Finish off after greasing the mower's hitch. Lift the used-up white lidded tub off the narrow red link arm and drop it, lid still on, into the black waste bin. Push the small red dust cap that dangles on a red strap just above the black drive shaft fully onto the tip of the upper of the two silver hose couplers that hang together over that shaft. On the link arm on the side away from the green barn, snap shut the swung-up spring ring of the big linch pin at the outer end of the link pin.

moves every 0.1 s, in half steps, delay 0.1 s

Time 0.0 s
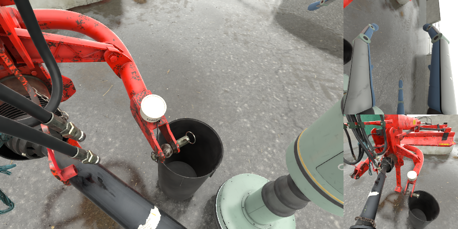C552 R586518376499550587597479513182t500400692i595469692m559581692r441581692l405469692e629448312

hold
Ri504499499l496499499
Ri515495493l485495493
Ri527491486l473491486
Ri530490483l470490483
Ri525492483l475492483
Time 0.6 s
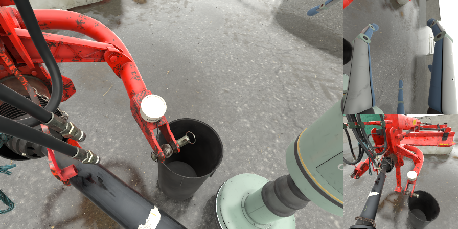C552 R586518376499550587597479513182t500400691i611464684m559581692r441581692l389464684e629448312

Ri515495488l485495488
Ri506498494l494498494
Ri505498495l495498495
Ri503499497l497499497
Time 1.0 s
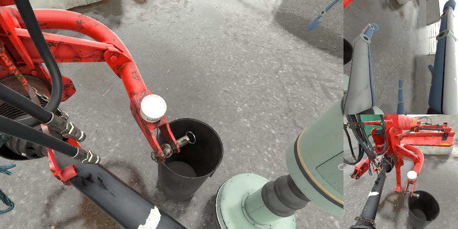C552 R586518376499550587597479513182t500400692i635456669m559581692r441581692l365456669e629448312

R494502500501496496500t500506500m497495500r503495500
R480504501503492491500t500512500m493491500r507491500
R466506500504486484500t500511500m493491500r507491500
R455508501504480478500t500508500m494491500r506491500
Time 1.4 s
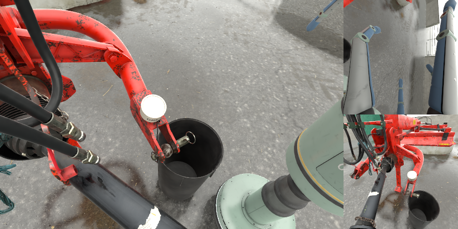C552 R583519377497548588595475517168t500410692i635456668m553573692r447573692l365456668e627449312

R450510503507476475500t500506500m494491500r506491500
R448512503507474475500t500505500m494491500r506491500
R446514502508474473500t500506500m498497500r502497500
R446516502506472472500t500507500m498497500r502497500
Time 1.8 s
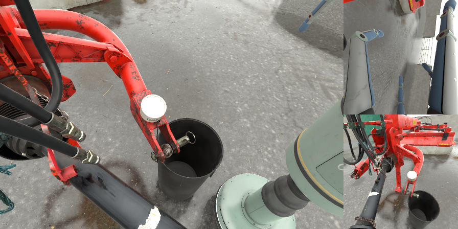C552 R572521377491546589585457531144t500418692i635456668m545562692r455562692l365456668e619451311

R447518500506472472500t500501500m497497500r503497500
R449518499508474473500t500515501i499500500m488484500r512484500l501500500
R448522498508474473500t500502500i503499497m500499500r500499500l497499497e466514483
R446524497508474473500t500508500i504499497m498497500r502497500l496499497
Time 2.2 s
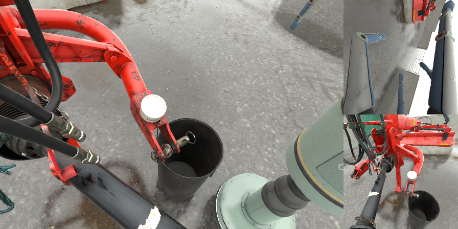C552 R559525377483544588564437543120t500431693i632457672m538552692r462552692l368457672e609454309

R449522499507474475500t500495499i503499497m506508499r494508499l497499497
R452526498508474473500i503499496l496499496
R450528497508474473500i503499497m503504500r497504500
R451528495508474473500
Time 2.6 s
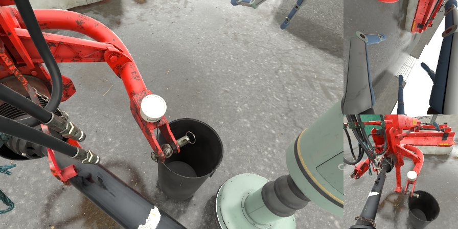C552 R549530377477543588544424548135t500427692i636456667m543559691r457559691l363455667e603457307

R455530496508474473500
R455532496508474473500
R455532496509474474500
R455534494509474474500
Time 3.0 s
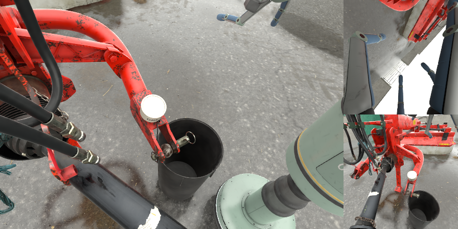C552 R537537376469543585516414549135t500426692i639455665m543560692r457560692l362455665e594463305

R458538493508474473500
R459538496508476473500
R461538497509476474500e471526485
R462542493509474474500
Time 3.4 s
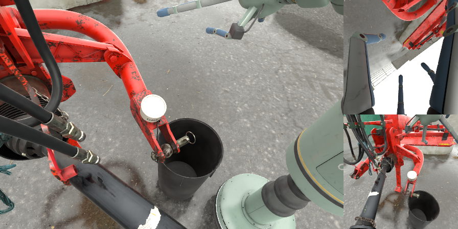C552 R529545375464544583493411544135t500426692i639455665m543560692r457560692l362455665e588467305

R464542493509474474500
R466542494509474474500
R468544495510474472500
R470546495512474472500
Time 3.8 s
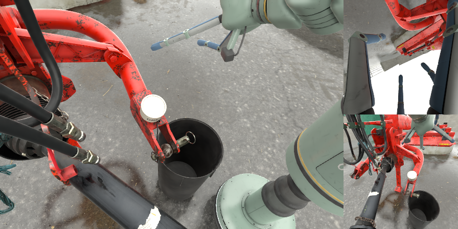C552 R521554373459545579467412533135t500426692i639455665m543560692r457560692l362455665e582473302

R470548494511474474500
R472548494509476474500
R474550495509476474500
R476550496511474474500
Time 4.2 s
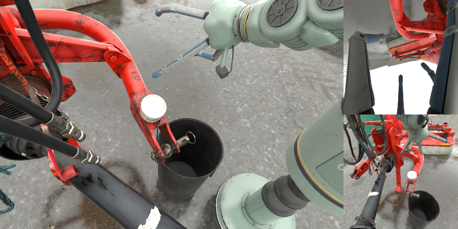C552 R515564372454548575445418519135t500426692i639455665m543560692r457560692l361455665e575481301

R479550493511474474500e480542484
R481550493511474474500
R482554496511474474500
R482552496511474474500
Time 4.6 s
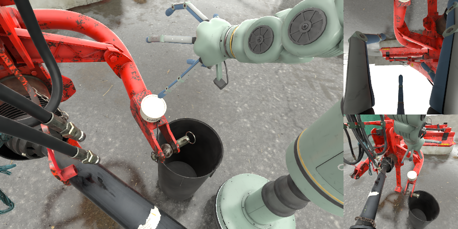C552 R510576371450551571429430500135t500426692i639455665m543560692r457560692l361455665e571490298

R485552495513474475500
R487554495513474477500
R489556494511474476500
R493554495511474476500
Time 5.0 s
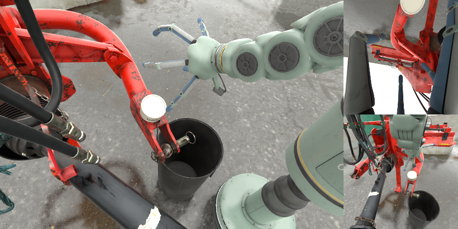C552 R507587370447553566419445480135t500426692i639455665m543560692r457560692l361455665e567499298

R495554496513472475500
R497556497513472475500
R497556497513474477500
R499554496513474477500
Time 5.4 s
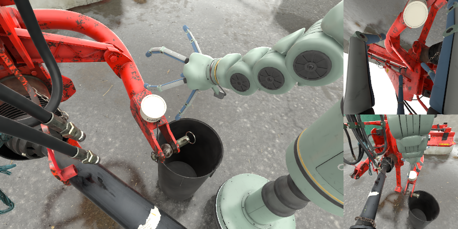C552 R506601368445558560417465457135t500426692i639455665m543560692r457560692l361455665e564510299

R503556497513474477500
R507558498514472478500
R510558497514472478500
R511554498513472477500
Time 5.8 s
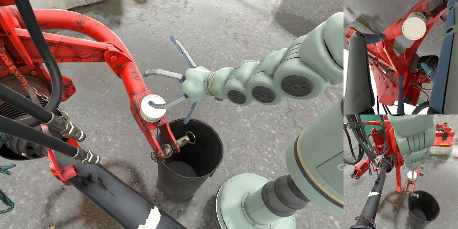C552 R507613367443561555423485438135t500426692i639455665m543560692r457560692l361455665e563520301

R513554498513472477500
R515556499514472478500
R515556499514474479500
R515550499511476481500e496528524
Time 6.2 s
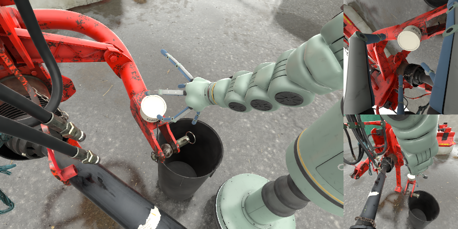C552 R509624367443565551434502425135t500426692i639455665m543560692r457560692l361455665e563526303

R515542499509478482500e492520527
R513536498507482486500
R509524499505488491500
R503510499
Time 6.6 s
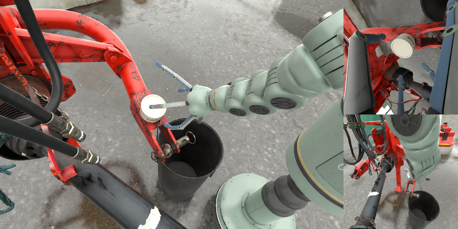C552 R513633366444568547447514417135t500426692i639455665m543560692r457560692l361455665e563531307

hold
R498498499500500500500
hold
hold
R489514507t500502500m499499500r501499500
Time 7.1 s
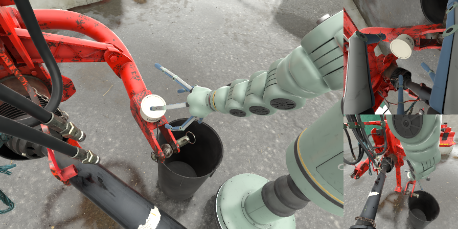C552 R513633366444568547448515416135t500426692i639455665m543560692r457560692l361455665e563532307

R477530515
R471542521
R472546524
R468546525
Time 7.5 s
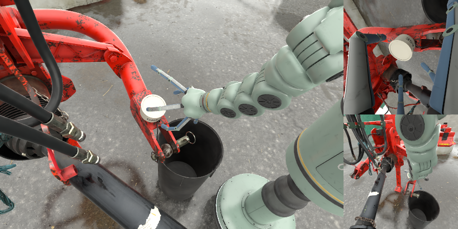C552 R509638369444568547448515416133t500428692i639455665m543559692r457559692l361455665e560536314

R467546526500500500500
R467542526
R472538526
R475532521
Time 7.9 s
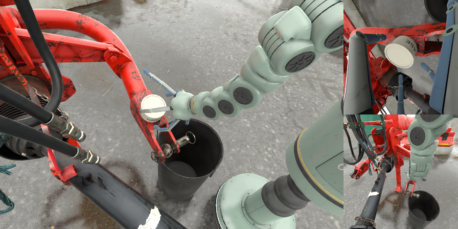C552 R501649375445568548447516417132t500428692i639455665m543559692r457559692l361455665e555545330

R482522515
R493514508
hold
hold
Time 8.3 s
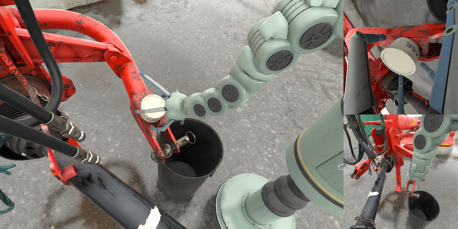C552 R498653378445568548447515416132t500428692i639455665m543559692r457559692l361455665e555549334

hold
Rt500504500m497496500r503496500
Rt500510500m494491500r506491500
Rt500510500m493491500r507491500
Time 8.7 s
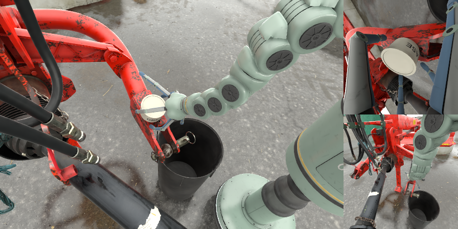C552 R498653378444568547447515416126t500431692i639455665m541556692r459556692l361455665e555549334

Rt500507500m493491500r507491500
Rt500504500m493491500r507491500
Rt500504500m493490500r507490500
Rt500506500m494492500r499501500
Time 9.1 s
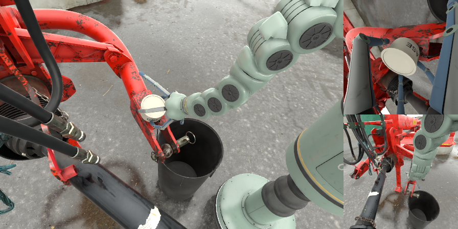C552 R498653378444568547447515416102t500441692i639455665m532544692r466546692l361455665e555549334

Rt500508500m501501500
Rt500501500m499499500r501499500
Rt500505499i497501503m495494499r505493499l503501503
Rt500509499i491503508m491488498r508489499l509503508
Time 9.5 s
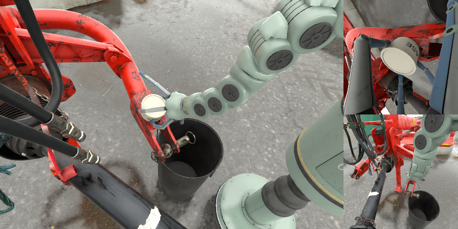C552 R498653378444568547447515416098t500444692i639455665m531543692r466546692l362455665e555549334

Rt500514498m490486497r509488498
Ri491503507m491487498l509503507
Rt500514498i491503507l509503507
Ri491503507r508490499l509503507
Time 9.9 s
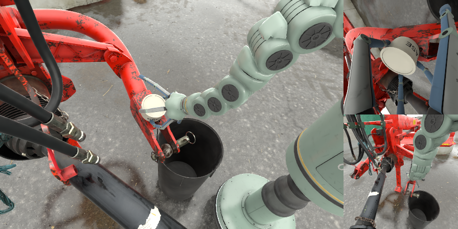C552 R498653378444568547447515416095t500445691i627459675m530541691r468544691l373459675e555549334

Ri490503506r508490499l510503506
Ri490503506r508490499l510503506
R501496498i490503506r508490499l510503506
R503480492i490503505r508490499l510503505
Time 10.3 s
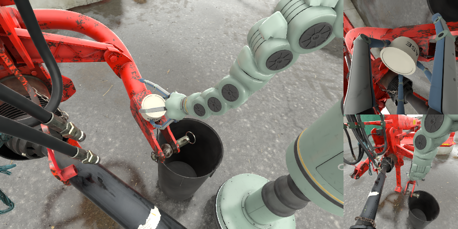C552 R498653378444568547447515416095t500445691i614463683m530541691r468544692l386463683e555549334

R507460488500500500500i491503504l508502504
R516444486i493502503r508490498l506502503
R527442491499502497500m492487498r508490498l504501502
R546454508497504497500m492487498r509490499
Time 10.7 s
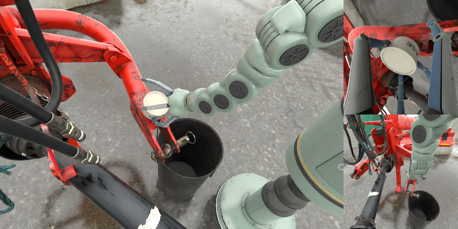C552 R500645375444569547448515416095t500445691i604466689m530541691r468544691l396466689e555542330

R568474523493506495500m492487498r509491499e533468486
R588492538492510493500m492487498r509491499e535482498
R594498545491510490500m492487498r509491499e533486510
R596500545491510490500m492487498r509491498e520484528
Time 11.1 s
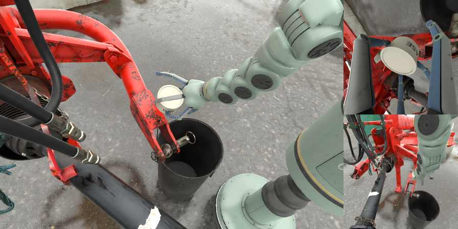C552 R516640380449573546444513418094t500445691i603467689m530541691r468544691l397467689e561534326

R596502545490510492500m492487498r509491498e513482545
R594514540491510490500m492487498r509491499e515494554
R588528540491510490500m492487498r509492499
R574550535490510492500m493487498r509492499
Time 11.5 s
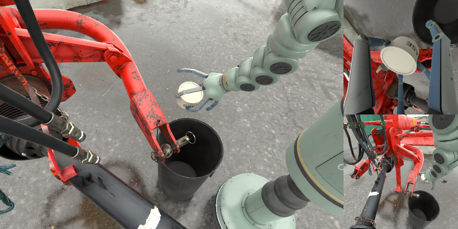C552 R536643389457579543440510421094t500445691i603467689m530541691r468544691l397467689e565531335

R556574527492508493500m493487498r509492499
R539592516494506494500m493487498r509492499
R524598509496506494500m493487498r509492499
R511594504495504496500m493487498r509492499
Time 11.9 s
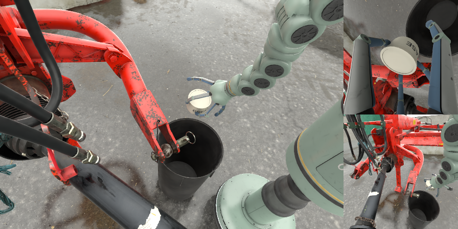C552 R547660394463584541436509424094t500445691i603467689m530541691r468544691l397467689e570541349

R509584503494502498500m493486498r509492499
R507570505496502499500m493486498r509492499
R508556503m493486498r509492499
R502530501m493486498r509492499
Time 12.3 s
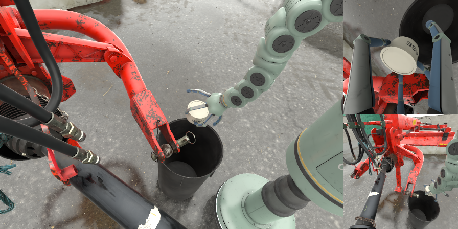C552 R549679395466586539434508425094t500445691i603467689m530541691r468544691l397467689e575559363

Rm493486498r509492499
Rm493486498r509492499
Rm493486498r509493499
Rm493486498r509493499
R500500500m493486498r509493499
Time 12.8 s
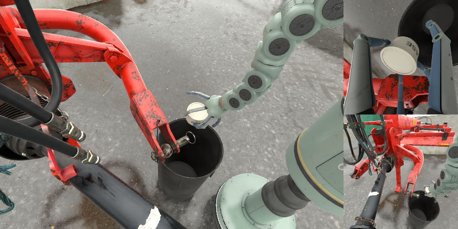C552 R549680395466585539434508425094t500445691i603467689m530541691r468544691l397467689e575560363

R500506500m493486498r509493499e500506500
R500516500m493486498r509493499e501516498
R503526499m493485498r509493499e499526497
R503536499m493485498r509493499e501536498
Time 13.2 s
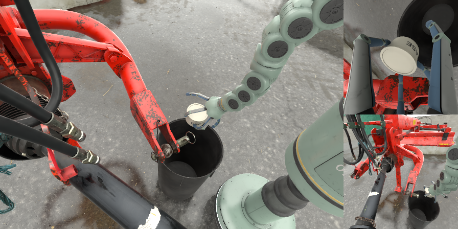C552 R550684395466586539434508425094t500445691i603467689m530541691r468544691l397467689e576564364

R500544500m493485498r509493499e502544501
R500548500m493485498r509493499e501548503
R500544500m493485498r508493499e497544501
R501540498m493485498r508493499e496540494
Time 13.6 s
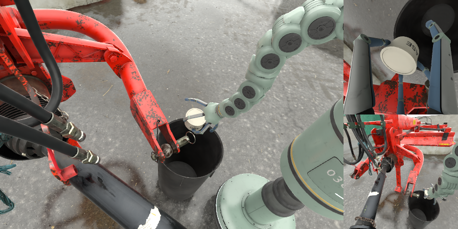C552 R550693395466585539434508425094t500445691i603467689m530541691r468544691l397467689e576571364

R501538498m493485497r508493499e499538496
R501540498m493485497r508493499e500540494
R500544500m493485498r508494500e500544500
R500542500m493485498r508494499e502542501
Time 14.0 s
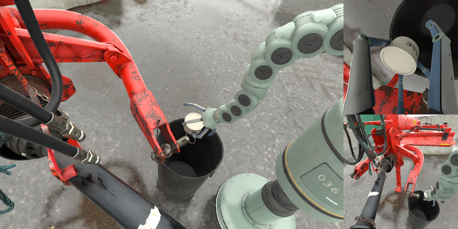C552 R550702395466585539434508425094t500445691i603467689m530541691r468544691l397467689e576580364

R500538500m493485498r508493499e501538498
R500538500m493485498r508493499e499538497
R500540500m493485498r508494499e496540494
R502540501m493485497r508494499e501540498
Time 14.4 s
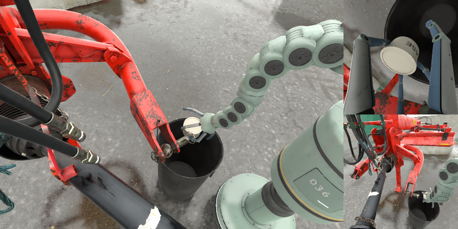C552 R549711395466585539434508425094t500445691i603467689m530541691r468544691l397467689e576590364

R501542498m493484497r508494499e501542498
R500540500m493484497r508494499e503540499
R500540500m493484498r508494499e498540499
R502540501m493484498r508494499e498540499
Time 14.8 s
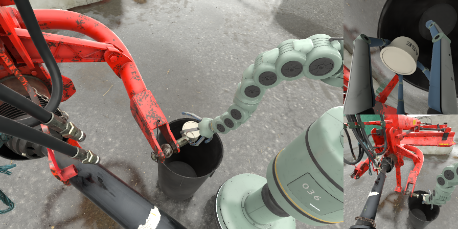C552 R549720395466586539434508425094t500445691i603467689m530541691r468544691l397467689e576599364

R501536498m493484498r508494499e499536497
R501534498m493484497r508494499e499534496
R500536500m493484497r508494499e498536493
R500542500m493484497r508494499e498542499
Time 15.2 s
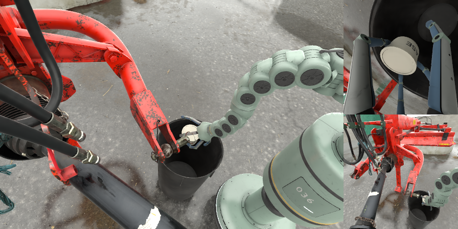C552 R550728395466585539434508425094t500445691i603467689m530541691r468544691l397467689e576607364

R500540500m493484497r508494499e498540499
R500538500m493484497r508494499e498538495
R500534500m493484497r508494499e499534496
R501530498m493484497r508494499e498528493
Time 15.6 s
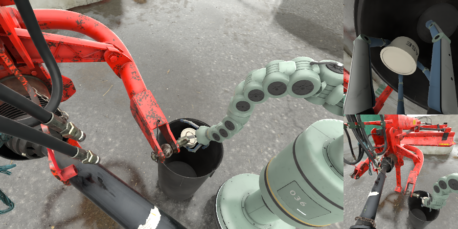C552 R549737395466585539434508425094t500445691i603467689m530541691r468544691l397467689e576616364

R502520501m493484497r508495499e498520495
R500510500m493484497r508495499e501512498
Rm493484497r508495499
Rm493484497r508495499
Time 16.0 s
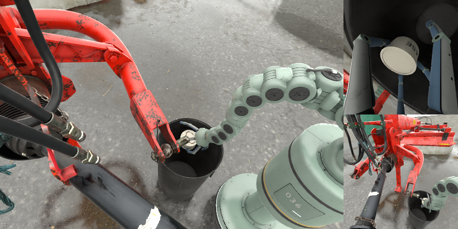C552 R550741395466586539434508425094t500445691i603467689m530541691r468544691l397467689e575621363

Rm493484497r508495499
Rm493483497r508495499
Rt501514498m493483497r507495499
Rt500487500i497501501m505507500r495507500l503501501
Ri496501501l499500499
Rt500487500i491503503m505507500r495507500
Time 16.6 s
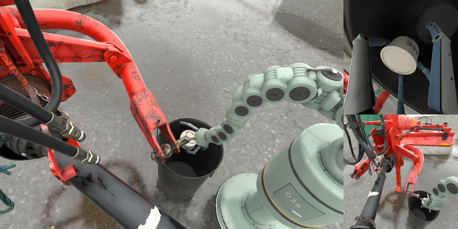C552 R549740395466585539434508425109t500435691i600468690m533546691r465549691l399467690e576621363

R500502500t500492500i491503503m505507500r495507500l499500499
Rt500498500i491503503m505507500r495507500
Rt500502500i491503503m505507500r495507499l502501500
Ri491503503r496506499l502501500
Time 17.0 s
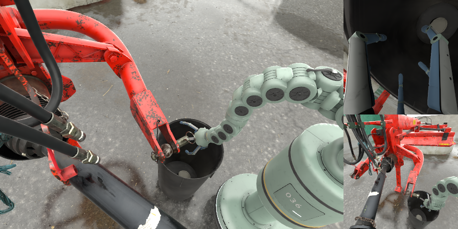C552 R549741395466585539434508425125t500429691i590471693m539553691r459556691l398467689e576621363

Rt500503500i491503502r497505500l503501501
Ri491503502l504501501
Ri491503502r498502500l504501501
Rt500501499i491503502r498503500l503501501
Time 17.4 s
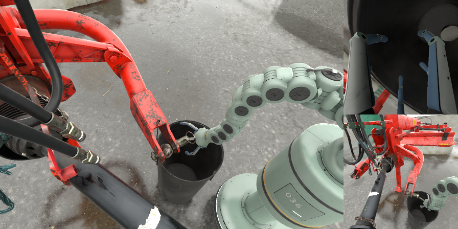C552 R549741395466585539434508425130t500433691i578475696m541556691r455562691l403468690e576621363

Ri491503502l503501501
Rt500502499i491503501l503501501
Rt500501500i491503501r499502500
R503488499t500497501i478507501l506502501
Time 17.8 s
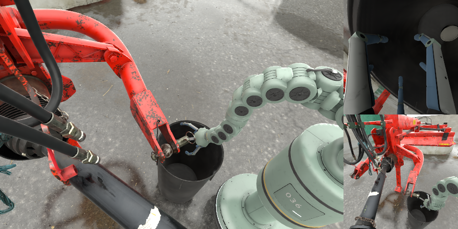C552 R549741395466585539434508425131t500435690i565479699m541556691r453565691l406470691e576621363

R505466498i478507500
R507440498t500497501i478507499l506502500
R504418499498500499500i478507497l506502500
R503402510t500499500i478507496l506502500
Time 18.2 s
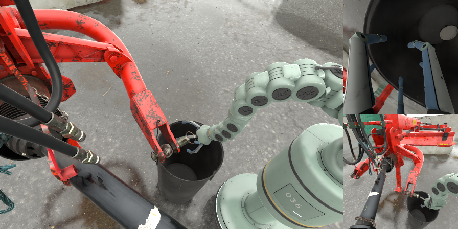C552 R551732394466585539434508425134t500431691i539487698m541556691r452566691l414472692e574614359

R503394516i483506496l507502500
R496392518503500499500i488504496l506502500
R491394518503496499500i493502497
R484396522504492501500i497501498
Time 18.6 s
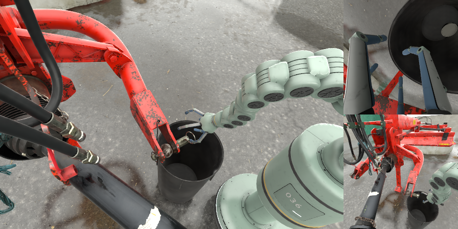C552 R550709398465585539435508425134t500430691i517495693m541556691r452566691l422475692e572595351

R480396527507486505500
R470398523511478506500
R467400516510474508500
R461402503509470510500
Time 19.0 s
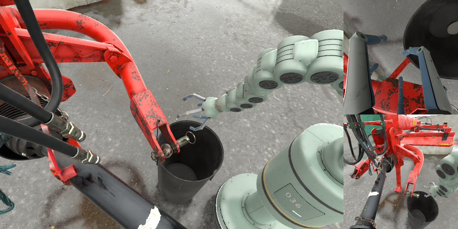C552 R545687403458582539444510417135t500430691i515495692m541556691r452566691l423475692e575576352

R457408489509466510500
R451412476507464511500
R448422466504464512500
R446430461503464514500
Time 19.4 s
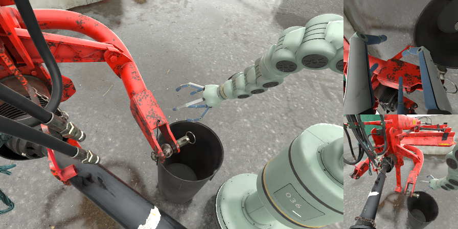C552 R535667399443576531465512407135t500430691i515495692m541556691r452566691l423475692e580561352

R444440454503464514500
R444444450503464514500e511474500
R444448448503464514500
R442452447503464514500
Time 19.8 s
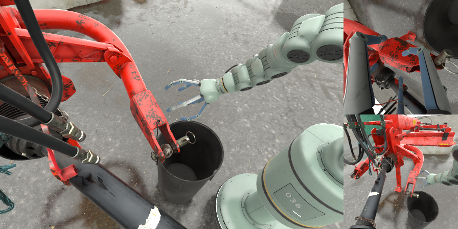C552 R521653387429569515492513401135t500430691i515495692m541556691r452566691l423475692e583552351

R442456447505464515500
R444460448505464515500
R442462447505464517500
R442462449504464518500
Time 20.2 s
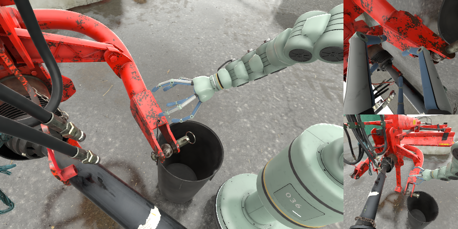C552 R508643375421561498516518403135t500430691i515495692m541556691r452566691l423475692e582552349

R442462449506466519500
R446466451508468520500
R443464452507468522500
R442464454507468522500
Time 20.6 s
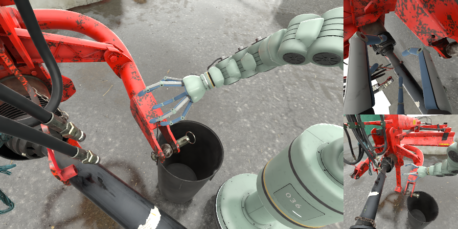C552 R495635363416551481536526411135t500430691i515495692m541556691r452566691l423475692e579554350

R446468455507468522500
R445468457508468524500
R447472458508470524500
R447474458510472525500
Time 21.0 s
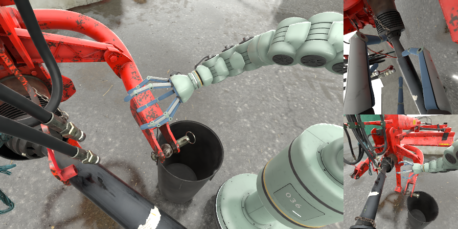C552 R484628352415540464551539423135t500430691i515495692m541556691r452566691l423475692e576559355

R449476458509472527500
R450482461509474527500
R451482459509474527500
R454488456509474527500
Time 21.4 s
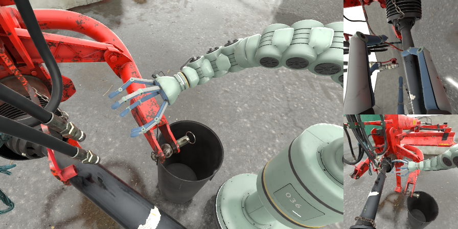C552 R475623344418529452556552436135t500430691i515495692m541556691r452566691l423475692e573564360

R459492455509476529500
R462496452509476529500
R465500449511476527500
R471504451511478527500
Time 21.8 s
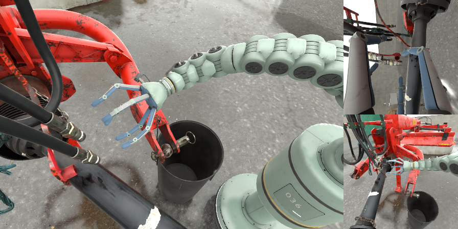C552 R467621332424518438556567451135t500430691i515495692m541556691r452566691l423475692e570577368

R477508451510480525500
R481510457508482520500
R486510463507486515500
R492508476504490512500
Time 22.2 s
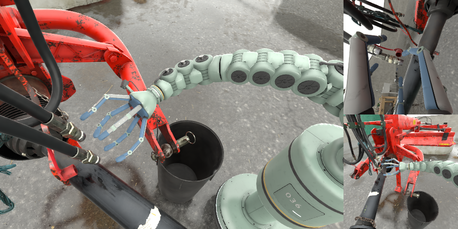C552 R462622322432512428551579465135t500430691i515495692m541556691r452566691l423475692e564590371

hold
R499502497
hold
hold
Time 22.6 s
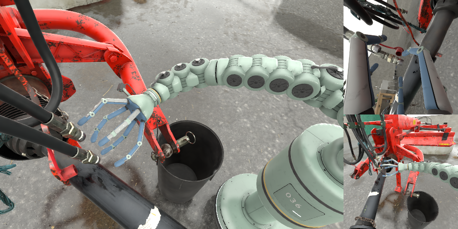C552 R462622320433510426548581468135t500430691i515495692m541556691r452566691l423475692e562594371

Rt500519500m492489500l495498500
Rt500525500m488483500
Rt500523500m489484500l497499500
Rt500519500m490487500
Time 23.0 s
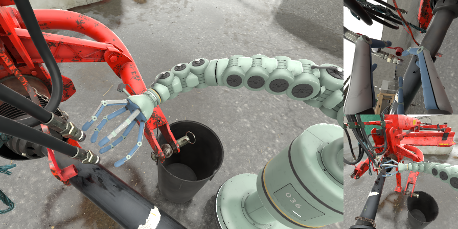C552 R462623320433510426548581467105t500455692i515495692m529540691r452566691l418473692e562595371

Rt500515500m491488500
Rm491488500
Rt500504500m492489500
hold
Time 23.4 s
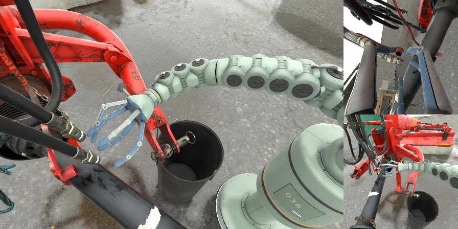C552 R462623320433510426548581467084t500470692i515495692m520527692r452566691l418473692e562595371

Rm498497500
hold
hold
R486500480
R471502462
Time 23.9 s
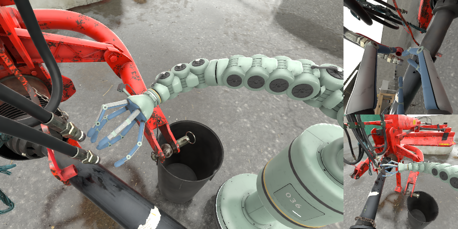C552 R462623320433510426548581467080t500470692i515495692m516522691r452566691l418473692e562595371

R464504451
R465502456500500500500
R469500461
R477500470502500501500
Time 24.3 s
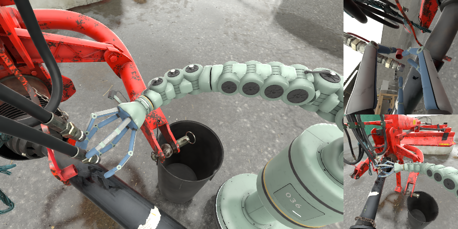C552 R454623309434510425549581468080t500470692i515495692m516522691r452566691l418473692e555598363

R485500482
R491500484
R493500485
R492500487
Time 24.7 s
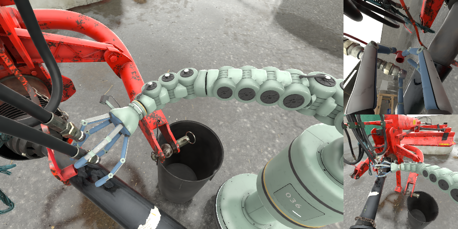C552 R451623306434511426549582469080t500470692i515495692m516522691r452566691l418473692e553598361

R490502488
R490502488
R490500486
R491498488
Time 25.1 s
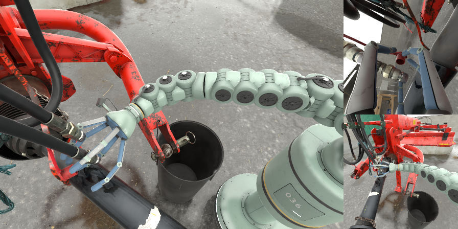C552 R449623303434511426549581469080t500470692i515495692m516522691r452566691l418473692e551599359

R495500490
R502500494
R510500497
R513500498
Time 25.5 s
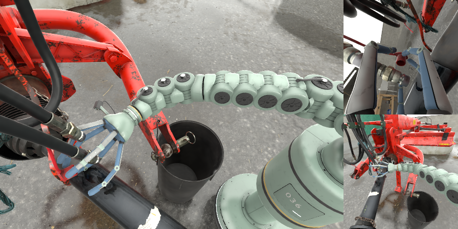C552 R449623301434511426549581468080t500470692i515495692m516522691r452566691l418473692e551600357

R516500497
R516500497
R515500493
R512500490
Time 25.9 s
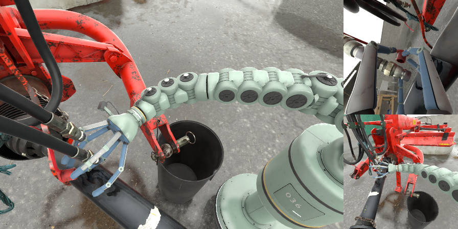C552 R452623300434511426549581468080t500470692i515495692m516522691r452566691l418473692e553598358

R510498489
R511498487e511502498
R509498488
R507498492
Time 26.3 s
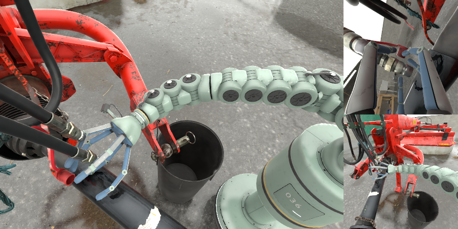C552 R454623298434511426549581468080t500470692i515495692m516522691r452566691l418473692e556597357

R506500500
R509500512
R505500508t500500499
Rt500501499
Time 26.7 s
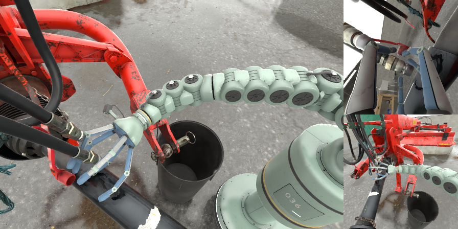C552 R456623298434511426549581468080t500470692i515495692m516522691r452566691l418473692e557597358

hold
hold
Rt500502500
hold
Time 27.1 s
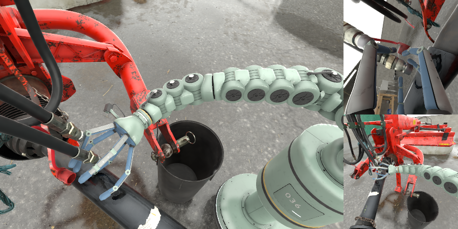C552 R456623298434511426549581468080t500470691i515495692m516522691r452566691l418473692e557597358

Rt500498500i511497499r497504501l510503500
Rt500495500i511496500l516505502
Rt500493500i512496500r497504501l515505501
Rt500494500i514495501r496506500l512504500
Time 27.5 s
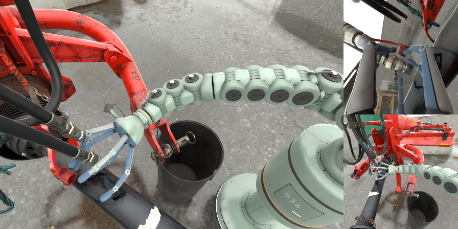C552 R456623298434511426549581468084t500468691i523492691m516522691r450569692l428477692e557597358

Rt500497500i514495500r496506500l509503499
Rt500503499i514495500r497505499l506502499
Rt500505500i510497500
Rt500507500i506498500
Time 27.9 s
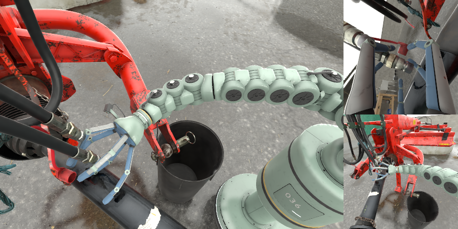C552 R456623298434511426549581468093t500464691i540487692m516522691r445576692l441481692e557597358

Rt500508500
Rt500507500
Rt500504500
Rt500498500
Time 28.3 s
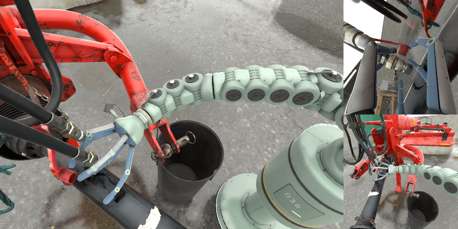C552 R456623298434511426549581468088t500473691i546485692m516522691r444577691l442481692e557597358

Rt500493499
Rt500490499
Rt500490499
hold
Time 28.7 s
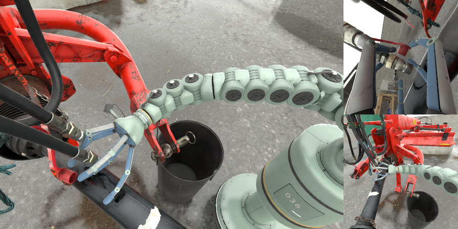C552 R456623298434511426549581468092t500466690i546485692m516522691r444577691l442481692e557597358

Rt500502501
Rt500506501
Rt500506501
Rt500505500
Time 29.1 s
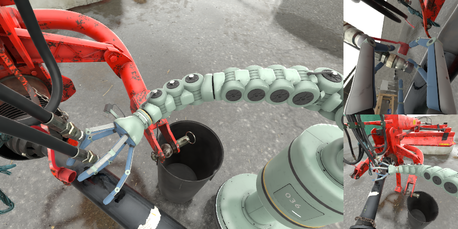C552 R456623298434511426549581468094t500464691i546485692m516522691r444577691l442481692e557597358

Rt500506500
Rt500507499
hold
Rt500502499
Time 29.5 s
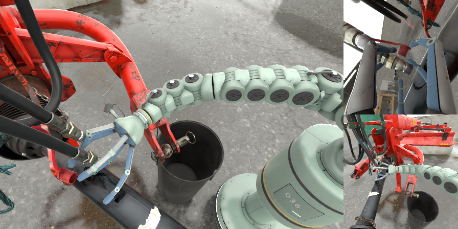C552 R456623298434511426549581468089t500471691i546485692m516522691r444577691l442481692e557597358

Rt500497500
Rt500493500
Rt500491500
Rt500493500
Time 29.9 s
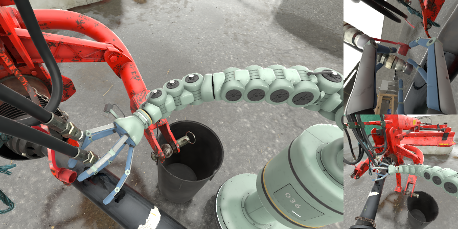C552 R456623298434511426549581468091t500469690i546485692m516522691r444577691l442481692e557597358

Rt500498501
Rt500503501
R497500503500498500500t500505500
R492500510500494500500t500506500
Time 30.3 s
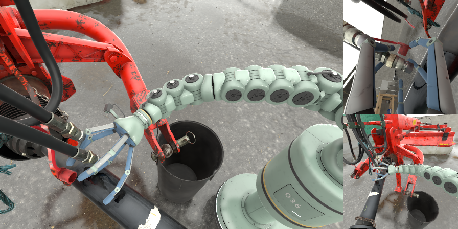C552 R456623298434511426549581468094t500463691i546485692m516522691r444577691l442481692e557597358

R488502515500492500500
R486502514499492502500t500501500
R490504511500492500500
R496506505t500499500
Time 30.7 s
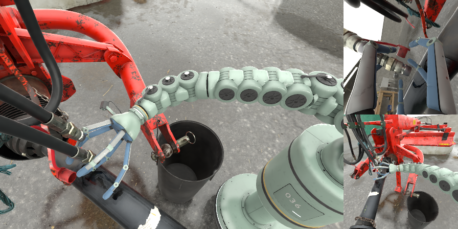C552 R454623301438510423550582471090t500469691i546485692m516522691r444577691l442481692e553599360

hold
hold
hold
Rt500504500i493502500m499498500
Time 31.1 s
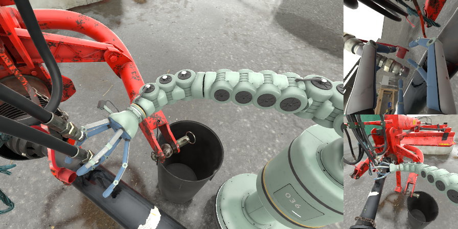C552 R454624301439511421551581472091t500468691i546485692m516522691r444577691l442481692e551600360

Ri489503502
Ri492503503
Ri491503503
Ri489504501
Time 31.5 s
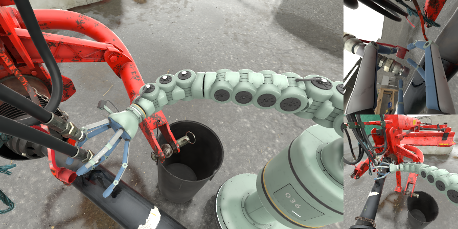C552 R454624301439511421551581472087t500472691i537488694m515521691r444577691l442481692e551600360

Ri486504500
Ri485505499
Ri485505498
Ri485505497
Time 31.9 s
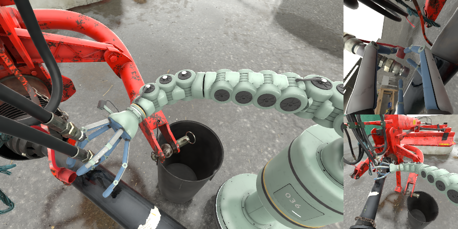C552 R454624301439511421551581472087t500472691i522493695m515521691r444577691l442481692e551600360

Ri489503497
hold
hold
R499500496
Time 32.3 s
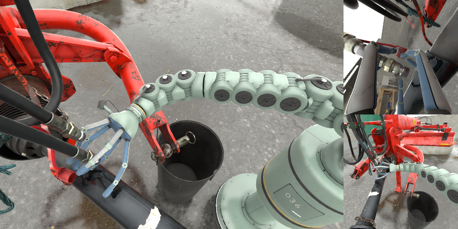C552 R454624301439511421551581472087t500472691i506498691m515521691r444577691l442481692e551600360

R499500491500502500500
R500500489
R501500492
R500502494
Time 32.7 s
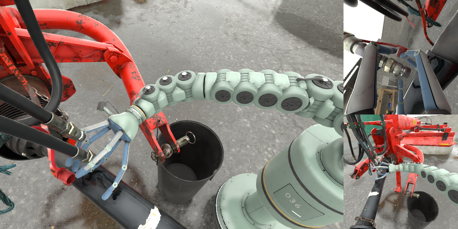C552 R453623299439511422551581471087t500472691i506498691m515521691r444577691l442481692e552600359

R501502492
R499502491
R498500493
R499500496
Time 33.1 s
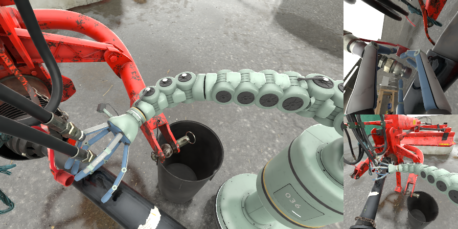C552 R453624298439511422550581471087t500472691i506498691m515521691r444577691l442481692e552600358

hold
hold
hold
hold
R501500498500498500500
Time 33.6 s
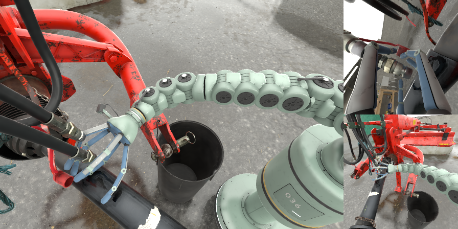C552 R453624297439511422551581472087t500472691i506498691m515521691r444577691l442481692e551600358

hold
R499500497499498502500
R499500497
R497500497498498499500
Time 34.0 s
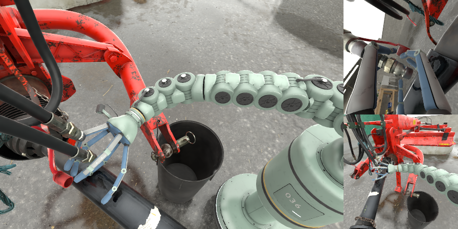C552 R453624297440510421550582472087t500472691i506498691m515521691r444577691l442481692e551601358

R499498497
R498500495
hold
hold
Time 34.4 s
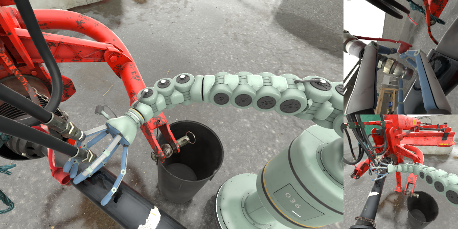C552 R453624296440510420551581472087t500472691i506498691m515521691r444577691l442481692e550601357

hold
R501498503
R504500506
R507500511
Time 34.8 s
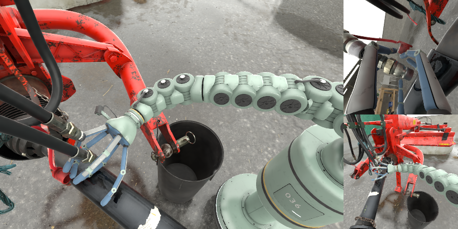C552 R453623296440510420551581472087t500472691i506498691m515521691r444577691l442481692e550601357

R506500513
R506500513
R503502514
R502502511
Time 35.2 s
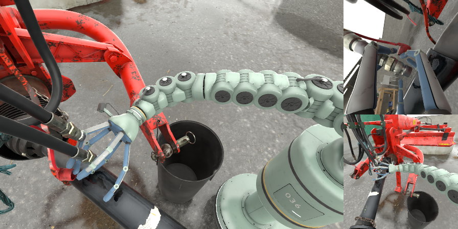C552 R455623299440510420551581472087t500472691i506498691m515521691r444577691l442481692e551600359

hold
hold
hold
hold
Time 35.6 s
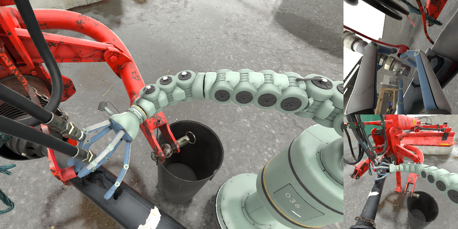C552 R455624300440510420551581472087t500472691i506498691m515521691r444577691l442481692e552600360

hold
hold
Rt500496500i509497499m501502500
hold
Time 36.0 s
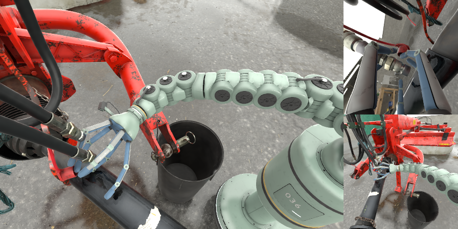C552 R455624300440510420551581472087t500472691i506498691m515521691r444577691l442481692e552600360

Ri510497500
Ri513496501
Ri514496501
Ri514495501
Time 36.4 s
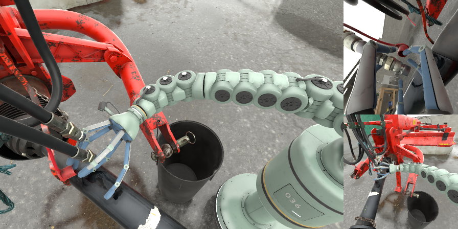C552 R455624300440510420551581472091t500468691i524492691m516522691r444577691l442481692e552600360

Ri515495501
Ri515495500
Ri513496500
hold
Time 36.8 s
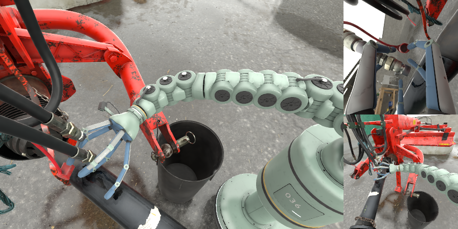C552 R455624300440510420551581472091t500468691i541487692m516522691r444577691l442481692e552600360

hold
hold
hold
hold
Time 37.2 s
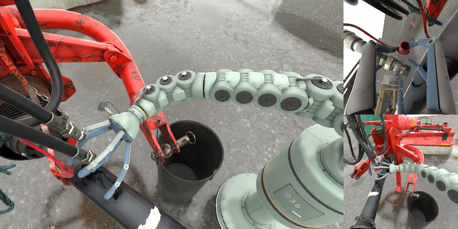C552 R455624300440510420551581472091t500468691i546485692m516522691r444577691l442481692e552600360

hold
hold
hold
hold
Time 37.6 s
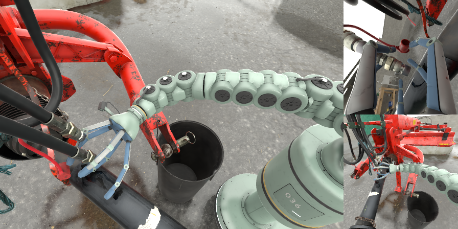C552 R455624300440510420551581472091t500468691i546485692m516522691r444577691l442481692e552600360

hold
hold
hold
hold
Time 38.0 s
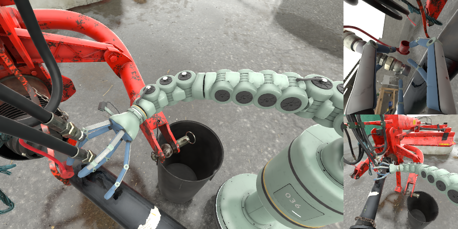C552 R455624300440510420551581472091t500468691i546485692m516522691r444577691l442481692e552600360

hold
hold
hold
hold
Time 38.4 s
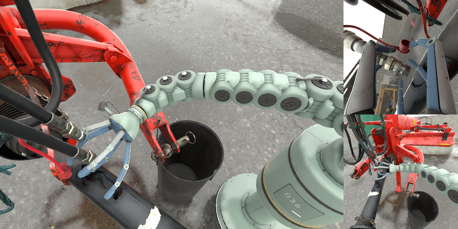C552 R455624300440510420551581472091t500468691i546485692m516522691r444577691l442481692e552600360

hold
hold
hold
hold
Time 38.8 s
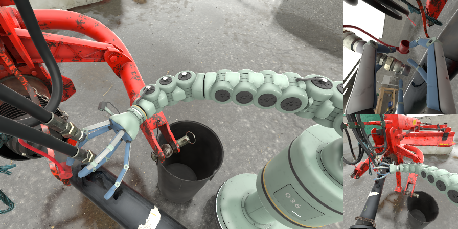C552 R455624300440510420551581472091t500468691i546485692m516522691r444577691l442481692e552600360

hold
Rt500502500i498501500l496499500
Ri488504501l484495499
Ri489504502l484495499
Ri489504502l487496500
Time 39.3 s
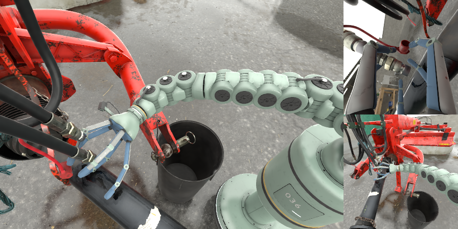C552 R455624300440510420551581472090t500470691i542486692m516522691r444577691l436479692e552600360

Ri487504500l492497500
Ri486505499l493498500
Ri485505498
Ri488504498l497499500
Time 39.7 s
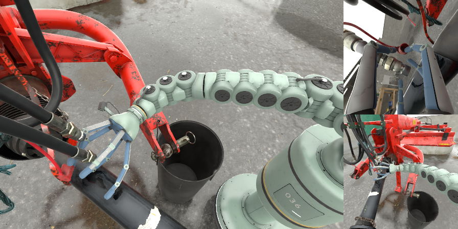C552 R455624300440510420551581472089t500470691i525492693m516522691r444577691l421474691e552600360

hold
hold
hold
hold
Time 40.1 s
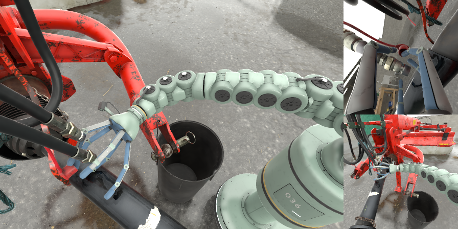C552 R455624300440510420551581472089t500470691i513496691m516522691r444577691l418473691e552600360

hold
hold
hold
hold
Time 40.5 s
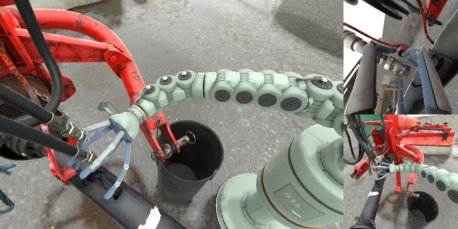C552 R455624300440510420551581472089t500470691i513496691m516522691r444577691l418473691e552600360

hold
hold
hold
hold
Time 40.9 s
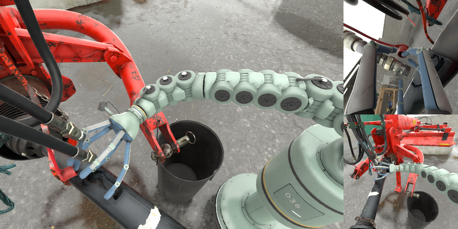C552 R455624300440510420551581472089t500470691i513496691m516522691r444577691l418473691e552600360

hold
hold
hold
hold
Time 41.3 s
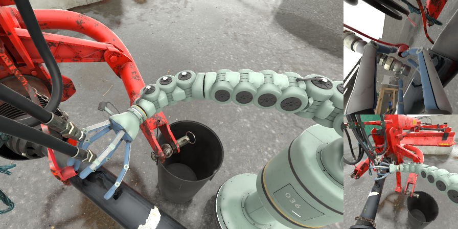C552 R455624300440510420551581472089t500470691i513496691m516522691r444577691l418473691e552600360

hold
hold
hold
hold
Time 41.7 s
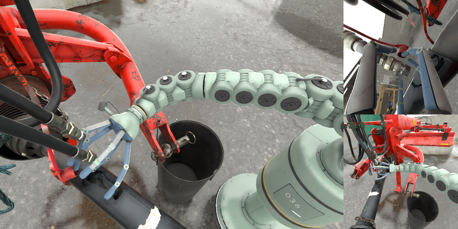C552 R455624300440510420551581472089t500470691i513496691m516522691r444577691l418473691e552600360

hold
hold
hold
hold
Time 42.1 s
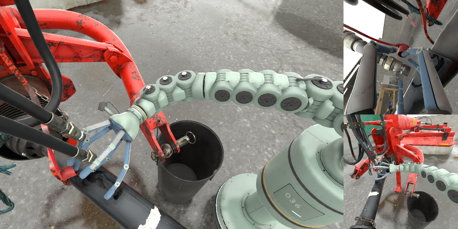C552 R455624300440510420551581472089t500470691i513496691m516522691r444577691l418473691e552600360

hold
hold
hold
hold
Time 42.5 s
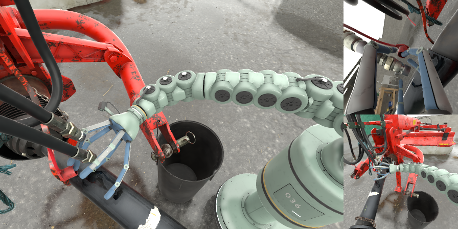C552 R455624300440510420551581472089t500470691i513496691m516522691r444577691l418473691e552600360

R507498505502500501500
R512496509
R509496516504500501500
R501500515504502501500
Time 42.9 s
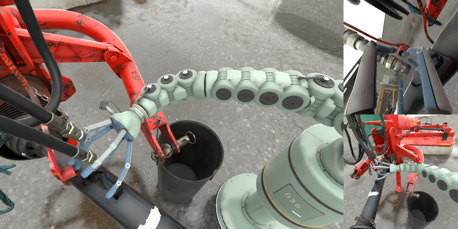C552 R456623301440510421551582472089t500470691i513496691m516522691r444577691l418473691e553599361

R489498517505504504500
R481500517507504505500
R477502511507504505500
R477500505507504505500
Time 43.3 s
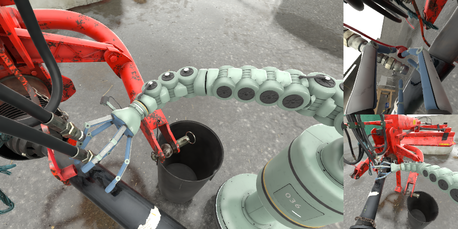C552 R454623305438512422548584475089t500470691i513496691m516522691r444577691l418473691e552599361

R477500492505504504500
R479500486503504503500
R482500485504502501500
R486500486
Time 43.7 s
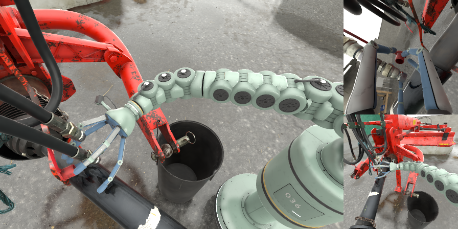C552 R450623304436513424545586477089t500470691i513496691m516522691r444577691l418473691e550600359

R493500489501500498500
R503500497497500497500
R507498498497498497500
R508500501497498497500
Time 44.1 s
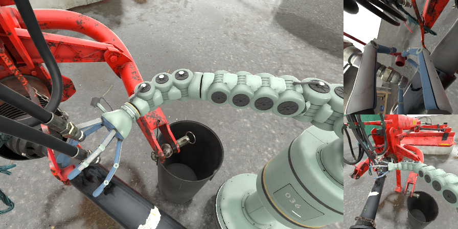C552 R448623302436514424546586477089t500470691i513496691m516522691r444577691l418473691e549600357

R509500499497498497500
R509500499497498497500
R507500498497496497500
R507498498497496497500
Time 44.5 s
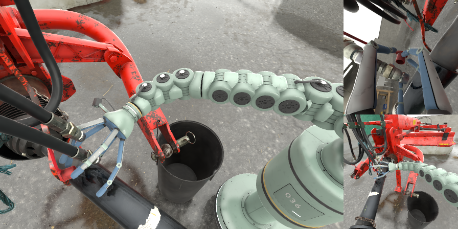C552 R450623301438514423549584476089t500470691i513496691m516522691r444577691l418473691e549599358

R507500498495498496500
R508500495494498498500
R506500494496498499500
R506498494496498499500
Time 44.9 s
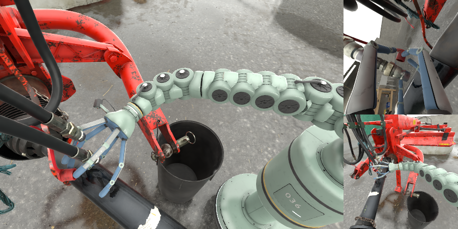C552 R452623301440513421551582474089t500470691i513496691m516522691r444577691l418473691e549599358

R507498492
R507502492498498499500
R507500492498500499500
R505502491496500499500
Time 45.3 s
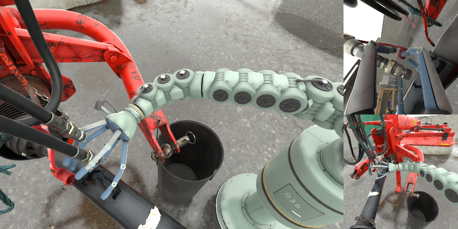C552 R453623299440511420552581473089t500470691i513496691m516522691r444577691l418473691e550599358

R506500496
R503502503
R504498508
R504500508
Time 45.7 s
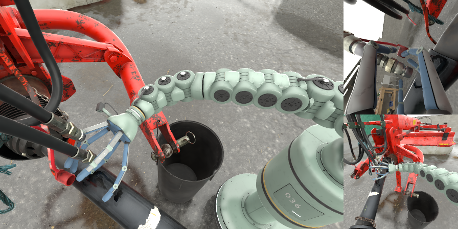C552 R454623299440510420552581472089t500470691i513496691m516522691r444577691l418473691e551598359

R504500506
R504500506
hold
hold
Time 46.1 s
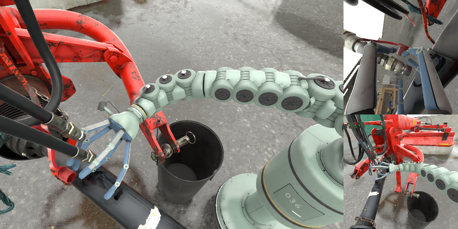C552 R455623300440511420552581472089t500470691i513496691m516522691r444577691l418473691e551598359

hold
hold
hold
hold
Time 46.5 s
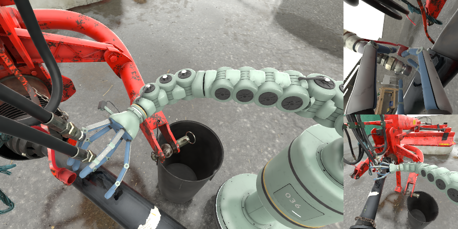C552 R455623300441511420552581472089t500470691i513496691m516522691r444577691l418473691e551598359

hold
hold
hold
hold
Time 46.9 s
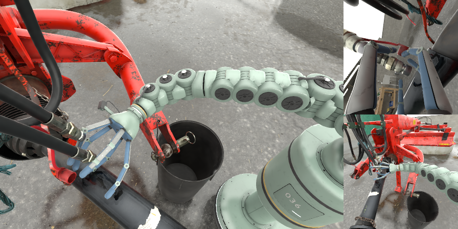C552 R455623300441511420552581472089t500470691i513496691m516522691r444577691l418473691e551598359

hold
hold
hold
hold
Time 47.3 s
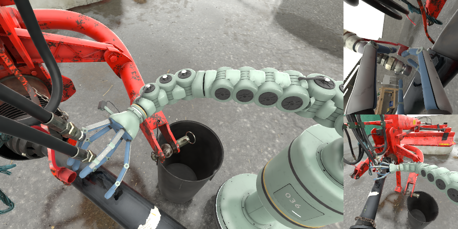C552 R455623300441511420552581472089t500470691i513496691m516522691r444577691l418473691e551598359

hold
hold
Rt500498500i510497499l515505502
Ri511496500l517505502
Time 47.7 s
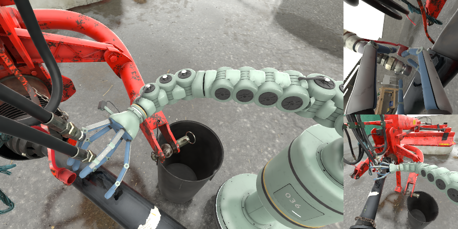C552 R455623300441511420552581472089t500470691i513496691m516522691r444577691l418473691e551598359

Ri512496501l515505501
Ri514495501l510503499
Ri514495500l508503499
Ri514495500l505502499
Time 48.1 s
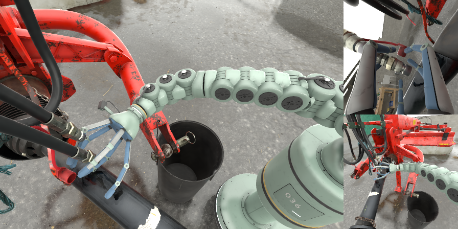C552 R455623300441511420552581472091t500468691i528491692m516522691r444577691l437480693e551598359

Ri512496500
hold
hold
R491500495508494507500
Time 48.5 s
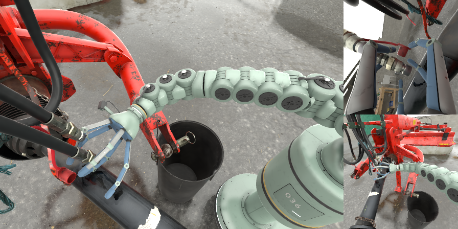C552 R455623300441511420552581472091t500468691i544486692m516522691r444577691l442481692e551598359

R484500492516490514500
R479502488516490514500i501500500
R483504489513492511500
R484506486
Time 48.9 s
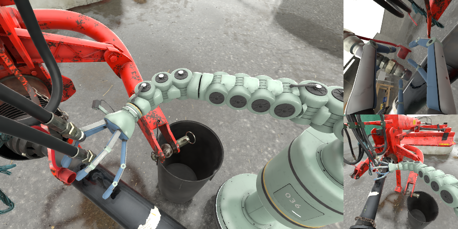C552 R452623299444513418547586482091t500468691i546485692m516522691r444577691l442481692e547603358

R489508490503498503500e488532468
R495502492e494516476
R498502495500500500500e500508489
hold
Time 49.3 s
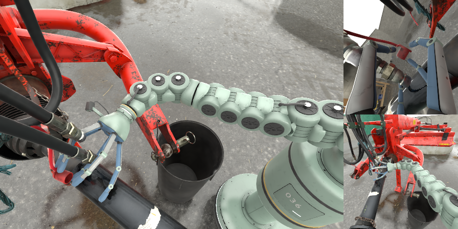C552 R450624296446515417545588487091t500468691i546485692m516522691r444577691l442481692e544609352

R499500497t500500501
hold
hold
Rt500500499
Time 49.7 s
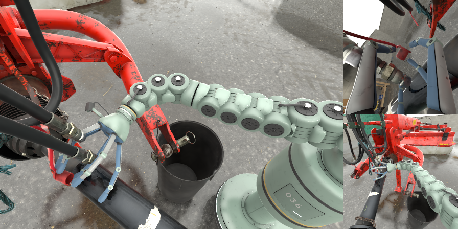C552 R450624296446515417545588486091t500468692i546485692m516522691r444577691l442481692e544609352

hold
Rt500500498
Rt500500499
hold
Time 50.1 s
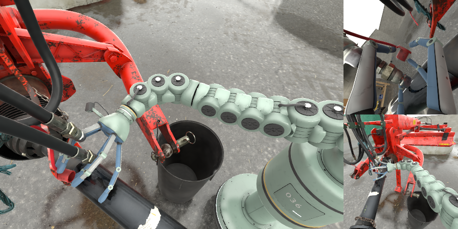C552 R450624296446515417545588486091t500468691i546485692m516522691r444577691l442481692e544609352

Rt500501501
Rt500501502
Rt500501502
Rt500500502
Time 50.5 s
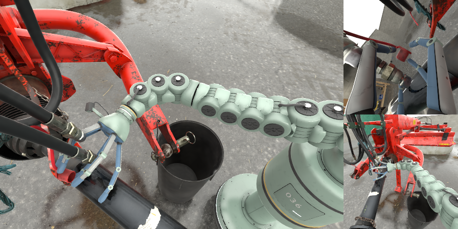C552 R450624296446515417545588486090t500469691i546485692m516522691r444577691l442481692e544609352

Rt500499501
Rt500498499
Rt500498497
Rt500498496
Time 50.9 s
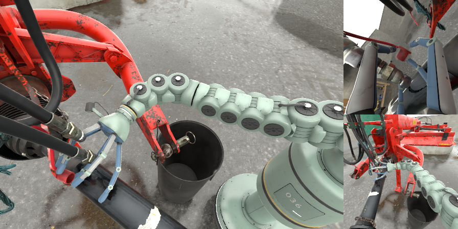C552 R450624296446515417546588486091t500468692i546485692m516522691r444577691l442481692e544609352

Rt500499497
Rt500501499
Rt500504502
Rt500506504
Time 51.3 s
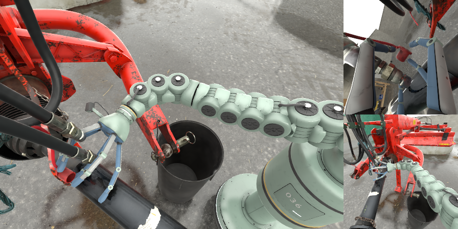C552 R450624296446515417545588486092t500467689i546485692m516522691r444577691l442481692e544609352

Rt500506504
Rt500503504
Rt500498502
Rt500493499
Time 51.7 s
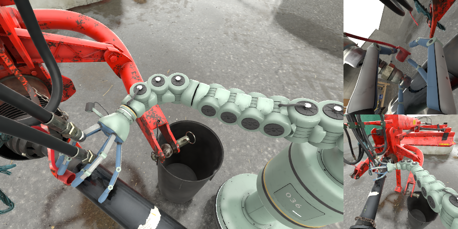C552 R450624296446515417546588486088t500473695i546485692m516522691r444577691l442481692e544609352

Rt500494497
Rt500492496
Rt500492495
Rt500496496
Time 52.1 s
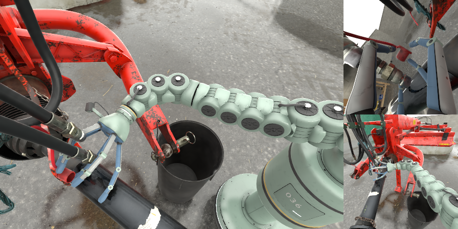C552 R450624296446515417545588486093t500466691i546485692m516522691r444577691l442481692e544609352

Rt500503499
Rt500506502
Rt500505503
hold
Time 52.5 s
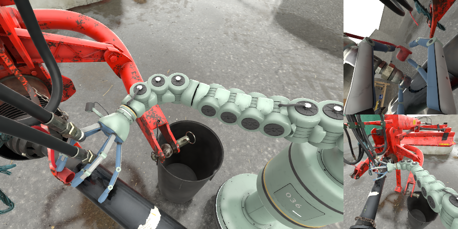C552 R450624296446515417545588486092t500466690i546485692m516522691r444577691l442481692e544609352

Rt500503502
Rt500504502
Rt500507501
Rt500508500
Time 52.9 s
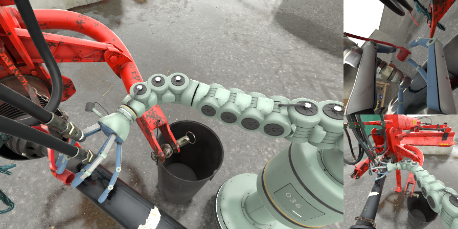C552 R450624296446515417546588486089t500470692i546485692m516522691r444577691l442481692e544609352

Rt500505498
Rt500499498
Rt500492498
Rt500487499
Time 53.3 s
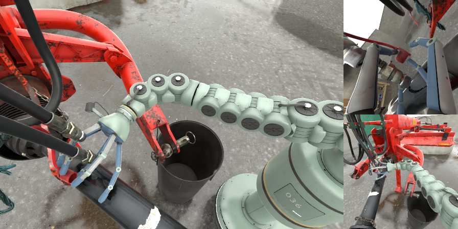C552 R450624296446515417546588486085t500476691i546485692m516522691r444577691l442481692e544609352

Rt500486500
Rt500492501
Rt500502502
Rt500509502
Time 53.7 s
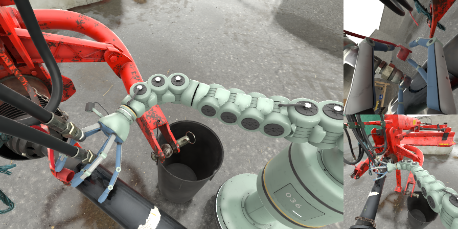C552 R450624296446515417545588486096t500460690i546485692m516522691r444577691l442481692e544609352

Rt500510501
Rt500512499
Rt500511498
Rt500507498
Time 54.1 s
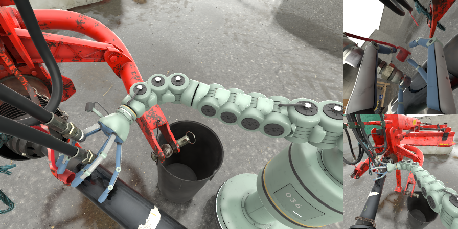C552 R450624296446515417546588486086t500475691i546485692m516522691r444577691l442481692e544609352

Rt500499499
Rt500490500
Rt500483501
Rt500482501
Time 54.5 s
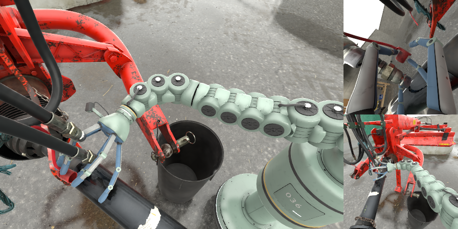C552 R450624296446515417545588486089t500471690i546485692m516522691r444577691l442481692e544609352

Rt500488501
Rt500501501
Rt500511501
Rt500511500
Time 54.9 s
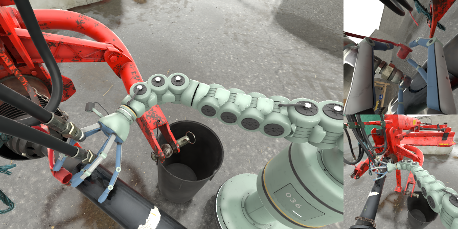C552 R450624296446515417545588486098t500458692i546485692m516522691r444577691l442481692e544609352

Rt500513499
Rt500513498
Rt500511497
Rt500503498
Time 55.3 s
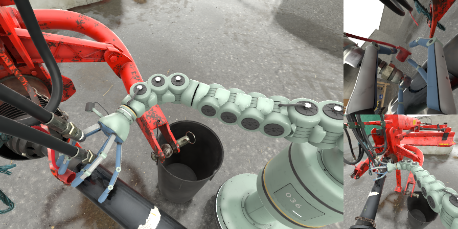C552 R450624296446515417546588486084t500478691i546485692m516522691r444577691l442481692e544609352

Rt500493500
Rt500484502
Rt500480503
Rt500483502
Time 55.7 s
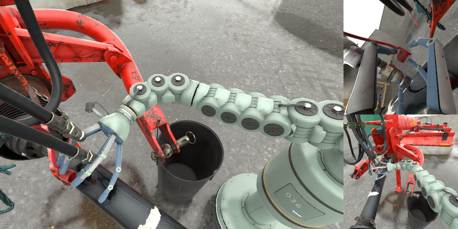C552 R450624296446515417545588486089t500471690i546485692m516522691r444577691l442481692e544609352

Rt500494502
Rt500509501
Rt500519499
Rt500523496
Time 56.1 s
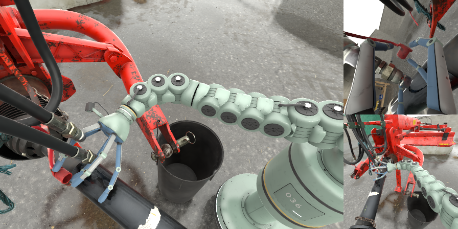C552 R450624296446515417545588486096t500460693i546485692m516522691r444577691l442481692e544609352

Rt500523493
Rt500514494
Rt500499498
Rt500483502
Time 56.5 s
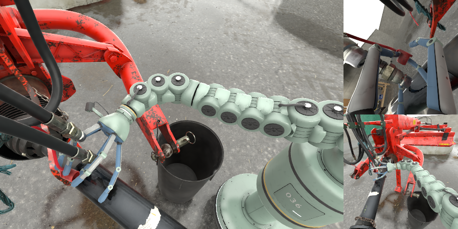C552 R450624296446515417545588486079t500486688i546485692m516522691r444577691l442481692e544609352

Rt500477504
Rt500472505
Rt500479504
Rt500494503
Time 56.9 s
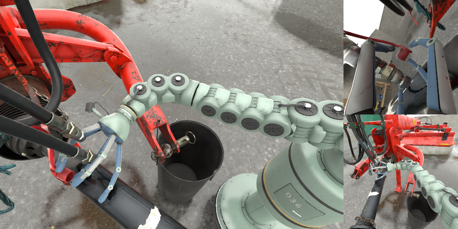C552 R450624296446515417545588486097t500459692i546485692m516522691r444577691l442481692e544609352

Rt500513500
Rt500518498
Rt500520496
Rt500521494
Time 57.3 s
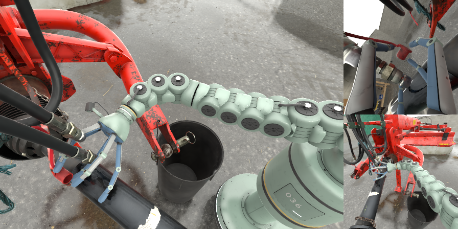C552 R450624296446515417545588486092t500466693i546485692m516522691r444577691l442481692e544609352

Rt500518494
Rt500508496
Rt500494501
Rt500481504
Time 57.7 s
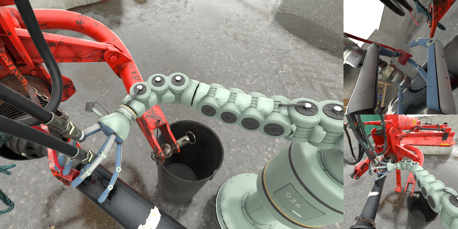C552 R450624296446515417545588486081t500483687i546485692m516522691r444577691l442481692e544609352

Rt500473506
Rt500474505
Rt500486504
Rt500506501
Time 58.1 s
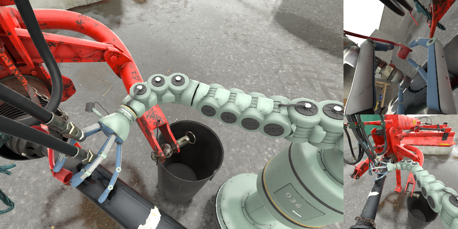C552 R450624296446515417545588486100t500455693i546485692m516522691r444577691l442481692e544609352

Rt500524497
Rt500528494
Rt500527492
Rt500519492
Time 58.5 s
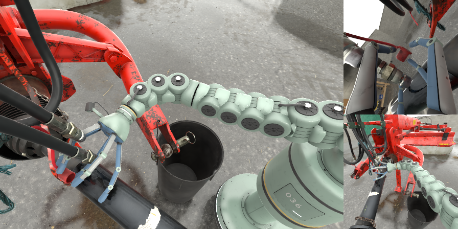C552 R450624296446515417546588486087t500474691i546485692m516522691r444577691l442481692e544609352

Rt500505496
Rt500488502
Rt500475506
Rt500471506
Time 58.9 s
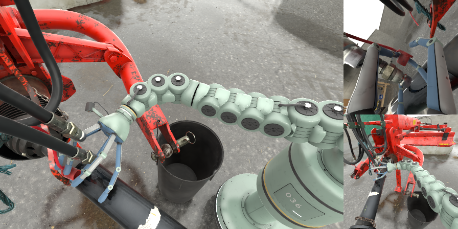C552 R450624296446515417545588486082t500482687i546485692m516522691r444577691l442481692e544609352

Rt500473504
Rt500487503
Rt500508501
Rt500519499
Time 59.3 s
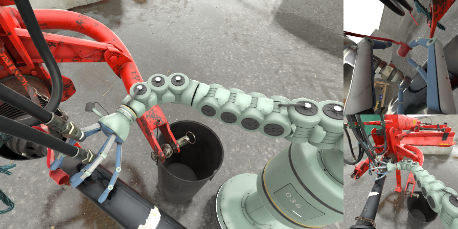C552 R450624296446515417545588486104t500448694i546485692m516522691r444577691l442481692e544609352

Rt500517497
Rt500518495
Rt500518494
Rt500514495
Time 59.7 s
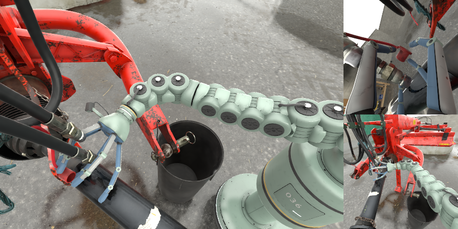C552 R450624296446515417546588486089t500471691i546485692m516522691r444577691l442481692e544609352

Rt500503499
Rt500491503
Rt500480506
Rt500475506
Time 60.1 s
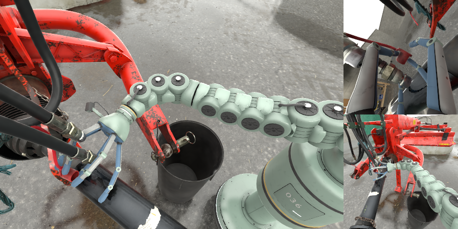C552 R450624296446515417545588486084t500479689i546485692m516522691r444577691l442481692e544609352

Rt500478504
Rt500492501
Rt500511498
Rt500526495
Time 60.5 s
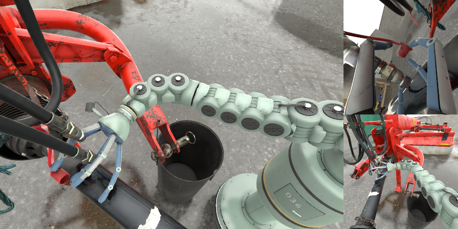C552 R450624296446515417545588486102t500452695i546485692m516522691r444577691l442481692e544609352

Rt500528493
Rt500527491
Rt500514494
Rt500499500
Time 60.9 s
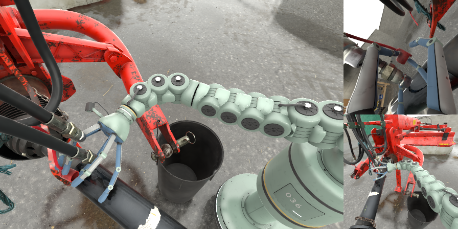C552 R450624296446515417545588486078t500487686i546485692m516522691r444577691l442481692e544609352

Rt500481506
Rt500471507
Rt500471505
Rt500476503
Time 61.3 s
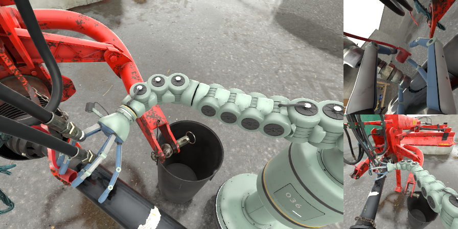C552 R450624296446515417546588486091t500468692i546485692m516522691r444577691l442481692e544609352

Rt500494501
Rt500514499
Rt500520498
Rt500516497
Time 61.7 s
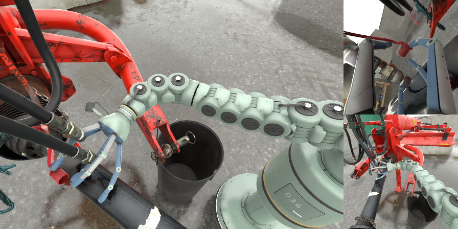C552 R450624296446515417545588486100t500454694i546485692m516522691r444577691l442481692e544609352

Rt500517495
Rt500517495
Rt500512496
Rt500501500
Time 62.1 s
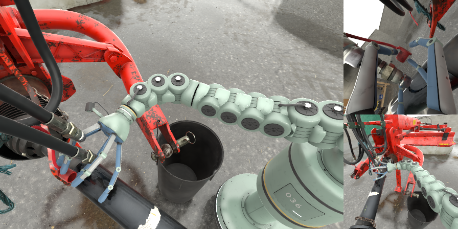C552 R450624296446515417545588486082t500481688i546485692m516522691r444577691l442481692e544609352

Rt500489504
Rt500479506
Rt500475505
Rt500481502
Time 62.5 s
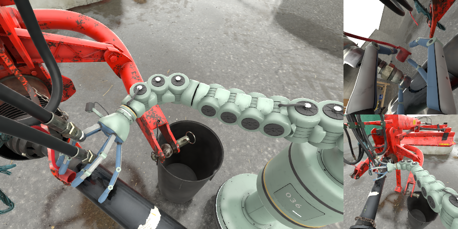C552 R450624296446515417546588486090t500470692i546485692m516522691r444577691l442481692e544609352

Rt500496500
Rt500515497
Rt500528494
Rt500527493
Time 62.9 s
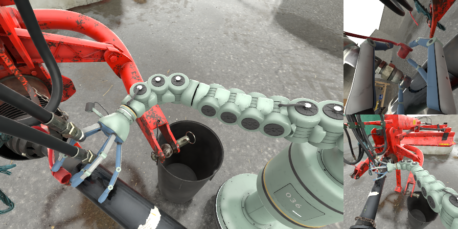C552 R450624296446515417545588486097t500459693i546485692m516522691r444577691l442481692e544609352

R499500502496500499500t500524492
R499502502491502495500t500510497
R499504502489502494500t500495503
R499504502495502496500t500478507
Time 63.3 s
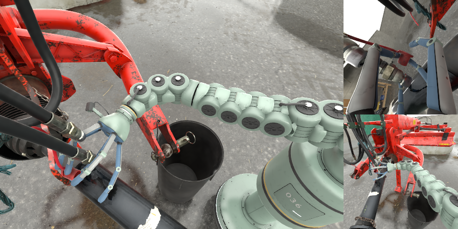C552 R450624296446513417547587483078t500488686i546485692m516522691r444577691l442481692e544608352

Rt500471507
Rt500474504
Rt500498500
Rt500512497
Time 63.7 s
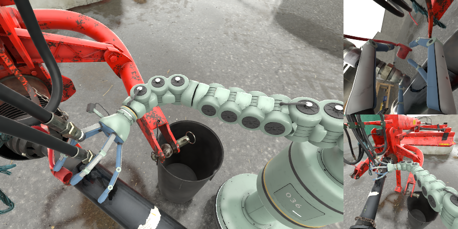C552 R450624296445512417548586481099t500456694i546485692m516522691r444577691l442481692e544609352

Rt500514497
Rm499498500
Rt500505500
hold
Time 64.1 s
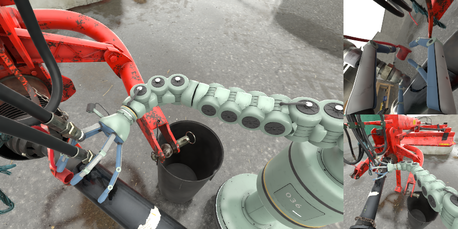C552 R450624296445512417548586481090t500469691i546485692m516522691r444577691l442481692e544609352

hold
Rt500501500
hold
hold
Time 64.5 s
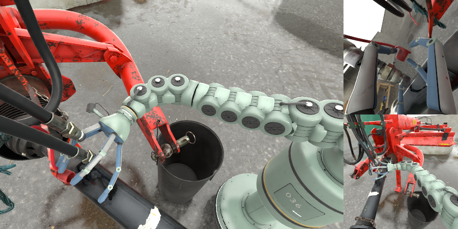C552 R450624296445512417548586481087t500472692i546485692m515521691r444577691l442481692e544609352

hold
hold
hold
R507500511e501468496
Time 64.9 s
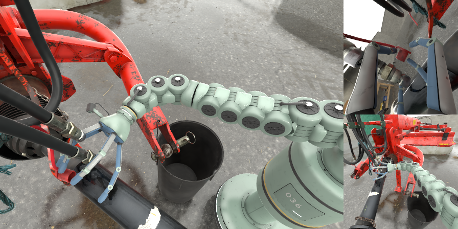C552 R450624296445512417548586481087t500473692i546485692m515521691r444577691l442481692e544609352

R514498520497502497500e504444499
R520492520492506493500
R519494518489508490500
R512494507494506494500
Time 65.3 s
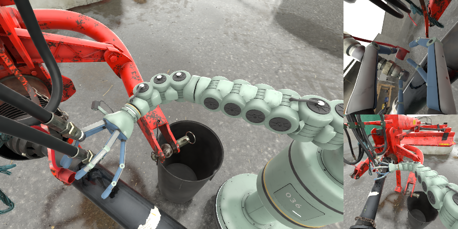C552 R453624300443511418549584477087t500473692i546485692m515521691r444577691l442481692e545600352

hold
R502502501501500498500
hold
R500502500
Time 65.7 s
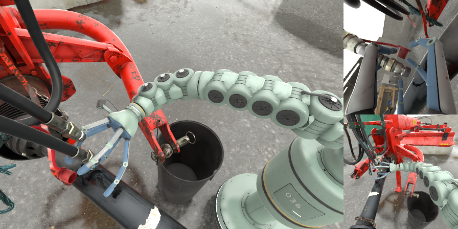C552 R454623301441510420551582473087t500473692i546485692m515521691r444577691l442481692e547594352

hold
hold
R500502500
hold
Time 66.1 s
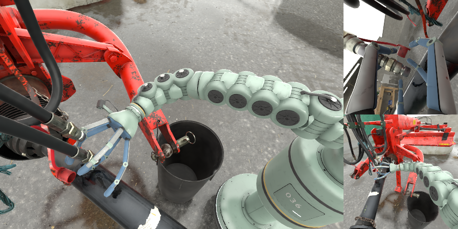C552 R454623301441510420551582473087t500473692i546485692m515521691r444577691l442481692e547595352

hold
hold
hold
Ri487504501
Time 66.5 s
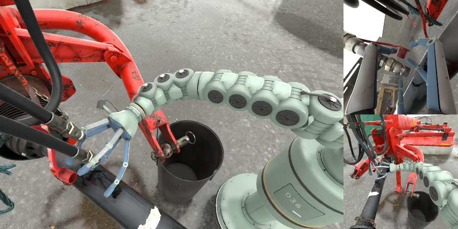C552 R454623301441510420551582473087t500473692i546485692m515521691r444577691l442481692e547595352

Ri489503502
Ri489504502
Ri487504500
Ri486505499
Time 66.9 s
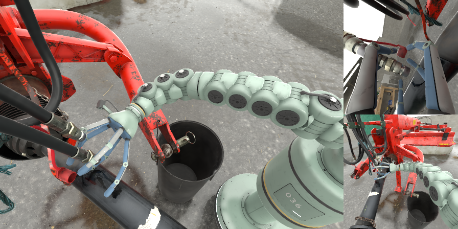C552 R454623301441510420551582473087t500473692i535489694m515521691r444577691l442481692e547595352

Ri485505498
Ri487504498
hold
hold
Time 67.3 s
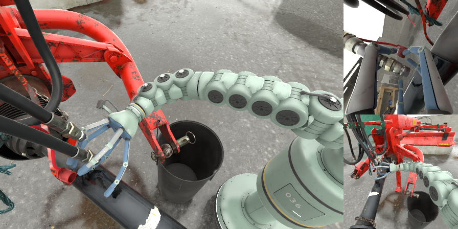C552 R454623301441510420551582473087t500473692i516495692m515521691r444577691l442481692e547595352

hold
hold
R500498500
hold
hold
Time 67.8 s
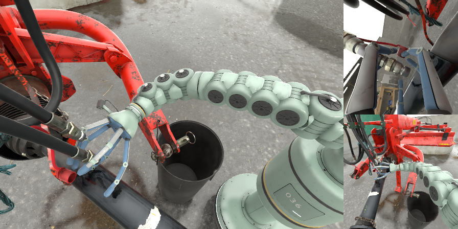C552 R454623301441510420551582473087t500473692i512496691m515521691r444577691l442481692e547595352

hold
R499500496
R500500489501498498500
R498500487
R497500490
R498502493
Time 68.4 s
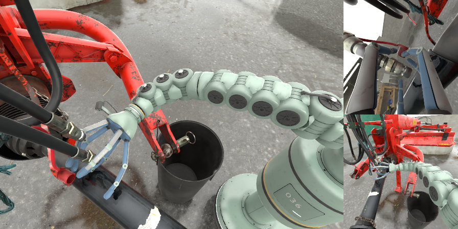C552 R454623299442511419552581474087t500473692i512496691m515521691r444577691l442481692e546594351

R500500494
R501500498
R503500503501500503500
R504500508
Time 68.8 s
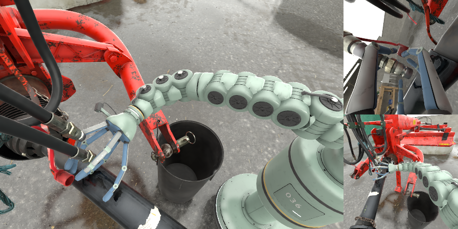C552 R454623298442511419552581474087t500473692i512496691m515521691r444577691l442481692e546594351

R504500506
R504500506
R504500506502500501500
hold
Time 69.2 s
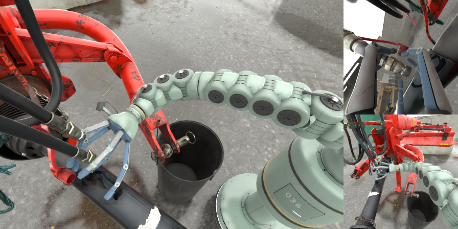C552 R455623299442511419551582474087t500473692i512496691m515521691r444577691l442481692e546594352

hold
hold
Ri510497499
Ri511497500
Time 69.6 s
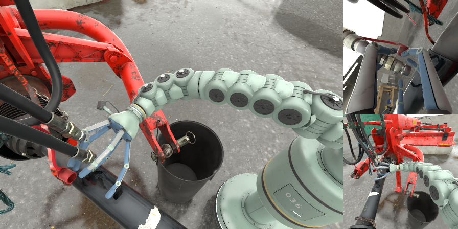C552 R455623300442511419551582475087t500473692i512496691m515521691r444577691l442481692e547593352

Ri512496500
Ri514495501
Ri514495501
Ri515495500
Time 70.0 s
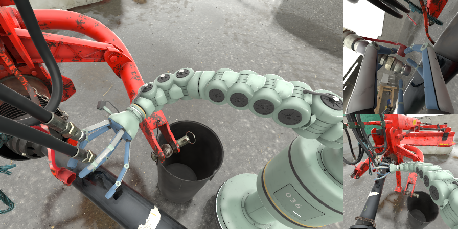C552 R455623300442511419551582475087t500473692i528491691m515521691r444577691l442481692e547593352

Ri511496500
hold
hold
R492500497503496503500
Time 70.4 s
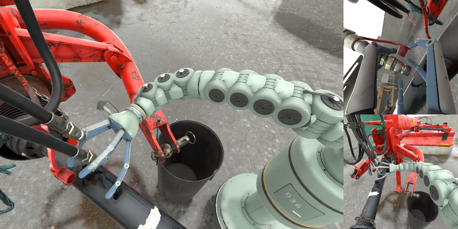C552 R455623300442511419551582475087t500473692i543486692m515521691r444577691l442481692e547593352

R486502493504494506500
R483506489504494506500
R483500488504496506500
R488502487
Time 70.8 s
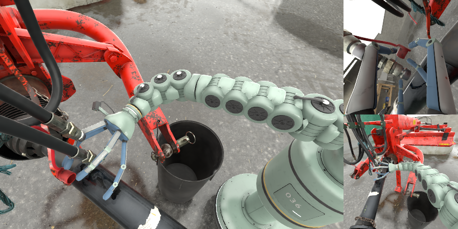C552 R453624298445512418549584479087t500473692i544486692m515521691r444577691l442481692e545600352

R490500488
R493502495
hold
hold
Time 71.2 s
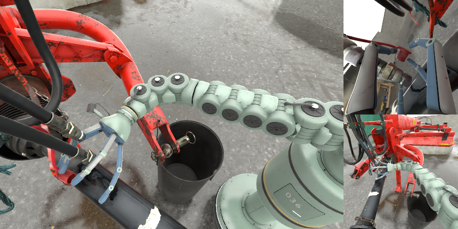C552 R451624296445512417549585480087t500473692i544486692m515521691r444577691l442481692e544605351

hold
hold
hold
hold
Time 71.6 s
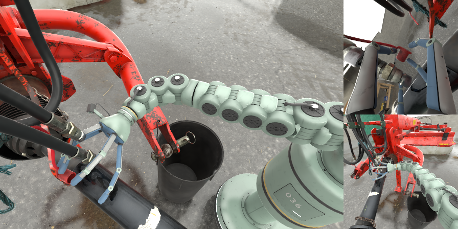C552 R450624296445512417548585480087t500473692i544486692m515521691r444577691l442481692e544605350

hold
Rt500512500i487504500m494491501
Rm488483493
Rm488483493
Rt500510498m488483492
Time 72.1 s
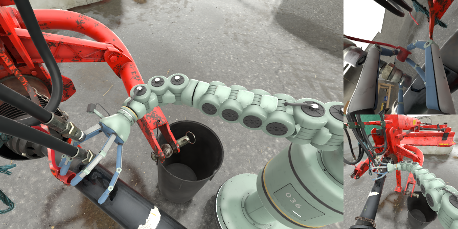C552 R450624296445512417548585480078t500478693i533489692m511515691r444577691l442481692e544605350

Rt500517495i495502499m488484492
Rt500523492i493502499
Rt500527489i492503499
Rt500528488i491503498
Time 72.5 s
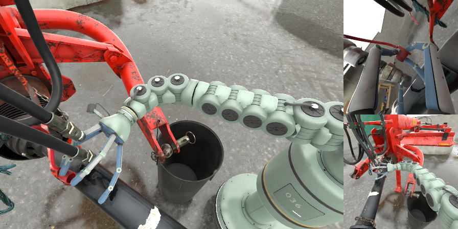C552 R450624296445512417548585480077t500479693i532490692m510514691r444577691l442481692e544605350

Rt500528488i490503498
R500500500500498500500
Re501514509
hold
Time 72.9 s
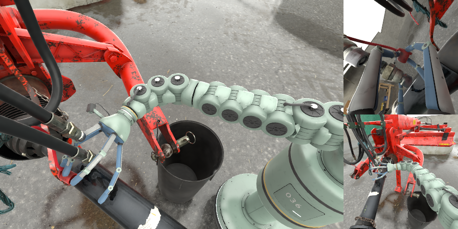C552 R450624296445512417549585480076t500486691i531490692m514519692r444577691l442481692e544607351

hold
hold
R505502515495502507500
R508502531493504514500
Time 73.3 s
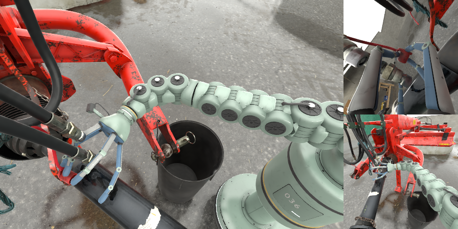C552 R451624296446511417548585480076t500487691i531490692m514520692r444577691l442481692e544606352

R510498542491506520500
R512494543492506523500
R515486541492506523500
R516482540489504517500
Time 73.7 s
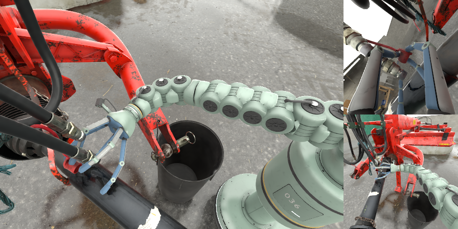C552 R452622304442500419536590474076t500487691i531490692m515520692r444577691l442481692e546607355

R513482530488502504500
R507486522487500489500
R505486517486500480500
R505488517485500477500
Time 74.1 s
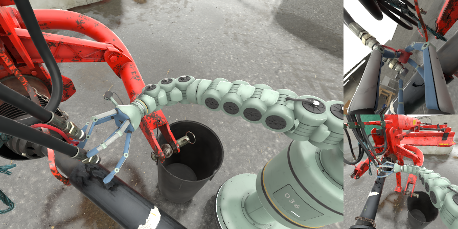C552 R455618310440491421532588466076t500489690i530490692m516521693r444577691l442481692e549608359

R505488515485500477500
R505488515485498477500
R503488514484498479500
R502488513484498479500
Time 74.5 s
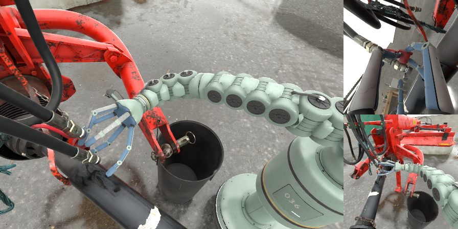C552 R456616313439492421546577457076t500490690i530490692m516523693r444577691l442481692e550603361

R500488513483498481500
R500488513483498481500
R500488511483498481500
R500488511481498481500
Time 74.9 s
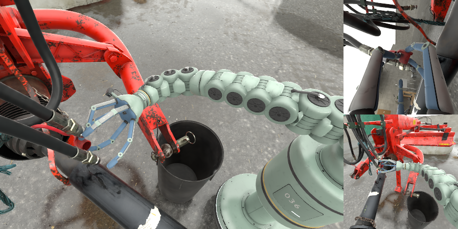C552 R456614316439492421557564449076t500491690i530490692m517523693r444577691l442481692e551602363

R500488511484500479500t500488503i502500499
R499490508485500477500t500482505
R499490504487502478500t500481504i501500498l503501499
R496492499487500476500t500497501i498501499
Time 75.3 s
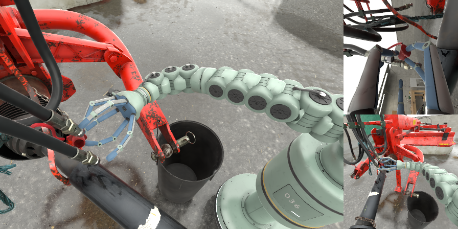C552 R456611318438492422567546442069t500476694i532490691m501501684r444577691l442481692e551599364

R498492495489500477500t500509498i499500500l501500500
R498496499489502477500t500512497i499500501l499500501
R501496498493500485500t500507498
Rt500503499l499500500
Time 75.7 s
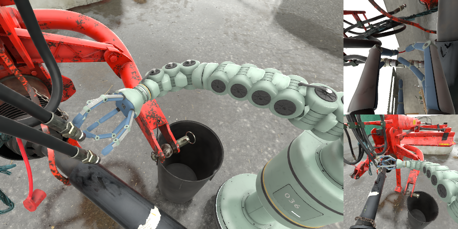C552 R455610317436496423572532439066t500481692i531490691m499498683r444577691l443482691e551595364

R500500500500500500500
hold
hold
hold
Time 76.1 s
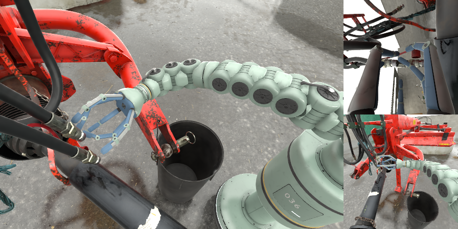C552 R455610317436496423573529438064t500484691i531490691m499498683r444577691l443481691e552594364

R500500500
hold
hold
hold
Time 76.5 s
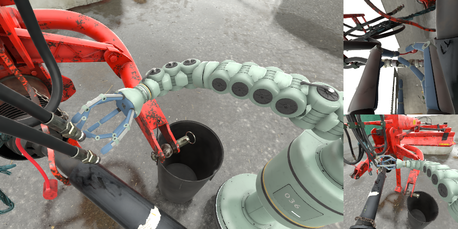C552 R455610317436496423573529438064t500484691i531490691m499498683r444577691l443481691e552594364

hold
hold
hold
hold
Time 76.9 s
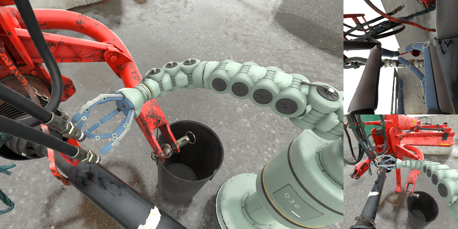C552 R455610317436496423573529438064t500484691i531490691m499498683r444577691l443481691e552594364

hold
hold
hold
hold
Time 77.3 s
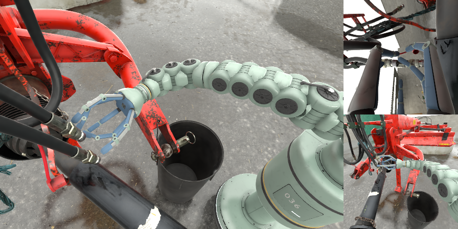C552 R455610317436496423573529438064t500484691i531490691m499498683r444577691l443481691e552594364

hold
hold
hold
hold
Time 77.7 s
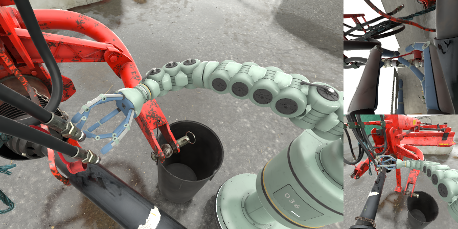C552 R455610317436496423573529438064t500484691i531490691m499498683r444577691l443481691e552594364

hold
hold
hold
hold
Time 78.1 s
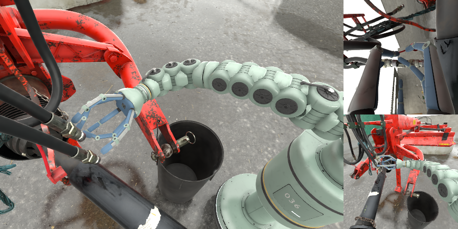C552 R455610317436496423573529438064t500484691i531490691m499498683r444577691l443481691e552594364

hold
hold
hold
hold
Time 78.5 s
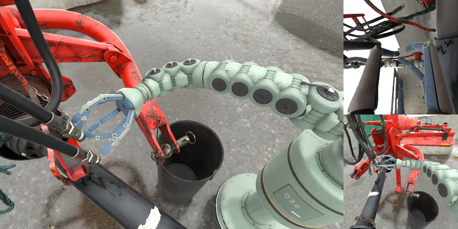C552 R455610317436496423573529438064t500484691i531490691m499498683r444577691l443481691e552594364

hold
hold
hold
hold
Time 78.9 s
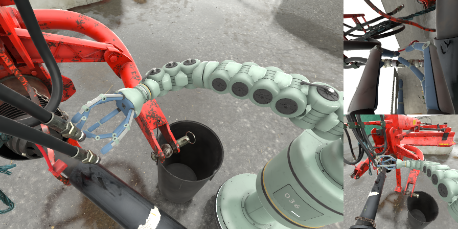C552 R455610317436496423573529438064t500484691i531490691m499498683r444577691l443481691e552594364

hold
hold
hold
hold
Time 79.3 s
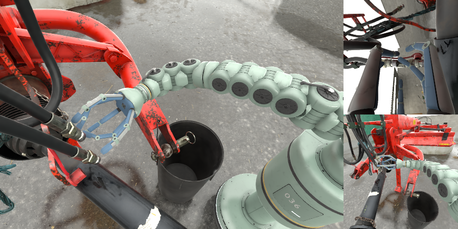C552 R455610317436496423573529438064t500484691i531490691m499498683r444577691l443481691e552594364

hold
hold
hold
hold
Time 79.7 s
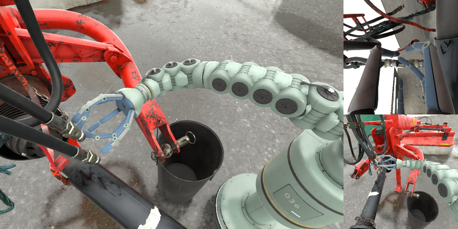C552 R455610317436496423573529438064t500484691i531490691m499498683r444577691l443481691e552594364

hold
hold
hold
hold
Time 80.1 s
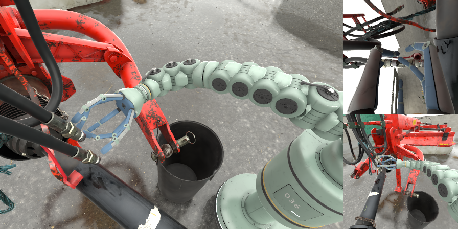C552 R455610317436496423573529438064t500484691i531490691m499498683r444577691l443481691e552594364

hold
hold
hold
hold
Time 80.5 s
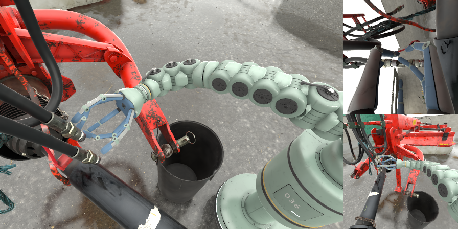C552 R455610317436496423573529438064t500484691i531490691m499498683r444577691l443481691e552594364

hold
hold
hold
hold
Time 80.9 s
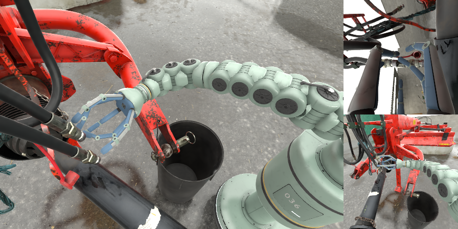C552 R455610317436496423573529438064t500484691i531490691m499498683r444577691l443481691e552594364

hold
hold
hold
hold
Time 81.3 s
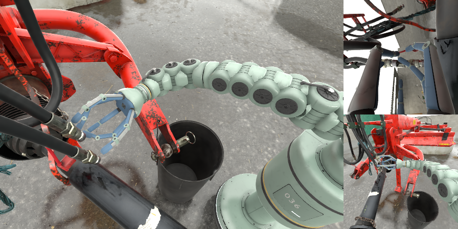C552 R455610317436496423573529438064t500484691i531490691m499498683r444577691l443481691e552594364

hold
hold
hold
hold
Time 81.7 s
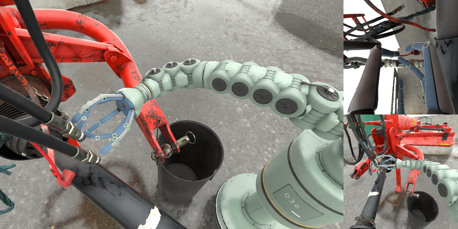C552 R455610317436496423573529438064t500484691i531490691m499498683r444577691l443481691e552594364

hold
hold
hold
hold
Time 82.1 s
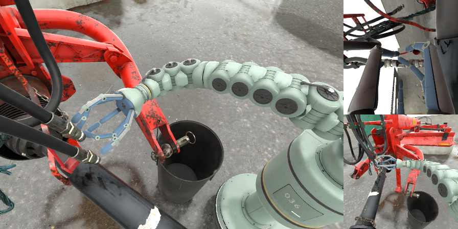C552 R455610317436496423573529438064t500484691i531490691m499498683r444577691l443481691e552594364

hold
hold
hold
hold
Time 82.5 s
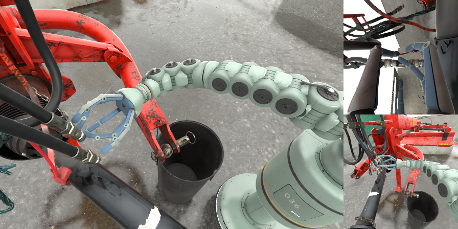C552 R455610317436496423573529438064t500484691i531490691m499498683r444577691l443481691e552594364

hold
hold
hold
hold
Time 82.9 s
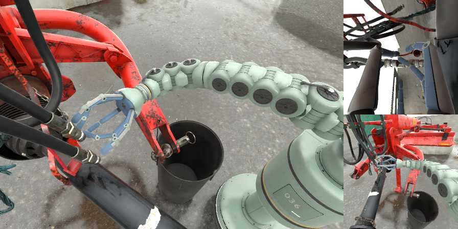C552 R455610317436496423573529438064t500484691i531490691m499498683r444577691l443481691e552594364

hold
hold
hold
hold
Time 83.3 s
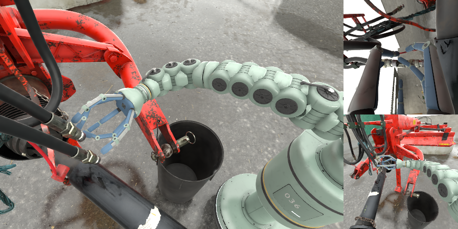C552 R455610317436496423573529438064t500484691i531490691m499498683r444577691l443481691e552594364

hold
hold
hold
hold
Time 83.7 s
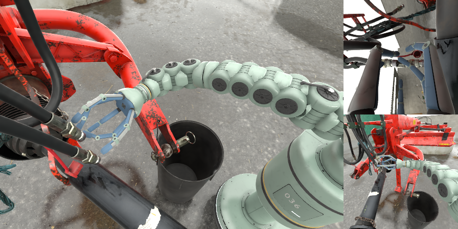C552 R455610317436496423573529438064t500484691i531490691m499498683r444577691l443481691e552594364

hold
Rt500493500i495501500m501502504r503496500l493498500
Rt500489500i490503502m511516507r504494500l484495500
Ri490503501r504494500l485495500
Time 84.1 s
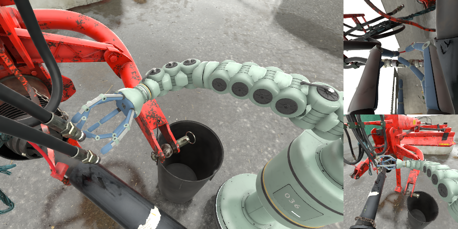C552 R455610317436496423573529438063t500482691i529490691m499499684r445576691l441481691e552594364

Ri488504500m509513504r505493500l488496500
Rt500499500i491503499m508512502l490497500
Ri494502499m506509502
hold
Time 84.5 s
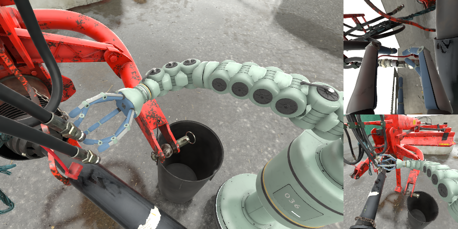C552 R455610317436496423573529438075t500473691i515495692m512517691r451567691l422475692e552594364

hold
Rl499500500
hold
hold
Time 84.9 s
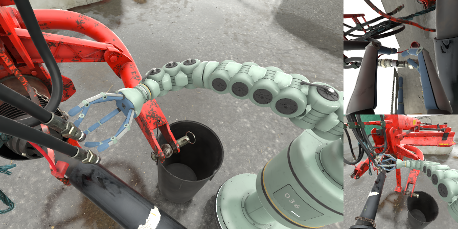C552 R455610317436496423573529438078t500473691i513496691m516522692r452566691l418474692e552594364

hold
hold
R509510510502500501500
R517518519505500504500
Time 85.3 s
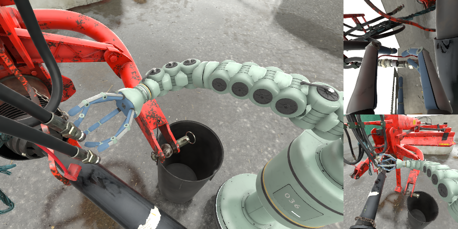C552 R455610318436496423573529438078t500473691i513496691m516522692r452566691l418473692e552594364

R514520514513498511500
R508518501521496518500
R504518495526498522500
R504518495528498523500
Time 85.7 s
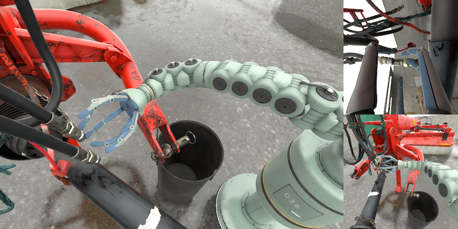C552 R458614319438498422571540442078t500473691i513496691m516522692r452566691l418473692e553596366

R505518493528498523500
R505518493528498523500
R505516491526496522500
R505516493527496520500
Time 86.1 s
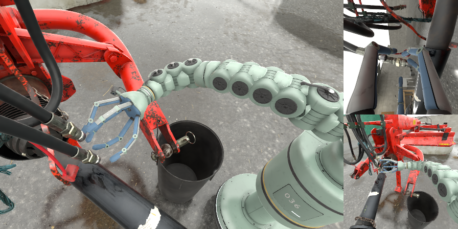C552 R459618318438504421563562453078t500473691i513496691m516522692r452566691l418473692e553594365

R504514495523498519500
R504512495520498516500
R504510495517498512500
R503506497511498510500
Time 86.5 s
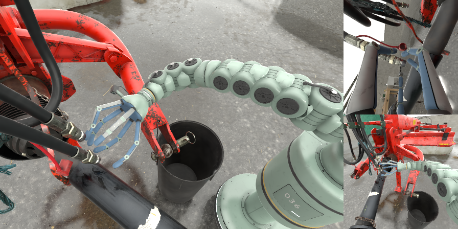C552 R460622317439510421554578468078t500473691i513496691m516522692r452566691l418473692e553592363

R503502499506500506500
hold
hold
hold
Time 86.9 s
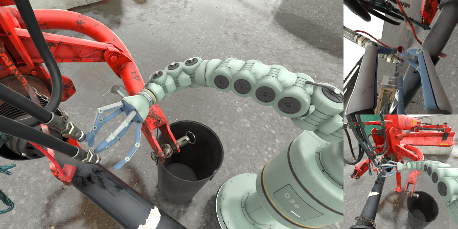C552 R460622317439510422550582472078t500473691i513496691m516522692r452566691l418473692e553591363

hold
hold
hold
hold
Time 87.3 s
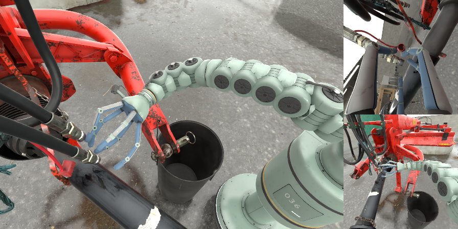C552 R460623317439511422551581472078t500473691i513496691m516522692r452566691l418473692e553592363

hold
hold
hold
hold
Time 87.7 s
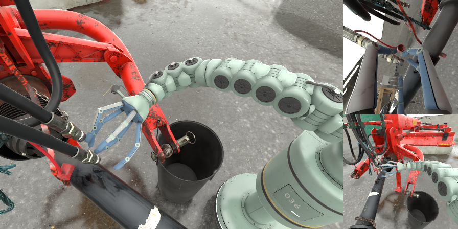C552 R460623317439511422551581472078t500473691i513496691m516522692r452566691l418473692e553592363

hold
hold
hold
hold
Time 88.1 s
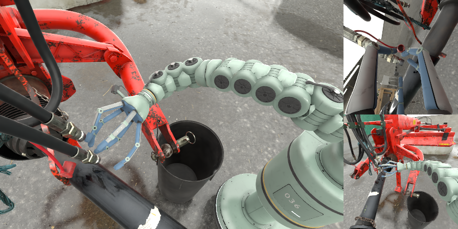C552 R460623317439511422551581472078t500473691i513496691m516522692r452566691l418473692e553592363

hold
hold
hold
hold
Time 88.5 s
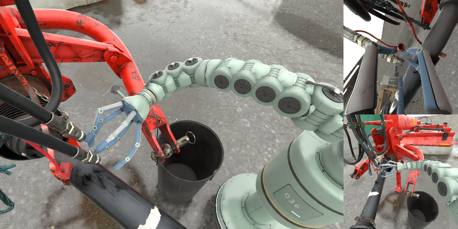C552 R460623317439511422551581472078t500473691i513496691m516522692r452566691l418473692e553592363

hold
hold
hold
hold
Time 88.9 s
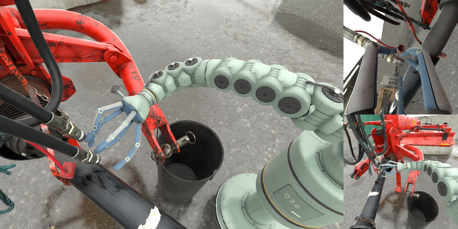C552 R460623317439511422551581472078t500473691i513496691m516522692r452566691l418473692e553592363

hold
hold
hold
hold
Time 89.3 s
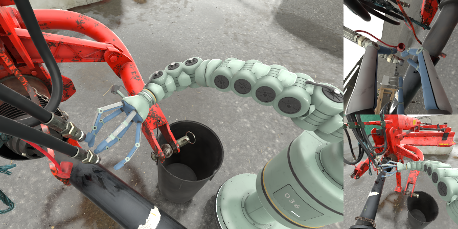C552 R460623317439511422551581471078t500473691i513496691m516522692r452566691l418473692e553592363

hold
hold
hold
hold
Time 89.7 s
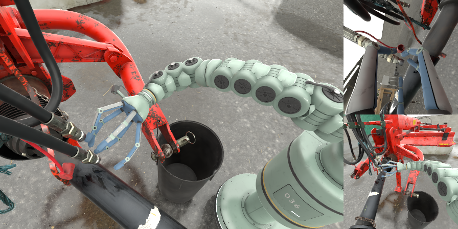C552 R460623317439511422551581472078t500473691i513496691m516522692r452566691l418473692e553592363

hold
hold
hold
hold
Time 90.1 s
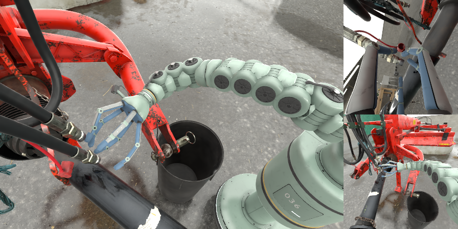C552 R460623317439511422551581471078t500473691i513496691m516522692r452566691l418473692e553592363

hold
hold
hold
hold
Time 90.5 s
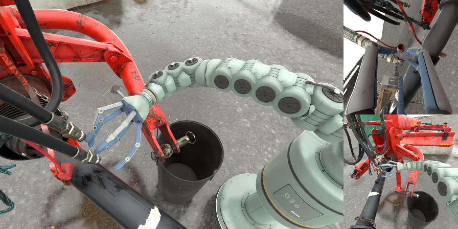C552 R460623317439511422551581472078t500473691i513496691m516522692r452566691l418473692e553592363

hold
hold
hold
hold
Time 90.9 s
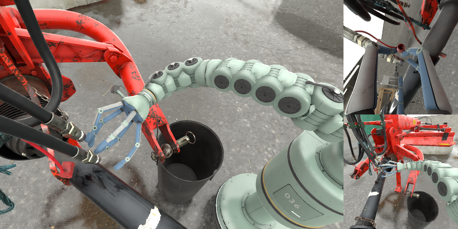C552 R460623317439511422551581471078t500473691i513496691m516522692r452566691l418473692e553592363

hold
hold
hold
hold
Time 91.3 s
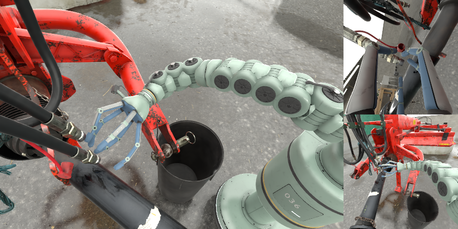C552 R460623317439511422551581472078t500473691i513496691m516522692r452566691l418473692e553592363

hold
hold
R487502489505504504500
R476504479509510510500
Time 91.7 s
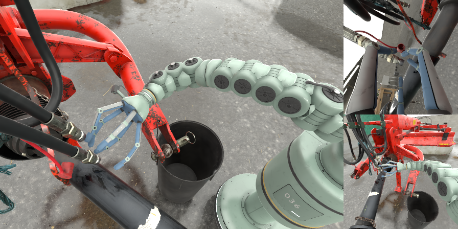C552 R459623316438511422549582472078t500473691i513496691m516522692r452566691l418473692e552591362

R468504470512512513500
R466504471512514515500
R463504466512512513500
R461504467511512510500
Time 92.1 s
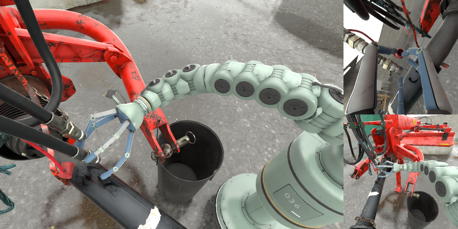C552 R453624311431510428540588475078t500473691i513496691m516522692r452566691l418473692e551589357

R461500467508508507500
R463500466505504504500
R470498472
R481500476499502497500
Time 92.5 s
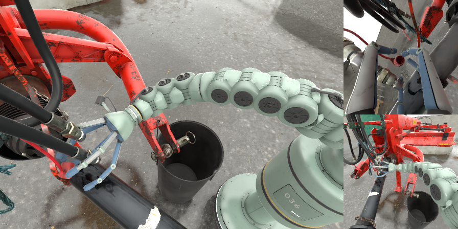C552 R445624304428511431535591478078t500473691i513496691m516522692r452566691l418473692e547590349

R492500482495500496500
R497500484494498494500
R500500487494498494500
R502498490496498494500
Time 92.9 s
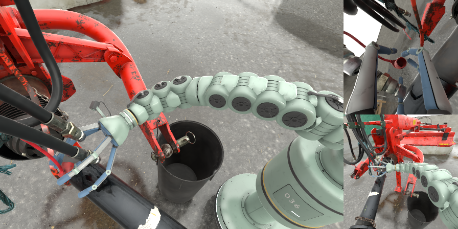C552 R443624300429511431538589475078t500473691i513496691m516522692r452566691l418473692e545592346

R503498492496496494500
R504498495
R506500496497498497500
R505500498495498496500
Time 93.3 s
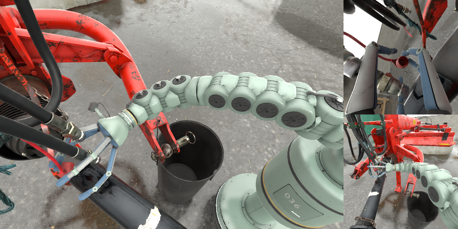C552 R444624298431512429542587474078t500473691i513496691m516522692r452566691l418473692e544592346

R503500503495496496500
R504500508497496497500
R507500511497496497500
R509500510497496497500
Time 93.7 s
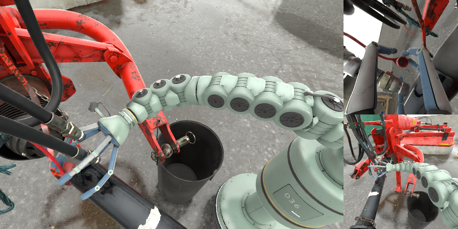C552 R445624299433512427545585472078t500473691i513496691m516522692r452566691l418473692e544593347

R509500510497496497500
R510498508496496499500
R511498506496496499500
R513500505496496499500
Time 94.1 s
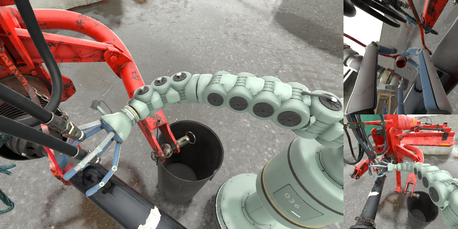C552 R447623301435511425547584472078t500473691i513496691m516522692r452566691l418473692e545594349

R514500503499494497500
R514500503499494497500
R513500498498494499500
R511500498496496499500
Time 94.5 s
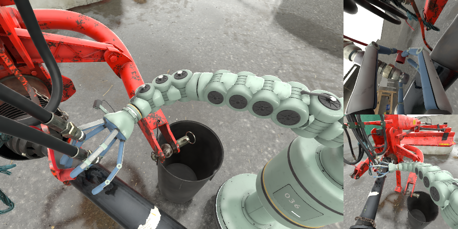C552 R450623301438511422549582472078t500473691i513496691m516522692r452566691l418473692e546594351

R512500496499496497500
R513500494499494497500
R510500491498496499500
R508500490496498499500
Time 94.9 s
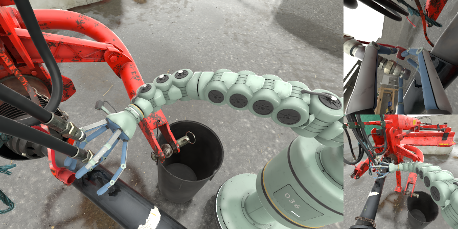C552 R453623300441511420551581473078t500473691i513496691m516522692r452566691l418473692e546594352

R507498488496498501500
R505500493496498501500
R506500500498500499500
R509500510503500499500
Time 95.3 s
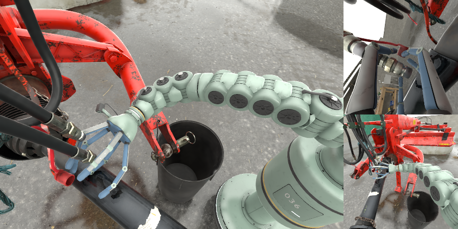C552 R454623298441508419552580471078t500473691i513496691m516522692r452566691l418473692e546595351

hold
hold
R500500500
hold
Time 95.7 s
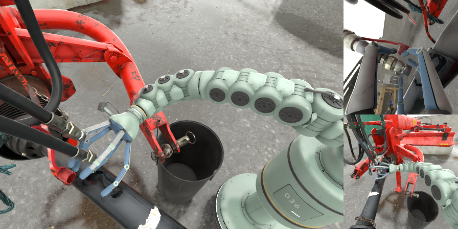C552 R455623299441510420552581472078t500473691i513496691m516522692r452566691l418473692e547593352

hold
hold
hold
hold
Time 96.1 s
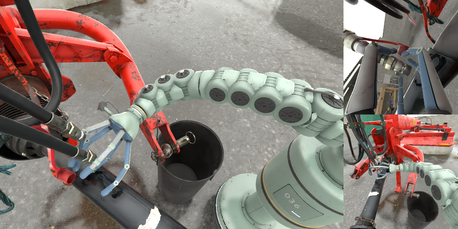C552 R455623299441510420552581472078t500473691i513496691m516522692r452566691l418473692e547593352

hold
hold
Ri511496500r496505501l508503500
Ri510497499r497504501l516505502
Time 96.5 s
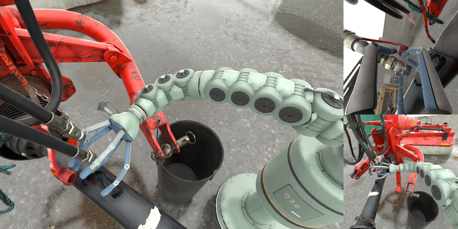C552 R455623299441510420552581472079t500473691i513496691m516522692r452567691l419474692e547593352

Ri511496500r496505500l515505501
Ri513496501r496506500l513504500
Ri514495501r496506499l509503499
Ri514495500l507502499
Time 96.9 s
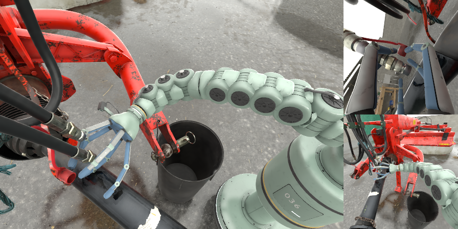C552 R455623299441510420552581472086t500473691i530490692m516522692r445575692l438480693e547593352

Ri511496500
hold
Ri503499500
hold
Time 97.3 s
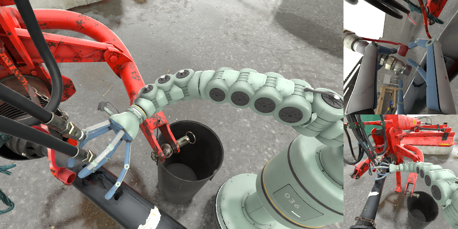C552 R455623299441510420552581472087t500473691i544486692m516522692r444577691l443481692e547593352

hold
R491502497506496506500
R483504494510492514500
R479506493511492517500
R482506491510494514500
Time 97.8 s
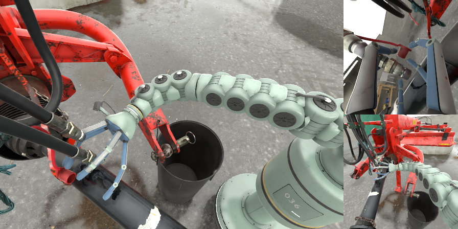C552 R453624298444510418548585478087t500473691i544486692m516522692r444577691l443481692e546597352

R485506488
R489502490
R494500494e499538504
R496498499499500502500
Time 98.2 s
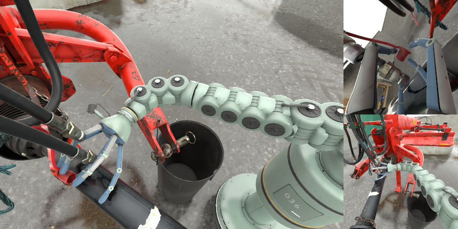C552 R450624296445511417544588482087t500473691i544486692m516522692r444577691l443481692e544608351

hold
R500500500
hold
hold
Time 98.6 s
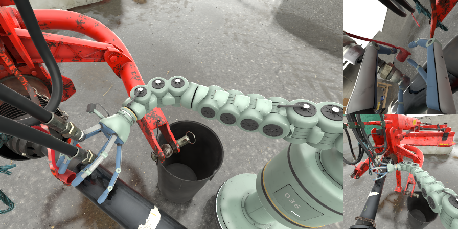C552 R450624296445510417544588482087t500473691i544486692m516522692r444577691l443481692e544611352

hold
Rt500511500i487504500m493490500
Ri485505500m488483493
Rt500508500m488483493
Rt500510498m488483492
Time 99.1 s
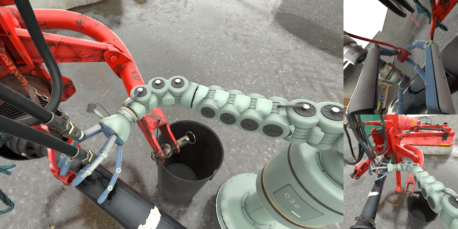C552 R450624296445510417544588482078t500479692i533489692m512516691r444577691l443481692e544611352

Rt500517496i495501499m488484491
Rt500522494i493502498m488484492
Rt500525491i491503498
Rt500528488i490503497
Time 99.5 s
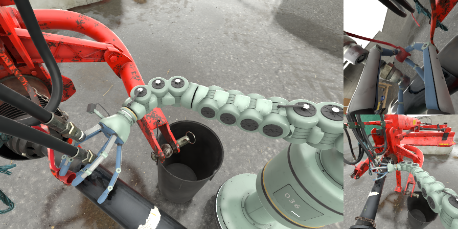C552 R450624296445510417544588482077t500479694i530490692m510514690r444577691l443481692e544611352

Ri489503497
hold
hold
hold
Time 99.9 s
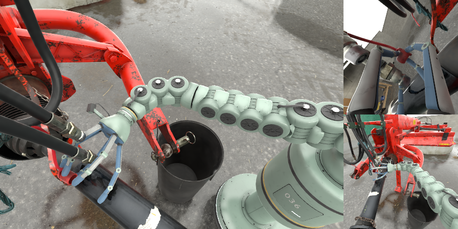C552 R450624296445510417544588482076t500484692i529491691m513518692r444577691l443481692e544611352

Rt500499500i495502500
Ri492503500
Rt500502499i489504499
Rt500512496i486505497
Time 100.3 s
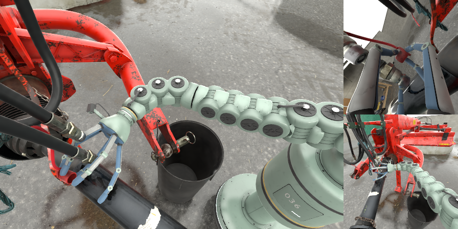C552 R450624296445510417544588482077t500477693i529490693m509513690r444577691l443481692e544611352

Rt500521494i484505495
Rt500525492
hold
Rt500507498i497501498
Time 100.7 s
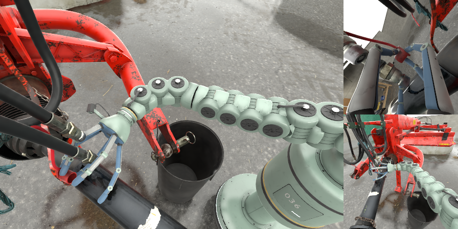C552 R450624296445510417544588482076t500479693i528491693m510514690r444577691l443481692e544611352

Rt500509496i496501497
Rt500513494i494502496
Rt500520492i491503496
Rt500525491i488504496
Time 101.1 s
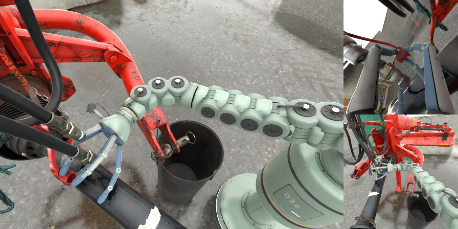C552 R450624296445510417544588482077t500478693i529491691m510513690r444577691l443481692e544611352

Rt500525491i486505497
Rt500524491i486505498m488483492
Rt500524490i487504499
Rt500524490i486504499m487482491
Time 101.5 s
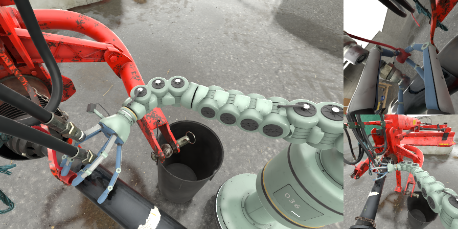C552 R450624296445510417544588482076t500483692i528491691m512516691r444577691l443481692e544611352

Ri485505497
Rt500523491i483505495
Ri485505495
Rt500521492i486504495
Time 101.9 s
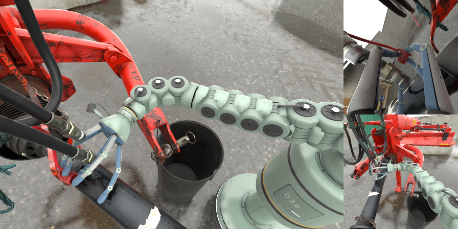C552 R450624296445510417544588482076t500485691i528491693m513518691r444577691l443481692e544611352

hold
hold
hold
R499500502
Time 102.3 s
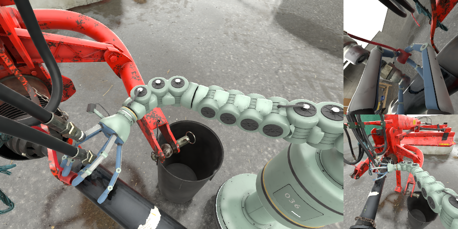C552 R450624296445510417544588482076t500485691i528491693m513518691r444577691l443481692e544611352

R500500506497502501500e500492506
R500498511497502503500e504486512
R502498511498502506500e505484515
R504498508499502504500
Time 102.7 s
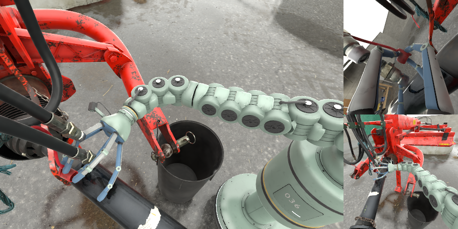C552 R450624298444507417542589480076t500485691i528491693m514519691r444577691l443481692e545609354

R502496511499502504500
R502496511499502504500
R502498513497502503500
R502496511496502505500e502496501
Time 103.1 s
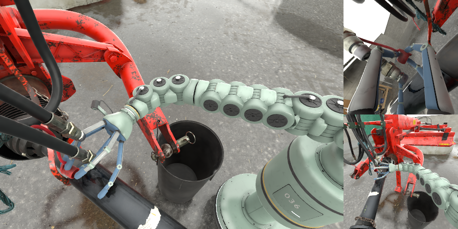C552 R451623300443505418539589478076t500486691i528491693m514519692r444577691l443481692e546607356

R503496510497502508500e503494503
R503494510499502508500
R502496511497502508500
R502496507497500508500
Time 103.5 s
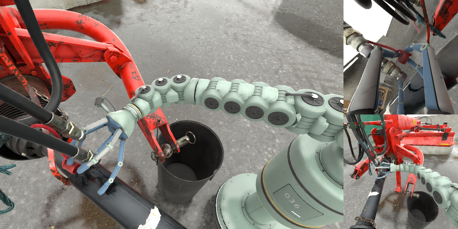C552 R451622302441501419534591476076t500487691i528491693m514520692r444577691l443481692e546606357

R505496510497500508500
R505496510499502508500
R503496510499502508500
R503496510498502510500
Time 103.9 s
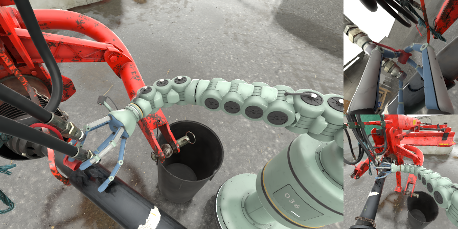C552 R452621304440497420529592475076t500487691i527491693m515520692r444577691l443481692e547608358

R504496512498502510500
R505496510498500510500
R503494510499500508500
R503496510498502506500
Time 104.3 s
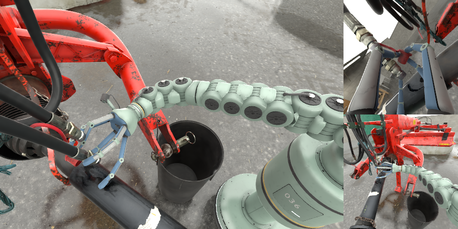C552 R452620307440492420523594474076t500488691i527491693m515520692r444577691l443481692e548611359

R503494510496502505500
R503496510495500502500
R503494510495500502500
R505494510496502501500
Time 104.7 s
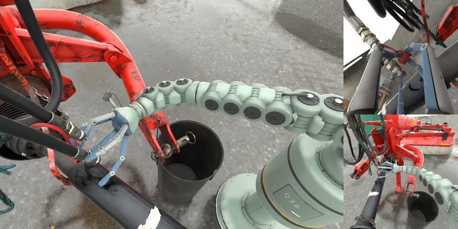C552 R453619309440488421520593471076t500488691i527491693m515521692r444577691l443481692e549613361

R505494510493500491500
R505490508491498484500
R504492506490498480500
R506492506488500479500
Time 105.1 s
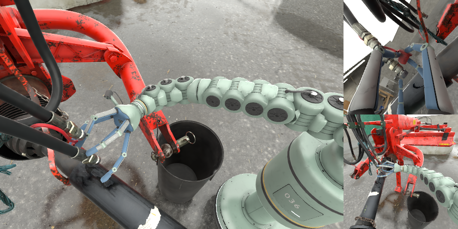C552 R454618311439489422527590466076t500488691i527491692m515521692r444577691l443481692e550609362

R505490508488498479500
R505490508490498480500
R505494508490498480500
R504492508488498481500
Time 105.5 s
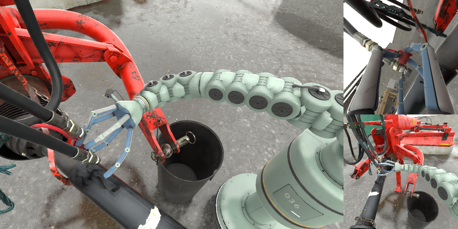C552 R455616312438492422541582459076t500489691i527491692m515521692r444577691l443481692e550603363

R501490509489498483500
R501490509490498488500
R500490511487498489500
R498490510487498489500
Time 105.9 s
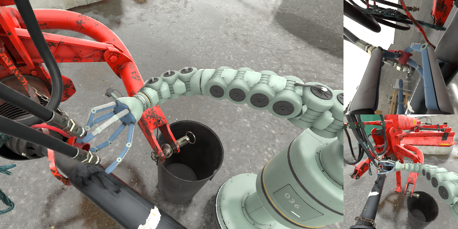C552 R455615314438493422550573453076t500489691i527491692m516522692r444577691l443481692e551601364

R499490508487500489500
R502490507487500489500
R502490507487498489500
R500500500503500503500
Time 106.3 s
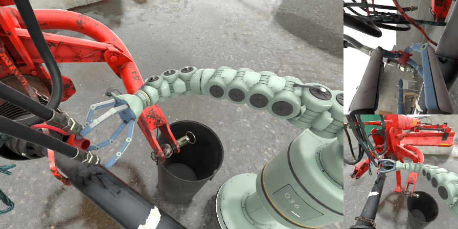C552 R455613316438491422556564447076t500489691i527491692m516522692r444577691l443481692e551601364

R499504496t500493502i498501499
Rt500488502i497501498
Rt500487501i496501496l501500499
Rt500497499i492503496
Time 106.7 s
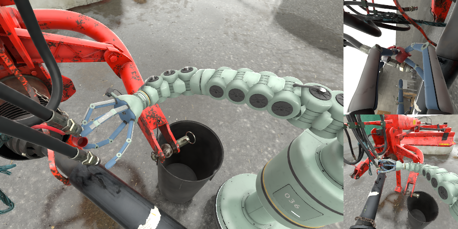C552 R455614315438491422555566449076t500476693i529490692m508511688r444577691l443481692e551601364

Rt500505499i491503497m495493496
Rt500508499i499500501l500500501
Rt500507499i504499503l500500501
Rl500500502
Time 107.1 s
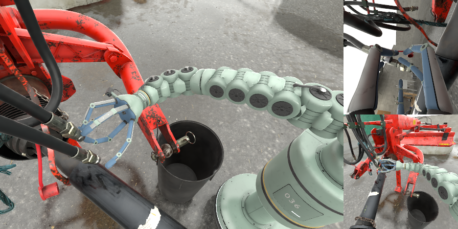C552 R455613315438491422555566449065t500482692i522493689m499498682r444577691l442481691e551601364

Ri503499501
Rt500501500l501500500
Rl502501499
Rl503501498
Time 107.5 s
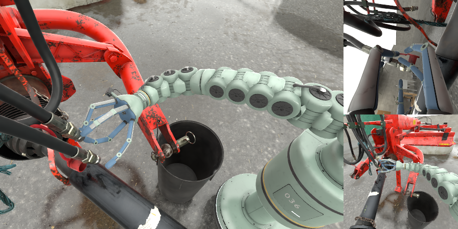C552 R455613315438491422555566449063t500484691i526492691m499498682r444577691l442481692e551601364

Rl503501497
Rl501500498
Rl499500499
Rl497499501
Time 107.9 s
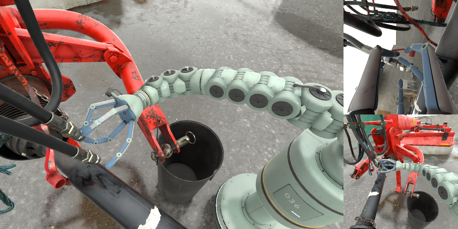C552 R455613315438491422555566449063t500484691i526492691m499498682r444577691l444482690e551601364

Rl497499503
Rl500500503
Rl501500503
Rl503501502
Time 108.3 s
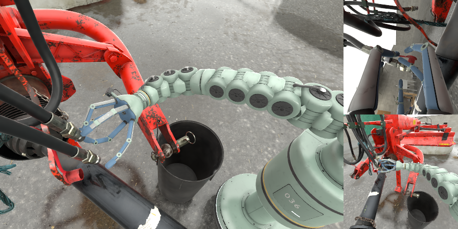C552 R455613315438491422555566449063t500484691i526492691m499498682r444577691l441481692e551601364

Rl504501500
Rl505501498
Rl500500497
Rl497499496
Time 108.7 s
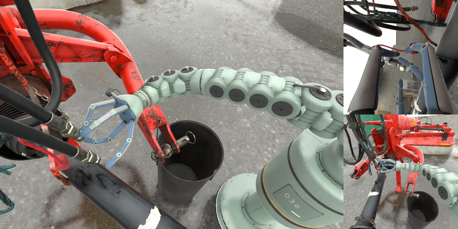C552 R455613315438491422555566449063t500484691i526492691m499498682r444577691l445482692e551601364

Rl496499496
Rl496499498
Rl499500502
Rl501500503
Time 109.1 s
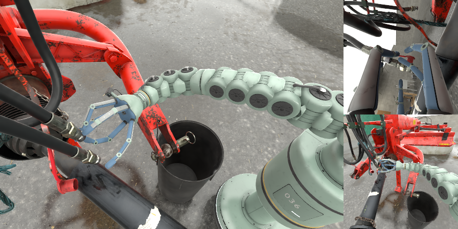C552 R455613315438491422555566449063t500484691i526492691m499498682r444577691l440480689e551601364

Rl503501502
hold
hold
Rl501500501
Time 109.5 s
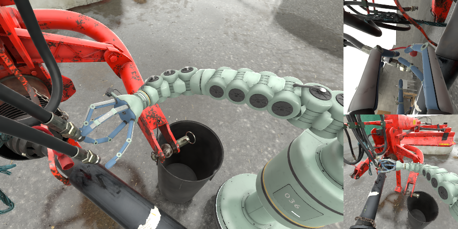C552 R455613315438491422555566449063t500484691i526492691m499498682r444577691l442481691e551601364

Rl502501501
Rl503501501
hold
hold
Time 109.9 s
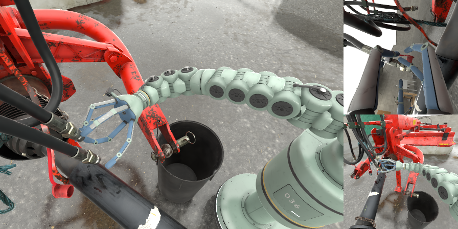C552 R455613315438491422555566449063t500484691i526492691m499498682r444577691l443482692e551601364

Rl501500500
Rl500500499
Rl499500498
Rl499500498
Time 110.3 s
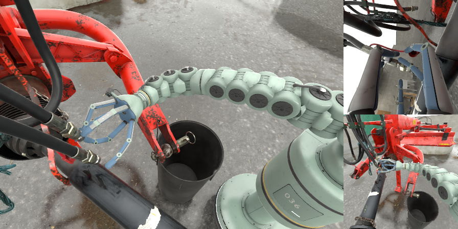C552 R455613315438491422555566449063t500484691i526492691m499498682r444577691l443482691e551601364

Rl498499499
Rl498500500
Rl500500501
hold
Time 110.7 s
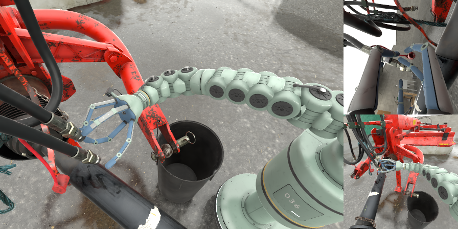C552 R455613315438491422555566449063t500484691i526492691m499498682r444577691l441481690e551601364

hold
Rl502500501
Rl502501502
Rl503501502
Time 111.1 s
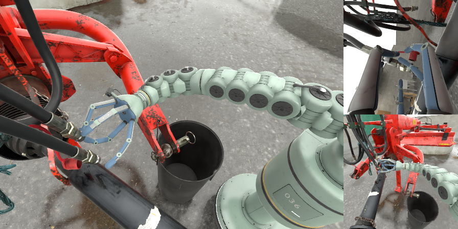C552 R455613315438491422555566449063t500484691i526492691m499498682r444577691l442481691e551601364

hold
Rl502501499
Rl500500498
Rl499500497
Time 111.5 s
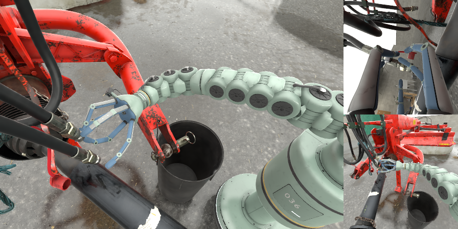C552 R455613315438491422555566449063t500484691i526492691m499498682r444577691l444482692e551601364

Rl498499497
Rl497499498
Rl498499501
Rl500500502
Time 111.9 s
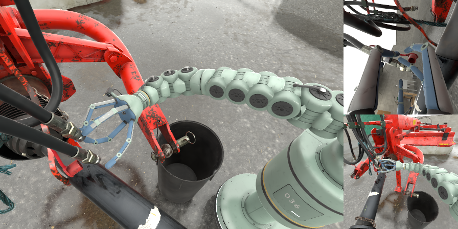C552 R455613315438491422555566449063t500484691i526492691m499498682r444577691l442481689e551601364

hold
hold
hold
Rl501500501
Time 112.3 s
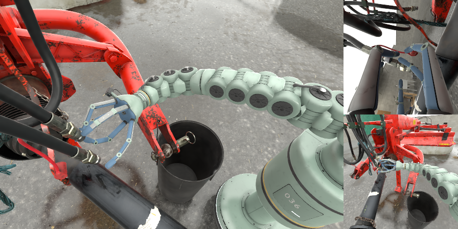C552 R455613315438491422555566449063t500484691i526492691m499498682r444577691l442481691e551601364

Rl502501501
Rl503501501
Rl503501501
Rl503501500
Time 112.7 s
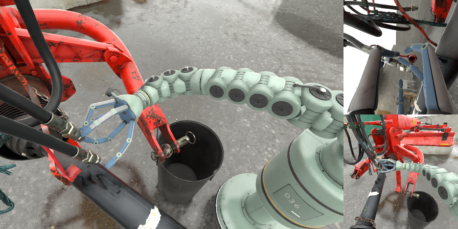C552 R455613315438491422555566449063t500484691i526492691m499498682r444577691l443481692e551601364

hold
Rl501500499
Rl499500498
Rl497499498
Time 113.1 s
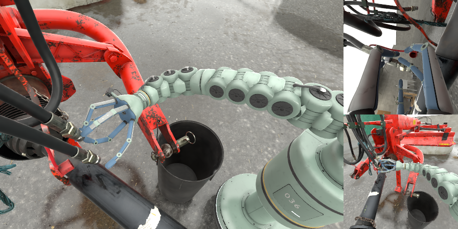C552 R455613315438491422555566449063t500484691i526492691m499498682r444577691l444482691e551601364

Rl496499499
Rl496499501
Rl498499502
Rl501500501
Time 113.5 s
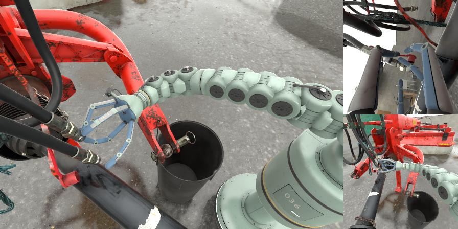C552 R455613315438491422555566449063t500484691i526492691m499498682r444577691l440480691e551601364

Rl503501500
Rl503501500
hold
hold
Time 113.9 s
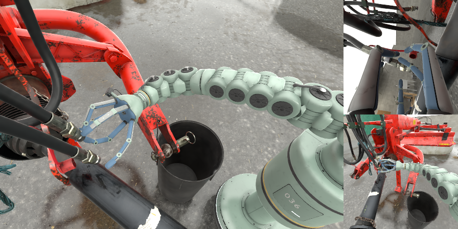C552 R455613315438491422555566449063t500484691i526492691m499498682r444577691l442481691e551601364

Rl502501500
Rl503501500
hold
Rl503501500
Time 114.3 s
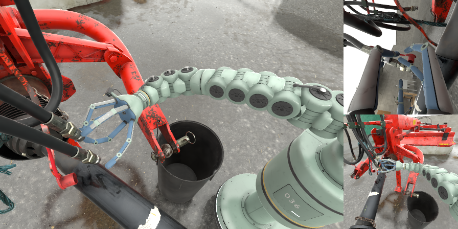C552 R455613315438491422555566449063t500484691i526492691m499498682r444577691l443482691e551601364

Rl502501501
Rl500500501
Rl499500500
Rl497499500
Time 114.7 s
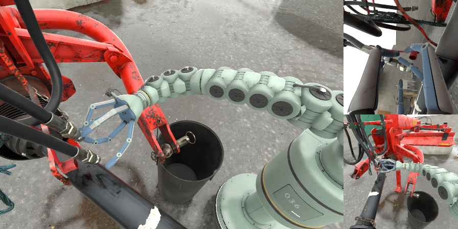C552 R455613315438491422555566449063t500484691i526492691m499498682r444577691l444482692e551601364

Rl496499499
Rl496499499
hold
Rl501500500
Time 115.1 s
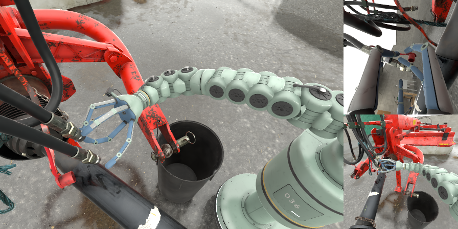C552 R455613315438491422555566449063t500484691i526492691m499498682r444577691l440480691e551601364

Rl503501500
hold
hold
hold
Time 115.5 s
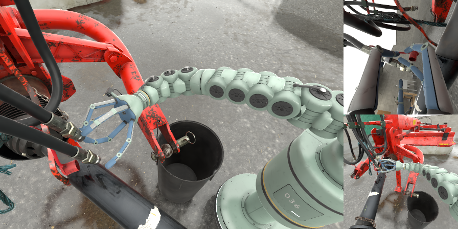C552 R455613315438491422555566449063t500484691i526492691m499498682r444577691l442481691e551601364

hold
hold
hold
hold
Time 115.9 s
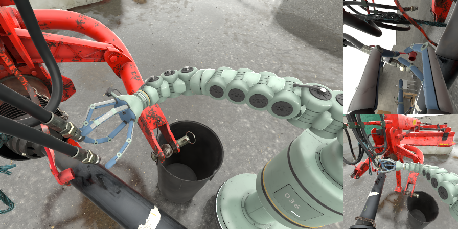C552 R455613315438491422555566449063t500484691i526492691m499498682r444577691l442481691e551601364

hold
hold
hold
hold
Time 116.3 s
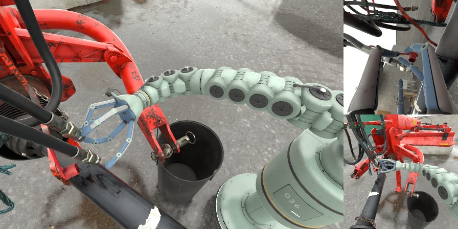C552 R455613315438491422555566449063t500484691i526492691m499498682r444577691l442481691e551601364

Rl501500501
hold
Rl502501501
Rl503501500
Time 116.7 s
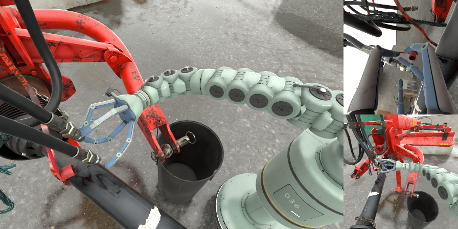C552 R455613315438491422555566449063t500484691i526492691m499498682r444577691l442481692e551601364

hold
Rl503501499
Rl502501499
Rl500500499
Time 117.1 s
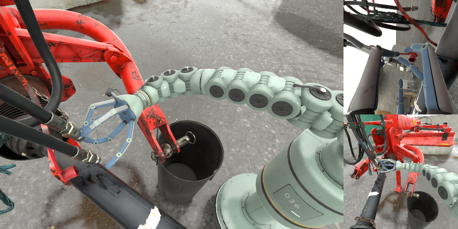C552 R455613315438491422555566449063t500484691i526492691m499498682r444577691l444482691e551601364

Rl498499500
Rl496499500
Rl496499501
Rl496499501
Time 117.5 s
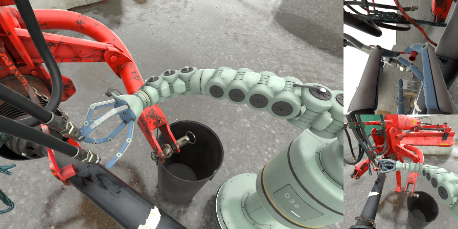C552 R455613315438491422555566449063t500484691i526492691m499498682r444577691l442481691e551601364

Rl499500501
Rl502501500
Rl503501500
hold
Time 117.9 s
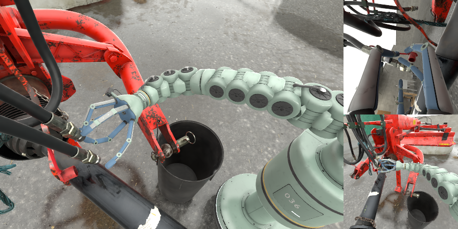C552 R455613315438491422555566449063t500484691i526492691m499498682r444577691l440481692e551601364

hold
Rl502501500
Rl504501499
Rl505502499
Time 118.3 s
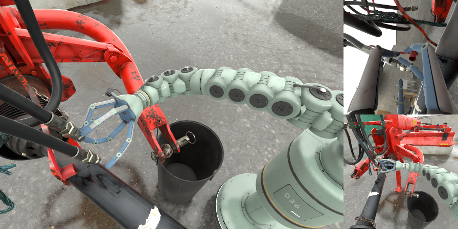C552 R455613315438491422555566449063t500484691i526492691m499498682r444577691l442481692e551601364

hold
hold
Rl500500501
Rl498499501
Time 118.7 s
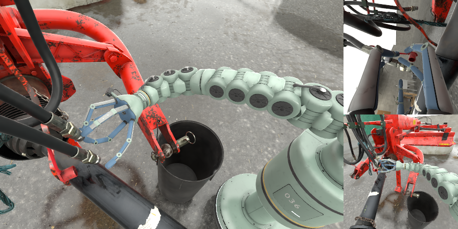C552 R455613315438491422555566449063t500484691i526492691m499498682r444577691l445482691e551601364

Rl496499501
Rl495498501
Rl495498501
Rl497499500
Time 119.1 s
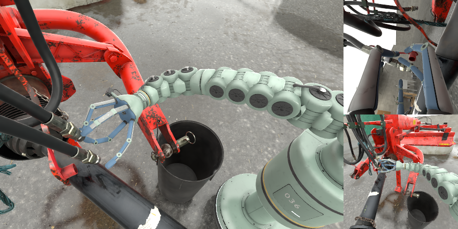C552 R455613315438491422555566449063t500484691i526492691m499498682r444577691l440481692e551601364

Rl502501499
Rl504501499
hold
hold
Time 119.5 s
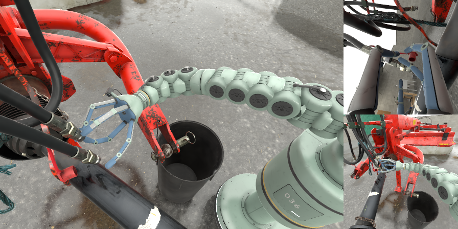C552 R455613315438491422555566449063t500484691i526492691m499498682r444577691l441481692e551601364

hold
Rl503501500
Rl504501500
Rl505501500
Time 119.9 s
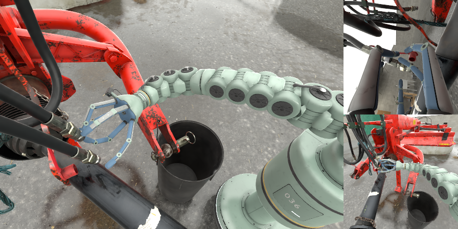C552 R455613315438491422555566449063t500484691i526492691m499498682r444577691l442481692e551601364

hold
Rl502501500
Rl499500500
Rl497499499
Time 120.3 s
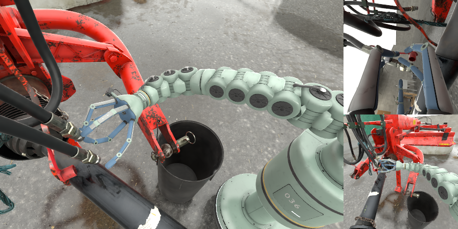C552 R455613315438491422555566449063t500484691i526492691m499498682r444577691l445482692e551601364

Rl495499499
Rl495498500
hold
Rl501500501
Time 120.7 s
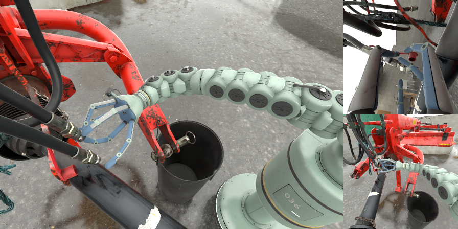C552 R455613315438491422555566449063t500484691i526492691m499498682r444577691l439480691e551601364

Rl503501500
Rt500488500i491503500m504505505r504494500l488496500
Ri490503501m512516508l488496500
Ri489504500m512516507r505494500l479493497
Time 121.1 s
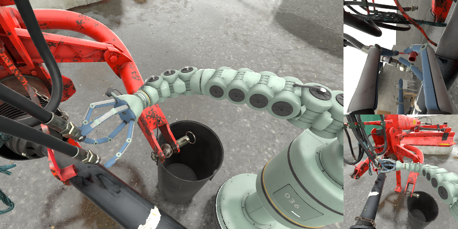C552 R455613315438491422555566449065t500477691i521493691m501502685r447573691l433478692e551601364

Rm510514504r504494500l482494497
Rm507510502l485495497
Rl490497499
Rl492497499
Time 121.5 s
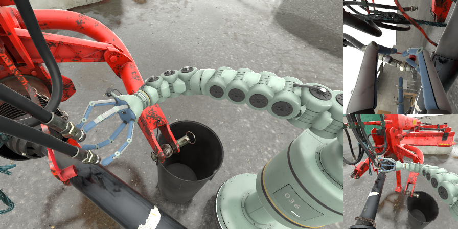C552 R455613315438491422555566449077t500473691i513496691m515520691r452566691l412471688e551601364

Rm501501501l493498499
Rl493498499
Rl493498499
Rl493498499
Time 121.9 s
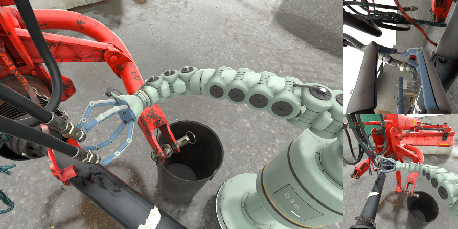C552 R455613315438491422555566449079t500473691i513496691m516522692r452566691l400468687e551601364

Rl493498498
Rl493498498
Rl493498497
R503506503502500501500l493498497
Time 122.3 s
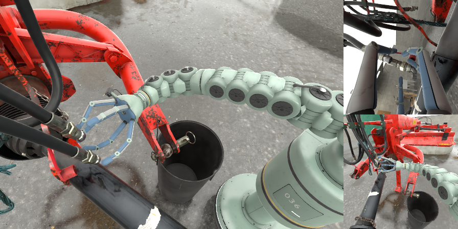C552 R455613315438491422555566449079t500473691i513496691m516522692r452566691l392465685e551601364

R512516513506500502500
R517522517512500502500
R516524508522498504500
R514522497528498506500
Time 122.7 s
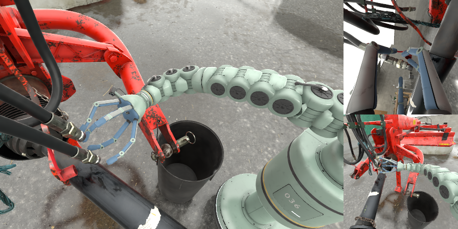C552 R458617317438495422554570453079t500473691i513496691m516522692r452566691l387463682e552601366

R512518496528498506500
R510516495524498504500
R508516496520498503500
R505510498514500503500
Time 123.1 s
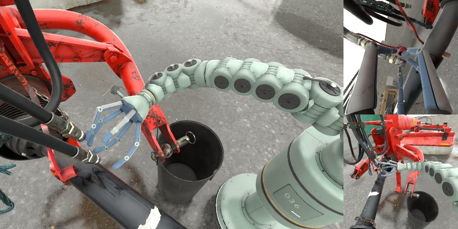C552 R460622316439507421551579467079t500473691i513496691m516522692r452566691l387463682e553594366

R503504499508500501500
hold
hold
hold
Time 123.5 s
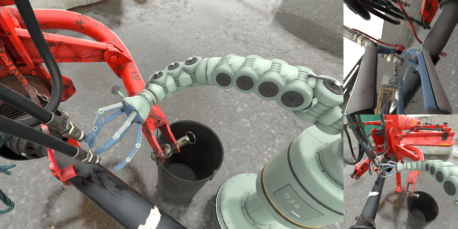C552 R461623316439511421551581472079t500473691i513496691m516522692r452566691l387463682e553591365

R484500486
R468502470500498500500
R461502460500496500500
R465500466
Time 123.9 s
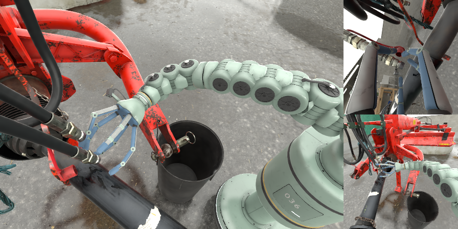C552 R456623311440511420551581473079t500473691i513496691m516522692r452566691l387463682e550596362

R476502472497500501500
R484498479
R488500487
R490500486500500500500
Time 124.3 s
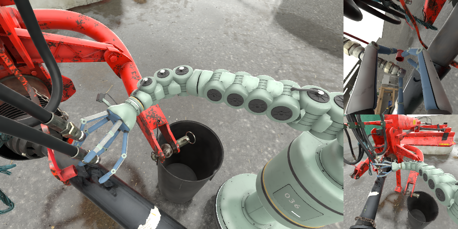C552 R451623307441510420551581472079t500473691i513496691m516522692r452566691l387463682e547601359

R490502486
R490500488
R490500488
R491498488
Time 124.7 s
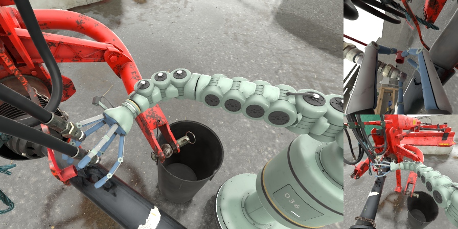C552 R450623304441511420552581473079t500473691i513496691m516522692r452566691l387463682e546603357

R495498490
R500500489
R505498493
R510500495
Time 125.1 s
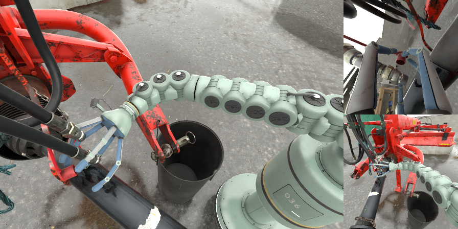C552 R449623301441510420551581472079t500473691i513496691m516522692r452566691l387463682e546603356

R516502497
R515500495
R514500490
R512498490
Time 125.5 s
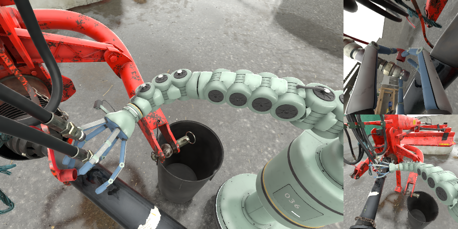C552 R452623301440510420551581472079t500473691i513496691m516522692r452566691l387463682e547597356

R511502487
R506500489
R507500498
R508500507
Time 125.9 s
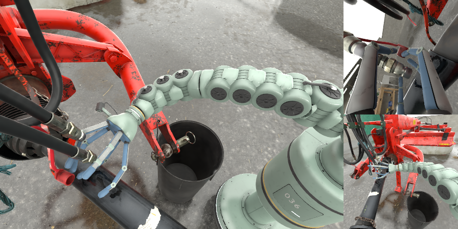C552 R454623298441510420551581472079t500473691i513496691m516522692r452566691l387463682e547593354

R507498509
hold
R500500500
hold
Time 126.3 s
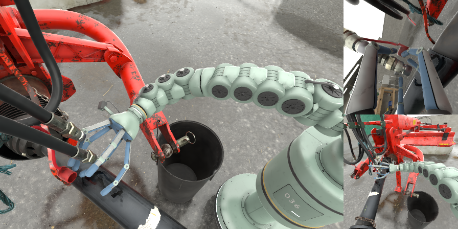C552 R455623300441510420551581472079t500473691i513496691m516522692r452566691l387463682e548592355

hold
hold
hold
hold
Ri510497499r497504501
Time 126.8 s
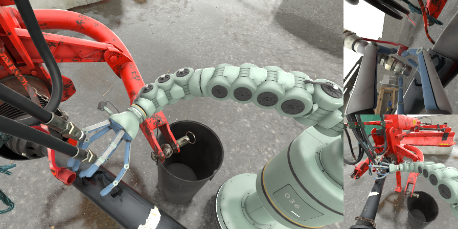C552 R455623300441510420551581472079t500473691i513496691m516522692r452566691l387463682e548592355

Ri511497500
Ri512496500r497505501
Ri514495501r496506500
Ri514495501r495506499
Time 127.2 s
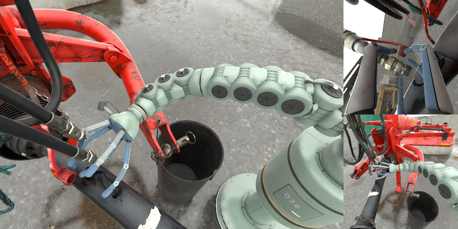C552 R455623300441510420551581472084t500473691i526492691m516522692r448572692l387463682e548592355

Ri514495500
Ri510497500
Ri506498500
hold
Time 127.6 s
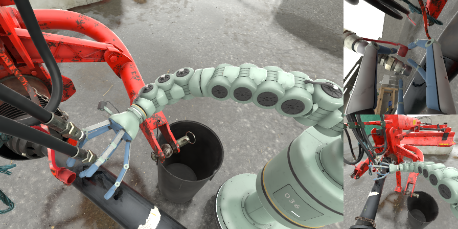C552 R455623300441510420551581472088t500473691i542486692m516522692r444577691l387463682e548592355

hold
R492502497504496508500
R484504492508492513500
R481506489507490515500
R483506489506492513500
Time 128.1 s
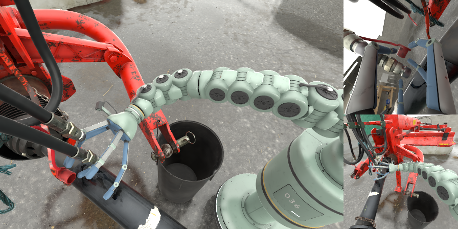C552 R453623299443510419548584477088t500473691i543486692m516522692r444577691l387463682e547597355

R484504490
R490502488501500504500e495538479
Re497518484
hold
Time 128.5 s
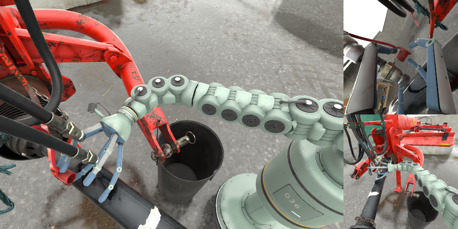C552 R451624296445510417544588481088t500473691i543486692m516522692r444577691l387463682e544609353

hold
R499500497500500500500
hold
Rt500509500i485505500m492489499
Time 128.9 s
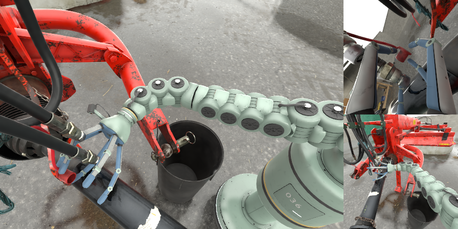C552 R450624296445509417544588481088t500473691i543486692m516522692r444577691l387463682e544611352

Rm488483493
Rm488483493
Rt500508499m488483492
Rt500515496i494502499m488484491
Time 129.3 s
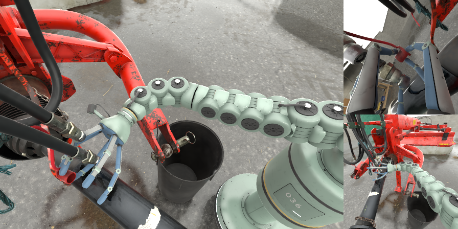C552 R450624296445509417544588481078t500476693i531490692m509513689r444577691l387463682e544611352

Rt500521494i492502498m488484491
Rt500524492i491503497
Rt500526490i490503496
Rt500527489i489504496
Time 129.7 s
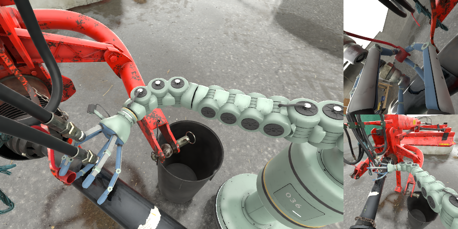C552 R450624296445509417544588481077t500478693i529490692m509513689r444577691l387463682e544611352

hold
hold
hold
R499500504499500497500
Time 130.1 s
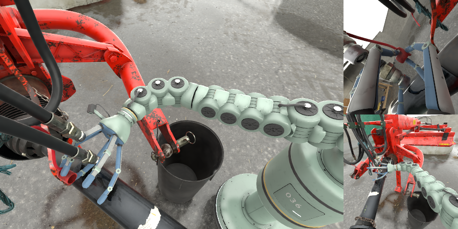C552 R450624296445509417544588481077t500481692i529491691m511516690r444577691l387463682e544611352

R500496506494502494500
R498494510492502493500
R498492510491502490500
R498494510491502490500
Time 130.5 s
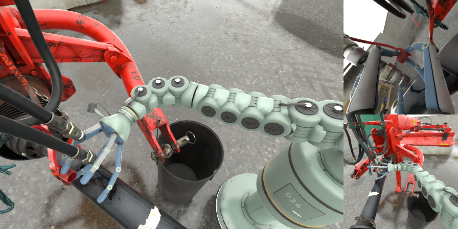C552 R450623297444508417546586478077t500482692i529491691m512516690r444577691l387463682e545610352

R499492508491504490500
R497492509491504490500
R499490508492502493500
R498492510494502494500
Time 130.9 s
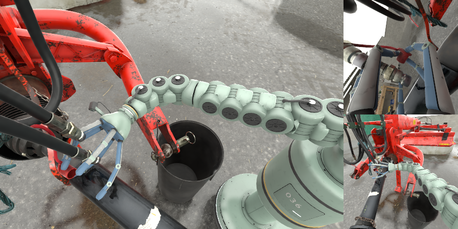C552 R450622299443507418552580470076t500484691i529491691m513517691r444577691l387463682e545607353

R501490509494502494500
R499490508494502494500
R499490508493502495500
R499490508493502495500
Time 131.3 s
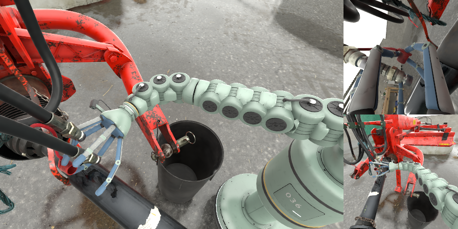C552 R449620301442506419555576466076t500485691i529491691m513518691r444577691l387463682e545607354

R499490508495502496500
R502492507495502496500
R502490507495502496500
R501492509495502496500
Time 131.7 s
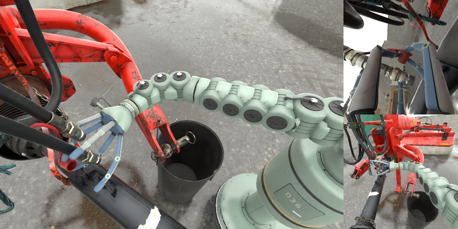C552 R449618303441504420557572461076t500487690i529491691m514520692r444577691l387463682e546604355

R499490508495500496500
R501500496501498503500
hold
hold
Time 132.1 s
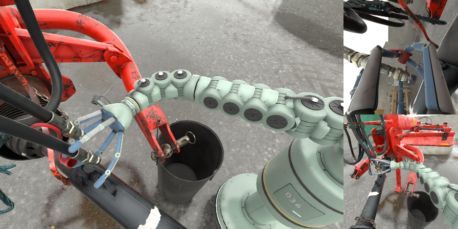C552 R449618304441503420558571460076t500487690i529491691m515520692r444577691l387463682e546605356

hold
hold
hold
R499498502
R502498505497500497500
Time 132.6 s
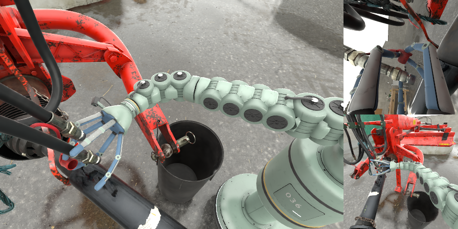C552 R449618303441503419558572461076t500487690i529491691m515520692r444577691l387463682e546605355

R503498510493502495500
R504496512493502495500
R504496512493502495500
R504496512493502495500
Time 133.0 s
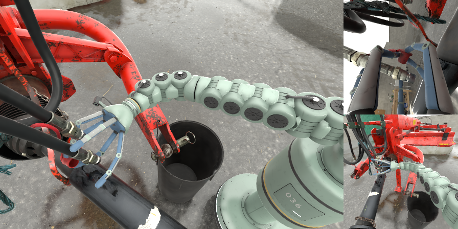C552 R450618305440502420560568457076t500487690i529491691m515520692r444577691l387463682e546604357

R505496510493502495500
R505498510493500495500
R505496510493500495500
R502498511493502495500
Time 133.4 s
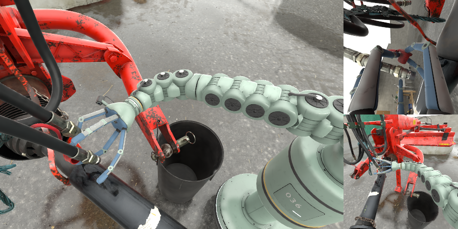C552 R451617307440500420561564454076t500487690i529491691m515520692r444577691l387463682e547603358

R505496510493502495500
R505494510492502497500
R505494510492500497500
R504496508493500495500
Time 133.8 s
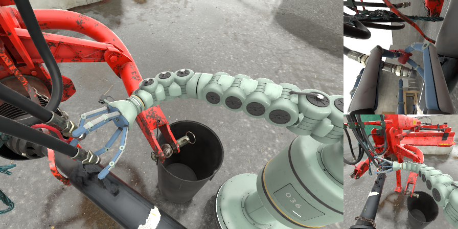C552 R452617310438498421562560450076t500487690i529491691m515520692r444577691l387463682e548602359

R504494508491500495500
R505492508492502497500
hold
R502498501498500499500
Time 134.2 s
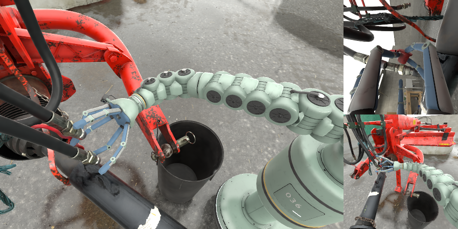C552 R452615312438495422564555446076t500487690i529491691m515520692r444577691l387463682e549602360

hold
hold
hold
R502498501499500497500
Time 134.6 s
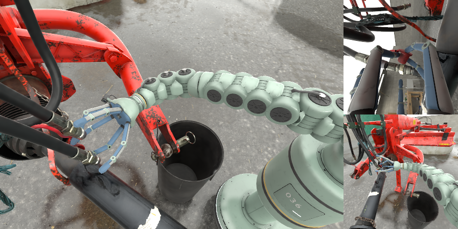C552 R452615312438495422564554446076t500487690i529491691m515520692r444577691l387463682e549602360

R504496506495502496500
R507496509494502494500
R508494507494502494500
R508492507493502491500
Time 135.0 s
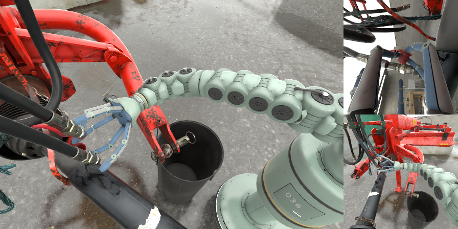C552 R453615313437495423565550443076t500487690i528491691m515520692r444577691l387463682e550598360

R506490506491502488500
R504490508491502484500
R504490508490502481500
R502490507488502481500
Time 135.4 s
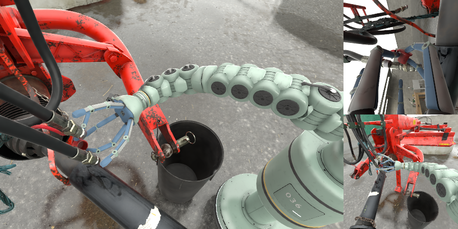C552 R454613314435496424568542440076t500487690i529491691m515520692r444577691l387463682e551594361

R502488507486502480500
R500490506486502480500
R500492506488502481500
R499494504486500480500
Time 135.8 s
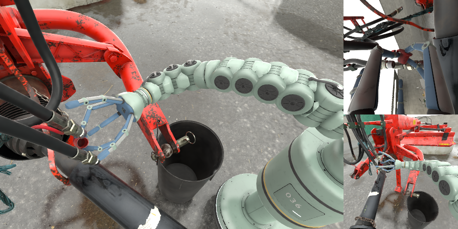C552 R455611315434498425572526435076t500487690i529491691m515520692r444577691l387463682e552589361

R499494504486500480500
R499496504486502480500
R499494504485502482500
R499494504485502482500
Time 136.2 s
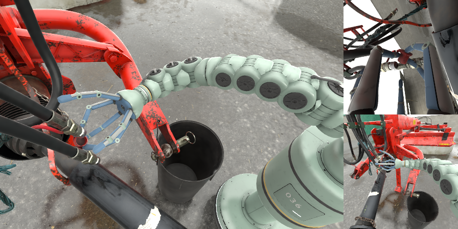C552 R454610316433501426574509433077t500487690i528491691m515520692r444577691l387463682e552587361

R498494506485502482500
R499494504486500484500
R499496504490500488500
R499496502493500491500
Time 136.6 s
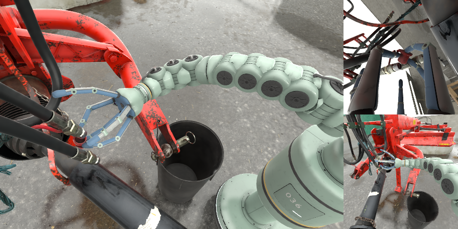C552 R454609316433501426574493433077t500487690i528491691m515520692r444577691l387463682e552586362

R500500500501500503500
hold
hold
hold
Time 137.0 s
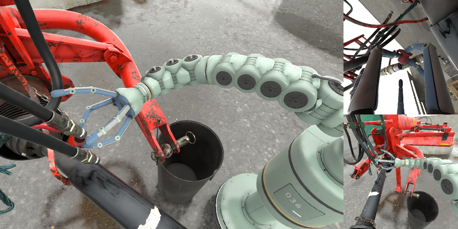C552 R454609316433502426574491433077t500487690i528491691m515520692r444577691l387463682e552586362

R502500501
hold
hold
hold
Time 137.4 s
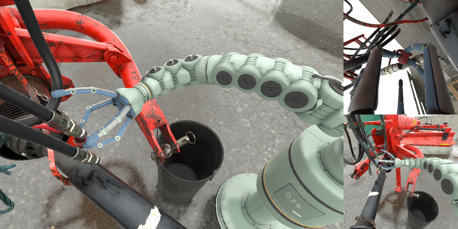C552 R454609316433501426574492433077t500487690i528491691m515520692r444577691l387463682e552586362

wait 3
R499496502
R500494500
hold
R501496498
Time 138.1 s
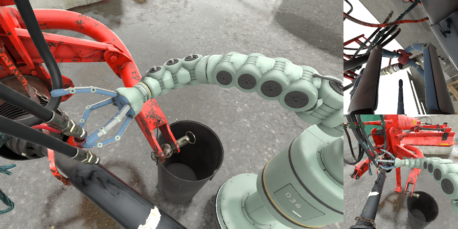C552 R454609316433501426574491433076t500487690i528491691m515520692r444577691l387463682e552586362

hold
hold
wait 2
R500498500500502500500t500490502i500500501l516505508
Rt500485503l519506509
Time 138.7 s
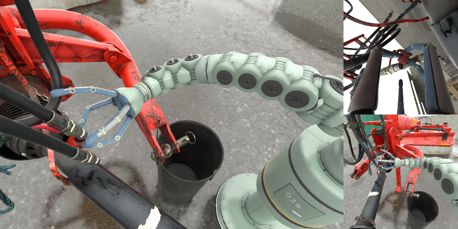C552 R454609316433502426574491433077t500487690i529491691m515520692r444577691l387463683e552585361

Rt500485503l521507509
Rt500499500i498501500l521507507
Rt500508499i499500500l517506505
Rt500510498l513504502
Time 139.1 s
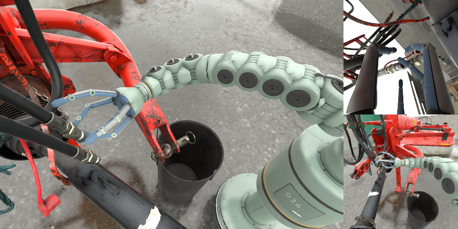C552 R454608316432501426573491432073t500472693i528491692m497496680r444577691l413472694e552585361

Rl508503500
Rl507502500
Rt500501500l508502500
Rl508502499
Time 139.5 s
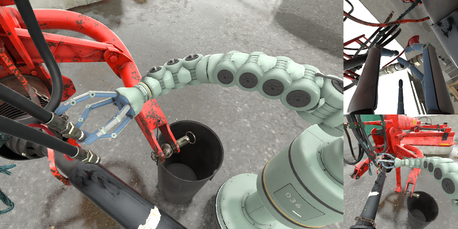C552 R454608316432501426573491432067t500481691i528491692m497496680r444577691l428476696e552585361

Rl507502499
Rl507502499
Rl507502498
Rl507502498
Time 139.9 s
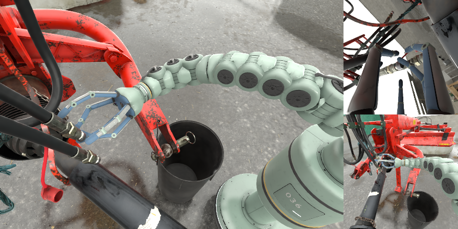C552 R454608316432501426573491432066t500482692i528491692m497496680r444577691l438480695e552585361

Rl507502498
Rl506502498
hold
hold
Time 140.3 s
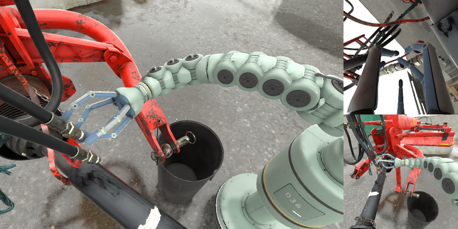C552 R454608316432501426573491432066t500482692i528491692m497496680r444577691l447483692e552585361

hold
hold
hold
hold
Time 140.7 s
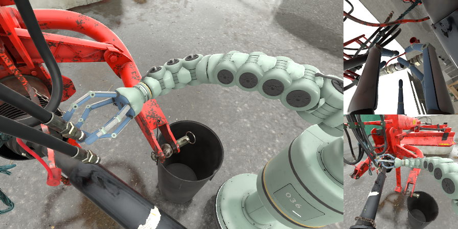C552 R454608316432501426573491432066t500482692i528491692m497496680r444577691l449483691e552585361

hold
hold
hold
hold
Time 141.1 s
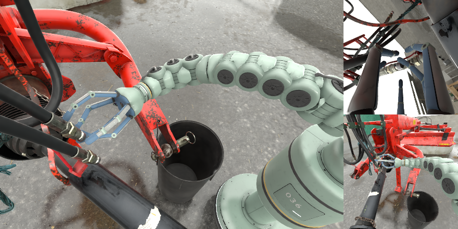C552 R454608316432501426573491432066t500482692i528491692m497496680r444577691l449483691e552585361

hold
hold
hold
hold
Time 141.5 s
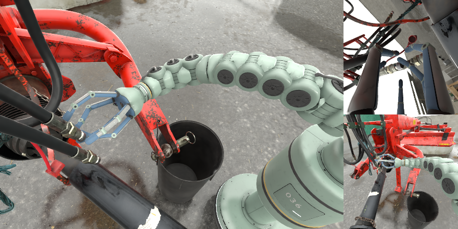C552 R454608316432501426573491432066t500482692i528491692m497496680r444577691l449483691e552585361

hold
hold
hold
hold
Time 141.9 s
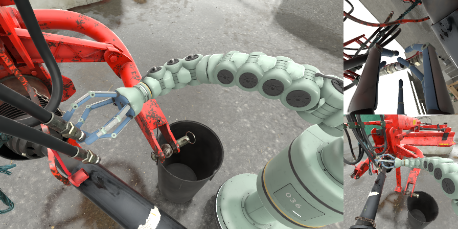C552 R454608316432501426573491432066t500482692i528491692m497496680r444577691l449483691e552585361

hold
hold
hold
hold
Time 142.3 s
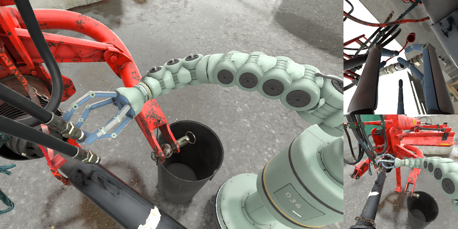C552 R454608316432501426573491432066t500482692i528491692m497496680r444577691l449483691e552585361

hold
hold
hold
hold
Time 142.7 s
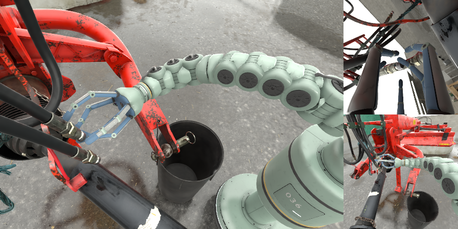C552 R454608316432501426573491432066t500482692i528491692m497496680r444577691l449483691e552585361

hold
hold
hold
hold
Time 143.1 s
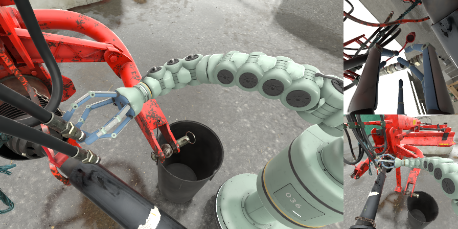C552 R454608316432501426573491432066t500482692i528491692m497496680r444577691l449483691e552585361

hold
hold
hold
Rt500496500i498501500m500500503r501498500l496499500
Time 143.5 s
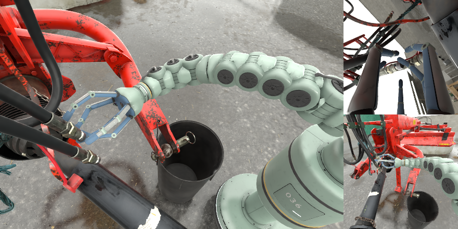C552 R454608316432501426573491432066t500482692i528491692m497496680r444577691l449483691e552585361

Rt500491500i489503501m512516509r504495500l480493499
Rm512516509r504494500l485495500
Ri488504499m510514506r504494500l489496501
Ri493502499m510513503r504494500l494498501
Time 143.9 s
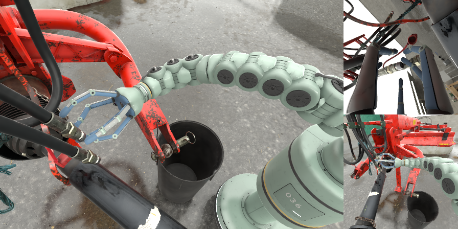C552 R454608316432501426573491432073t500473692i518494692m508511689r448571691l433478691e552585361

Rl494498501
Rl493498501
Rl493498501
Rl493498500
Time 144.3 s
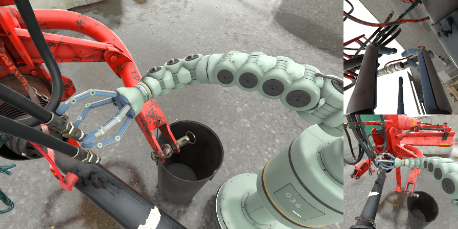C552 R454608316432501426573491432078t500473692i513496692m516522691r452566691l425476693e552585361

Rl493498500
Rl493498500
Rl493498500
Rl493498499
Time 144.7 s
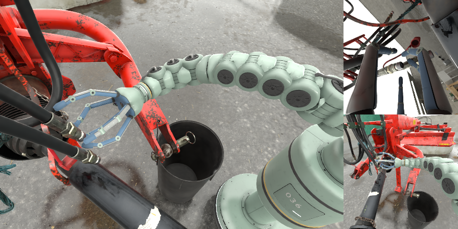C552 R454608316432501426573491432078t500473692i513496692m516522691r452566691l415473693e552585361

Rl492497499
Rl494498499
hold
R505502504
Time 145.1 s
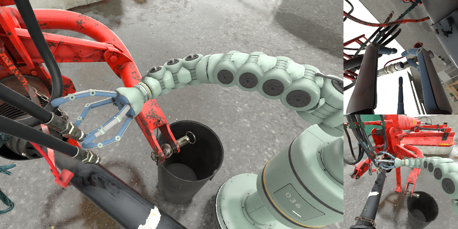C552 R454608316432501426573491432078t500473691i513496692m516522691r452566691l405469692e552585361

R515512516
R523518525503498503500
R520520522512496513500
R512518509520496520500
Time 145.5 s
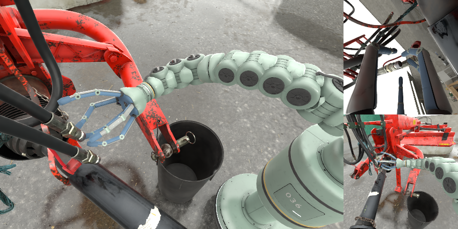C552 R457610319433501426574492433078t500473691i513496692m516522691r452566691l405469692e554585363

R504516499523496523500
R504514495523496525500
R502514494525494526500
R504514495525494524500
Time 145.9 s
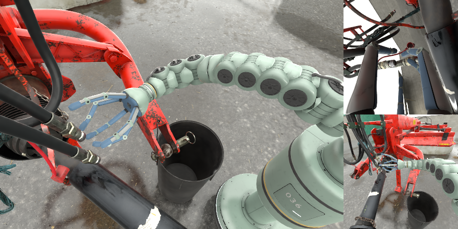C552 R458614320434502425575515435078t500473691i513496692m516522691r452566691l405469692e554588365

R504514495525496524500
R504512495525496526500
R501514496525496526500
R503514497525496526500
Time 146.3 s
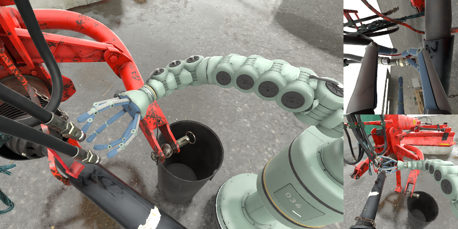C552 R459617318437505423571543445078t500473691i513496692m516522691r452566691l405469692e553590365

R504512495525494526500
R504510495525494526500
R502512494523496525500
R504510495522496523500
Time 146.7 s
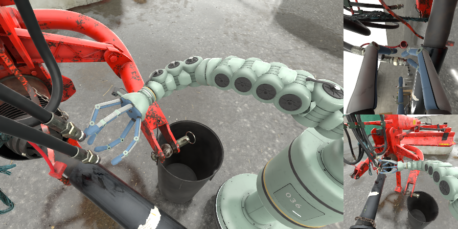C552 R460620317438507422564563456078t500473691i513496692m516522691r452566691l405469692e553591364

R503510497520496520500
R503508497517496517500
R501508496514498514500
R501506498509498510500
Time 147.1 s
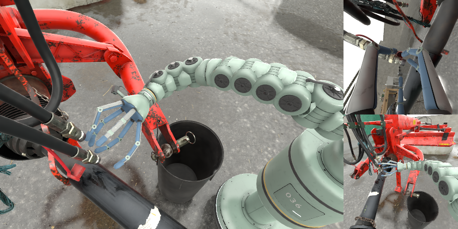C552 R461622316439510421553579469078t500473691i513496692m516522691r452566691l405469692e553591364

R501502498504498506500
hold
hold
hold
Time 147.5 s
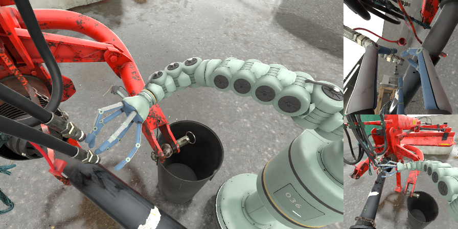C552 R461623316440510421551582472078t500473691i513496692m516522691r452566691l405469692e552592363

hold
hold
hold
hold
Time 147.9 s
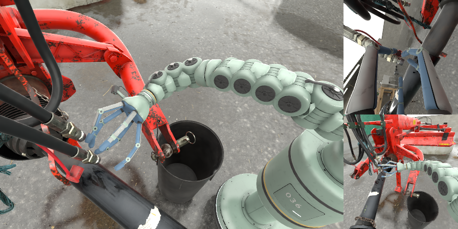C552 R461623316440510421551581472078t500473691i513496692m516522691r452566691l405469692e553592363

hold
hold
hold
hold
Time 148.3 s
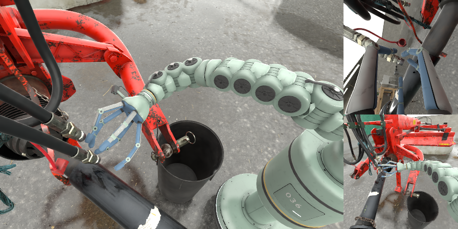C552 R461623316439510421551581472078t500473691i513496692m516522691r452566691l405469692e553592363

hold
hold
hold
hold
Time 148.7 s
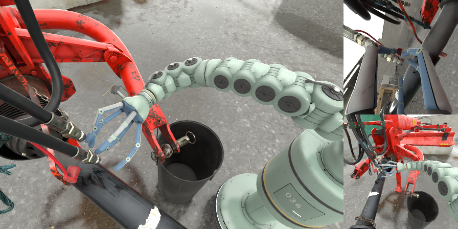C552 R461623316439510421551581472078t500473691i513496692m516522691r452566691l405469692e553592363

hold
hold
hold
hold
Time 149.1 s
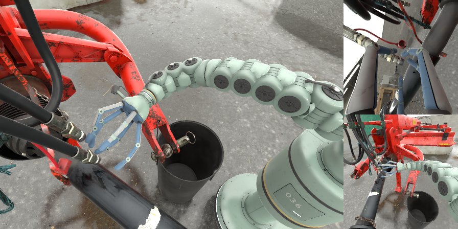C552 R461623316439510421551581472078t500473691i513496692m516522691r452566691l405469692e553592363

hold
hold
hold
hold
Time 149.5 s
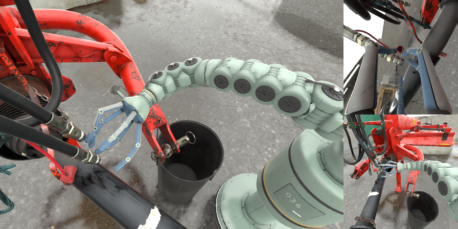C552 R461623316439510421551581472078t500473691i513496692m516522691r452566691l405469692e553592363

hold
hold
hold
hold
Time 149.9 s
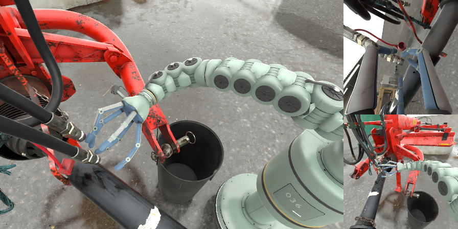C552 R461623316439510421551581472078t500473691i513496692m516522691r452566691l405469692e553592363

hold
hold
hold
hold
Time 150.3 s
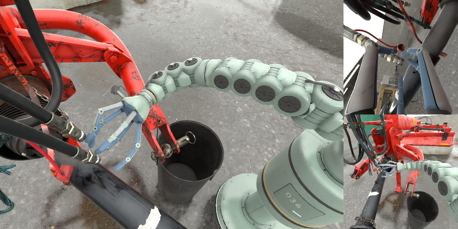C552 R461623316439510421551581472078t500473691i513496692m516522691r452566691l405469692e553592363

hold
hold
hold
hold
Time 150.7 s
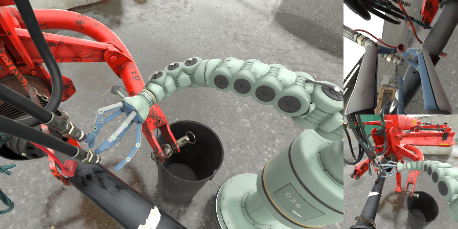C552 R461623316439510421551581472078t500473691i513496692m516522691r452566691l405469692e553592363

hold
hold
hold
hold
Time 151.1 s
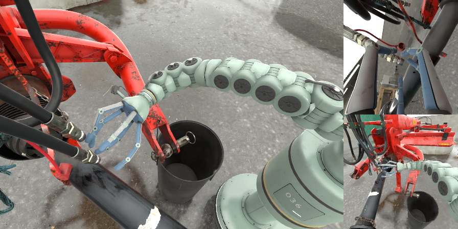C552 R461623316439510421551581472078t500473691i513496692m516522691r452566691l405469692e553592363

hold
hold
hold
hold
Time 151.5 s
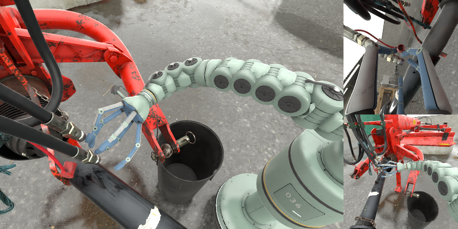C552 R461623316439510421551581472078t500473691i513496692m516522691r452566691l405469692e553592363

hold
hold
hold
hold
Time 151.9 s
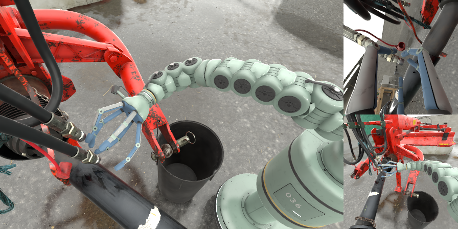C552 R461623316439510421551581472078t500473691i513496692m516522691r452566691l405469692e553592363

hold
hold
hold
hold
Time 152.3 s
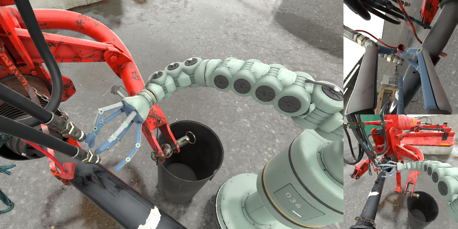C552 R461623316439510421551581472078t500473691i513496692m516522691r452566691l405469692e553592363

hold
hold
hold
hold
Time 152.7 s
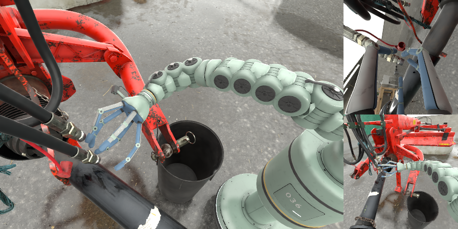C552 R461623316439510421551581472078t500473691i513496692m516522691r452566691l405469692e553592363

hold
hold
hold
hold
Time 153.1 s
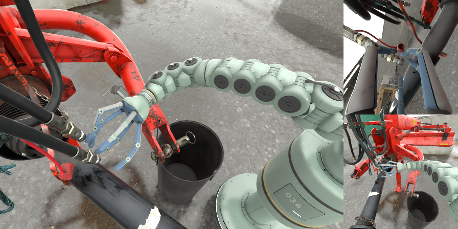C552 R461623316439510421551581472078t500473691i513496692m516522691r452566691l405469692e553592363

hold
hold
hold
hold
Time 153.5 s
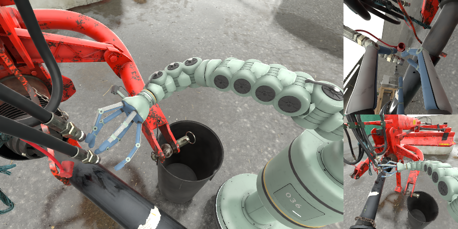C552 R461623316439510421551581472078t500473691i513496692m516522691r452566691l405469692e553592363

hold
hold
hold
hold
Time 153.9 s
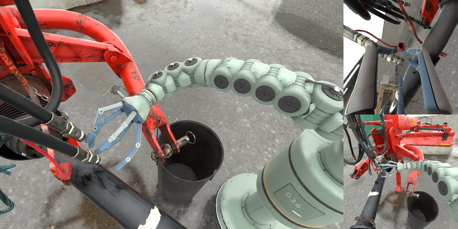C552 R461623316439510421551581472078t500473691i513496692m516522691r452566691l405469692e553592363

hold
hold
hold
hold
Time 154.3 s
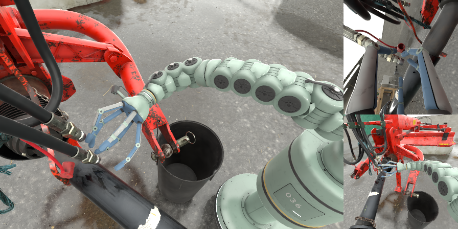C552 R461623316439510421551581472078t500473691i513496692m516522691r452566691l405469692e553592363

hold
hold
hold
hold
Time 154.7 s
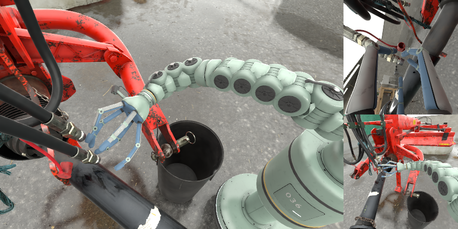C552 R461623316439510421551581472078t500473691i513496692m516522691r452566691l405469692e553592363

hold
hold
hold
R488500491505506504500
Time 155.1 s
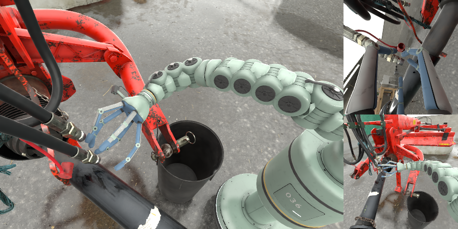C552 R461623316439510421551581472078t500473691i513496692m516522691r452566691l405469692e553592363

R475502480507512509500
R469502474511514510500
R465504474511516510500
R466504471511516510500
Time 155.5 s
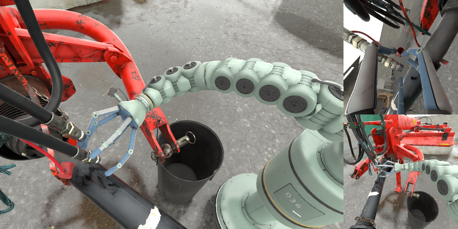C552 R455623313433511427543586473078t500473691i513496692m516522691r452566691l405469692e551589359

R462504469511516510500
R463500467508512507500
R463502466505508504500
R469500468504504501500
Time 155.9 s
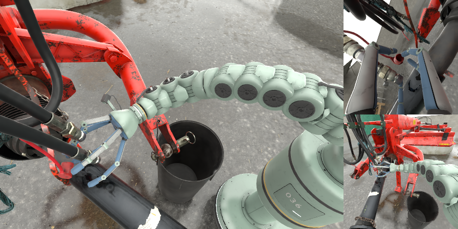C552 R447624307426511434535590475078t500473691i513496692m516522691r452566691l405469692e549587350

R477498470
R485498476501502498500
R494500481497500497500
R501498485495498496500
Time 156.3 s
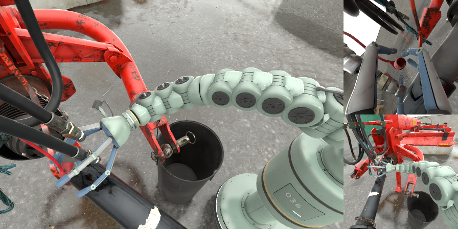C552 R443624301425512435536590475078t500473691i513496692m516522691r452566691l405469692e546588345

R503498492497496497500
R502498494497496497500
R502500494497496497500
R503500497497496497500
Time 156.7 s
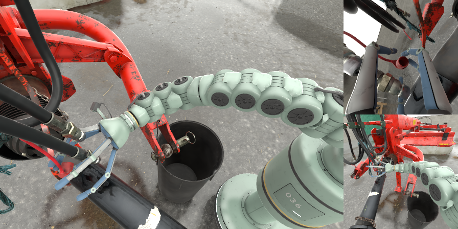C552 R443623299427512432539588474078t500473691i513496692m516522691r452566691l405469692e545588344

R504500501497496497500
R505502504497496497500
R505502504495496496500
R504502506495496496500
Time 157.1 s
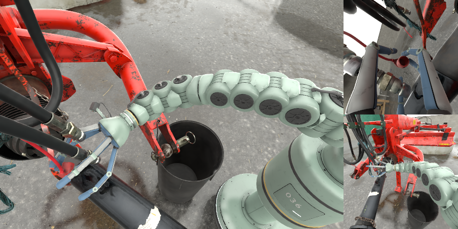C552 R444623299430512430541587473078t500473691i513496692m516522691r452566691l405469692e545589345

R504500508
R506498506496496499500
R506498506496496499500
R506500506497496497500
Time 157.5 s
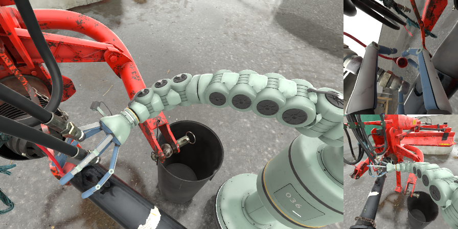C552 R445623300432511428544585472078t500473691i513496692m516522691r452566691l405469692e545591347

R508498507497496497500
R511500506497496497500
R511500506498496499500
R511500504498496499500
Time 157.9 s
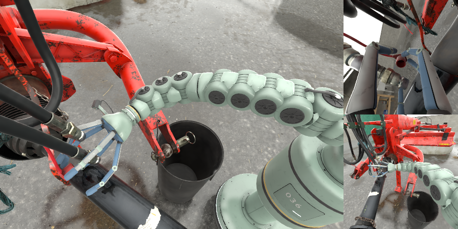C552 R447623301434511426546584471078t500473691i513496692m516522691r452566691l405469692e545592349

R512500502497494497500
R513498500
R511500500498494499500
R510500497498494499500
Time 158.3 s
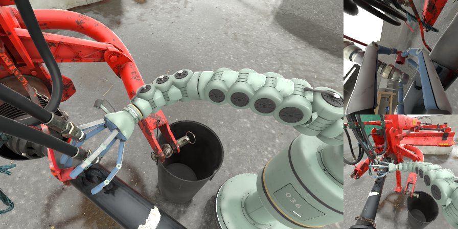C552 R450623301436511424548583471078t500473691i513496692m516522691r452566691l405469692e546592351

R510502497499494497500
R510498495498496499500
R508500495498496499500
R510500491496496499500
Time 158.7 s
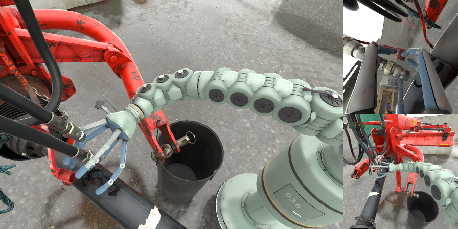C552 R452623300439510421550582472078t500473691i513496692m516522691r452566691l405469692e546593352

R508500490
R505500491496500499500
R505500493496500499500
R506500500
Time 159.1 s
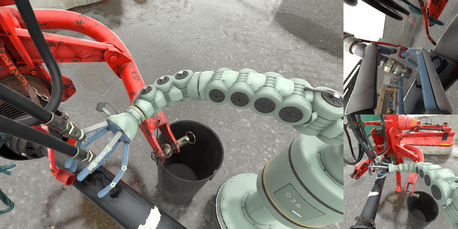C552 R454623298440509420551581471078t500473691i513496692m516522691r452566691l405469692e546593352

R508500507502498501500
R505498508
R502498505503500499500
hold
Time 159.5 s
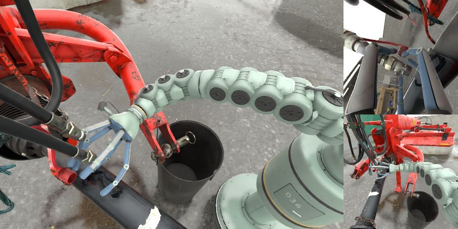C552 R455623300441509420551581471078t500473691i513496692m516522691r452566691l405469692e547592353

R500500500
hold
hold
hold
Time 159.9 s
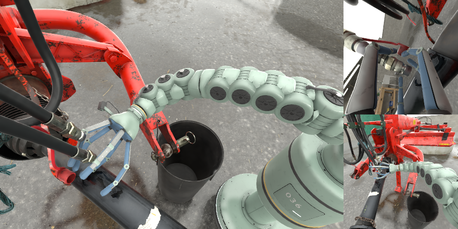C552 R455623300441510420552581472078t500473691i513496692m516522691r452566691l405469692e547592352

hold
hold
hold
Ri510497499r497505501l502501499
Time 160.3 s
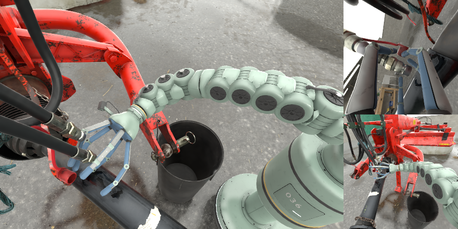C552 R455623300441510420552581472078t500473691i513496692m516522691r452566691l405469692e547592352

Rl508502501
Ri512496500r496505500l509503502
Ri514495501r495506499l511503502
Ri515495501l509503501
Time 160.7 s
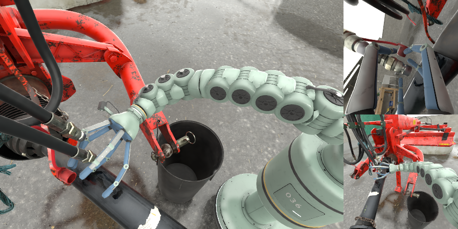C552 R455623300441510420552581472083t500473691i525492691m516522691r447572692l414472693e547592352

Ri515495500l507502500
Ri511496500l507502500
Rl507502500
Rl507502499
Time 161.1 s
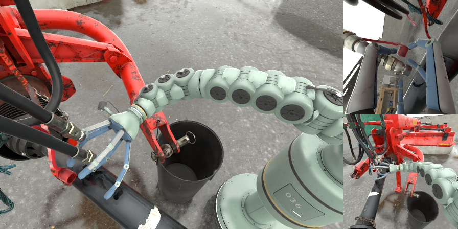C552 R455623300441510420552581472087t500473691i543486691m516522691r444577691l425476694e547592352

Rl507502499
Rl507502499
Rl507502499
hold
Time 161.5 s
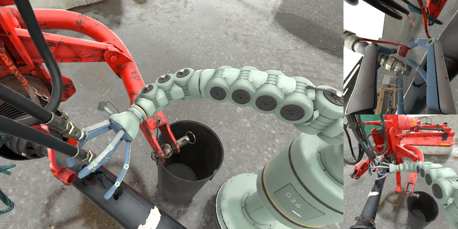C552 R455623300441510420552581472087t500473691i544486692m516522691r444577691l434479692e547592352

R496502499502498505500l503501499
R489504494507494511500
R482506491508490513500
R480506491508492513500
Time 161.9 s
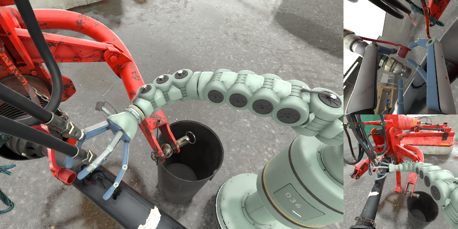C552 R453623299443510419548584476087t500473691i544486692m516522691r444577691l438480691e546594352

R484506490505494510500
R488502487502498507500
R491504490
hold
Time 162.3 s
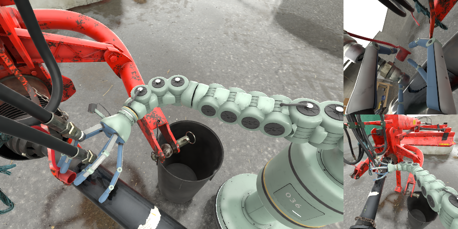C552 R451624296445510417544588481087t500473691i544486692m516522691r444577691l438480691e544609351

hold
R500500500
R500500500
hold
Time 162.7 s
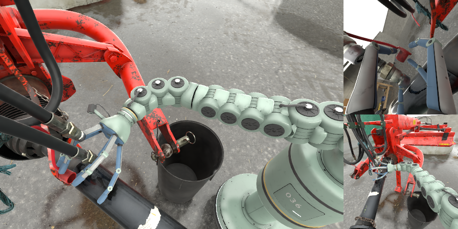C552 R450624296445509417544588481087t500473691i544486692m516522691r444577691l438480691e544610351

Rt500509500i487504500m493491500
Ri486505500m488483493
Ri488504500m488483493
Rt500507499m488483492
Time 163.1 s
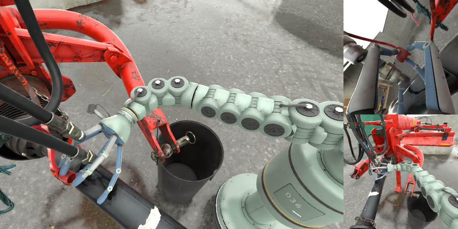C552 R450624296445509417544588481078t500477693i532490692m510514690r444577691l438480691e544610351

Rt500512496i496501500m488484491
Rt500518494i494502499
Rt500523492i492503498m489485492
Rt500527490i491503498
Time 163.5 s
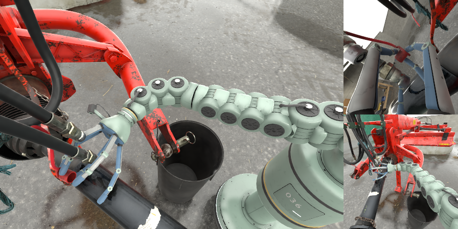C552 R450624296445509417544588481076t500478693i530490692m510513689r444577691l438480691e544610351

Rt500528488i490503497
hold
hold
hold
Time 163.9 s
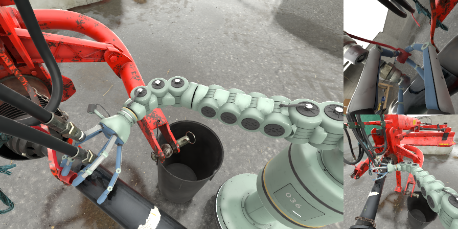C552 R450624296445509417544588480076t500484691i529491692m513517691r444577691l438480691e544610351

R501502503499500502500
R502500507497502508500e502484505
R502500511496504511500
R502498511496504511500
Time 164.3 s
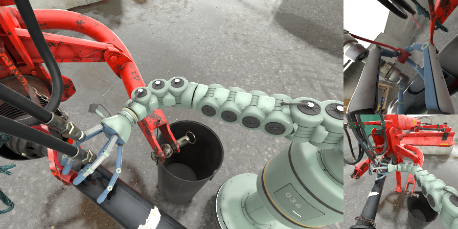C552 R450624297444506417541589479076t500484690i529491692m513517691r444577691l438480691e544609352

R502498511497502509500
R503496510496502511500
R502496511498504512500
R502496511496504511500
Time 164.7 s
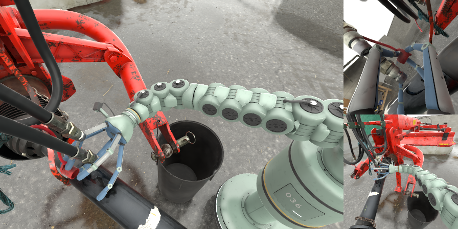C552 R451623299442499419533591476076t500485690i529491692m513518691r444577691l438480691e545609353

R502498511496504511500
R502500511496504511500
R503498510496502511500
R503498510496502511500
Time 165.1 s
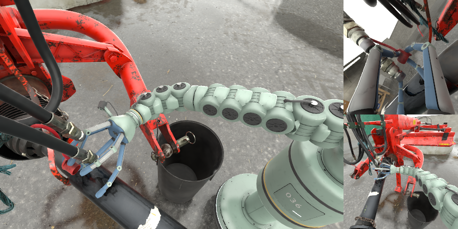C552 R451622302440492421525593472076t500486690i529491692m514519691r444577691l438480691e546610353

R503496510495502509500
R504494508492502505500
R504496508492502505500
R504496508492502505500
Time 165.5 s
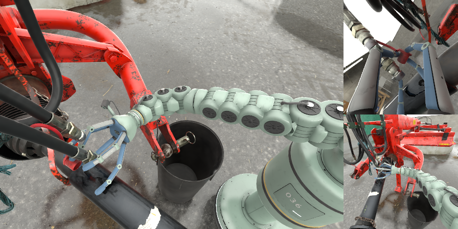C552 R452621304439486422519593468076t500486690i529491691m514519691r444577691l438480691e547614354

R503496510492504505500
R505496510490502503500
R505496508490502503500
R503496510490502503500
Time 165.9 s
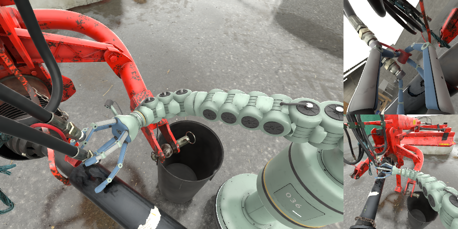C552 R453620306438479424516591462076t500486690i529491691m514519691r444577691l438480691e548616354

R504496508491502501500
R503496510491502501500
R503496510491502501500
R503496510490502498500
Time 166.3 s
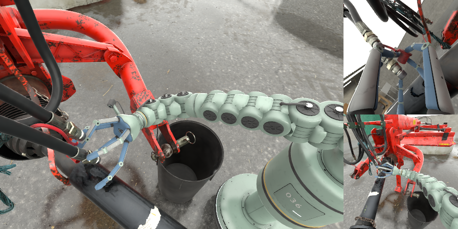C552 R453619308437474427514589456076t500487690i529491691m514520691r444577691l438480691e549618354

R505494508488500498500
R504492508486498497500
R503492510485496495500
R504492508484496492500
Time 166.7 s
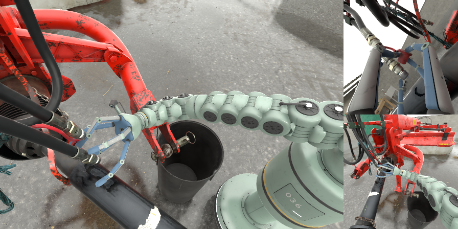C552 R454618310436469429516584448076t500487689i528491691m515520692r444577691l438480691e549619355

R504492508483496489500
R504490506483494488500
R504490508483494489500
R502494505489496494500
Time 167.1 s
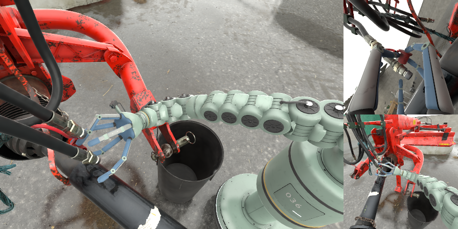C552 R454616312436465431525575439076t500488689i528491691m515521692r444577691l438480691e549619355

hold
R499498502
R499498502
hold
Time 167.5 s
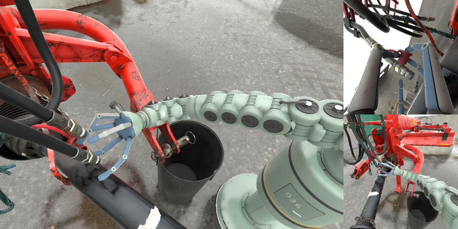C552 R454615312436465431527573437076t500489689i528491691m515521692r444577691l438480691e550620355

hold
R500500500498500499500
hold
R502498501
R501494503494500500500
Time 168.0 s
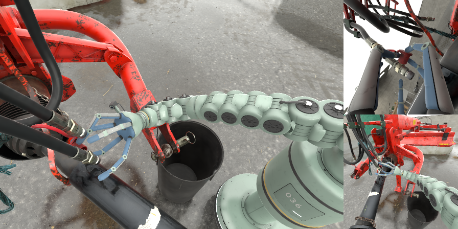C552 R454615312436464432527572437076t500489689i528491691m515521692r444577691l438480691e550620355

R503490503488500498500
R503490503486498497500
R502488505485498499500
R501490504484498498500
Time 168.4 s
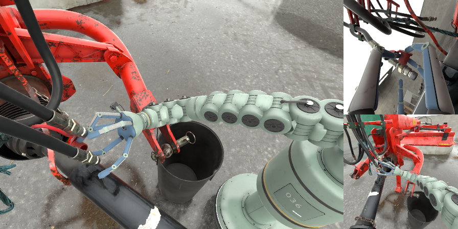C552 R455613313436460434529567432076t500490688i528491691m516522692r444577691l438480691e550620355

R501490503484498496500
R501490504486496491500
R500490506486492484500
R498490506487488483500
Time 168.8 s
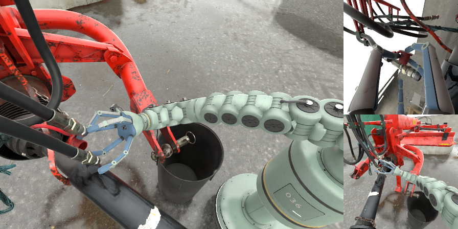C552 R455612314435457437534557425076t500491688i528491691m516522692r444577691l438480691e550620354

R498490506490488481500
R497492508490488481500
R497492508491490484500
R498496506495494490500
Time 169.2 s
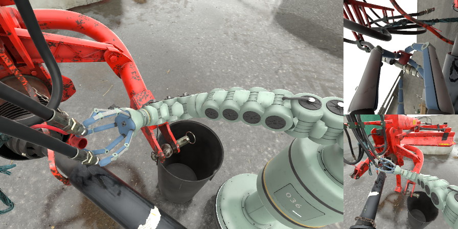C552 R454610315435460435548546425076t500491688i528491691m516522692r444577691l438480691e550617356

hold
hold
R500498500
R499496502495498496500
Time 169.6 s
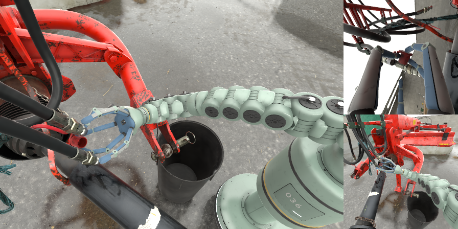C552 R454610315435461434550543425076t500491688i528491691m516522692r444577691l438480691e550617357

R497494503491492488500
R496492505492490482500
R496494505492490480500
R499492504493490478500
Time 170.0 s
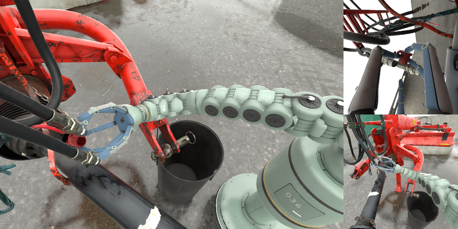C552 R453609316435464433558534426076t500491688i528491691m516522692r444577691l438480691e550616358

R497494501494492476500
R498492499495492477500
R497496497498490476500
R496492501497490478500
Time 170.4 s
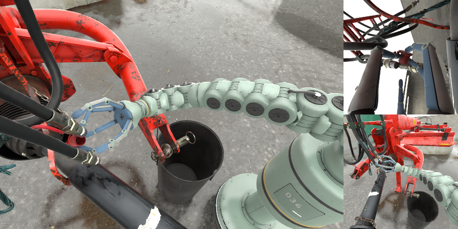C552 R453609315435472430567521429076t500490688i528491691m516522692r444577691l438480691e550609360

R498492499497492478500
R498494499498492476500
R498492499496492475500
R498494499495494477500
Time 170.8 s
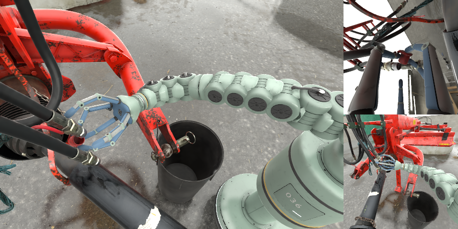C552 R452608315435482426574507433076t500490688i528491691m516522692r444577691l438480691e550604361

R501492498497496478500
R499492502500500477500
R501492503501502475500
R503492503502504475500
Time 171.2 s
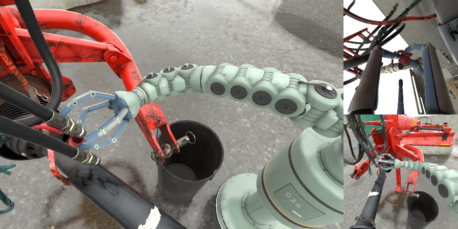C552 R452608315434493425575491435076t500490688i528491691m516522692r444577691l438480691e551593362

R502492505502504477500
R503492503502504482500
R501494503501502485500
R501494503501502492500
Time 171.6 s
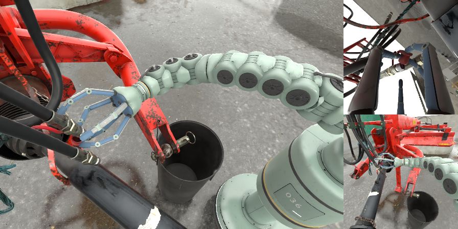C552 R453607316432503427572483433076t500490688i528491691m516522692r444577691l438480691e552585362

R499498504501502496500
R499498502
hold
hold
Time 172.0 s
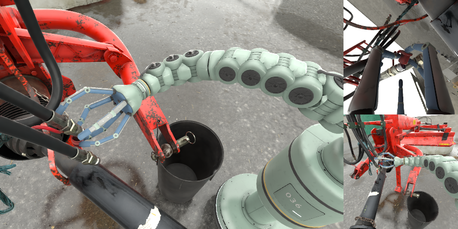C552 R452607316432505427571481432076t500490688i528491691m516522692r444577691l438480691e552582361

hold
R502500501497500497500
R501500503495498496500
R501498503495498496500
R501498503497498497500
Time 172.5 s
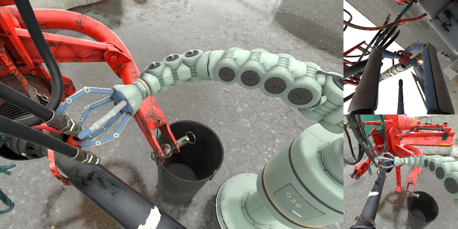C552 R453607316433505426571478433076t500490688i528491691m516522692r444577691l438480691e552582362

R503496503497498497500
R501498503496498494500
R502496501496498494500
R504498501498498495500
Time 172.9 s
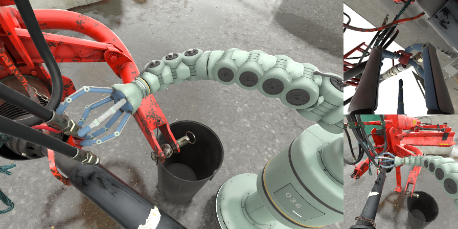C552 R453607317434506425571474435076t500490688i528491691m516522692r444577691l438480691e552584363

R503498503498496495500
R504498501499496496500
R504498501499498496500
R504496501501498496500
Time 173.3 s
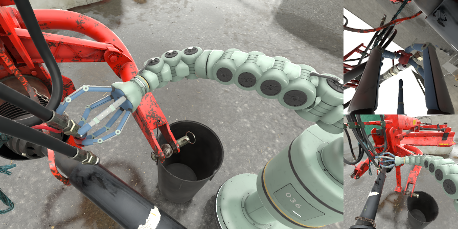C552 R454607317436508424572471437076t500490688i528491691m516522692r444577691l438480691e552584363

R501496503501498496500
R502496501499498496500
hold
R502500501
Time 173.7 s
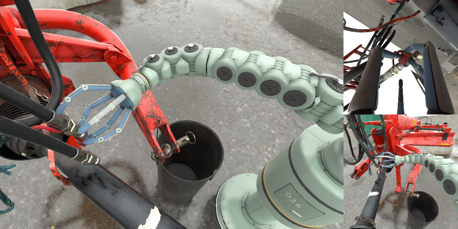C552 R454606317437510423572469438076t500490688i528491691m516522692r444577691l438480691e552584364

hold
hold
hold
R502498501
R508496501502500501500
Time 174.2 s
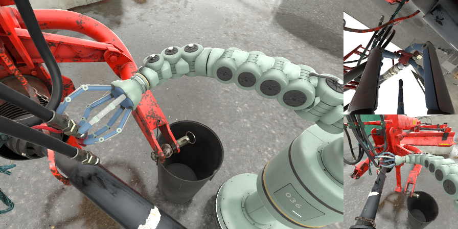C552 R454607317437510423572469438076t500490688i528491691m516522692r444577691l438480691e552584364

R513494500
R513492500502500501500
R511492500
R509492499503500499500
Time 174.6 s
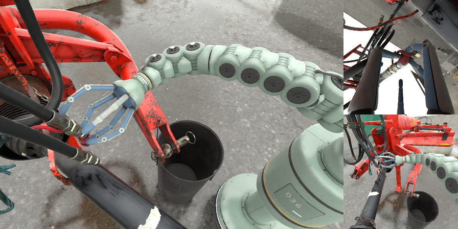C552 R456606317437511423572470437076t500490688i528491691m516522692r444577691l438480691e553581364

R507494498502500494500
R504496499502500490500
R503496499500502487500
R501496498500502487500
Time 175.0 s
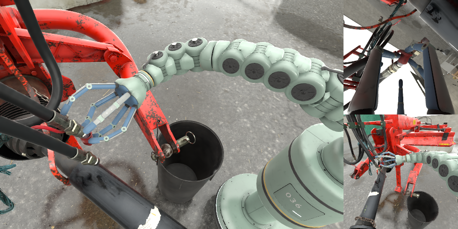C552 R458605317438514423571468437076t500489689i528491691m516522692r444577691l438480691e554577364

R503496499500502487500
R502496501500504487500
R503494499502506488500
R501496498502506490500
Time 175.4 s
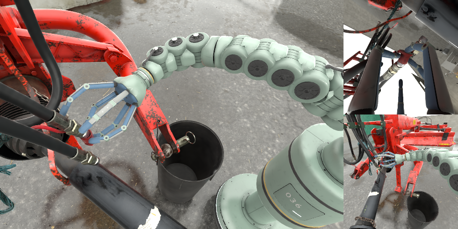C552 R458605317438520424566461436076t500489689i528491691m516522692r444577691l438480691e554573363

R500496500502506490500
R500498500500504489500
R503496499500504489500
R502496501502506490500
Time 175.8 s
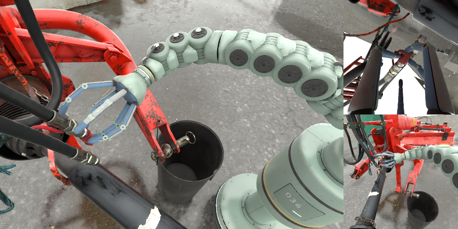C552 R458605316437526427560457433076t500489689i528491691m516522692r444577691l438480691e555568361

R503496499501506492500
R502496501501506492500
R500498500500506494500
R500496500500508494500
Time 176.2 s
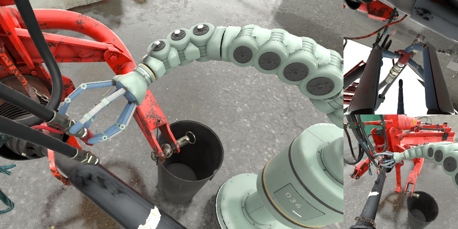C552 R458605316436530429555453431076t500489689i528491691m516522692r444577691l438480691e556564359

R500498500501508492500
R503496499503506492500
R502496501502506494500
R501496498502506494500
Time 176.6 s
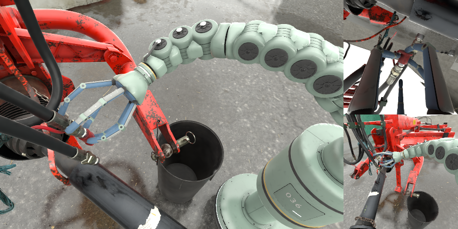C552 R458605316435534432549451428076t500490689i528491691m516522692r444577691l438480691e557560357

R501496498502506494500
R501496498501506496500
R502496501501506496500
R500498500500506494500
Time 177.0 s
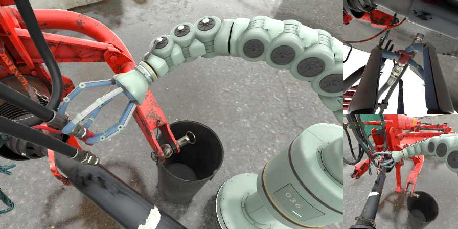C552 R458604316433537435545450425076t500489689i528491691m516522692r444577691l438480691e558557355

R501496498500508494500
R501496498501506496500
hold
hold
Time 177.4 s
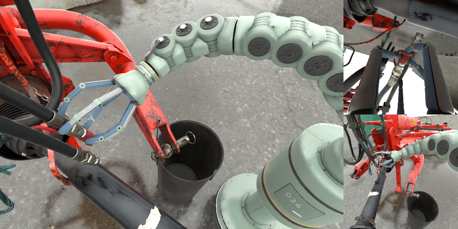C552 R458604316432540438540449423076t500489689i528491691m516522692r444577691l438480691e558554352

hold
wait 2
R502496501
hold
hold
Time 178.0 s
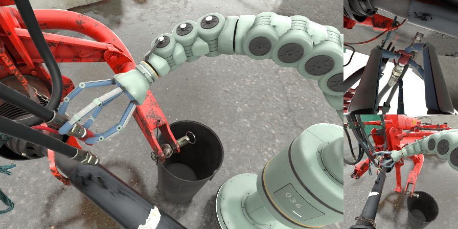C552 R458604316432540439539450423076t500489689i528491691m516522692r444577691l438480691e558554352

hold
R500496500500502500500
R499494497500506500500
R499494496500508500500
R499494496500508500500
R499494497500506500500
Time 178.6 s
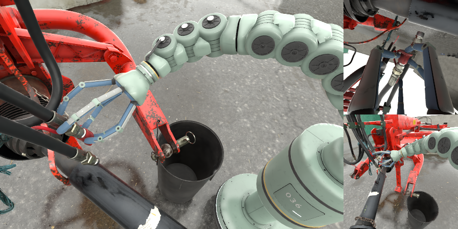C552 R457603316430540441537449422076t500488689i528491691m515521692r444577691l438480691e560551350

R499494497500506500500
R499492497
R499492496502504501500
R497492497503504499500
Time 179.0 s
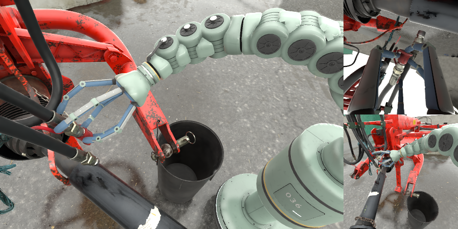C552 R457603316428541443534449421076t500488689i529491691m515521692r444577691l438480691e560549348

R498490495
R499490497500504500500
R499486497
R497486497t500493503i499500500
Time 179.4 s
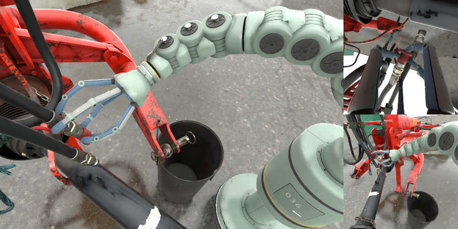C552 R457602315427542445532450420076t500487689i529491691m515520692r444577691l439480691e561548347

R494484498t500489504i498501500
R496484499t500488504i495501500
R497490501500502500500t500499500i489504498r499501500
Rt500509497i483506496
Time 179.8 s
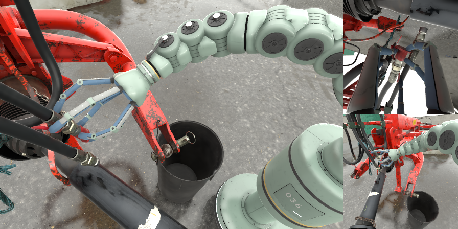C552 R456600315427542445532450419078t500473694i534489693m508511688r444577691l439480691e561547346

Rt500518493i480507495
hold
Rt500510497i493502498
R497490501501500503500t500516496i489504496
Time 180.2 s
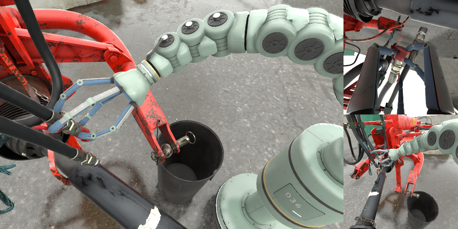C552 R456601315427542446532450419078t500475693i533489693m508511688r444577691l439480691e561547346

R497490501504498506500t500522493i486505496
R497490501506498506500t500525492i482506495
R498490499506498506500t500527490i480507494
R499490497506496506500t500528488
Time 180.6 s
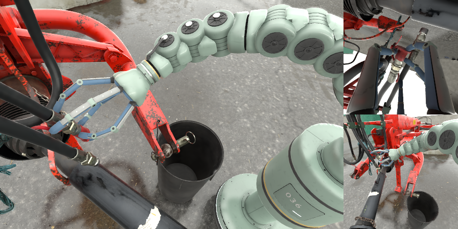C552 R456600315427542446534453418077t500476693i534489692m508512688r444577691l439480691e561547346

R497490497506496506500
R496490499506498506500
R499488497508498507500
R499488497508496507500
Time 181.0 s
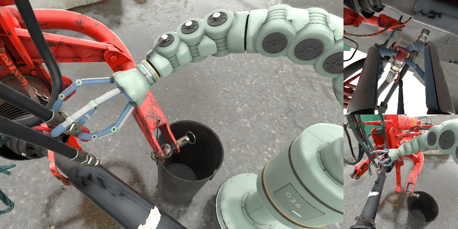C552 R456600314427542446538458417077t500478692i533489692m509513689r444577691l439480691e561547346

R499490497508496507500
R499490497506496506500
R499488496508496507500
hold
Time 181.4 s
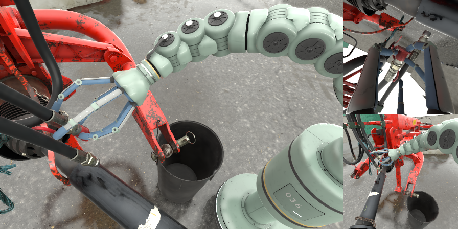C552 R456600314427542446541464417077t500478692i533489692m509512688r444577691l439480691e561547346

hold
hold
Rt500500498i515495500m506508499
Ri516495500m505507498
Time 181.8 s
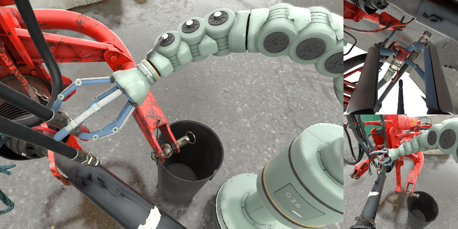C552 R456600314427542446543466416077t500477692i533489692m509512688r444577691l439480691e561546345

Rt500499497i517495500m505507497
R500504500t500500499i508497500m507509499
R500504500i498501500m509512501
Rt500503502i494502500m508511502
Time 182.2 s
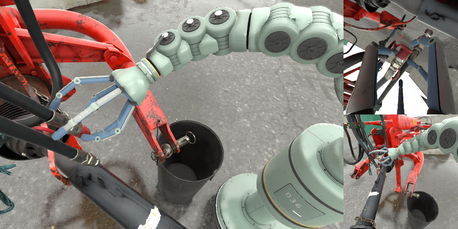C552 R456598314427542446543467416085t500476690i551484692m516522685r444577691l439480691e561546345

Rt500504503
Rt500504503i497501500
hold
Rt500502499
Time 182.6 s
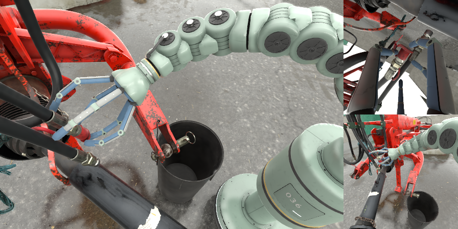C552 R456599314427542446543467416093t500478693i545485692m524532687r444577691l439480691e561546345

Rt500500496
Rt500495496
Rt500494496
Rt500497497
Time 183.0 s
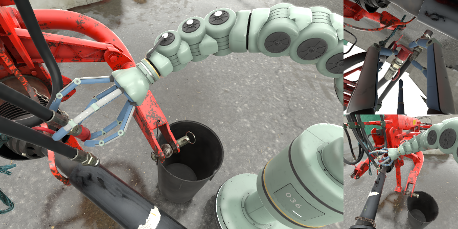C552 R456599314427542446543467416094t500477691i544486692m524532687r444577691l439480691e561546345

Rt500502499
R500502500t500504502
Rt500503503
Rt500506503
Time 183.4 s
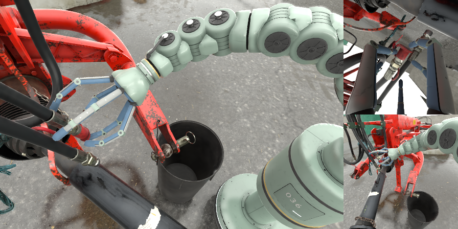C552 R456599314427542446543467416095t500475689i544486692m524532687r444577691l439480691e561546345

R500500500t500507503
Rt500507502
Rt500505500
Rt500501497
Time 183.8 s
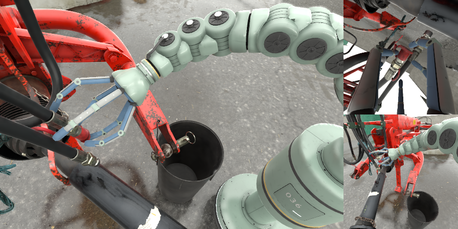C552 R456599314427542446543467416091t500480694i544486692m524532687r444577691l439480691e561546345

Rt500494496
R508494503t500492496
R519486513t500492496
R528482523t500497498
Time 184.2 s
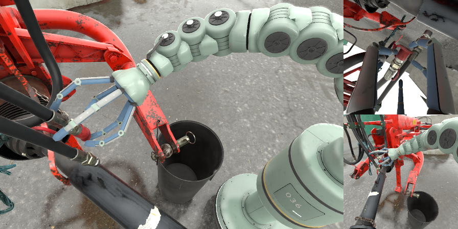C552 R457599314427542446543467416095t500474690i544486692m524532687r444577691l439480691e561546345

R533484527t500503502i501500500m500500502
R540486531500498500500t500505503m500499503
R553486541t500505502m499499503
R567498550502496501500i501500500
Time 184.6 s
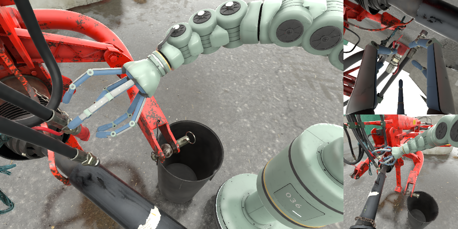C552 R464595319427542446543467416095t500475691i545485692m524533689r444577691l439480691e567541348

R577514551502492501500
R578532554506488502500
R577552547509482503500
R571564538511476504500
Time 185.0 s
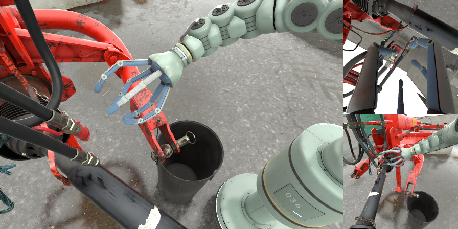C552 R479598330428541444547470417093t500477691i545485692m523532691r444577691l439480691e577538357

R569570538511476504500
R570570536513476505500
R571572534512476507500
R570572536511476506500
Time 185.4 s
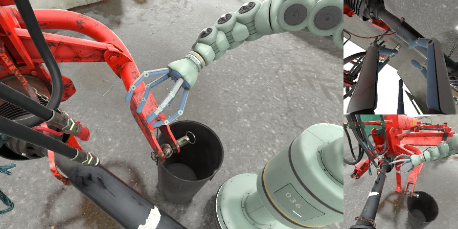C552 R495611337436544437561479423093t500477691i545485692m523532691r444577691l439480691e582544368

R571570534511474504500
R568568535513476505500
R566570534511476506500
R569570533511476506500
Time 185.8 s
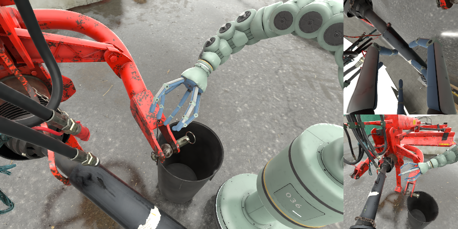C552 R510627344445547431574488434093t500477691i545485692m523532691r444577691l439480691e585553379

R569570533513476505500
R569570531513476505500
R567568533511478506500
R565564532511478506500
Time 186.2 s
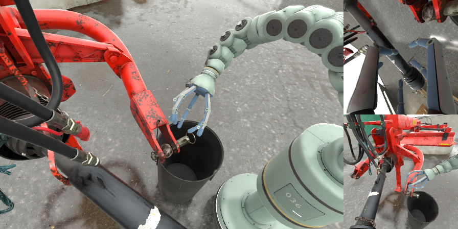C552 R526642351456551426585497447093t500477691i545485692m523532691r444577691l439480691e588563388

R559560530511480504500
R549550524511484504500
R540540519508486503500
R527528514506490502500
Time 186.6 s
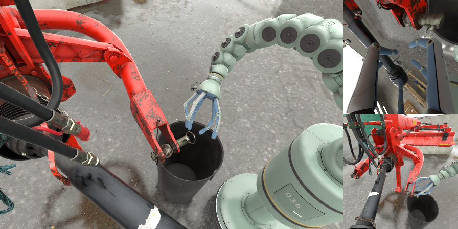C552 R540655357465555424592505461093t500477691i545485692m523532691r444577691l439480691e593573396

R512514507
hold
hold
hold
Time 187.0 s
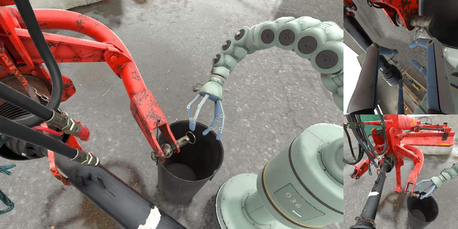C552 R543658358467556424593506464093t500477691i545485692m523532691r444577691l439480691e593574397

hold
R500500500t500501500m500500501
Rt500514502i495502503m496495503r506492505l506502504
Rt500538500i485505508m492489509r525465512l522507510
Rt500564488i470510511m488483510r536451513l540513512
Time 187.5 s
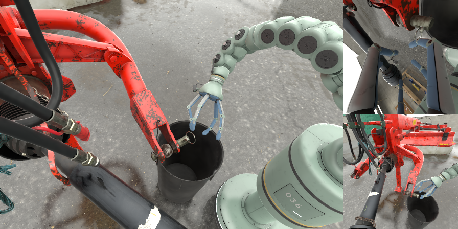C552 R543658358467556424593506464088t500482692i545486693m522531693r445576693l440480692e593573397

Rt500567475i470510507m485479508r539446506l541513508
Rt500544478i480507502r530459499l528509502
Ri492503500r515480498l512504500
Rt500504497i495502500m497496499r500500501l510503499
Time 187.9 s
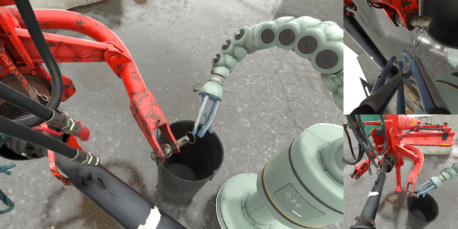C552 R543658358467556424593506464048t500560672i513496704m508510705r490514705l483494705e593573397

Rt500496503i494502496m498497495r500500497l509503495
Rt500471517i494502478m498497478r502497479l510503479
Rt500451521i499500451m501502451r502498451l498499450
Rt500447518i506498439m505507440r497504439l494498439
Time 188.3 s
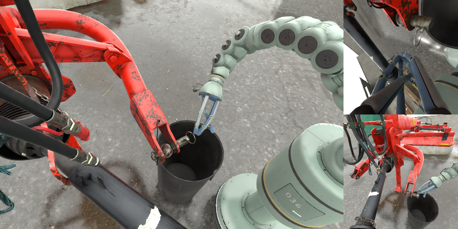C552 R543658358467556424593506464034t500553676i508498698m504505697r494508698l496499697e593573397

Rt500471506i507498455m504506459r497505454l489496454
Rt500471513m501501477r502497474
Rt500484505i503499493m501501490r499501494l496499495
Rt500492502m501502494r499502497l498499499
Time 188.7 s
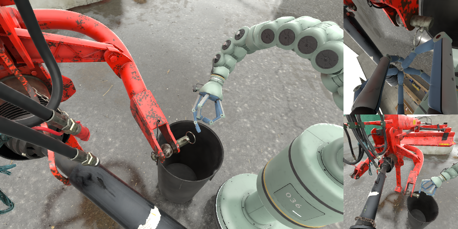C552 R543658358467556424593506464011t500508690i514496636m508511639r492511636l487496634e593573397

R500504500
R498520495t500498500l500500499
R496538488
R495548485
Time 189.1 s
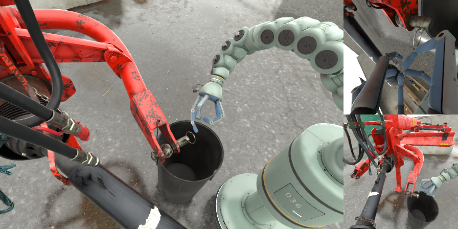C552 R542660358467556424593506464009t500500692i515495633m509513633r491513633l485495633e593575397

R495552485
R497552486
R498550487
R507536498500502500500
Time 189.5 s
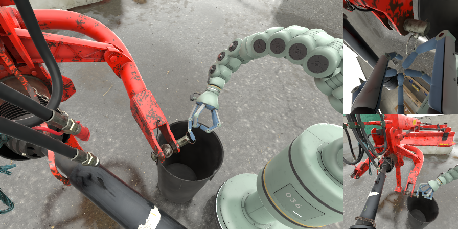C552 R541670355467556424593506464009t500500692i515495633m509513633r491513633l485495633e590583397

R516524510
R522514516
R523510519
R522512521
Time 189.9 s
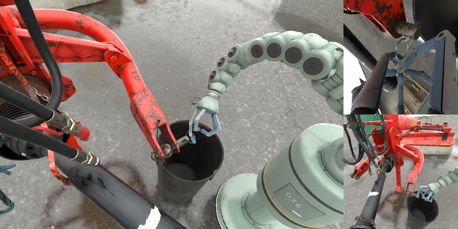C552 R544676356466555424593506463009t500500692i515495633m509513633r491513633l485495633e592588399

R522514523
R522518523t500503499
R519522524
R514524520
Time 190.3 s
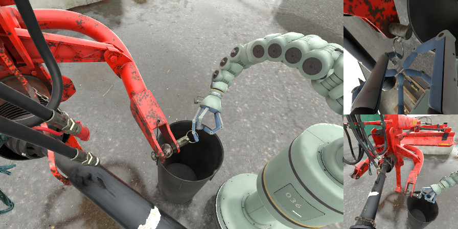C552 R548679360466556424593506463010t500499692i515495633m509513633r491513633l485495633e595591402

R510524519t500502499
R505526517
R501528515
R498530512
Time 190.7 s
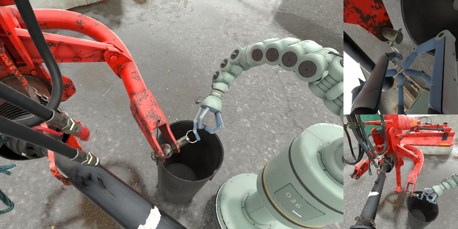C552 R550685364466556424593506463010t500501691i515495633m509513633r491513633l485495633e598599405

R494530511t500499500
R488528509
R488526504t500499501
R490516503
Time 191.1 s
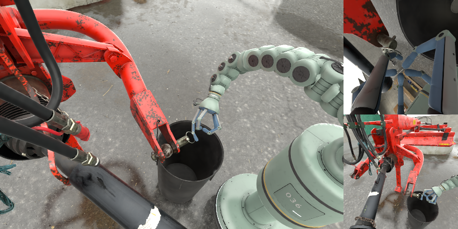C552 R549691366467556424593506463009t500500691i515495633m509513633r491513633l485495633e597606405

hold
hold
hold
R514484509
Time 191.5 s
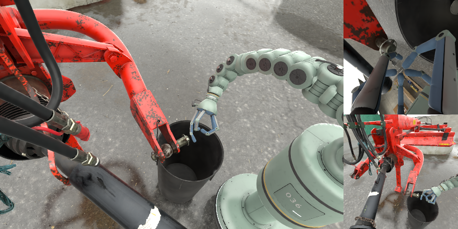C552 R548692367466556424593506463009t500500692i515495633m509513633r491513633l485495633e597607405

R529462521
R534438536
R531424543
R528418546
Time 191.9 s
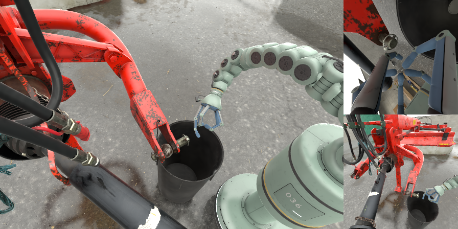C552 R552685371466556425593506463009t500500692i515495633m509513633r491513633l485495633e601600407

R521420548
R518432538
R514448533
R508470518
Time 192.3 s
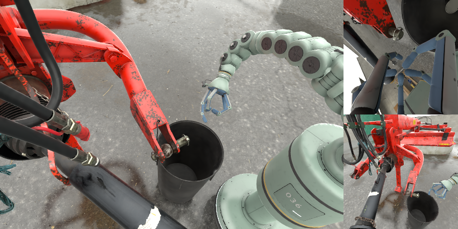C552 R557669380466556425593506463009t500500692i515495633m509513633r491513633l485495633e606588410

hold
hold
hold
hold
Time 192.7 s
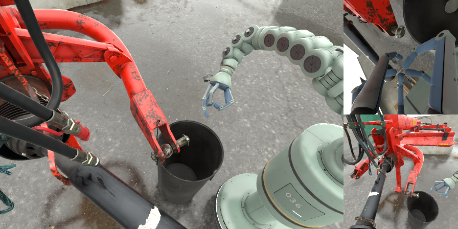C552 R559665382466556424593506463009t500500692i515495633m509513633r491513633l485495633e608587411

Rt500495502i501500506m501501506r499501506l499500506
Rt500471507i512496530m508510530r492510530l488496530
Rt500439508i542486553m526536553r474536553l458486553
Rt500425500i561480546m538552546r462552546l439480546
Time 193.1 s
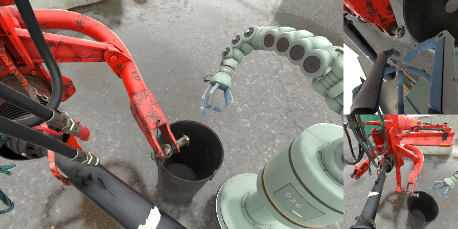C552 R559665382466556424593506463036t500478698i524492658m515521658r485520657l476492658e607587411

Rt500441493i555482522m534547522r466547522l445482522
Rt500468493
Rt500484494i515495499m509513499r491512499l485495499
Rt500493497i508497499m505507499r495507499l491497499
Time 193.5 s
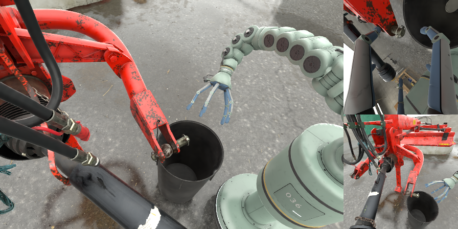C552 R559665382466556424593506463179t500403693i590471692m556577692r445576692l410471692e607587411

Rt500498499
Rt500499500
hold
hold
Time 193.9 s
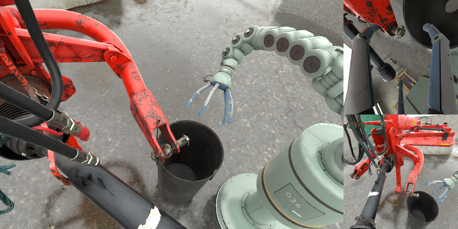C552 R559665382466556424593506463182t500400692i595469692m559581691r441581691l404469691e607587411

hold
hold
hold
hold
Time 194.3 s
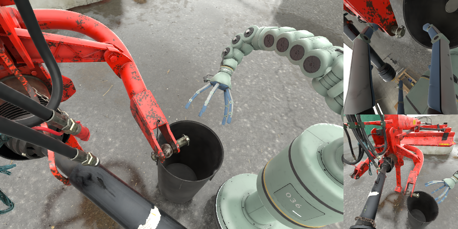C552 R559665382466556424593506463182t500399692i595469692m559581691r441581691l404469691e607587411

hold
hold
hold
hold
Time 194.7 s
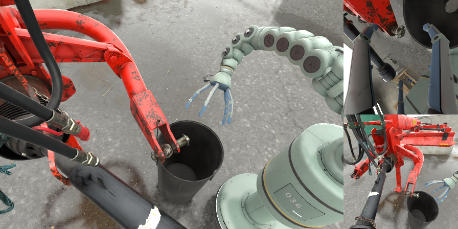C552 R559665382466556424593506463182t500399692i595469692m559581691r441581691l404469691e607587411

done
